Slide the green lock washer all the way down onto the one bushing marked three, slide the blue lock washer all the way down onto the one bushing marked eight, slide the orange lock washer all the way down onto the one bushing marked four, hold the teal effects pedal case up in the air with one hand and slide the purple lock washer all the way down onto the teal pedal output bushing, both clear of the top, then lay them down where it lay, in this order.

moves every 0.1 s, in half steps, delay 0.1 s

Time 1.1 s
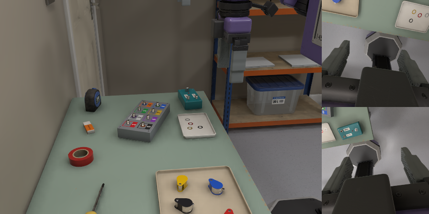C526 R520538532500600500492500600094e580517580 L539563421500600500492500600094e609484382

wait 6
R500500500
hold
hold
hold
R495504502504496502500
R488508503507490505500
R477516508513480510500
R465522511521470513500
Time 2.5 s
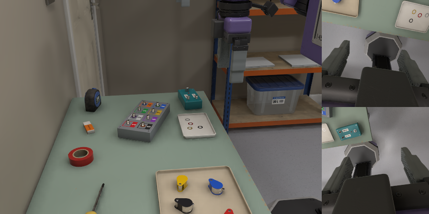C526 R519538532499600502490498599094e579517580 L539563421500600500492500600094e609484382

R454528515530460517500
R445530518538450518500
R435532520546440520500
R423530522555430519500e484504480
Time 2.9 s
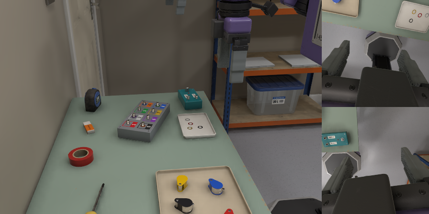C526 R511543535486597518466478592094e578516578 L539563421500600500492500600094e609484382

R415526521567418517500e483506478
R407518515579408514500e480506474
R402510506591400510500e481502472
R400500490604394505500e482502471
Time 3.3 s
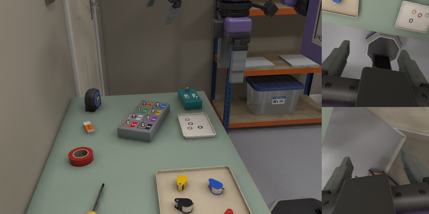C526 R498547538467586539437449559094e575517574 L539563421500600500492500600094e609484382

R399494472618388498500e483502469
R403488448633386493500e482504466
R410486420650384490500e481504464
R421490390664386487500e481504462
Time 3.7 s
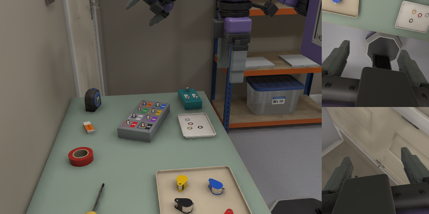C526 R479547533431548553429443459094e572517569 L539563421500600500492500600094e609484382

R435498355681386488500e480504459
R452510317691386494500e481502453
R471520288686390503500e483496447
R483520280657398510500e486490442
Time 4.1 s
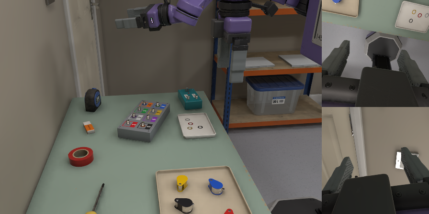C526 R468546508403508524479529407094e569517561 L539563421500600500492500600094e609484382

R490510289615408510500e489484439
R496498305582418507500e493478439
R502496321565424501500e496478438
R512508340564428499500e498480438
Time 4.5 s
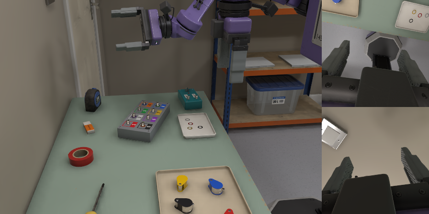C526 R466548473403502474516583446094e566515550 L539563421500600500492500600094e609484382

R517532364570430499500e499486441
R522558392581432504500e500492444
R525578420588434507500e499498445
R528590444592436509500
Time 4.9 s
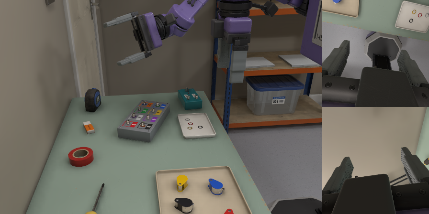C526 R468554450420520443528596495094e566512539 L539563421500600500492500600094e609484382

R530592465592436509500
R532590485590438508500
R534584501586440506500
R532574516583444505500e505504452
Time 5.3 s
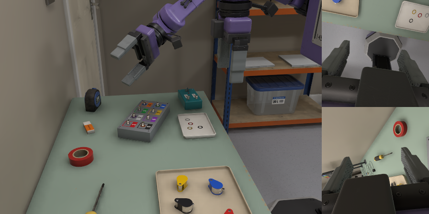C526 R473570444442550436513584553094e566513531 L539563421500600500492500600094e609484382

R531562529576446504500e507500453
R528550536573450503500
R527540540569454501500
R523530542563458501500
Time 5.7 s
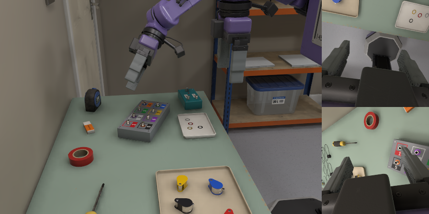C526 R478580449458575449488551585094e567513523 L539563421500600500492500600094e609484382

R520522545558462501500
R518514545551466498500
R515508541546470498500
R513502536540474497500e507504473
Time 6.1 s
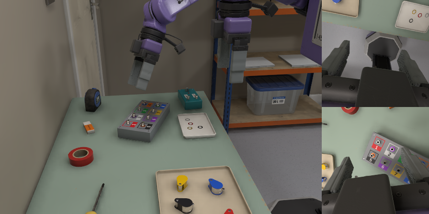C526 R482584456468589469468521592094e568514518 L539563421500600500492500600094e609484382

R511498531533480499500
R509496525527484498500
R507498520520488498500
R503498514
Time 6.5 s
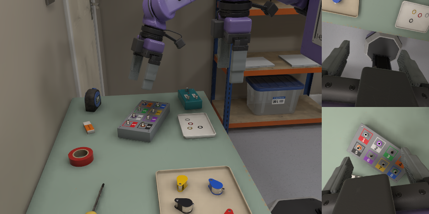C526 R484584462472594483457503590094e569514514 L539563421500600500492500600094e609484382

hold
hold
R502500501502500501500
hold
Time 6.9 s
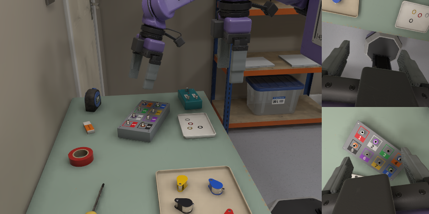C526 R484584463473595486455500589094e569515513 L539563421500600500492500600094e609484382

hold
R500500500
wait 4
R500510500500500500492
R500522500
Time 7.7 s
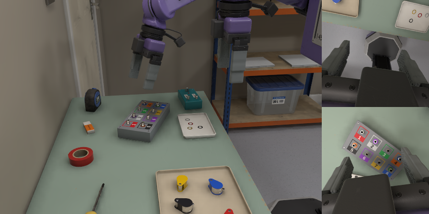C526 R484584463472595486455500589094e569515513 L539563421500600500492500600094e609484382

R500546500
R500564500500500500495
R500576500
R500576500
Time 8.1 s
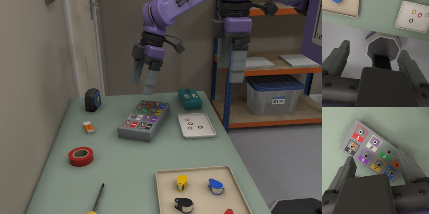C526 R484590463472595486455500589081e569518513 L539563421500600500492500600094e609484382

R500566500
R502552501
R500536500
R500524500
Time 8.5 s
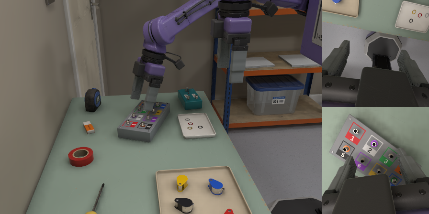C526 R484602463472595486454500589081e567524512 L539563421500600500492500600094e609484382

R500512500
hold
hold
R500500500
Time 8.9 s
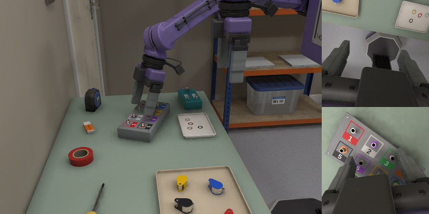C526 R484605463472595486455500589081e567526511 L539563421500600500492500600094e609484382

hold
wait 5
R500502500
R500504500
R500510500
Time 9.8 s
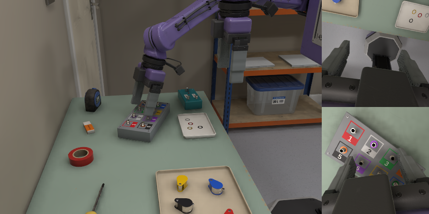C526 R484605463472595486455500589081e567526511 L539563421500600500492500600094e609484382

R500514500
R500514500
R500512500
R500508500
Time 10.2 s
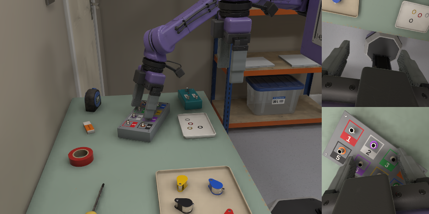C526 R484607463472595486455500589081e567527511 L539563421500600500492500600094e609484382

R500506500
hold
hold
hold
R500500500500500500497
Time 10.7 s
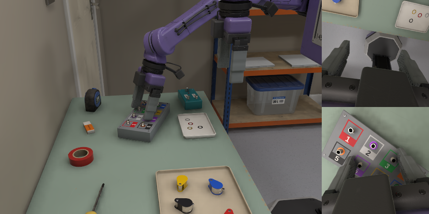C526 R484608463472595486455500589081e567528511 L539563421500600500492500600094e609484382

hold
R502500501500500500497
hold
R500500500500500500497
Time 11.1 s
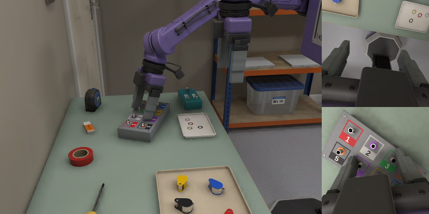C526 R484608463472595486455500589075e567528511 L539563421500600500492500600094e609484382

hold
hold
hold
R500500500
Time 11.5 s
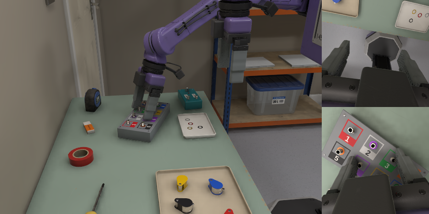C526 R484608463472595486455500589074e567528511 L539563421500600500492500600094e609484382

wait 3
R500500500500500500490
R500500500500500500490
R500500500500500500490
hold
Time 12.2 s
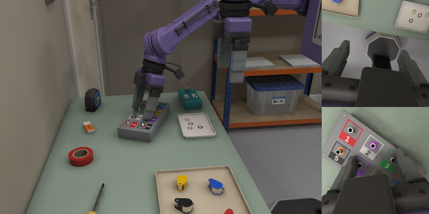C526 R484608463472595486455500589075e567528511 L539563421500600500492500600094e609484382

R500498500
R500496500
R500492500
R500488500
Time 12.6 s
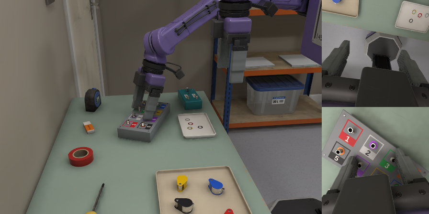C526 R484608463473595486455500589074e567528511 L539563421500600500492500600094e609484382

R500484500
R502480501
R504476506500498500500
R506472516500496500500
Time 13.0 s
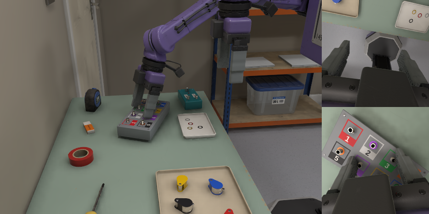C526 R484607463473595486454500589074e567527511 L539563421500600500492500600094e609484382

R511476531500492500500
R515486546500488500500
R520492554500486500500
R523496560500484500500
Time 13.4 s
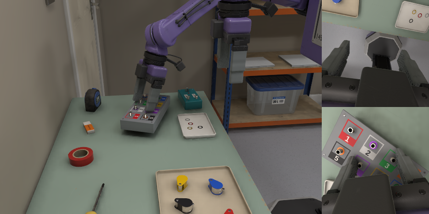C526 R485604468473595485450499587074e567520515 L539563421500600500492500600094e609484382

R523496560501484498500
R523496560501484498500
R523496560501484498500
R523496560500484500500
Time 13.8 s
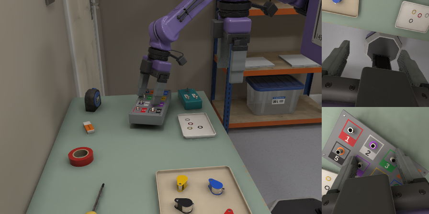C526 R489604478475595483442500581074e567513524 L539563421500600500492500600094e609484382

R522496555500486500500
R520496550500486500500
R518498545500488500500
R514500539500490500500
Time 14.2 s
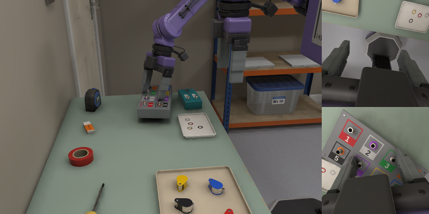C526 R492604487476595480435499576074e568508533 L539563421500600500492500600094e609484382

R510506528
R508512517501496498500
R503512508
R504510502
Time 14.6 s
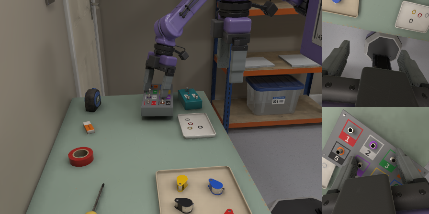C526 R494605492477595479432500573074e568507538 L539563421500600500492500600094e609484382

R502506501
hold
R502502501
R500502500
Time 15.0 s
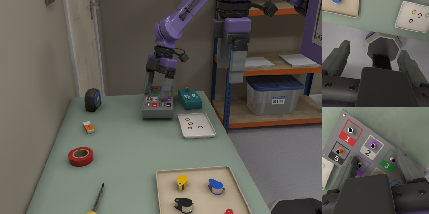C526 R494607492478595480432500573074e568508538 L539563421500600500492500600094e609484382

R500502500
R500502500
R503502499
hold
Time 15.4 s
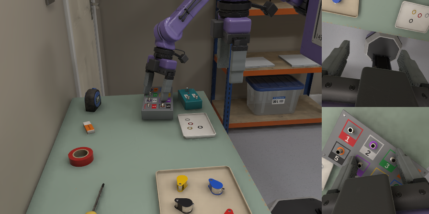C526 R494608492478595480432500573074e567509538 L539563421500600500492500600094e609484382

R502500501
R502500501
hold
hold
hold
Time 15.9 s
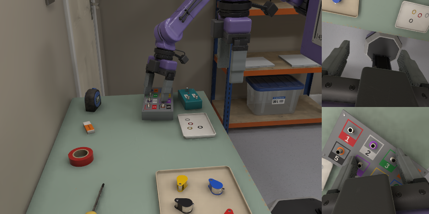C526 R494608492478595480432500573074e567509537 L539563421500600500492500600094e609483382

R500502500500500500510
R500500500500500500506
hold
hold
hold
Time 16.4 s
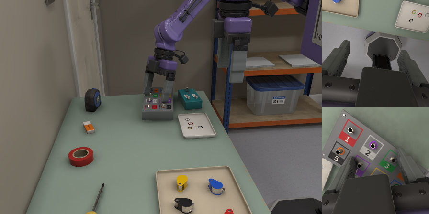C526 R494608492478595480432500573080e567509537 L539563421500600500492500600094e609484382

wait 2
R500494500
R500486500
R500476500
R500470500
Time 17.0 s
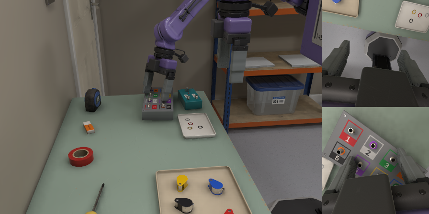C526 R494607492478595480432500573080e567509538 L539563421500600500492500600094e609484382

R500474500
hold
hold
hold
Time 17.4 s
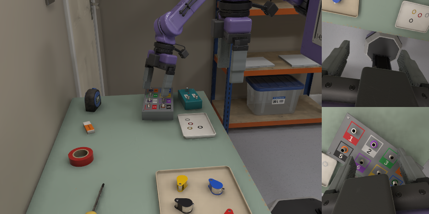C526 R494603492478595480432500573080e569507538 L539563421500600500492500600094e609484382

R501500503500494500492
R504500506503488499500
R507502509505478498492
R508502512507470499500
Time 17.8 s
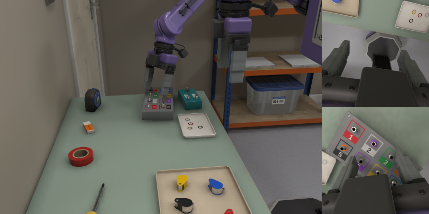C526 R494604493479596479429499570064e568507539 L539563421500600500492500600094e609484382

R509502515509462499492
R510502517510458498500
R511502520512454498492
R513504521512454498500
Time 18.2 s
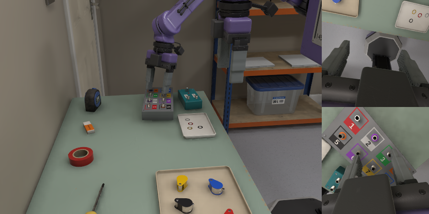C526 R496604495483597480417497555056e568509542 L539563421500600500492500600094e609484382

R513504521512454498492
R512504518510456498500e496516520
R511502520510456498492e496516520
R511502520510456498500
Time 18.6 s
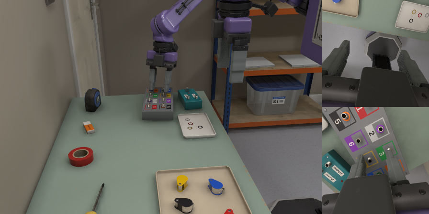C526 R498605498490598483404495527032e567511545 L539563421500600500492500600094e609484382

R511502520512454498492
R511502520512454498500
R511502520512454498494
R511502520512454498500
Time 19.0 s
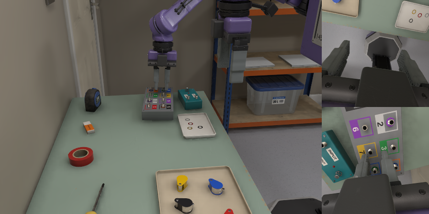C526 R500605502495599488400495500018e567513547 L539563421500600500492500600094e609484382

R511504520510456498500
R511504520510456498500
R509504519510460498500
R508502517510464498500
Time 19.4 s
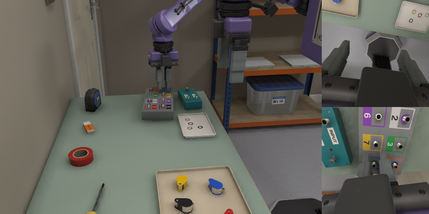C526 R501605505499600492403497477018e567514549 L539563421500600500492500600094e609484382

R507500514509470499500
R506500511507474499500
R505500509504482500500
R504502506503488499500
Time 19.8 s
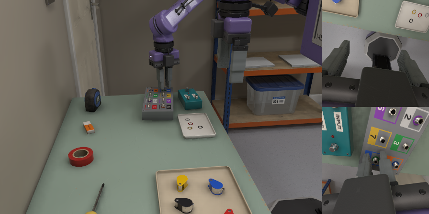C526 R503606508501600498410499456018e567514549 L539563421500600500492500600094e609484382

hold
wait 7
R500500500
hold
hold
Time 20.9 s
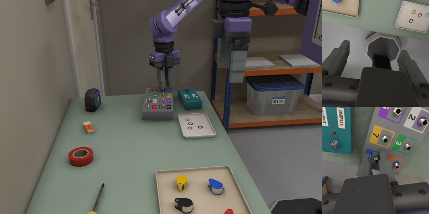C526 R503606508501600498412500453018e567514549 L539563421500600500492500600094e609484382

R500506500
R500512500
R500516500
R500516500
R500512500
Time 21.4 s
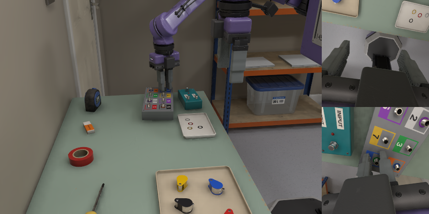C526 R503608508501600499412500453018e566515549 L539563421500600500492500600094e609484382

R500510500
R500506500
R500504500
R500502500
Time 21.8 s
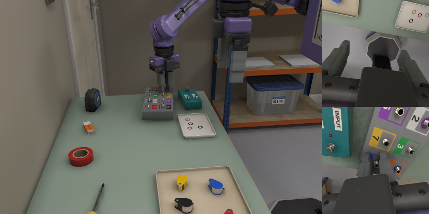C526 R503610508501600498412500453018e566516549 L539563421500600500492500600094e609484382

R500502500500500500497
hold
R500502500500500500497
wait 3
R500500500500504500496
R500498500500508500500
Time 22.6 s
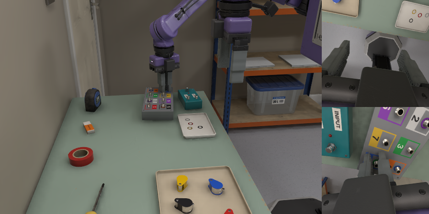C526 R503610508501600499412500453014e566516549 L539563421500600500492500600094e609484382

hold
hold
hold
hold
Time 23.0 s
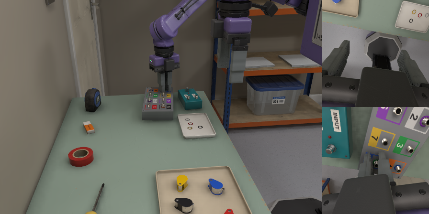C526 R503609508501600499410500456014e566516548 L539563421500600500492500600094e609484382

hold
R500498500500502500500
R500496500
R500494500500504500500
R500494500
hold
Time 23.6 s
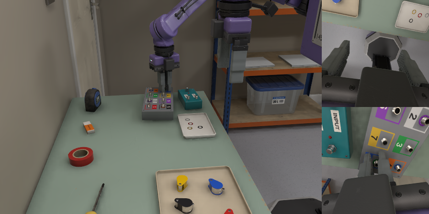C526 R503609508501600499410500457014e566515548 L539563421500600500492500600094e609484382

hold
hold
hold
R500498500500502500500
R500496500
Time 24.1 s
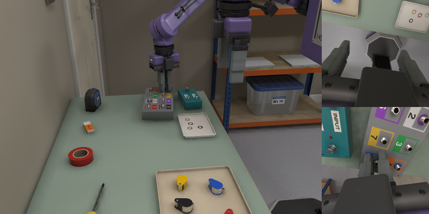C526 R503608508501600499409500458014e566515548 L539563421500600500492500600094e609484382

R500494500500504500500
R500494500
hold
hold
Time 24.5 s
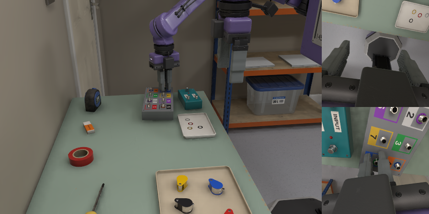C526 R503608508501600499408500460014e566515548 L539563421500600500492500600094e609484382

hold
R500498500500502500500
R500496500500504500500
R500494500
R500492500500504500500
R498484499500506500500
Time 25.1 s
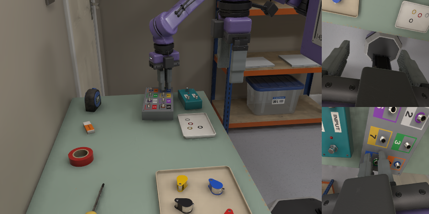C526 R503607508501600499408500461014e566514548 L539563421500600500492500600094e609484382

R497476497500508500500
R489480491498518499500
R481488483496528498500
R474496478496538498500
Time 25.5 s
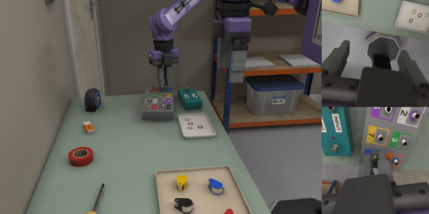C526 R502604508500600498407500465014e567513548 L539563421500600500492500600094e609484382

R471500477496544500500
R472500475496546500500
R469498476496546500500
R472500475496544500500
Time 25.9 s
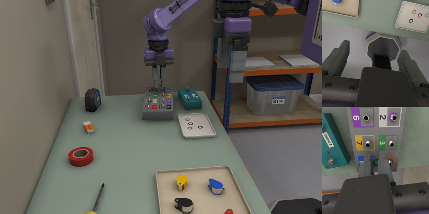C526 R498604505501600496401500486014e565515543 L539563421500600500492500600094e609484382

R471500477496544500500
R473500478496542500500
R474500478496538500500
R479502482497530501500
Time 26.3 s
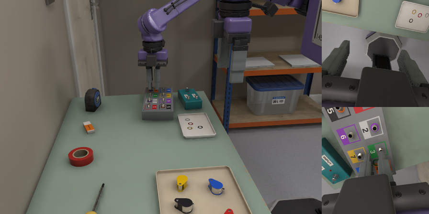C526 R493604500500600493401501513014e564519537 L539563421500600500492500600094e609484382

R484506487497524501500
R490512493497516501500
R494516498
R498514499
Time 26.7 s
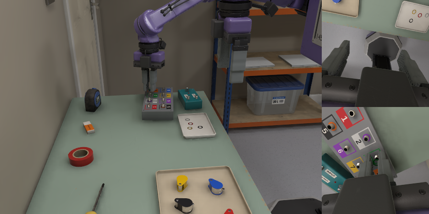C526 R489604497498600492405501531014e563522534 L539563421500600500492500600094e609484382

R500508500
R500502500
hold
hold
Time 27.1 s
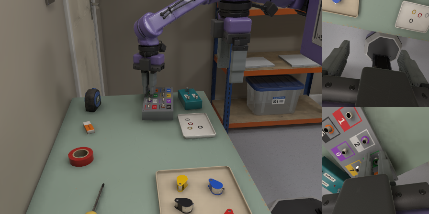C526 R489606497498600491405501533014e563523533 L539563421500600500492500600094e609484382

hold
R500500500
hold
hold
hold
R500502500500502500500
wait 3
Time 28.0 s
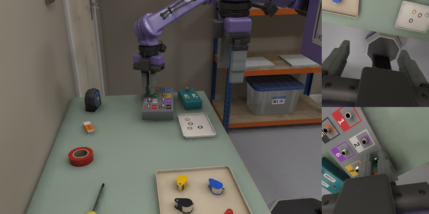C526 R489607497498600491406501533014e563523533 L539563421500600500492500600094e609484382

hold
R500502500
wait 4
R500500500500502500500
hold
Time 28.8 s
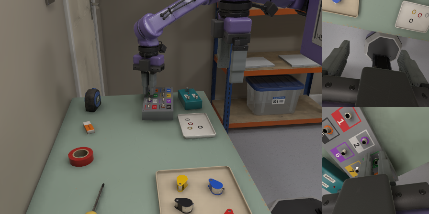C526 R489607497498600491406501533014e563524533 L539563421500600500492500600094e609484382

hold
hold
R500500500500502500500
R500502500500504500500
hold
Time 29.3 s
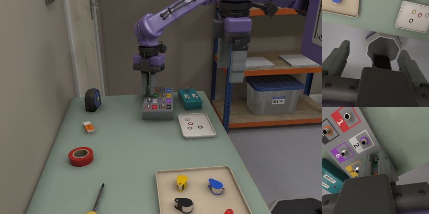C526 R489607497498600491406501535014e563524533 L539563421500600500492500600094e609484382

hold
hold
R500500500500500500510
R500500500500500500504
hold
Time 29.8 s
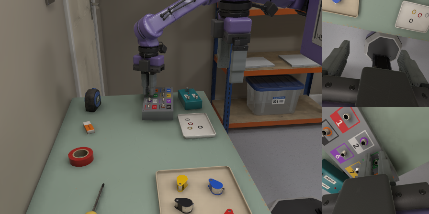C526 R489607497498600491407501536016e563524533 L539563421500600500492500600094e609484382

hold
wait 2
R502484501500498500500
R501472503500496500500
R501472507502484501500
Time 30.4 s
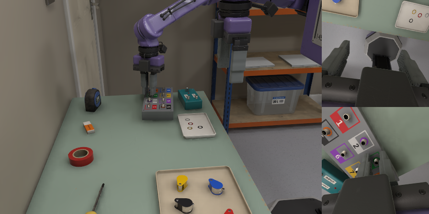C526 R489607497498600491407501536018e563524533 L539563421500600500492500600094e609484382

R503482512502472501500
R506496518504462500500
R504502521504458500500
R504506521504456500500
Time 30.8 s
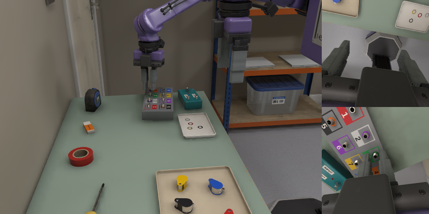C526 R489603499498600492403500523018e563521535 L539563421500600500492500600094e609484382

R506506522504454502500
R506506522504454502500
R506506522504454502500
R504506521504454500500
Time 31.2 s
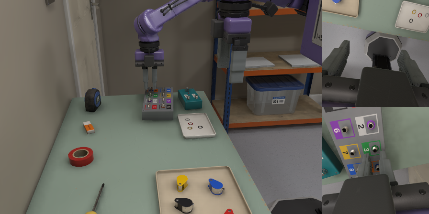C526 R490604503500600494400499496018e563522537 L539563421500600500492500600094e609484382

R504506521504456500500
R503506519504460500500
R504504517502464501500
R505504515502470501500
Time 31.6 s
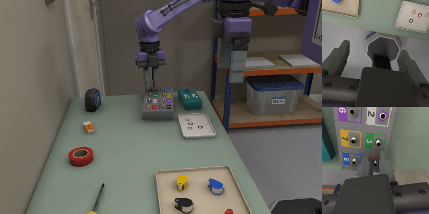C526 R491605506501600497404500473018e563522539 L539563421500600500492500600094e609484382

R503502512502476501500
R503502508502482501500
R499500506502488501500
hold
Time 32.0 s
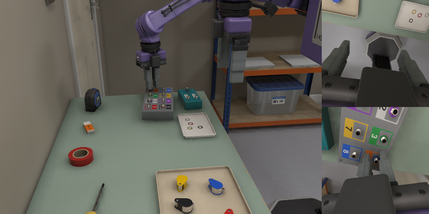C526 R492606508501600498410500455018e563522541 L539563421500600500492500600094e609484382

hold
hold
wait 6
R500506500
R500512500500502500500
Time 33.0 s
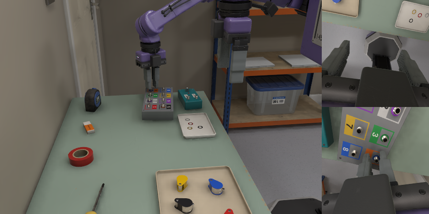C526 R491606509501600499412500453018e563522541 L539563421500600500492500600094e609484382

R502518501
R500516500
R500514500
R500510500
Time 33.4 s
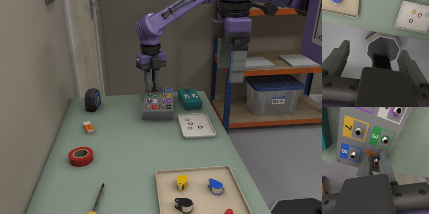C526 R491608509501600499411500454018e563523541 L539563421500600500492500600094e609484382

hold
R503504499
hold
R500502500
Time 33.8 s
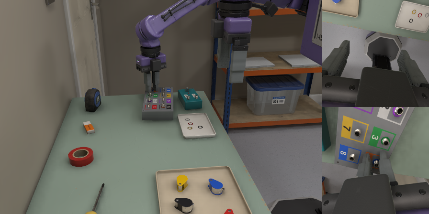C526 R491610509501600499411500454018e563524541 L539563421500600500492500600094e609484382

hold
R500502500500500500497
R500502500500500500496
hold
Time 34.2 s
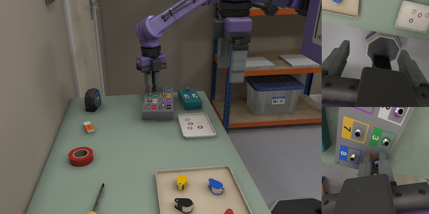C526 R492610509501600499411500454014e563524541 L539563421500600500492500600094e609484382

R500502500498500499497
hold
R500502500500500500496
R500502500500500500508
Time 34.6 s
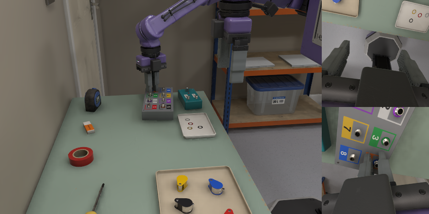C526 R492610509501600498411500454014e563524541 L539563421500600500492500600094e609484382

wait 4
R500500500500498500506
R500498500500496500500
hold
hold
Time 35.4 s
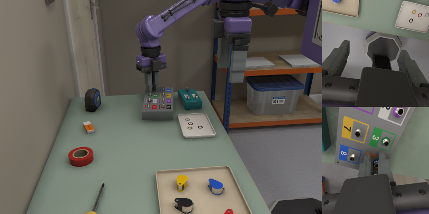C526 R492610509501600499411500454014e563524541 L539563421500600500492500600094e609484382

hold
hold
hold
R500500500500500500510
R500500500500500500504
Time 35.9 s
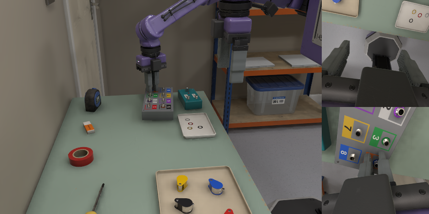C526 R491609509501600498412500452015e563524541 L539563421500600500492500600094e609484382

R500500500500500500497
hold
hold
R500500500500500500497
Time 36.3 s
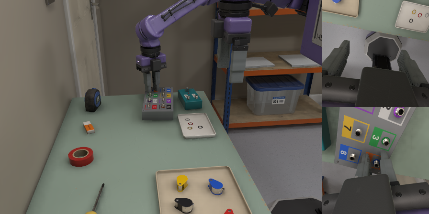C526 R491609509501600498412500452021e563524541 L539563421500600500492500600094e609484382

hold
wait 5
R500492500
R500486500500502500500
R500480500500516500500
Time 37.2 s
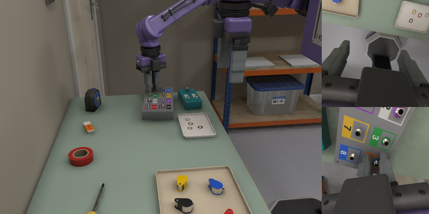C526 R491610509501600498412500452018e563524541 L539563421500600500492500600094e609484382

R498482499500532500500
R496488498500544500500
R496494498500548500500
R496498498500548500500
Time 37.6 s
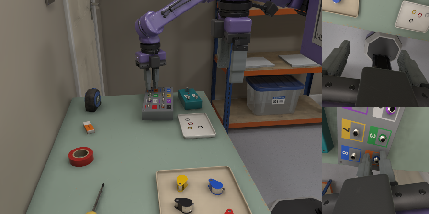C526 R491607509501600498407500462018e563522540 L539563421500600500492500600094e609484382

R496498500500548500500
R497500501500548500500
R497500501500548500500
R496500500500548500500
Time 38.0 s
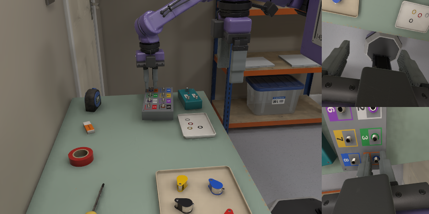C526 R490606509500600498400500494018e563521539 L539563421500600500492500600094e609484382

R496498500500548500500
R496498500500548500500
R496498500500548500500
R497500501500548500500
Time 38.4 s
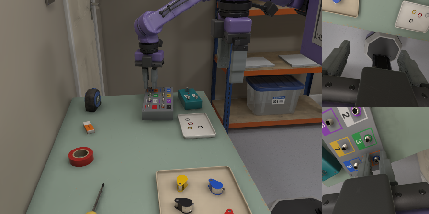C526 R490606509500600498403500523018e563521537 L539563421500600500492500600094e609484382

R497500501500548500500
R497500503500548500500
R497500503500546500500
R497500503500546500500
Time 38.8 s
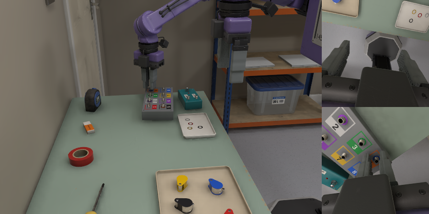C526 R489606509499600499411500546018e564521535 L539563421500600500492500600094e609484382

R497500503500548500500
R497502503500548500500
R497504503500548500500
R499508502500548500500
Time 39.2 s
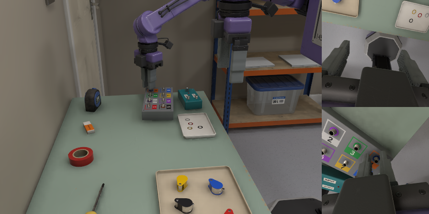C526 R489606509499600499428500569018e564520534 L539563421500600500492500600094e609484382

R498510504500546500500
R499512502500532500500
R499512502
R500512500
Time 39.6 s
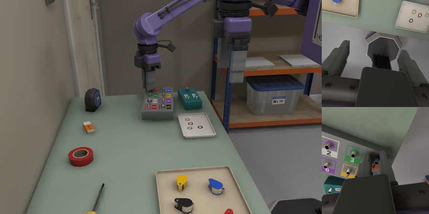C526 R488608510499600499452500587018e564521532 L539563421500600500492500600094e609484382

R500508500
R500506500
R500504500
hold
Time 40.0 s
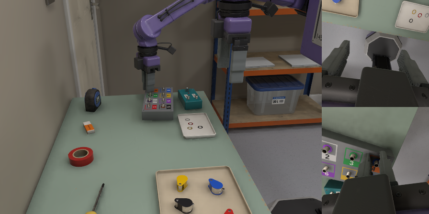C526 R488609510499600499453500588018e563522532 L539563421500600500492500600094e609484382

hold
R500502500500500500497
R500502500500500500496
hold
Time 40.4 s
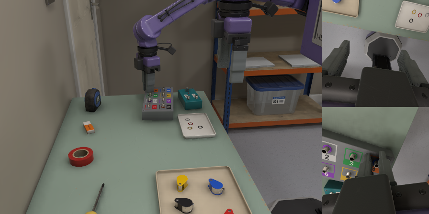C526 R488610510499600499453500588016e563522532 L539563421500600500492500600094e609484382

R500502500500500500497
hold
hold
R500502500500500500496
R500502500500500500508
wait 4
R500500500500500500510
R500500500500500500504
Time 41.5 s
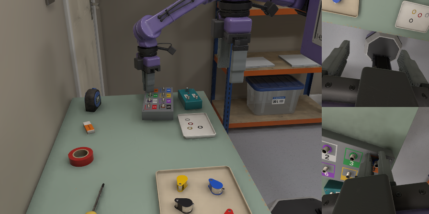C526 R488610510499600499453500588024e563522532 L539563421500600500492500600094e609484382

R500500500500500500497
hold
hold
R500500500500500500497
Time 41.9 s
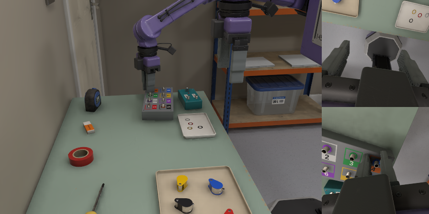C526 R488610510499600499453500588021e563522532 L539563421500600500492500600094e609484382

hold
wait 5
R500492500
R500484500500498500500
R501480498500484500500
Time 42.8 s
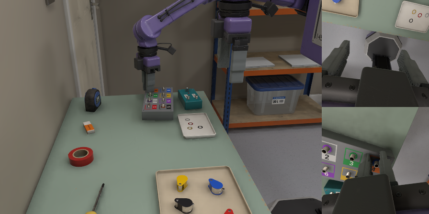C526 R488610510499600499453500588018e563522532 L539563421500600500492500600094e609484382

R503480497500468500500
R503488497500458500500
R503494499500454500500
R503498499500452500500
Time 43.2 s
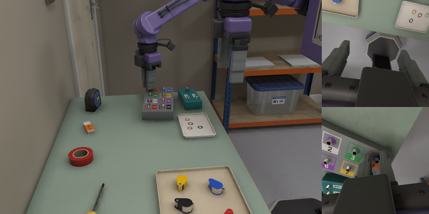C526 R488606509499600499441500581018e564520533 L539563421500600500492500600094e609484382

R503500497500452500500
R503500497500452500500
R503500497500452500500
R503500497500452500500
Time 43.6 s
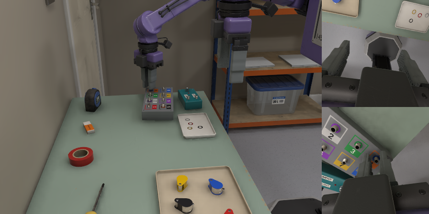C526 R489606509499600499423500564018e564520534 L539563421500600500492500600094e609484382

R503500499500452500500
R505500498500452500500
R504500500500452500500
R505500498500452500500
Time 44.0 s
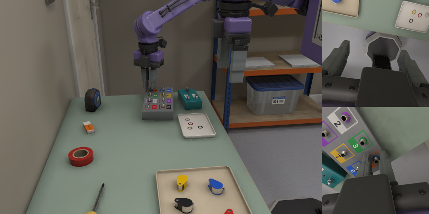C526 R489606509499600499407500536018e564521535 L539563421500600500492500600094e609484382

R504498500500454500500
R504500500500454500500
R504500500500454500500
R504500500500452500500
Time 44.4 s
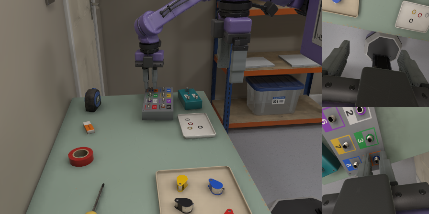C526 R490606509500600499401500512018e564521537 L539563421500600500492500600094e609484382

R504500500500452500500
R504502502500452500500
R504504502500452500500
R504508502500452500500
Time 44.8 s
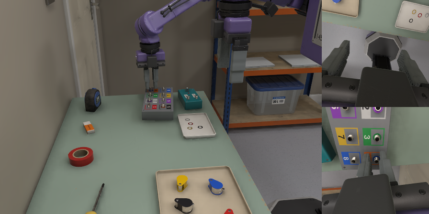C526 R491606508500600499402500480018e563521538 L539563421500600500492500600094e609484382

R504510502500456500500
R504512502500468500500
R502512501
R500512500
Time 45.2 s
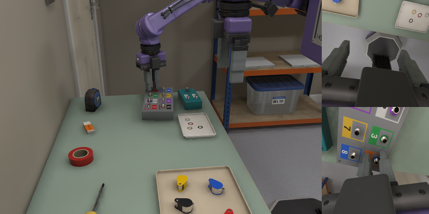C526 R491608509501600499411500455018e563522540 L539563421500600500492500600094e609484382

hold
R500506500
R500504500
hold
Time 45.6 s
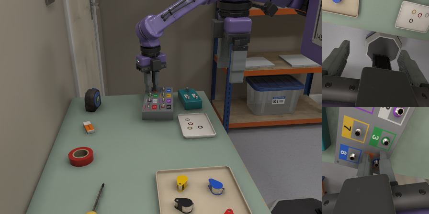C526 R491609509501600499412500453018e563523540 L539563421500600500492500600094e609484382

hold
R500502500500500500497
hold
R500502500500500500497
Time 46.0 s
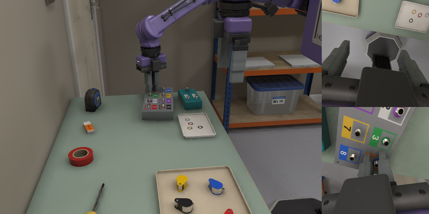C526 R491610509501600499412500453015e563523540 L539563421500600500492500600094e609484382

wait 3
R500500500500502500496
R500498500
hold
hold
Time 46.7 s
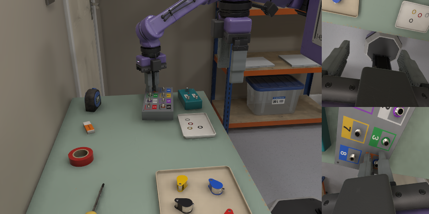C526 R491610509501600499411500454014e563523539 L539563421500600500492500600094e609484382

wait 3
R500498500
R500496500500502500500
R500494500
R500494500500502500500
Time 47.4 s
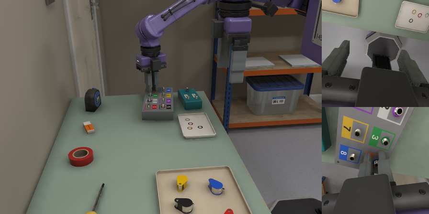C526 R491609509501600499411500454014e563523539 L539563421500600500492500600094e609484382

R500496500500502500500
hold
hold
hold
R500498500500502500500
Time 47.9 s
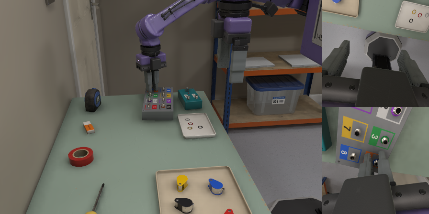C526 R491609509501600499411500455014e563522539 L539563421500600500492500600094e609484382

R500496500500504500500
R500494500
R500494500500504500500
hold
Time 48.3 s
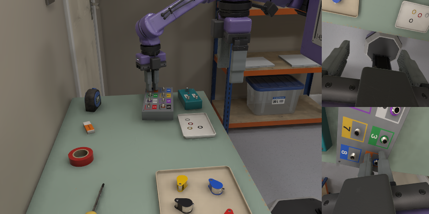C526 R491608509501600499410500457014e563522539 L539563421500600500492500600094e609484382

hold
hold
R500500500500500500510
R500500500500500500505
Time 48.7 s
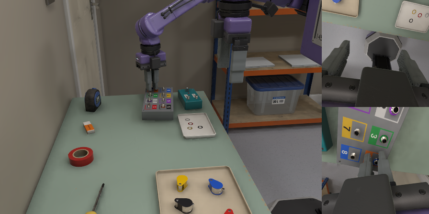C526 R491608509501600499409500458019e563522539 L539563421500600500492500600094e609484382

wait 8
R500498500
hold
R500502500500498500500
R502508501500496500500
R503510499
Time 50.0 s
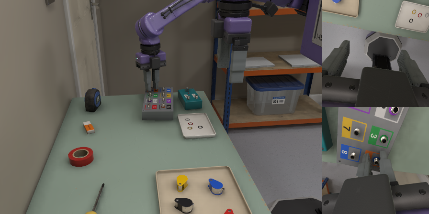C526 R491607509501600499409500458019e563522539 L539563421500600500492500600094e609484382

R501510498
R500506500
R500506500
hold
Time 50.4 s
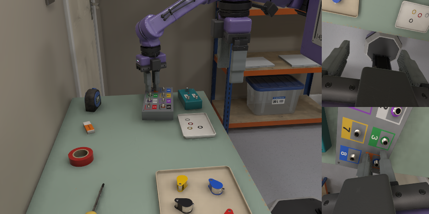C526 R491609509501600499410500456019e563523539 L539563421500600500492500600094e609484382

R500504500
hold
R500502500498500499497
hold
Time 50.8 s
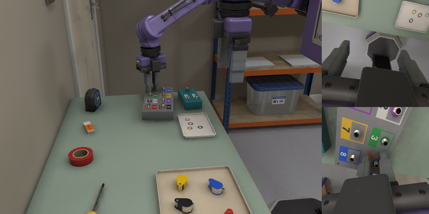C526 R491610509501600499410500456019e563523539 L539563421500600500492500600094e609484382

R500502500500500500497
hold
hold
hold
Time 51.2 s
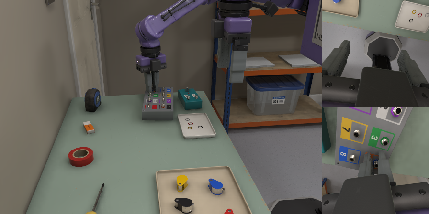C526 R491610509501600498410500456014e563523539 L539563421500600500492500600094e609484382

R500500500500502500496
R500498500500506500500
hold
hold
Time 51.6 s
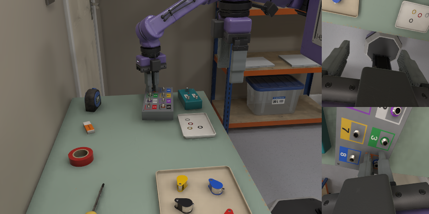C526 R491610509501600499410500457014e563523539 L539563421500600500492500600094e609484382

hold
hold
hold
R500498500500502500500
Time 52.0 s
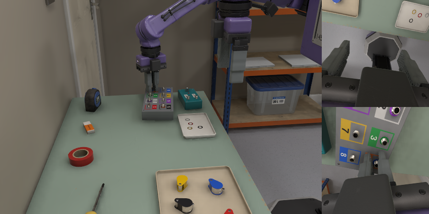C526 R491609509500600499409500459014e563523539 L539563421500600500492500600094e609484382

R500496500500504500500
R500494500
R500494500500504500500
hold
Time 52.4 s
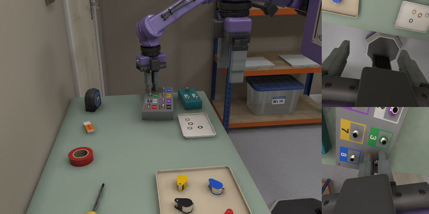C526 R491609509500600499408500460014e563523539 L539563421500600500492500600094e609484382

hold
hold
R500498500500502500500
R500496500500504500500
R500494500500504500500
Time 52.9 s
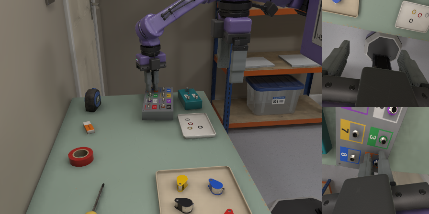C526 R491608509501600499408500461014e563522539 L539563421500600500492500600094e609484382

R500494500500504500500
hold
hold
hold
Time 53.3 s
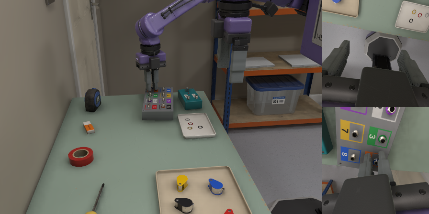C526 R491608509500600499407500464014e563522539 L539563421500600500492500600094e609484382

R500498500500502500500
R500496500500506500500
R500494500500506500500
R500492500500506500500
R501486498500504500500
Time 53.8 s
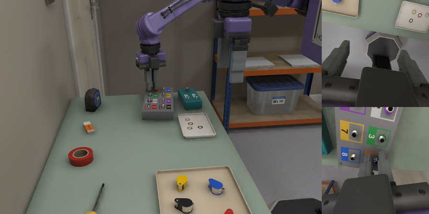C526 R491607509500600499406500466014e563521539 L539563421500600500492500600094e609484382

R503478499500508500500
R507480499502516501500
R513488501503528499500
R517496501504536500500
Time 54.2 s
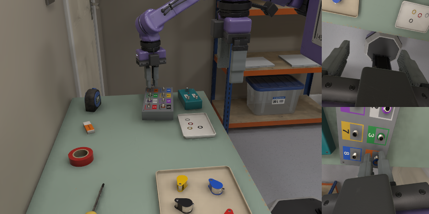C526 R491604508500600499404500471014e564519539 L539563421500600500492500600094e609484382

R517498501504540500500
R517500501504542500500
R517500501504544500500
R518500499504544500500
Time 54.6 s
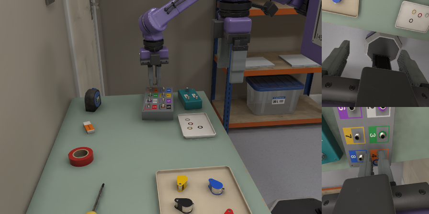C526 R494604509500600501400500492014e565515538 L539563421500600500492500600094e609484382

R520500500506544501500
R520500500504544500500
R519500502504542500500
R517498501504538500500
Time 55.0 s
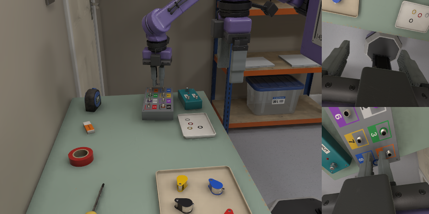C526 R497604508501600504401500516014e566512536 L539563421500600500492500600094e609484382

R515500500504534500500
R512502498504528502500
R509508499502522501500
R507512499500514500500
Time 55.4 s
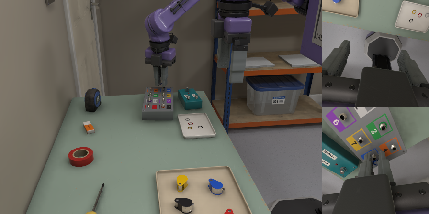C526 R500604509502600506408499539014e567509533 L539563421500600500492500600094e609484382

R504516502
R502514501
hold
hold
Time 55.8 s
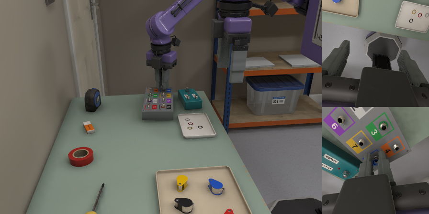C526 R501606508502600506411499545014e567510533 L539563421500600500492500600094e609484382

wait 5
R500500500
hold
hold
R500500500500498500500
R500502500500496500500
hold
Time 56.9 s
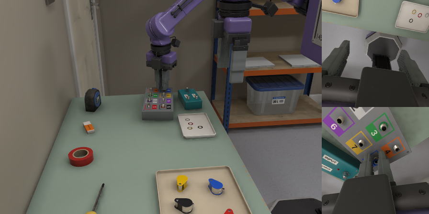C526 R501607508502600506410499544014e567510533 L539563421500600500492500600094e609484382

hold
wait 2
R500502500
hold
hold
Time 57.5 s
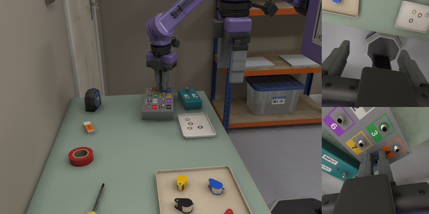C526 R501607508502600506410499543014e567510533 L539563421500600500492500600094e609484382

hold
R500500500500502500500
R500502500500504500500
hold
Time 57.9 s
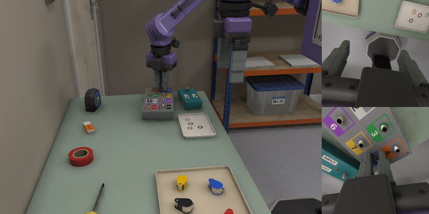C526 R501607508502600506410499544014e567511533 L539563421500600500492500600094e609484382

hold
hold
R500500500500500500510
R500500500500500500504
hold
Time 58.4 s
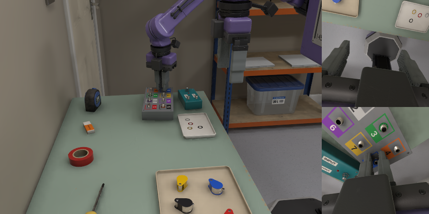C526 R501608508502600506411499545019e567511533 L539563421500600500492500600094e609484382

hold
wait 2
R500486500
R500474496500496500500
R501470483498486499500
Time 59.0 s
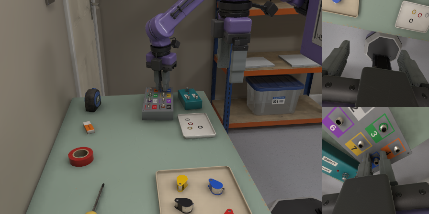C526 R501607508502600506411499545018e567511533 L539563421500600500492500600094e609484382

R503478468498474499500
R502492455498464499500
R501500446496458500500
R502506444496456500500
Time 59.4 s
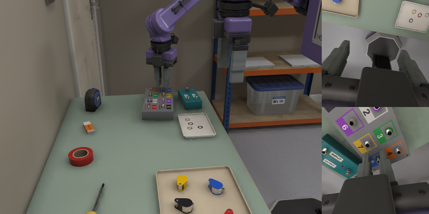C526 R501603505502600506407500536018e568509532 L539563421500600500492500600094e609484382

R503506442496456500500
R502504444496456500500
R502504444496456500500
R502506444496456498500
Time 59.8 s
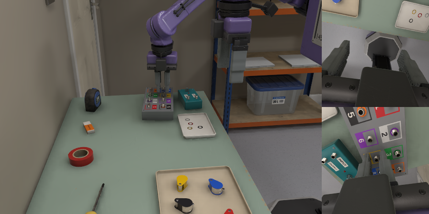C526 R501604494500600503400500508018e567512529 L539563421500600500492500600094e609484382

R502504444496456498500
R502506444496456500500
R503504447496456500500
R503506451496460500500
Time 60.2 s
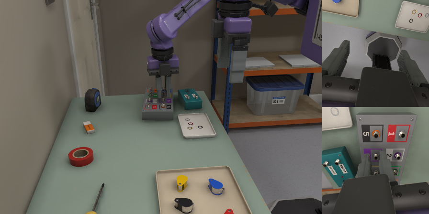C526 R501605485501600501402501482018e566516525 L539563421500600500492500600094e609484382

R502504455496466500500
R500504463497472501500
R500502470497476501500
R502502479498482499500
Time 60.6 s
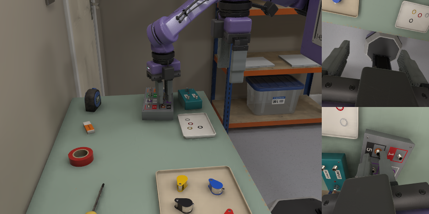C526 R502606478501600499407500463018e565520522 L539563421500600500492500600094e609484382

R502500486498488499500
R501500492
hold
hold
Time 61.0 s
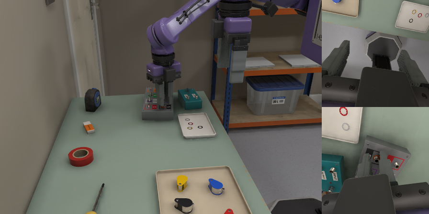C526 R502606474501600498412500453018e565521520 L539563421500600500492500600094e609484382

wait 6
R498500499500516500500
R498500499500532500500
R496500498500544500500
R496500498500546500500
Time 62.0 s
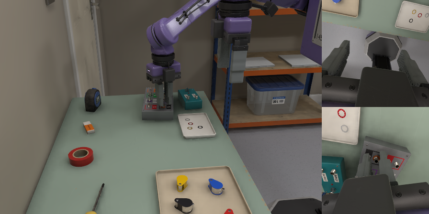C526 R502606474501600498410500457018e565521520 L539563421500600500492500600094e609484382

R496500500500548500500
R496498500500548500500
R496498500500548500500
R496498498500548500500
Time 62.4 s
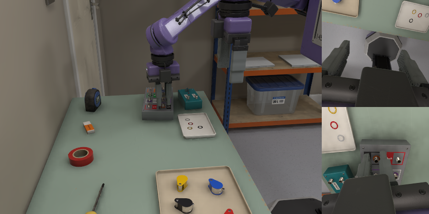C526 R501606474500600498401500487018e566521518 L539563421500600500492500600094e609484382

R498500499500548500500
R497500501500548500500
R497500501500548500500
R497500503500548500500
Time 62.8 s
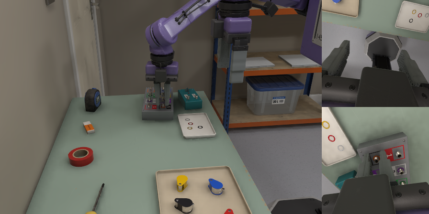C526 R500606474500600498401500515018e566521517 L539563421500600500492500600094e609484382

R496500500500548500500
R495500502500548500500
R497500501500548500500
R497500503500548500500
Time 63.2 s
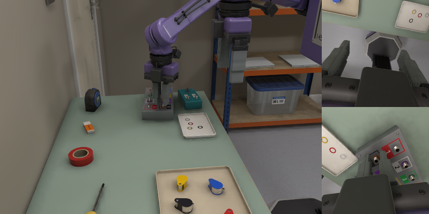C526 R500606474499600498410500543018e567521515 L539563421500600500492500600094e609484382

R497500503500548500500
R497500503500548500500
R497502503500548500500
R498504504500548500500
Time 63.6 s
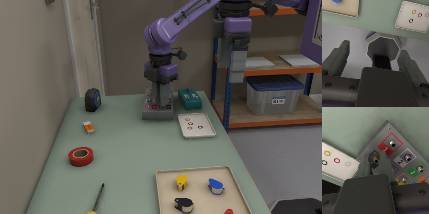C526 R499606474499600499426500567018e567520514 L539563421500600500492500600094e609484382

R498508504500548500500
R498510504500544500500
R499512502500532500500
R499514502
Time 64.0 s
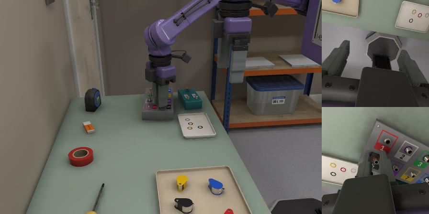C526 R499607475499600499447500585018e568521513 L539563421500600500492500600094e609484382

R500512500
R500510500
R500506500
R500504500
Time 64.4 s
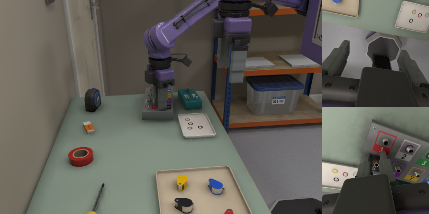C526 R499609475499600499454500589018e568522512 L539563421500600500492500600094e609484382

R500502500
hold
R500502500500500500497
hold
R500502500500500500497
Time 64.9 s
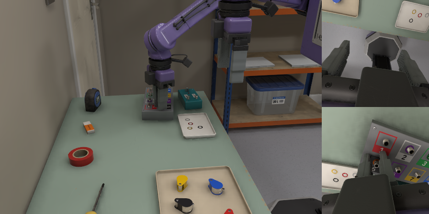C526 R499610475499600499454500589016e568523512 L539563421500600500492500600094e609484382

hold
hold
hold
R500500500
R500498500500502500500
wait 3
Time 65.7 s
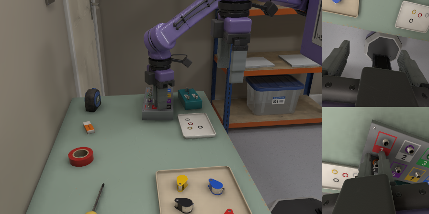C526 R498610475499600499454500589014e568522512 L539563421500600500492500600094e609484382

hold
hold
R500500500500500500504
hold
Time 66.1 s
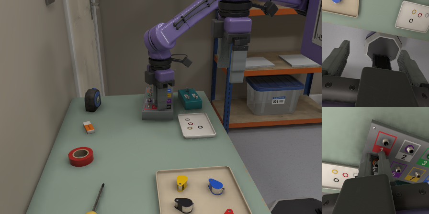C526 R499609475499600499454500589014e568522512 L539563421500600500492500600094e609484382

hold
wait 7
R500492500
R500486500500498500500
R501480498500484500500
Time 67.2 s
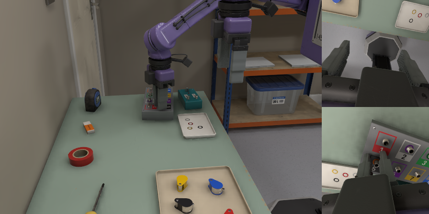C526 R499609475499600499454500589018e568522512 L539563421500600500492500600094e609484382

R503482499500468500500
R503488499500458500500
R503494499500454500500
R503498497500452500500
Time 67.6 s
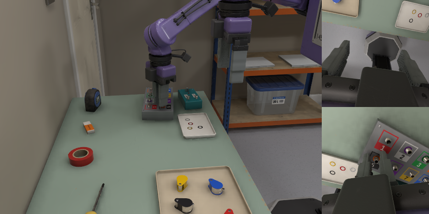C526 R499606475499600499439500580018e568520513 L539563421500600500492500600094e609484382

R503500497500452500500
R503500497500452500500
R503500497500452500500
R503500497500452500500
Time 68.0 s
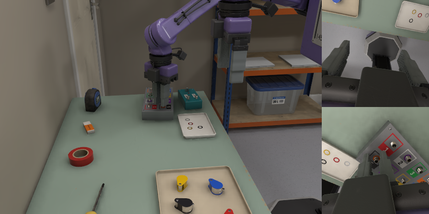C526 R499606474499600499419500559018e567520514 L539563421500600500492500600094e609484382

R503500497500452500500
R504500500500454500500
R504500500500454500500
R504500500500452500500
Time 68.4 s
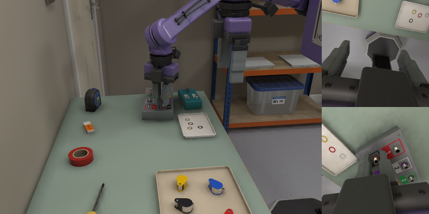C526 R500606474499600498407500537018e567521515 L539563421500600500492500600094e609484382

R504500500500452500500
R504500500500452500500
R504500500500452500500
R504500500500452500500
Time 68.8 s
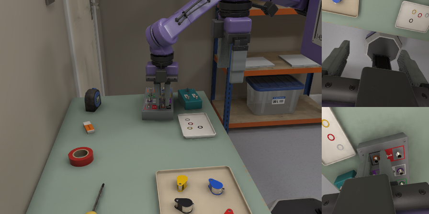C526 R500606474500600498400500510018e567521517 L539563421500600500492500600094e609484382

R504500500500452500500
R504502502500454500500
R504504502500454500500
R504508502500454500500
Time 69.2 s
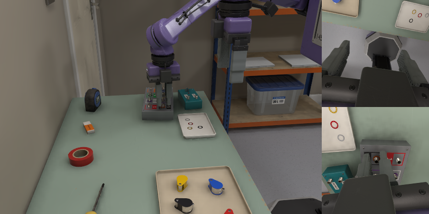C526 R501606474500600498402500478018e566521518 L539563421500600500492500600094e609484382

R504510502500454500500
R504512502500468500500
R502512501
R500512500
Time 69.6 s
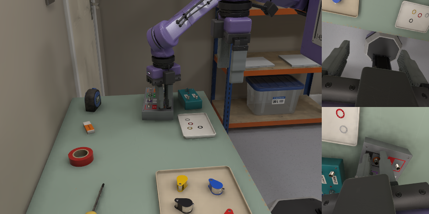C526 R502608474501600499410500456018e566522519 L539563421500600500492500600094e609484382

R500508500
R500506500500500500500
R500504500
hold
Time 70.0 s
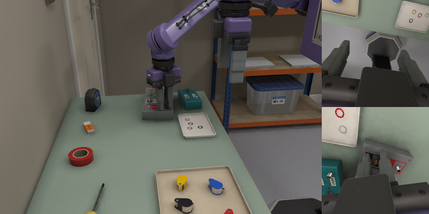C526 R502610474501600498411500455018e565523519 L539563421500600500492500600094e609484382

hold
R500502500500500500497
hold
R500502500500500500497
hold
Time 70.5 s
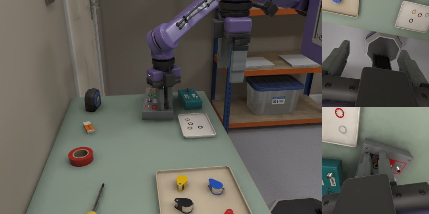C526 R502610474501600499411500455015e565523519 L539563421500600500492500600094e609484382

hold
hold
R500500500500504500496
R500498500500508500500
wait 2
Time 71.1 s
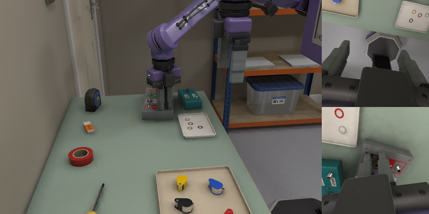C526 R502610474501600499410500456014e565523519 L539563421500600500492500600094e609484382

hold
hold
hold
R500500500500504500500
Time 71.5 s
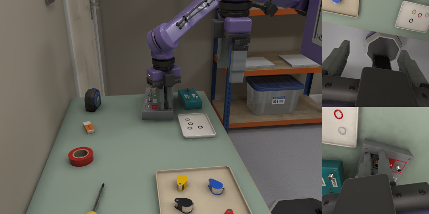C526 R502609474501600499409500458014e565523519 L539563421500600500492500600094e609484382

R500500500500508500500
R500500500500508500500
R500500500500506500500
hold
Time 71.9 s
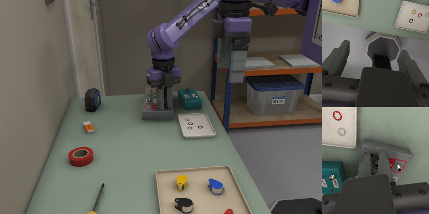C526 R502609474501600499408500461014e565523519 L539563421500600500492500600094e609484382

hold
hold
R500498500500502500500
R500496500
R500494500500504500500
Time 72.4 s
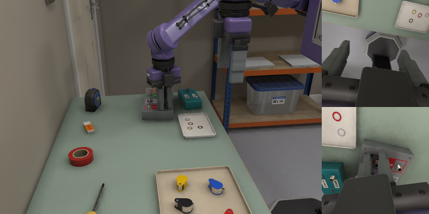C526 R502609474501600499407500463014e566523519 L539563421500600500492500600094e609484382

R500494500
hold
hold
hold
R500500500500500500510
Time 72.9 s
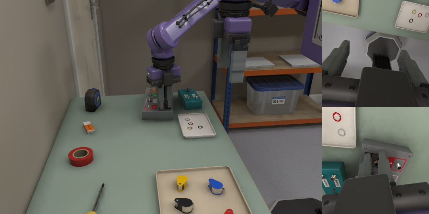C526 R502609474501600499407500464014e566522519 L539563421500600500492500600094e609484382

R500500500500500500504
hold
hold
hold
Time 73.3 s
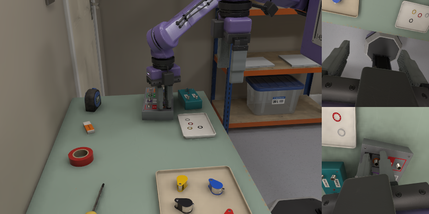C526 R502609474501600499407500464018e566522518 L539563421500600500492500600094e609484382

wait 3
R500500500
hold
hold
R500496500
R500494500
R500496500
R502502501
R502506501
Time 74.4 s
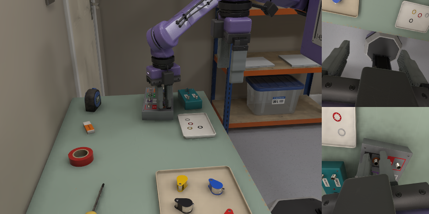C526 R501608474501600499407500464018e566522518 L539563421500600500492500600094e609484382

R502508501
R500508500
hold
R500504500
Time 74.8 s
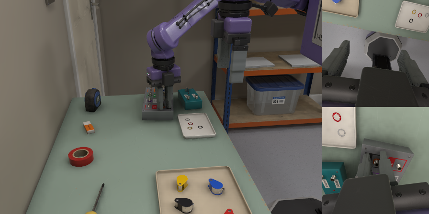C526 R502609474501600499407500464018e566522518 L539563421500600500492500600094e609484382

R500502500
R500502500
hold
R500502500500500500497
hold
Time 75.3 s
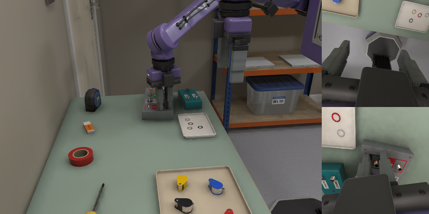C526 R502610474500600499407500464018e566523518 L539563421500600500492500600094e609484382

R500502500500500500497
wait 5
R500500500500500500496
R500498500500502500500
hold
hold
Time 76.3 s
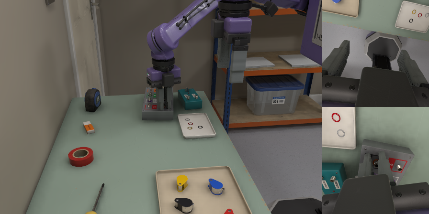C526 R502610474500600499407500464014e566523518 L539563421500600500492500600094e609484382

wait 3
R500498500500504500500
R500496500500506500500
R500494500500506500500
R500494500500504500500
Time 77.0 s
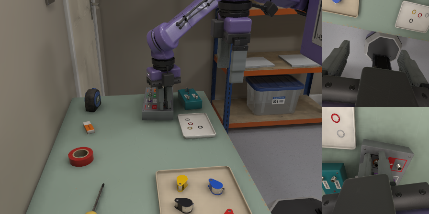C526 R502609474500600499406500466014e566522518 L539563421500600500492500600094e609484382

hold
R500498500500502500500
hold
hold
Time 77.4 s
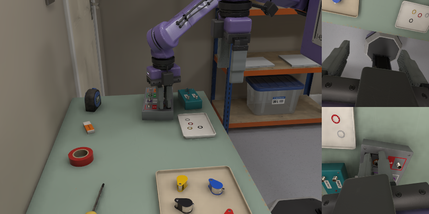C526 R502608474500600499405500468014e566522518 L539563421500600500492500600094e609484382

R500498500500502500500
R500496500500504500500
R500494500500506500500
R500494500
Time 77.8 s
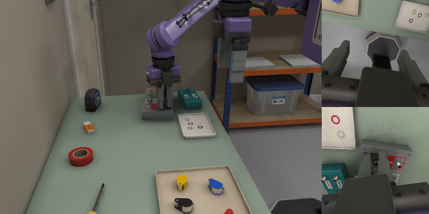C526 R501608474500600499405500469014e566522518 L539563421500600500492500600094e609484382

hold
hold
hold
R500498500500502500500
R500496500500506500500
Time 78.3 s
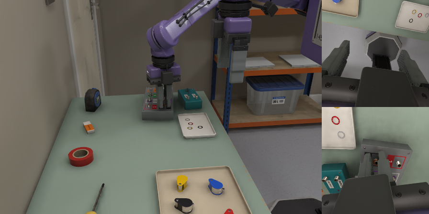C526 R501608474500600499404500471014e566521518 L539563421500600500492500600094e609484382

R500494500
R500492500500504500500
R498486504500504500500
R497478512500508500500
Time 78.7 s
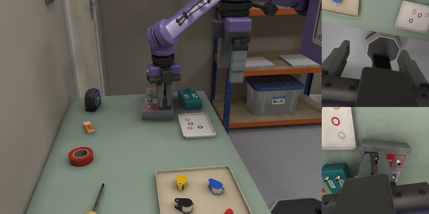C526 R501607474500600499403500474014e566521518 L539563421500600500492500600094e609484382

R489480530502518501500
R483488549503528499500
R478496567503538499500
R474500576504544500500
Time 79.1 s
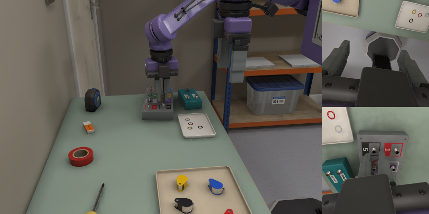C526 R500604479500600500401500485014e566519520 L539563421500600500492500600094e609484382

R473500580504546502500
R473500578504546502500
R473500578504544502500
R476500577504544500500
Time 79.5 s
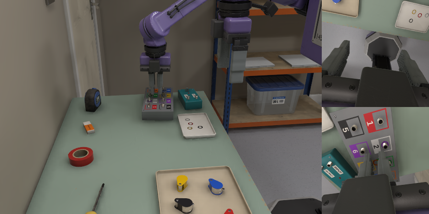C526 R495604492500600502401500512014e565518525 L539563421500600500492500600094e609484382

R477500570504540500500
R479500565504536500500
R482504553504530502500
R486506542502524501500
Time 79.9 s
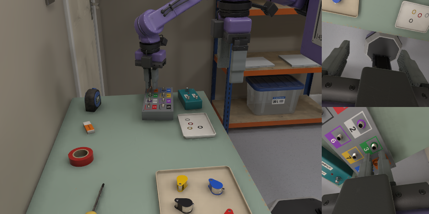C526 R491604503501600504405499533014e565519528 L539563421500600500492500600094e609484382

R492512525502514501500
R496516514
R498514504
R500508500500502500500
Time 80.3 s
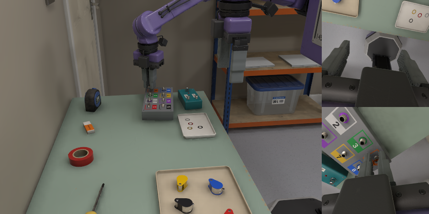C526 R489606509501600505410499543014e564521530 L539563421500600500492500600094e609484382

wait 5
R500500500
hold
hold
R500500500500492500500
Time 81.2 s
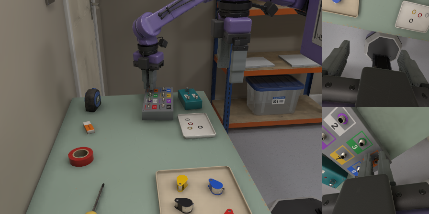C526 R489607509501600505410499543014e564521530 L539563421500600500492500600094e609484382

R500502500500486500500
hold
R500502500500492500500
R500500500
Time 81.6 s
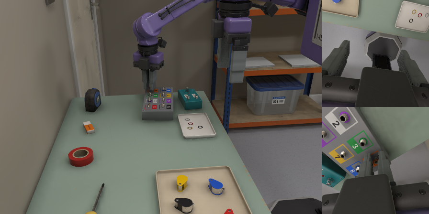C526 R489607509501600505408499538014e564522530 L539563421500600500492500600094e609484382

hold
hold
R500500500500502500500
R500502500500504500500
hold
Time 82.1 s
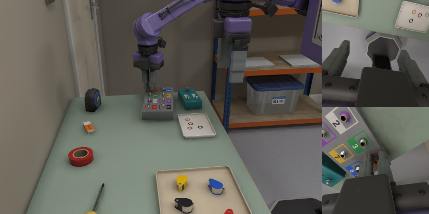C526 R489607509501600505407499537014e564522530 L539563421500600500492500600094e609484382

hold
hold
R500498500500504500500
R500496500500508500500
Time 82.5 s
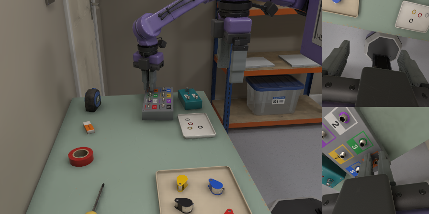C526 R489607509501600505408499539014e564522530 L539563421500600500492500600094e609484382

R500496500500508500500
hold
hold
hold
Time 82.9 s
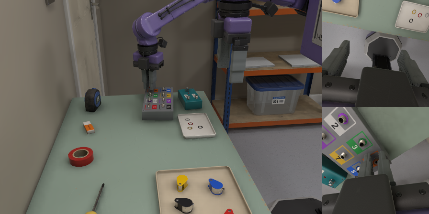C526 R489607509501600505409499542014e564522530 L539563421500600500492500600094e609484382

hold
hold
R502500501
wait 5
R500500500500492500500
R500500500500486500500
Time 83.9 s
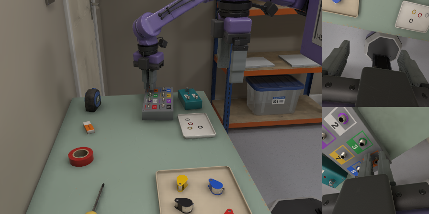C526 R489607509501600505409499542014e564521530 L539563421500600500492500600094e609484382

R500500500500486500500
hold
hold
hold
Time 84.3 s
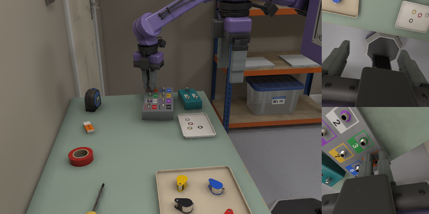C526 R489607509501600505407499536014e564521530 L539563421500600500492500600094e609484382

R500500500
R500502500500502500500
hold
hold
hold
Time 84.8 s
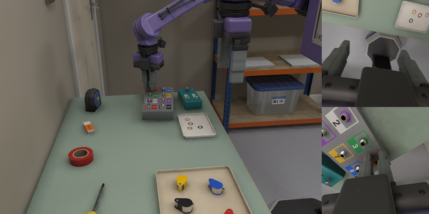C526 R489607509501600505407499536014e564522530 L539563421500600500492500600094e609484382

R500500500500502500500
R500500500500506500500
hold
hold
hold
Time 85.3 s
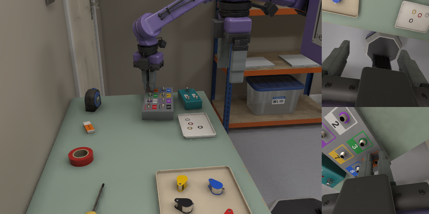C526 R489607509501600505408499539014e564522530 L539563421500600500492500600094e609484382

R500498500500504500500
R500498500500506500500
R500498500500506500500
hold
hold
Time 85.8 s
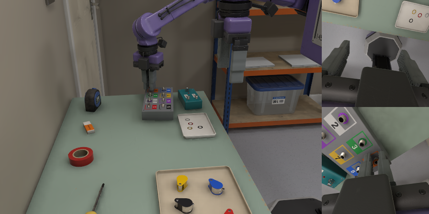C526 R489607509501600505409499541014e564522530 L539563421500600500492500600094e609484382

hold
R500500500500502500500
R500502500500504500500
hold
hold
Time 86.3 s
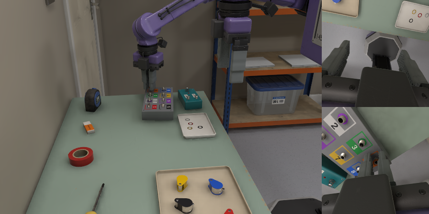C526 R489607509501600505409499542014e564522530 L539563421500600500492500600094e609484382

hold
hold
R500502500500502500500
hold
hold
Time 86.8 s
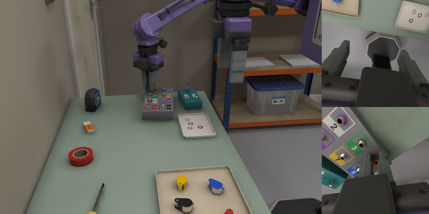C526 R489607509501600505410499544014e564522529 L539563421500600500492500600094e609484382

hold
R500500500500500500510
R500500500500500500504
hold
hold
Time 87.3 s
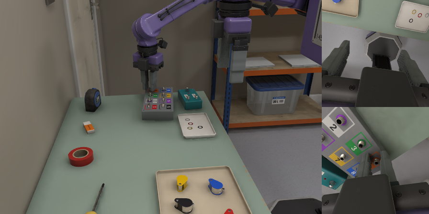C526 R489608509501600505410499544020e563523529 L539563421500600500492500600094e609484382

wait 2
R501486498
R502474496500496500500
R501470487498486499500
R502478479498474499500
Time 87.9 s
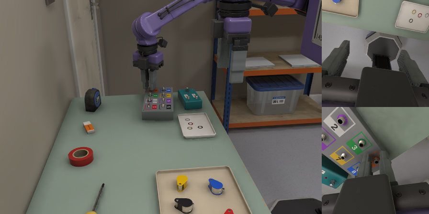C526 R489606508501600505410499544018e564521529 L539563421500600500492500600094e609484382

R502490470498464499500
R501500466498460499500
R502506464496456498500
R502506464496456500500
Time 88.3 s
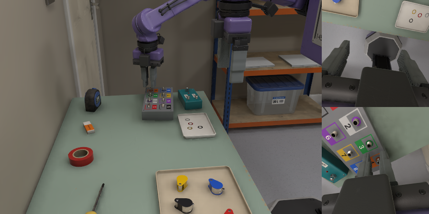C526 R489603504501600504404500527018e564521528 L539563421500600500492500600094e609484382

R502504464496456500500
R503504462497456501500
R503506462498456499500
R503506462498456499500
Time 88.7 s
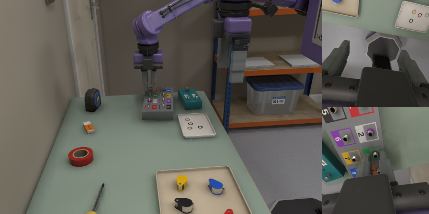C526 R490604499500600502400500504018e564523527 L539563421500600500492500600094e609484382

R502506464496456498500
R502504464496458500500
R503504468496462500500
R502504470497466501500
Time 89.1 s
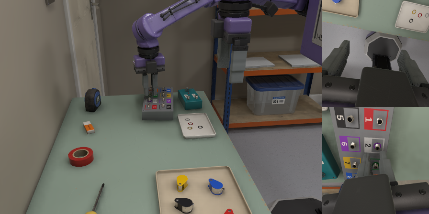C526 R490605492501600500402501478018e564526524 L539563421500600500492500600094e609484382

R502504475498470499500
R502502479498476499500
R502500486498484499500
R501502492500490500500
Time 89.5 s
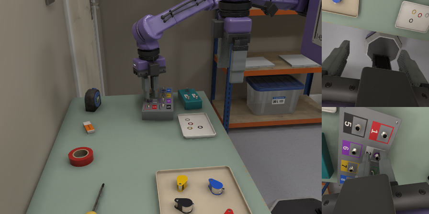C526 R491606487501600499410500457018e564529522 L539563421500600500492500600094e609484382

R500502496500494500500
hold
hold
hold
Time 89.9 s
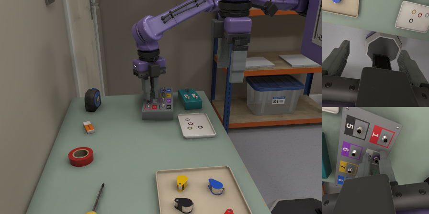C526 R491606486501600499412500453018e564530521 L539563421500600500492500600094e609484382

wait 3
R500500500
hold
hold
R500506500
R502512501
R502516501
R502516501
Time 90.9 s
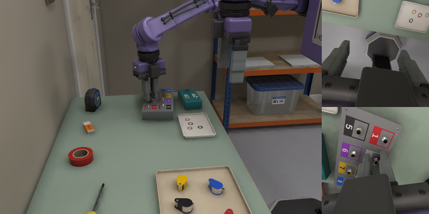C526 R491607486501600499412500453018e564530521 L539563421500600500492500600094e609484382

R499512502
R500510500
R500506500
R500504500
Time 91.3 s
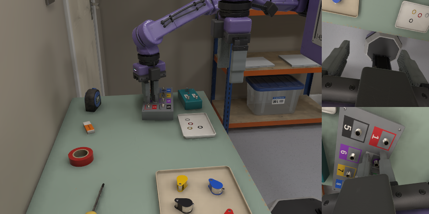C526 R491609486501600499412500453018e564532521 L539563421500600500492500600094e609484382

R500502500
R500502500500502500497
hold
R500502500500500500497
hold
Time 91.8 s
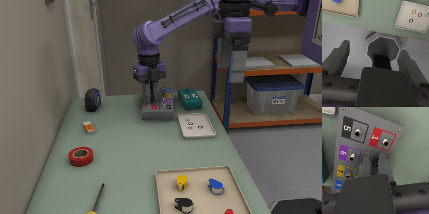C526 R491610486501600499412500453015e564532520 L539563421500600500492500600094e609484382

hold
hold
R500500500500504500496
R500498500500508500500
hold
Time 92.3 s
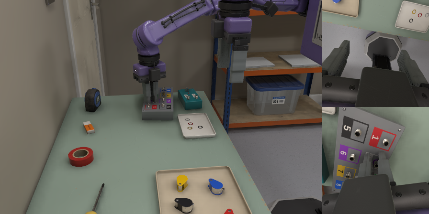C526 R491610486501600499412500453014e564532520 L539563421500600500492500600094e609484382

hold
hold
hold
hold
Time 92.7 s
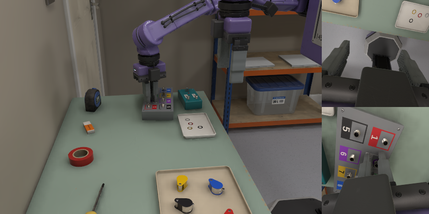C526 R491610486501600499410500456014e564532520 L539563421500600500492500600094e609484382

R500500500500500500510
R500500500500500500504
R500500500500500500497
hold
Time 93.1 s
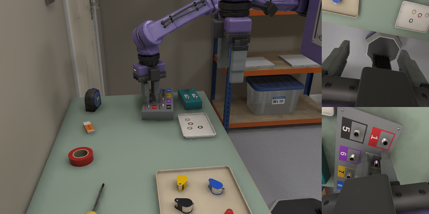C526 R491610486501600499410500456018e564532520 L539563421500600500492500600094e609484382

hold
R500500500500500500497
hold
hold
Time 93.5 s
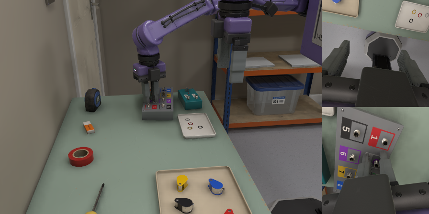C526 R491609486501600499410500456019e564532520 L539563421500600500492500600094e609484382

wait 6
R500492500
R500486500500502500500
R500480500500516500500
R498482499500532500500
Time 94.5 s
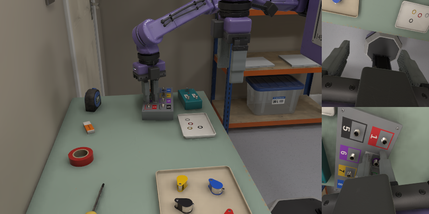C526 R490608486501600499410500457018e564531520 L539563421500600500492500600094e609484382

R498488499500542500500
R496494498500546500500
R496498500500548500500
R496498500500548500500
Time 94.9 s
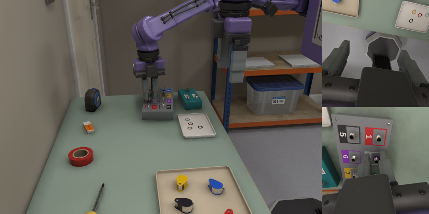C526 R490606485500600498402500480018e564530520 L539563421500600500492500600094e609484382

R497500501500548500500
R497500501500548500500
R496500500500548500500
R496498498500548500500
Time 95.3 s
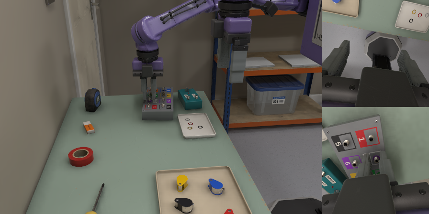C526 R490606486500600499400500505018e564530519 L539563421500600500492500600094e609484382

R496500500500548500500
R497500501500548500500
R497500503500548500500
R497500503500548500500
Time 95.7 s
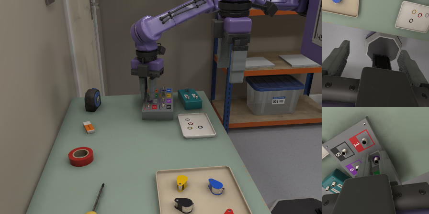C526 R489606486500600498406500533018e564531518 L539563421500600500492500600094e609484382

R497500503500548500500
R497500501500548500500
R497500503500548500500
R497500503500546500500
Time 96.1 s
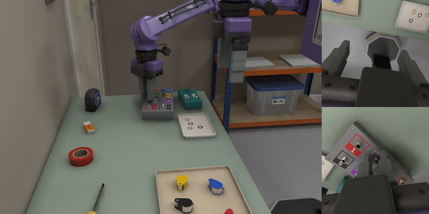C526 R488606486499600499419500559018e564532518 L539563421500600500492500600094e609484382

R498502504500546500500
R498504504500548500500
R498508504500548500500
R499510502500546500500
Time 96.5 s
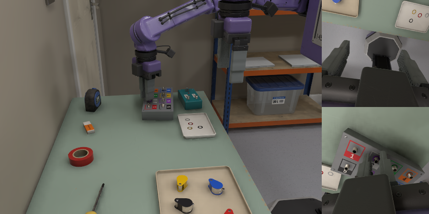C526 R488607487499600499438500579018e564532517 L539563421500600500492500600094e609484382

R499512502500532500500
R499512502
R500510500
R500508500
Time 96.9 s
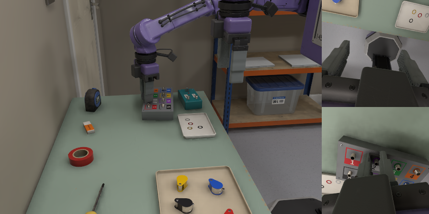C526 R488608487499600499456500590018e564534517 L539563421500600500492500600094e609484382

R500506500
R500506500
hold
hold
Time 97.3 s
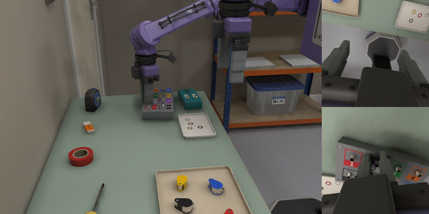C526 R488610487499600499457500590018e564535516 L539563421500600500492500600094e609484382

hold
R500502500500500500497
hold
hold
R500502500500500500497
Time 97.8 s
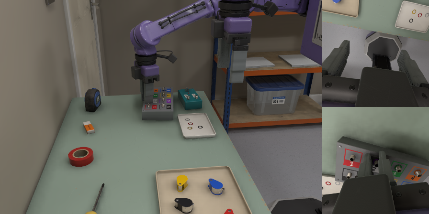C526 R488610487499600499457500590015e564535516 L539563421500600500492500600094e609484382

hold
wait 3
R500500500500496500500
R500498500500494500500
hold
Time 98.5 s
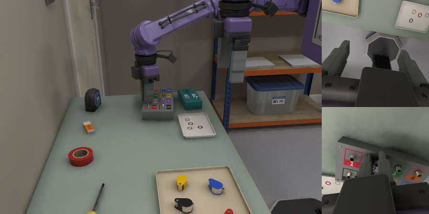C526 R488610487499600499456500590014e564535516 L539563421500600500492500600094e609484382

hold
hold
hold
hold
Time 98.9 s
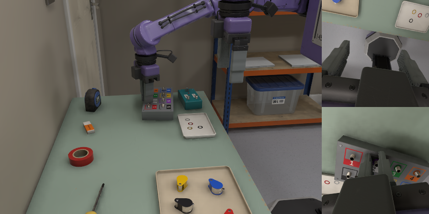C526 R488609487499600499454500589014e564534516 L539563421500600500492500600094e609484382

hold
R500500500500498500500
hold
hold
hold
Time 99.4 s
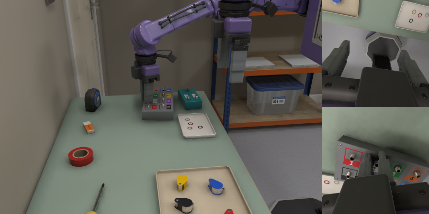C526 R488609487499600499454500589014e564535516 L539563421500600500492500600094e609484382

hold
hold
R500500500500500500504
hold
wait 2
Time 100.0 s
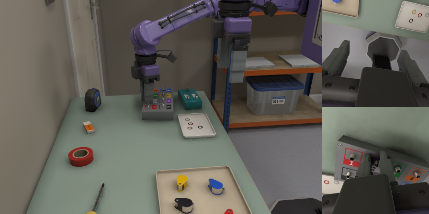C526 R487610487499600499454500589018e564535516 L539563421500600500492500600094e609484382

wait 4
R500500500
hold
hold
R500492500
R500486500500498500500
R501480498500484500500
R503482499500468500500
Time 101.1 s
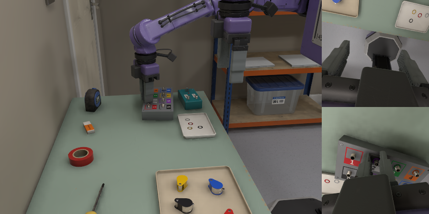C526 R487608487499600499453500588018e564534516 L539563421500600500492500600094e609484382

R503486497500458500500
R503494499500454500500
R503498497500452500500
R503500497500452500500
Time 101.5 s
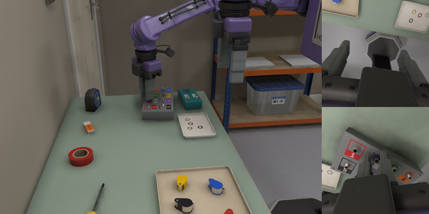C526 R488606486499600499433500574018e564532517 L539563421500600500492500600094e609484382

R503500497500452500500
R503500499500452500500
R503500497500452500500
R503500497500452500500
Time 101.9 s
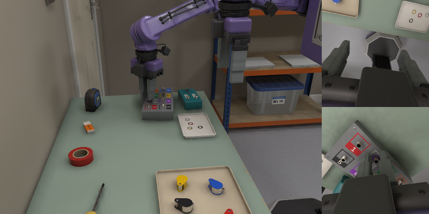C526 R488606486499600499417500555018e564532517 L539563421500600500492500600094e609484382

R505500498500452500500
R504500500500454500500
R504500500500454500500
R504500500500454500500
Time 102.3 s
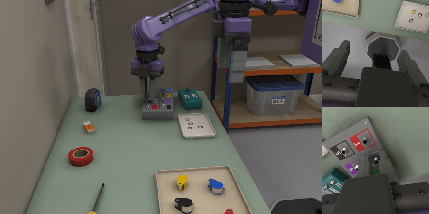C526 R489606486500600499404500530018e564531518 L539563421500600500492500600094e609484382

R504498500500452500500
R504498500500452500500
R503498499500452500500
R504500502500452500500
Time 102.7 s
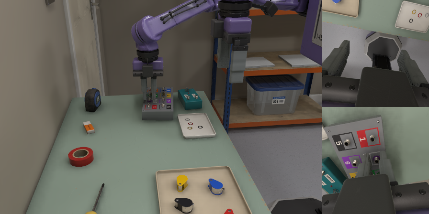C526 R490606485500600498400500498018e564530519 L539563421500600500492500600094e609484382

R504502502500452500500
R504504502500452500500
R504508502500454500500
R504510502500456500500
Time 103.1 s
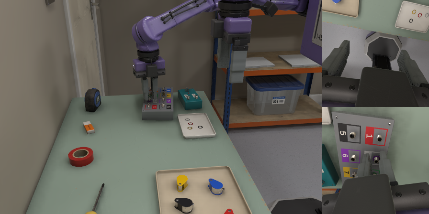C526 R490607486500600499405500470018e564530520 L539563421500600500492500600094e609484382

R502512501500468500500
R502512501
R500512500
R500510500
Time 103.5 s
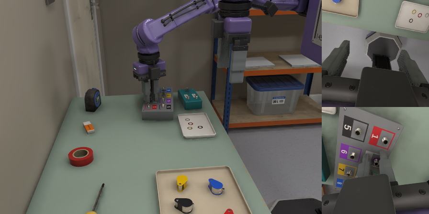C526 R491609486501600499411500454018e564531520 L539563421500600500492500600094e609484382

hold
R500504500
hold
R502502501500500500497
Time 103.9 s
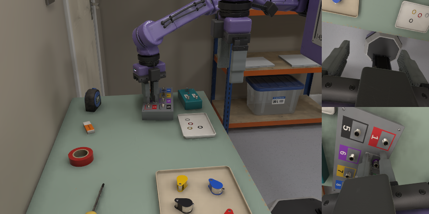C526 R491610486501600499411500454018e564532520 L539563421500600500492500600094e609484382

R502502501500500500496
R500502500500500500497
R500502500
hold
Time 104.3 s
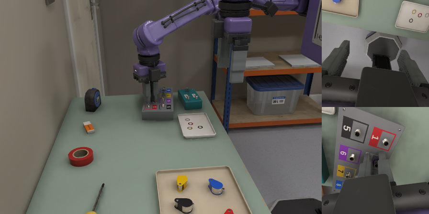C526 R491610486501600499411500454014e564531520 L539563421500600500492500600094e609484382

hold
R500500500500504500496
R500498500500508500500
hold
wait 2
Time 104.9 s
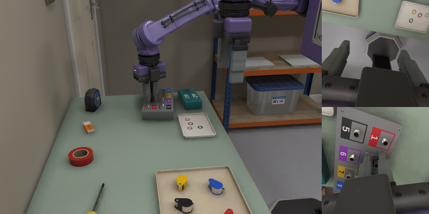C526 R491610486501600499410500456014e564531520 L539563421500600500492500600094e609484382

hold
hold
R500500500500504500500
R500500500500508500500
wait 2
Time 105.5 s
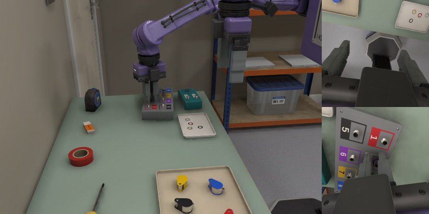C526 R491609486501600499409500458014e564531520 L539563421500600500492500600094e609484382

hold
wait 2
R500498500500502500500
R500496500500504500500
R500494500500504500500
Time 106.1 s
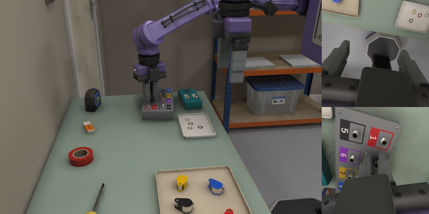C526 R491609486501600499408500460014e564531520 L539563421500600500492500600094e609484382

R500494500500504500500
hold
hold
hold
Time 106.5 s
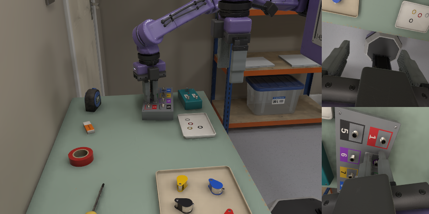C526 R491609486501600499407500462014e564531520 L539563421500600500492500600094e609484382

R500498500500502500500
R500496500
R500494500500504500500
R500494500
hold
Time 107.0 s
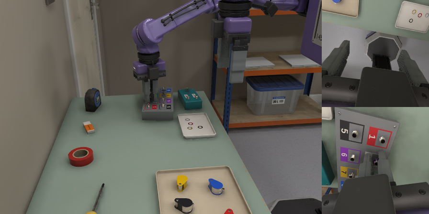C526 R490608486501600499407500464014e564531520 L539563421500600500492500600094e609484382

hold
hold
R500500500500500500510
R500500500500500500504
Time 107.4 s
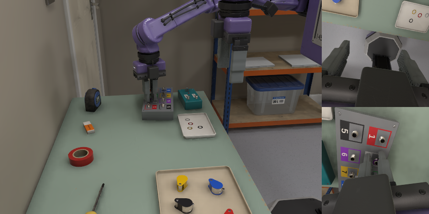C526 R490608486501600499407500464016e564530520 L539563421500600500492500600094e609484382

R500500500500500500497
hold
hold
R500500500500500500497
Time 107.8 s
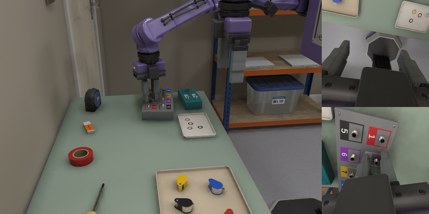C526 R490608486501600499407500464021e564530520 L539563421500600500492500600094e609484382

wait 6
R500498500
hold
R500502500500504500500
R500506500498506499500
R502510501
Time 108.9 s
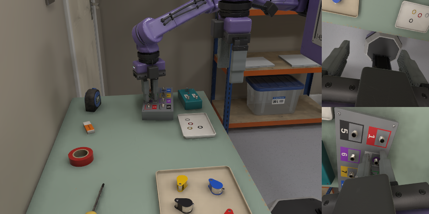C526 R490608486501600499406500465018e564531520 L539563421500600500492500600094e609484382

R502510501
R502508501
R500506500
hold
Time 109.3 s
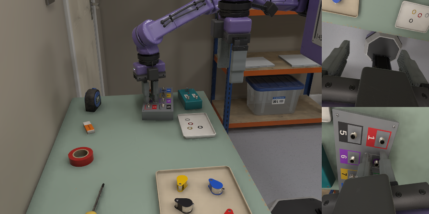C526 R491609486501600498406500467018e564531520 L539563421500600500492500600094e609484382

R500504500
hold
R500502500500500500497
hold
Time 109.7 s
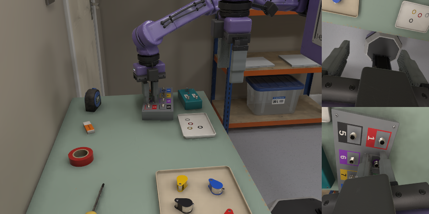C526 R490610486501600498406500467018e564532520 L539563421500600500492500600094e609484382

R500502500500500500497
hold
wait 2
R500500500500504500496
R500498500500508500500
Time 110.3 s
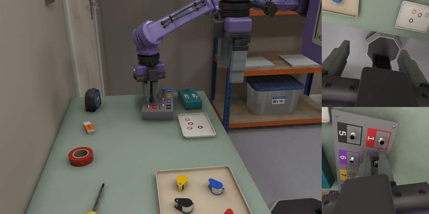C526 R490610486501600498406500467014e564532520 L539563421500600500492500600094e609484382

hold
hold
hold
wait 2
R500498500500504500500
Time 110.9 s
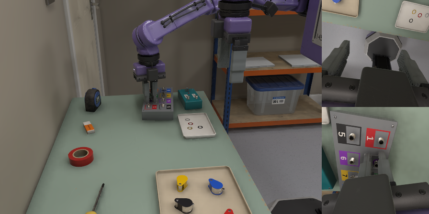C526 R490609486501600498405500470014e564531520 L539563421500600500492500600094e609484382

R500496500500506500500
R500494500500506500500
R500494500500504500500
hold
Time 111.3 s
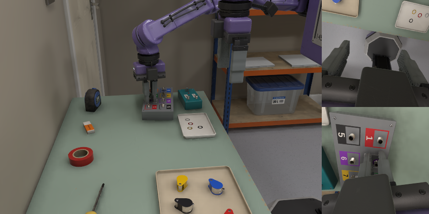C526 R490609486500600498404500473014e564531520 L539563421500600500492500600094e609484382

hold
hold
R500498500500502500500
R500496500500504500500
R500494500
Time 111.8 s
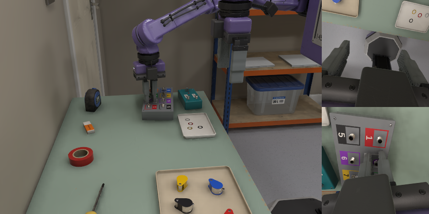C526 R490608486501600498404500474014e564531520 L539563421500600500492500600094e609484382

hold
R500496500500502500500
hold
hold
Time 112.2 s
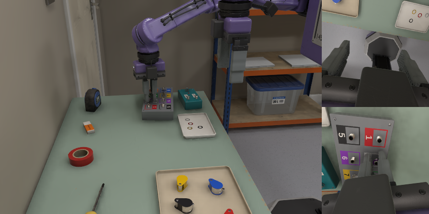C526 R490608486501600498403500475014e564530520 L539563421500600500492500600094e609484382

hold
R500498500500502500500
R500496500500504500500
R500494500500506500500
R500494500
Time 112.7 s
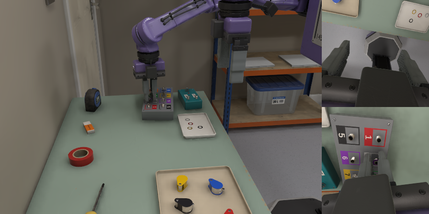C526 R490607485501600498403500477014e564530520 L539563421500600500492500600094e609484382

R500494500500504500500
R500494500
R500490500
R500488500
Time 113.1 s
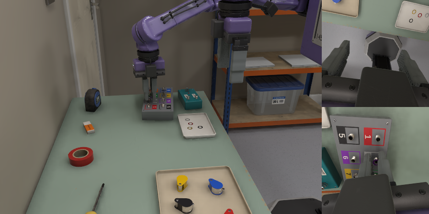C526 R490606485500600498402500479014e564530520 L539563421500600500492500600094e609484382

R500488500
hold
hold
hold
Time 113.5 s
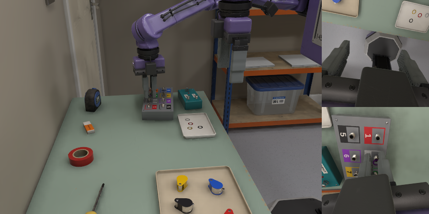C526 R490605485500600498402500479014e564529520 L539563421500600500492500600094e609484382

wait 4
R508492492 L501502494500504500460
R518486479 L503506484500510500460
R537484455 L506512470500522500460e506518466
R555490428 L508516456500530500464e509526454
R572496407500498500500 L510520446500538500500
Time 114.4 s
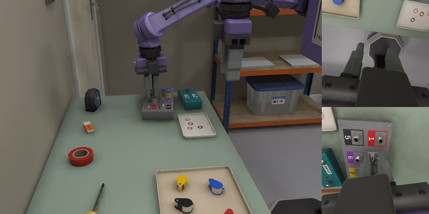C526 R492603484500600498402500479014e565525519 L539564420500600500495500600043e609485380

R581498397 L511524439502542501500
R585500393 L511526437500544500500
R585500393501498498500e527480453 L511526437500544500500
R585500391e520494458 L511524437499544502500
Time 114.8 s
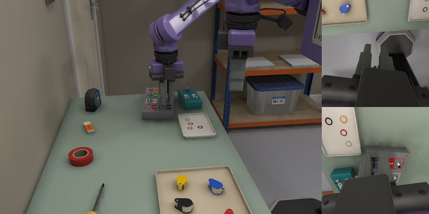C526 R505602466500600498402500479014e569517512 L541568409500600501521499598018e612490370

R585500393500496500500e513502469 L511524437499546502500
R583500392e509512473 L511524437499546502500
R585500391e508522471 L509524437500544500500
R583502392498498499500e509534465 L509524439500544500500
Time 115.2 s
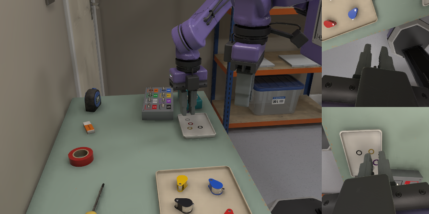C526 R518602450500600499403500477014e572517506 L543571400499600501543500590018e616497361

R579506397e510542461 L509524439500544500500
R561532422e503558468 L511524439500544500500
R539558449e499568478 L511524439499544502500
R519572476e494570489 L510522446499540502500
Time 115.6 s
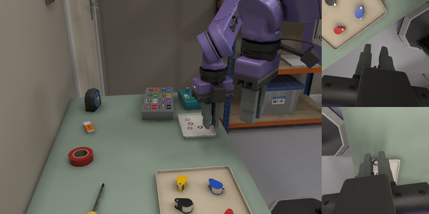C526 R533604430500600499403500476014e573524500 L545576388499600502568499573018e620505354

R506570492e494560498 L508520451498536499500
R503552499e494544498 L506516459498528499500
R499536502 L506514466498524499500
R500518500 L506508476500516500500
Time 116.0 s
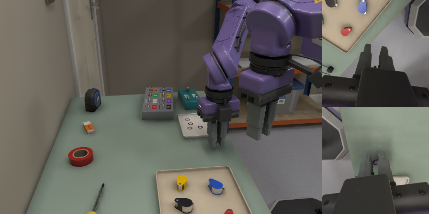C526 R535616427501600498403500476014e573534498 L546580379499600502582500557018e624511350

R500508500 L504506484500512500500
hold
hold
hold
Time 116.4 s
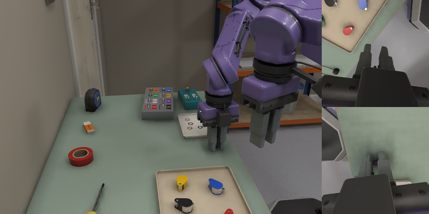C526 R535618427500600498403500476014e573536498 L547581376499600502587500550018e626514348

hold
hold
hold
hold
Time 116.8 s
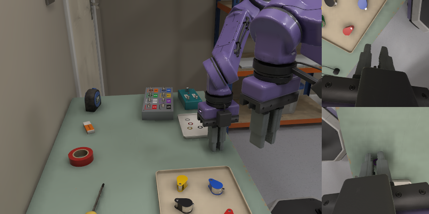C526 R535618427500600498403500476010e573536498 L547581376499600502587500549018e626514348

hold
hold
Re496510505
R500500500
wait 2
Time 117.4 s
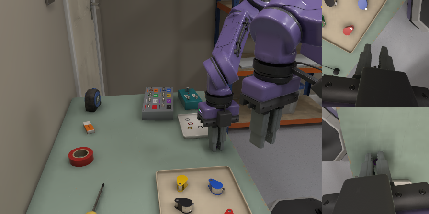C526 R536618427501600498403500476010e572537499 L547581376499600502587500549018e626514348

hold
hold
R500484500
R500466500
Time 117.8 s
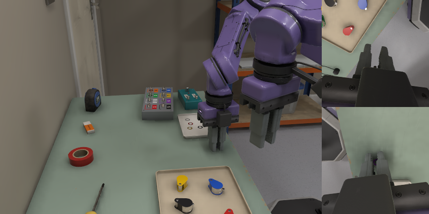C526 R535618427500600498403500476010e572537499 L547581376499600502587500549018e626514348

R499432502
R497410507500502500500e492450523
R482416532496514500500
R463442561490528502540
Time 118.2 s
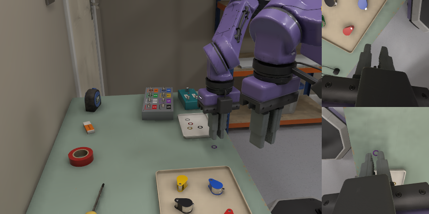C526 R535607427500600498403500477010e572532501 L547581376499600502587500549018e626514348

R447470584488538503540
R440486594486544503540
R440492596486544503537
R442494597486544503500e483476597
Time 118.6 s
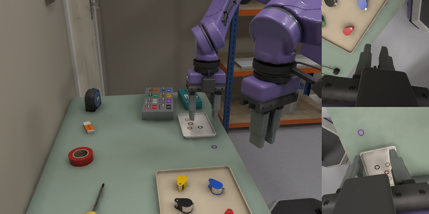C526 R526601441497600491400497499067e567523515 L547581376499600502587500549018e626514348

R442494597488544503500e490478591
R442494597488544503500e493484588
R440496596488544503500
R440494596486544503500
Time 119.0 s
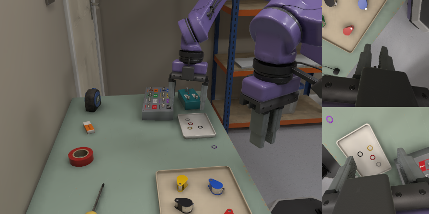C526 R516600457491598484403495525080e564519530 L547581376499600502587500549018e626514348

R439494598486544503500
R439494598485544505500
R439496598487544505500e509496567
R442496595487544505500
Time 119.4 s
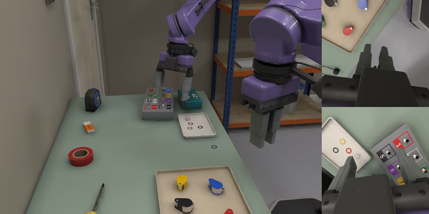C526 R507599472485597480412496547080e565516543 L547581376499600502587500549018e626514348

R445496588488540503500
R451498579490536502500
R462512558492526503500
R475528539495518502500
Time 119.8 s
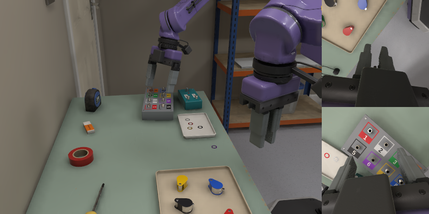C526 R497599487478595477426499567080e567516553 L547581376499600502587500549018e626514348

R487536521
R493530510
R498520504500502500500
hold
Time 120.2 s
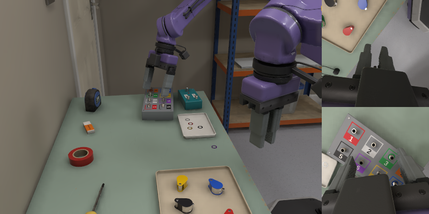C526 R494604492475594477431500573080e566518555 L547581376499600502587500549018e626514348

hold
hold
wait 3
Re499492491
R500500500
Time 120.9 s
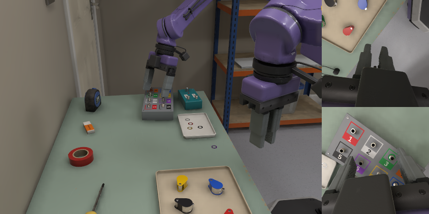C526 R494605492475594477432500573080e566519554 L547581376499600502587500549018e626514348

hold
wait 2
R500502500
R501506498
R501512498
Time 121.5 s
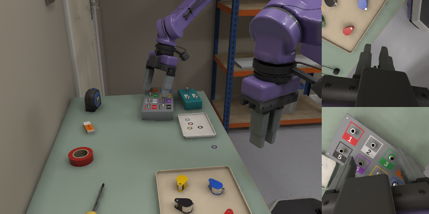C526 R494605492475594477432500573080e566518554 L547581376499600502587500549018e626514348

R502514501
R500514500
R500512500
R500510500
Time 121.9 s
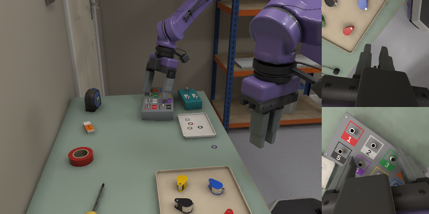C526 R494607492475594477432500573080e566518553 L547581376499600502587500549018e626514348

hold
hold
hold
R500500500500500500497
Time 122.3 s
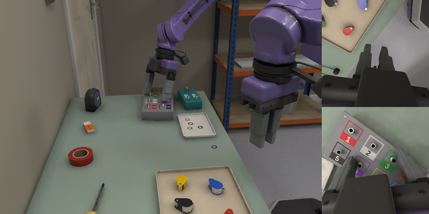C526 R494608492475594477432500573080e566519553 L547581376499600502587500549018e626514348

hold
R500500500500500500497
hold
R502500501500500500497
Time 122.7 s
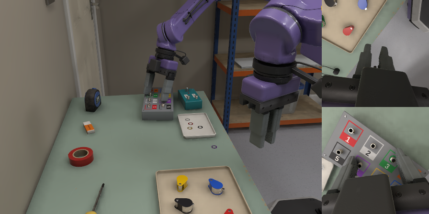C526 R494608492475594477432500573074e566519553 L547581376499600502587500549018e626514348

hold
hold
hold
R500500500500500500490
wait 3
R500498500
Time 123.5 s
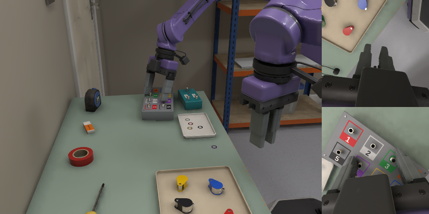C526 R494608492475594477432500573074e566519553 L547581376499600502587500549018e626514348

R500496500
R500492500
R500488500
R500484500
R500480500
R499476493500502500500
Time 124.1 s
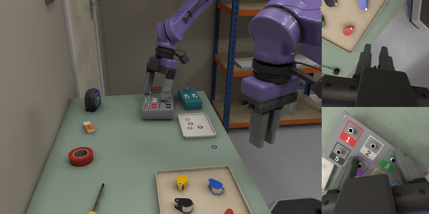C526 R494607492475594477432500573074e566519553 L547581376500600502587500549018e626514348

R497472486500504500500
R491478470500508500500
R486486457500512500500
R482492445500514500500
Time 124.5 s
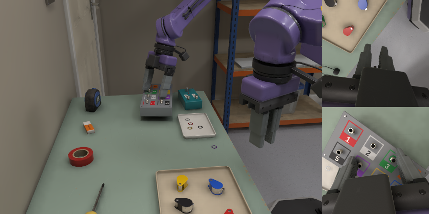C526 R493604489474594478434500575074e566517551 L547581376499600501587500549018e626514348

R481496442500516500500
R481496442499516502500
R481496442499516502500
R481494442499516502500
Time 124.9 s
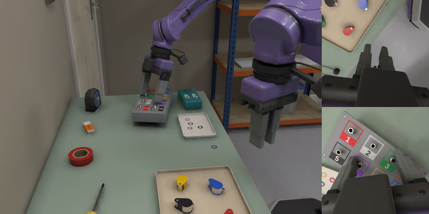C526 R489603479473594480442500581074e564518541 L547581376499600501587500549018e626514348

R481496442500516500500
R482496445500516500500
R483496447500514500500
R486498455499512502500
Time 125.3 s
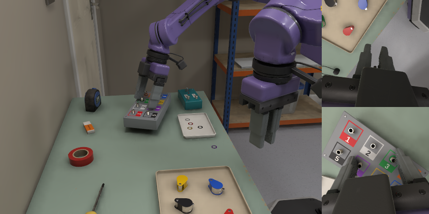C526 R486604469471594483450500586074e564522529 L547581376499600501587500549018e626514348

R490500463499510502500
R493506475
R495510485500504500500
R499512493
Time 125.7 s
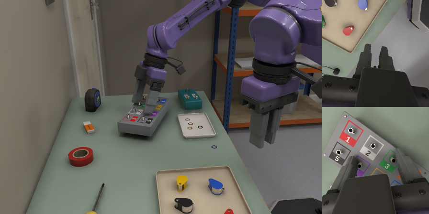C526 R484604463469594485454500589074e564526521 L547581376499600502587500549018e626514348

R499508497
R502506501
R502502501
R502502501
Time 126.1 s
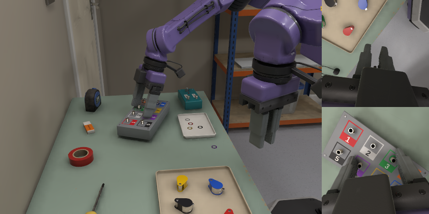C526 R483606463470594485455500589074e564529519 L547581376499600502587500549018e626514348

R502502501
R502502501
R502502501
hold
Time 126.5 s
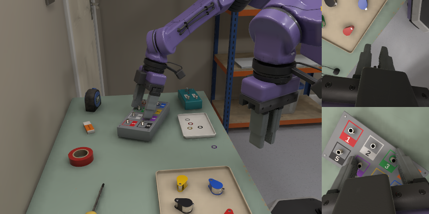C526 R484607463469594485455500589074e564529519 L547581376499600502587500549018e626514348

R502500501
R502500501
R502500501
R502500501
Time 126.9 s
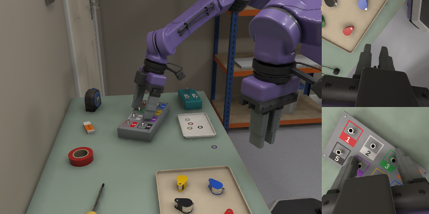C526 R484608463470594485455500589074e564530519 L547581376499600502587500549018e626514348

hold
hold
R500500500500500500510
R500500500500500500506
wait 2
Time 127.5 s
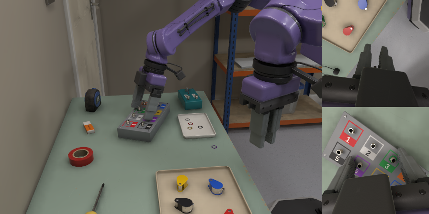C526 R484608463470594485455500589080e564530519 L547581376499600502587500549018e626514348

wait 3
R500494500
R500486500
R500476500e499490506
R502468501e498486510
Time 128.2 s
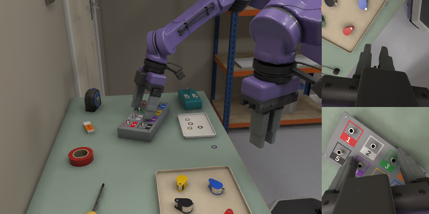C526 R484608463470594485455500589080e564530519 L547581376499600502587500549018e626514348

R500474500
hold
hold
hold
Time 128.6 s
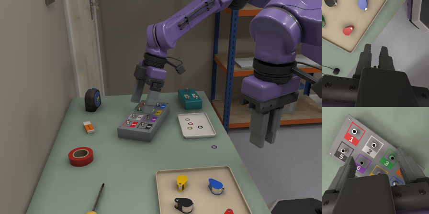C526 R484603463469594485455500589080e564528520 L547581376499600502587500549018e626514348

hold
hold
Le500488504
hold
hold
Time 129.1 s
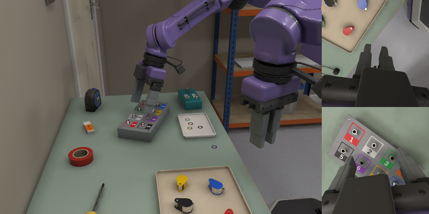C526 R484603463470594485455500589080e564528520 L547581376499600502587500549018e626514348

hold
hold
R502484501 L497504512500498500500
R505468504500496500500 L493510527500496500500
R515458517497486501500 L487520555500494500500
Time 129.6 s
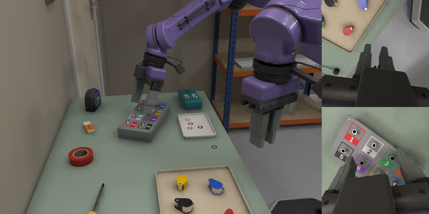C526 R484603463470594485455500589080e564528521 L547581376499600502587500550018e626512349

R526460531495474502500 L482528579500492500500
R538474542492464503500 L478536599500488500500
R545488547490458504500 L472540612500486500500
R550498547490454504500 L472544618500486500500e419478557
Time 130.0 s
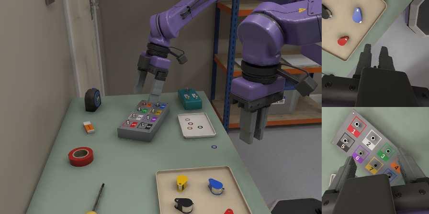C526 R487597467470593479444501583080e564519530 L544586387500600501584500554018e618508354

R551502548490454504500 L471544620501486503500
R551502548490454504500 L471544620501486503500
R551502548490454504500 L472544618501486503500
R551502550490454502500 L472548616502486501500e421502577
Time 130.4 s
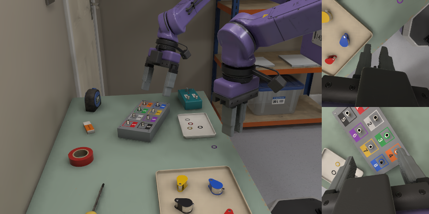C526 R494596474474591468427503568080e566516548 L539592405500600501580500560018e603504365

R551504550490452504500 L475552609502486501500e427512575
R552504550491452505500 L479560591502488501500e438522565
R552504550491452505500 L483566567
R552504550490454504500 L490566539501496503500
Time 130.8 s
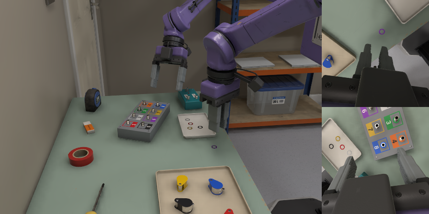C526 R504597483483588455409504542080e569520564 L534602426500600501575500567018e590505378

R552504550490454502500 L496560520
R554504551490454502500 L498546506501498503500
R552502550491454505500e533538560 L499532502
R549502549491458505500
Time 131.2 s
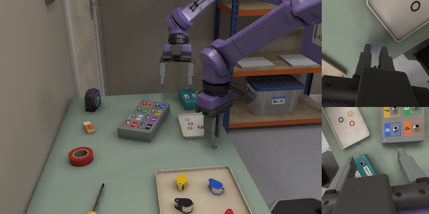C526 R513597492494585447401503516080e574526576 L533612431499600501573500568018e585509384

R544502545492462503500 L500506500
R538504538493468501500
R531504530496474500500
R522502520496480500500
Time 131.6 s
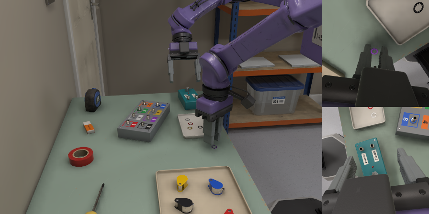C526 R520597499503582443400501495080e579531584 L533614431499600501573500568018e584510384

R514502513497486501500
R508502508
R503500503
hold
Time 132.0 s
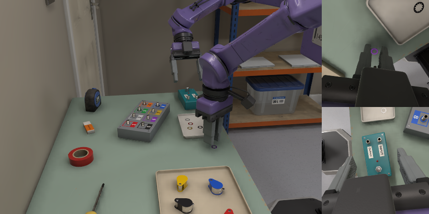C526 R524598502509581442401500484080e581532586 L533614431498600501573500568018e584510384

hold
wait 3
Re499490497
hold
hold
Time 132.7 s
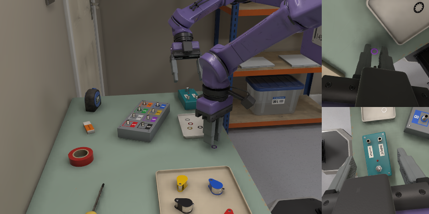C526 R524598503509581442401500484080e581532586 L533614431498600501573500568018e584510384

R500500500
hold
hold
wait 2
Le501490509
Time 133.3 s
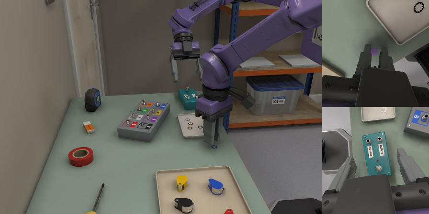C526 R524598503509581442401500484080e581531586 L533614431498600501573500568018e584510384

hold
hold
hold
hold
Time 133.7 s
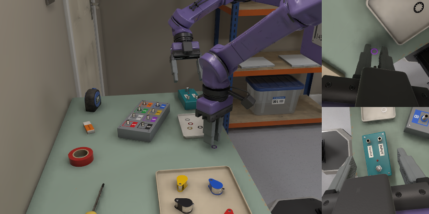C526 R524598503509581442401500484080e581531586 L533614431498600501573500568018e584509385

L500506500500496500500
L500512500500494500500
L500516500
L500516500
L500514500
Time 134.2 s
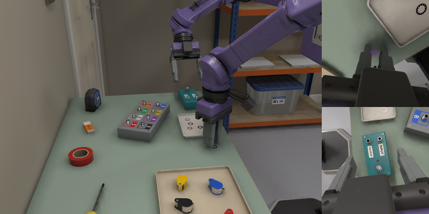C526 R524598503509581442401500484080e581531586 L533616431498600501571500570018e583510386

L500510500
L500508500
L500506500
hold
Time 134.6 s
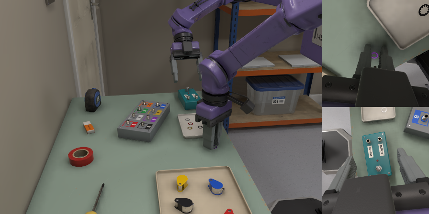C526 R524598503509581442401500484080e581531586 L533618431498600501571500570018e583511386

L500504500500500500497
hold
L498504499500500500497
hold
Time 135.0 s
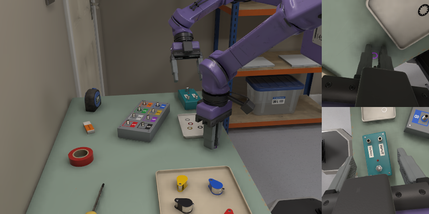C526 R524598503509581442401500484080e581531586 L533618431499600501571500570014e583511387

hold
L501504498
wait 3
L500498500500500500496
L500496500
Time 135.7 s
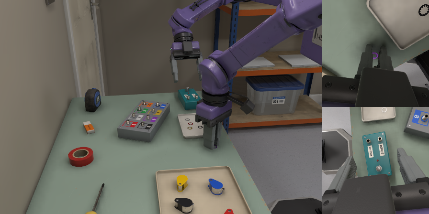C526 R524598503509581442401500484080e581531586 L533618431499600501571500570014e583511387

L500494500
hold
hold
hold
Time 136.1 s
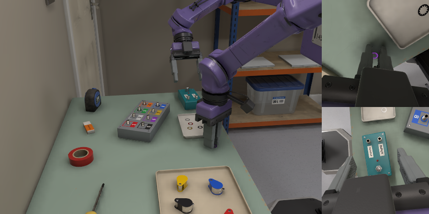C526 R524598503509581442401500484080e581531586 L533617431499600501571500570014e583510386

hold
L500486500
L500466500
L500432500
L500408504500502500500
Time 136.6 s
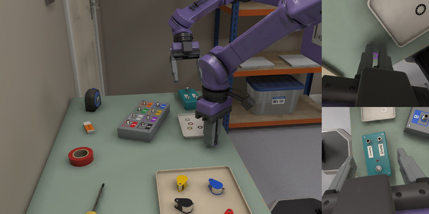C526 R524598503509581442401500484080e581531586 L533615431499600501571500570014e584509386

L495406528500514500500e519464502
L489420556500528500500e503480519
L484442578498538499500e484498537
L481458590498544499500
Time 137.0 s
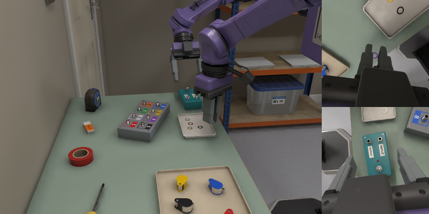C526 R524598502509581442401500484080e581531586 L532599436498600501578500563014e587503386

L480468594500546500500
L482472594500548500500
L482472594502546501500
L482472594502546501500
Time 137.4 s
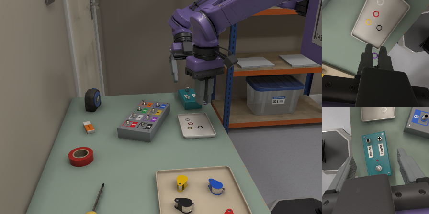C526 R524598503509581442401500484080e581531586 L529594450499600501590500543014e583504395

L480472594502546501500
L481472592500546500500e478526562
L484474584500542500500
L485478576500538500500
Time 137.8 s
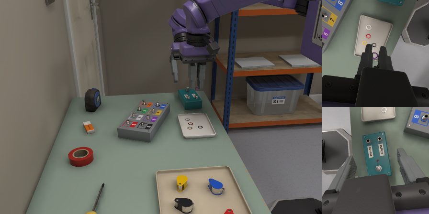C526 R524598503509581442401500484080e581531586 L525589468500600501599500513014e579507406

L489482563502532501500
L490486550502526501500
L493488536502518501500
L496492524500512500500
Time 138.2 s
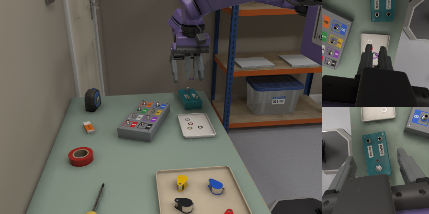C526 R524598503509581442401500484080e581531586 L523586479500600502600500495014e577511415

L496494514
hold
L499500502
hold
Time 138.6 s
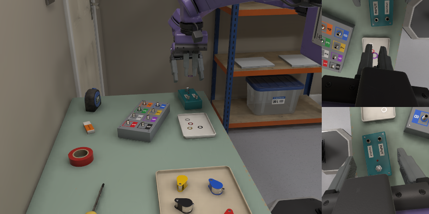C526 R524598503509581442401500484080e581531586 L522585481500600502600500491014e576512418

hold
hold
Re499492497
hold
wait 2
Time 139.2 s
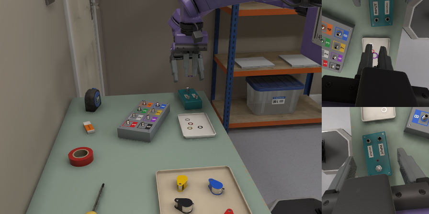C526 R524598503510581442401500484080e581530586 L523585481500600502600500491014e576512418

hold
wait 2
R500500500 Le504492506
hold
hold
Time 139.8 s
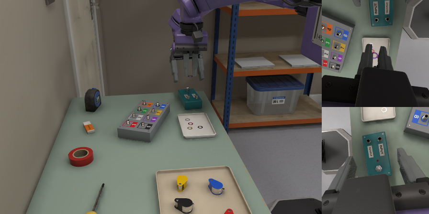C526 R524598503509581442401500484080e581530586 L522585481500600502600500491014e576512419

hold
R500514500
R500530500
R503550499
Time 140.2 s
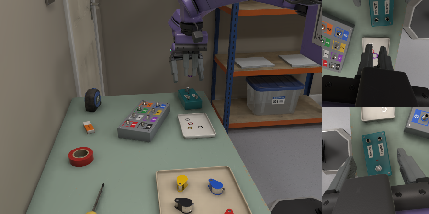C526 R524598503509581442401500484080e581530586 L523585481500600502600500491014e577511419

R502560501
R502558501
R500550500
R501536498
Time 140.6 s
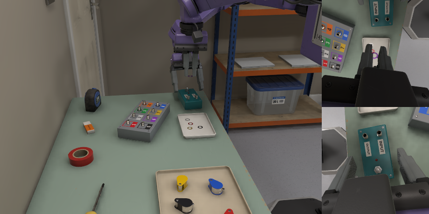C526 R524608503510581442401500484080e579533585 L522585481500600502600500491014e577511419

R500526500
hold
R500506500
hold
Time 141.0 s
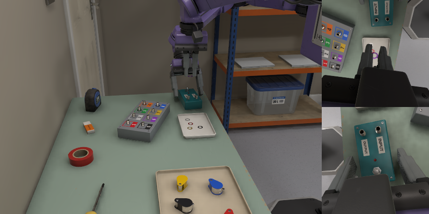C526 R524613503509581442401500484080e578535584 L522585481500600502600500491014e577511419

hold
R500500500500500500460
R500500500500500500460
R500500500500500500460
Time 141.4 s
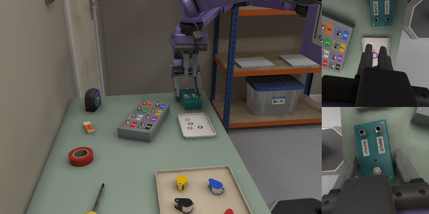C526 R524613503510581442401500484059e578536584 L523585481500600502600500491014e577511419

R500500500500500500490
R500500500500500500490
R500500500500500500490
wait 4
R500486500
R500472500
R501448498
R499432497
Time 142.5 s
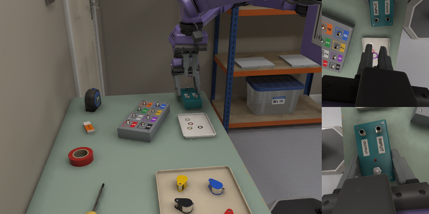C526 R524611503510581442401500484060e579535584 L522585481500600502600500491014e577511419

R491424496
R480428491
R466450488
R458472482
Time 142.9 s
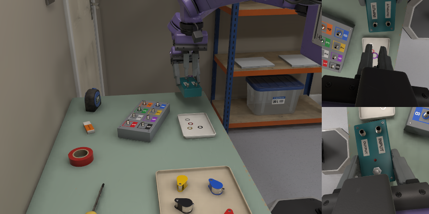C526 R522600502509581442401500484060e579530584 L523585481500600502600500491014e577511419

R461490484
R472496488
R485498494
hold
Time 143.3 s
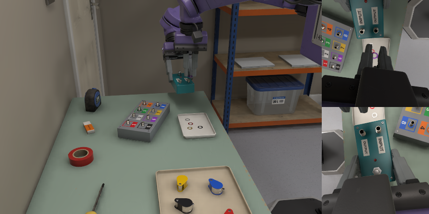C526 R516597500510581442401500483060e576529579 L522585481500600502600500491014e577511419

hold
hold
hold
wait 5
L500500500e502494505
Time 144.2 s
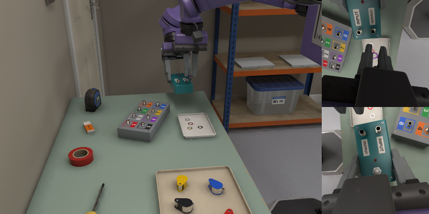C526 R515597499510581442401500484060e575529579 L522585481500600502600500491014e577511419

Le505490509
hold
hold
R500498500
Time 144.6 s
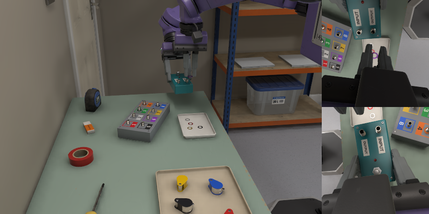C526 R515597499510581442401500484060e575529579 L522585481500600502600500491014e577510420

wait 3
L501502509500504500500
L498504519500508500500
L496508535500512500500
L494512545502516501500
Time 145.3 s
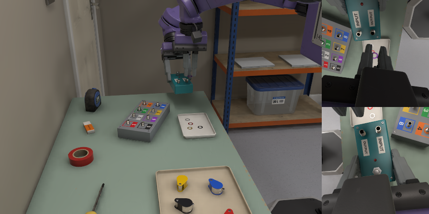C526 R515597499510581442401500484060e575529579 L522585482500600501599500489014e577510421

L494518545501516503500
L496522535501514503500
L498520521
L499516508
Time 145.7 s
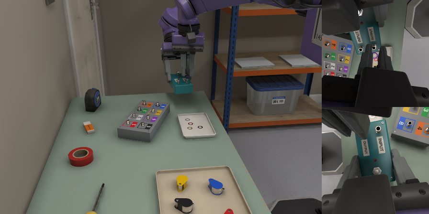C526 R515597499510581442401500484060e575529579 L521588490500600502598500480014e577515428

L501510503
hold
hold
hold
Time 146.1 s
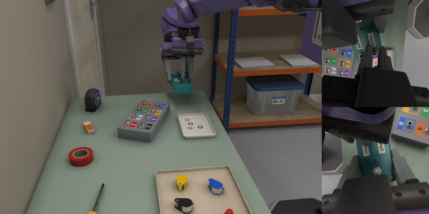C526 R515597499510581442401500484060e575529579 L521590491500600502598501479014e576516429

hold
L500500500
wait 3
L500500500500496500500e497506497
L500502500500492500500
hold
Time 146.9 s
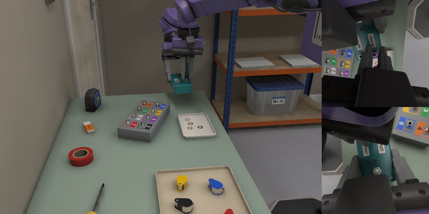C526 R515597499510581442401500484060e575529579 L521590491500600502598501480014e576517429

hold
hold
L500500500500494500500
L500500500500490500500
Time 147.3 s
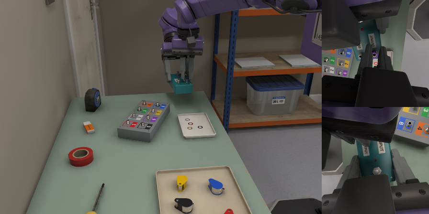C526 R515597499510581442401500484060e575529579 L521591491500600502598501482014e576517429

L500500500500490500500
hold
hold
hold
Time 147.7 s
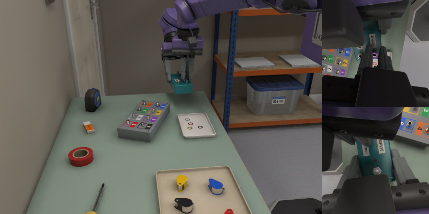C526 R515597499510581442401500484060e575529579 L521591491500600502599501487014e576517429

L500500500500492500500
L500500500500486500500
hold
hold
L502500501500498500500
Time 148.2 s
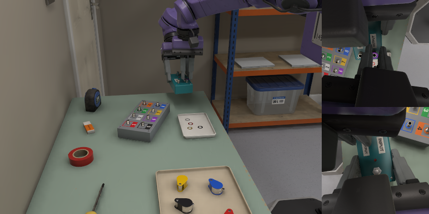C526 R515597499510581442401500484060e575529579 L521591491500600502600501493014e576517430

hold
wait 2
L500500500500498500500
L500500500500494500500
hold
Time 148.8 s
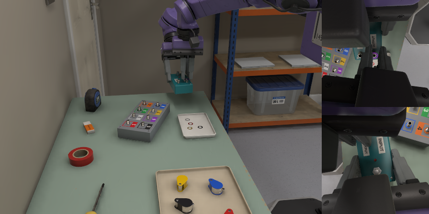C526 R515597499510581442401500484060e575529579 L521591491500600502600500494014e576517430

hold
hold
L500498500500494500500
L500496500500488500500
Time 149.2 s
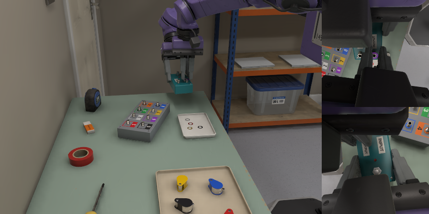C526 R515597499510581442401500484060e575529579 L521591491500600502600500497014e576517430

L500496500500488500500
hold
hold
hold
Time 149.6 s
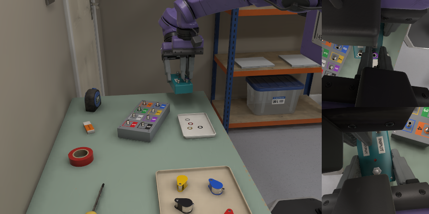C526 R515597499510581442401500484060e575529579 L521591491500600502600500502014e577516430

hold
hold
L501500498
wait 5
L500500500500498500500
L500502500500496500500
hold
hold
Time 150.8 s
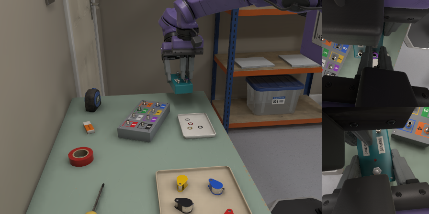C526 R515597499510581442401500484060e575529579 L520591491500600502600500503014e577516430

hold
L500500500500494500500
L500500500500488500500
L500500500500488500500
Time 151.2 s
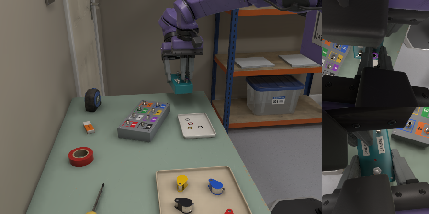C526 R515597499510581442401500484060e575529579 L520591491500600502600500506014e577516431

hold
hold
hold
L500498500500492500500
L500496500500486500500
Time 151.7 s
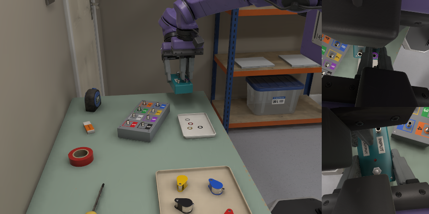C526 R515597499510581442401500483060e575529579 L520591491500600502599500510014e577516431

hold
L500498500500492500500
hold
hold
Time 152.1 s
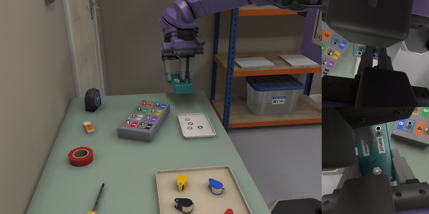C526 R515597499510581442401500484060e575529579 L520591491500600502599500516014e577516431

hold
L500498500500504500500
L500498500500506500500
hold
hold
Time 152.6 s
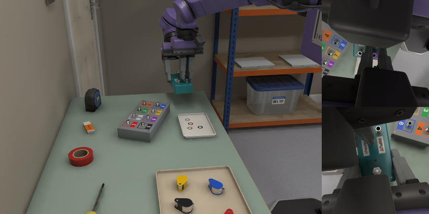C526 R515597499510581442401500484060e575529579 L520591491500600502599500515014e577516431

hold
L501500498
L502500496
hold
hold
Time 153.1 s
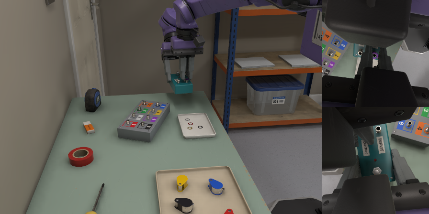C526 R515597499510581442401500484060e575529579 L520591491500600502599500514014e577516431

hold
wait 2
L500500500500494500500
L500500500500488500500
L500500500500488500500
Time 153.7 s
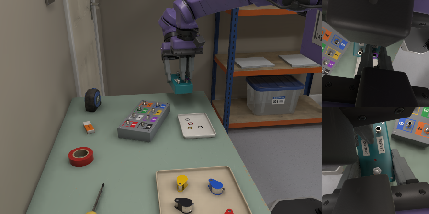C526 R515597499510581442401500484060e575529579 L520591491500600502599500515014e577516431

hold
hold
hold
L500500500500496500500
hold
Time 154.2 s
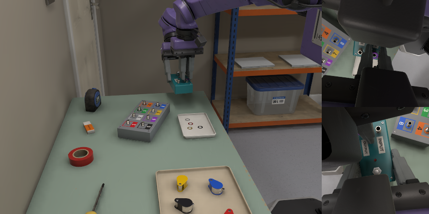C526 R515597499510581442401500484060e575529579 L520591491500600502598500520014e577516431

L500500500500496500500
hold
hold
L500500500500494500500
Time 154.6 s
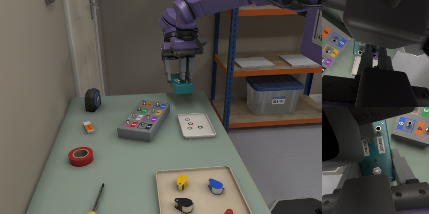C526 R515597499510581442401500484060e575529579 L520591491500600501597500522014e577516432

L500502500500492500500
L500502500500492500500
hold
hold
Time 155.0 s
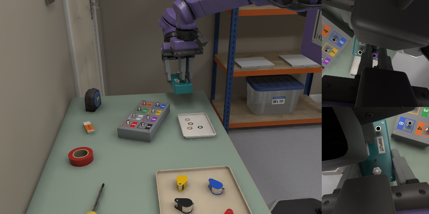C526 R515597499509581442401500484060e575529579 L520591491500600501597500525014e577516432

hold
L500500500500500500510
L500500500500500500504
hold
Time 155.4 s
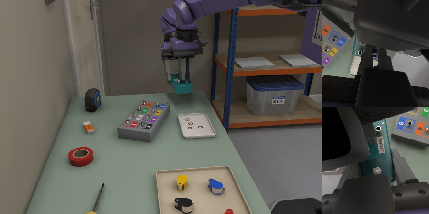C526 R515597499510581442401500484060e575529579 L520591491500600501596500527022e577516432

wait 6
R500498500
hold
hold
R511506505 L500486500
R523512508 L502472496
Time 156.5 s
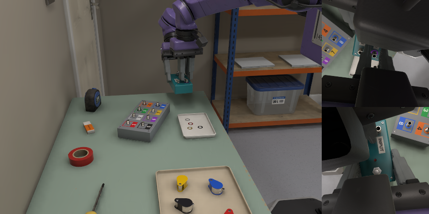C526 R515597499510581442401500484060e575529579 L520591491500600501596500527018e577516432

R538524514 L503450482
R546530515 L509436465e506458459
R541540515 L511438444
R530546511 L512452431500500500540
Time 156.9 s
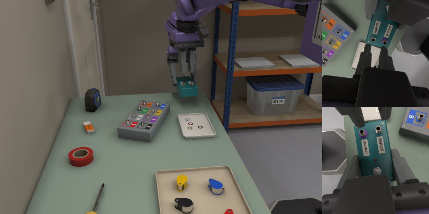C526 R520600501509581442401500484060e578530582 L520585489500600501596500527018e578511429

R516548504 L513468429500500500540
R506544501 L511476439501500498540
R502536501 L508484456499500497540
R502528501 L505490472499500497540
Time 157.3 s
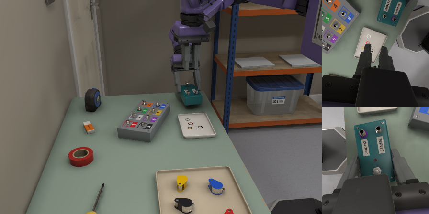C526 R524609502510581442401500483060e579532584 L522577476499600502596500527032e580504418

R499518502 L504494484498500499540
R500512500 L503498493500500500536
R500506500
hold
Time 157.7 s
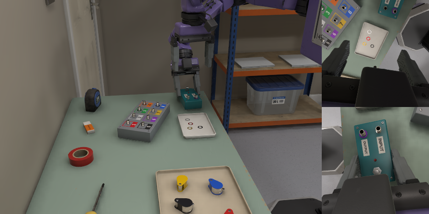C526 R524613503510581442401500484060e578534583 L523576474500600502596500527094e581502415

L500500500
hold
hold
R500500500500500500520
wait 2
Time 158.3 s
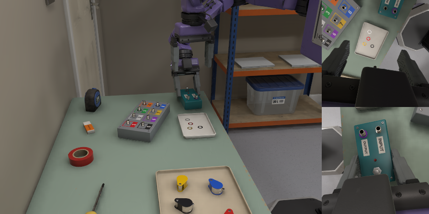C526 R524613503509581442401500484068e578534583 L523577474500600502596500527094e581502415

hold
R503492499
R502480501
R499454506
R497428516
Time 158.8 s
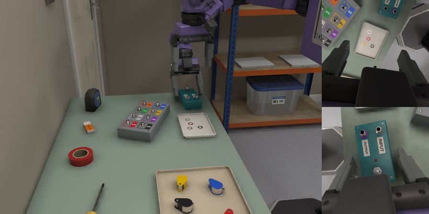C526 R524612503509581442401500484080e578534583 L523577474500600502596500527094e581502415

R494410530
R493410543
R492420549
R493436547
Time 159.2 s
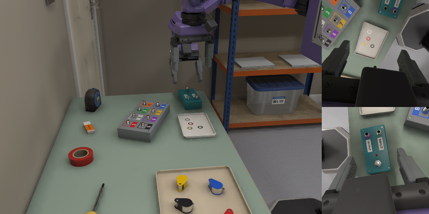C526 R523598507509581442401499484080e582528587 L523577474500600502596500527094e581502415

R494452539501500498514e519494517
R495466526
R497480516
hold
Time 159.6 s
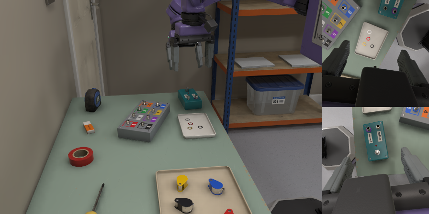C526 R522589514509581442401500484094e586526590 L523577474500600502596500527094e581502415

hold
hold
hold
hold
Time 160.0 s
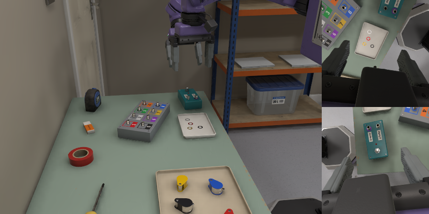C526 R522588515510581442401500484094e586526590 L523577474500600502596500527094e581502415

hold
hold
hold
hold
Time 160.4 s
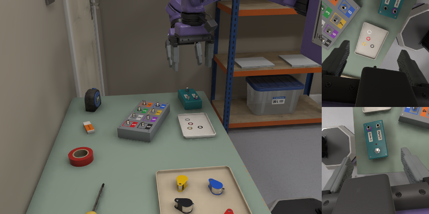C526 R522588515510581442401500484094e586526590 L523577474500600502596500527094e581502415

hold
hold
hold
hold
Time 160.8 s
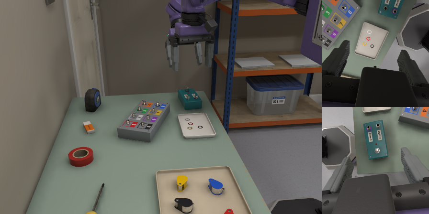C526 R522588515510581442401500484094e586526590 L523577474500600502596500527094e581502415

done
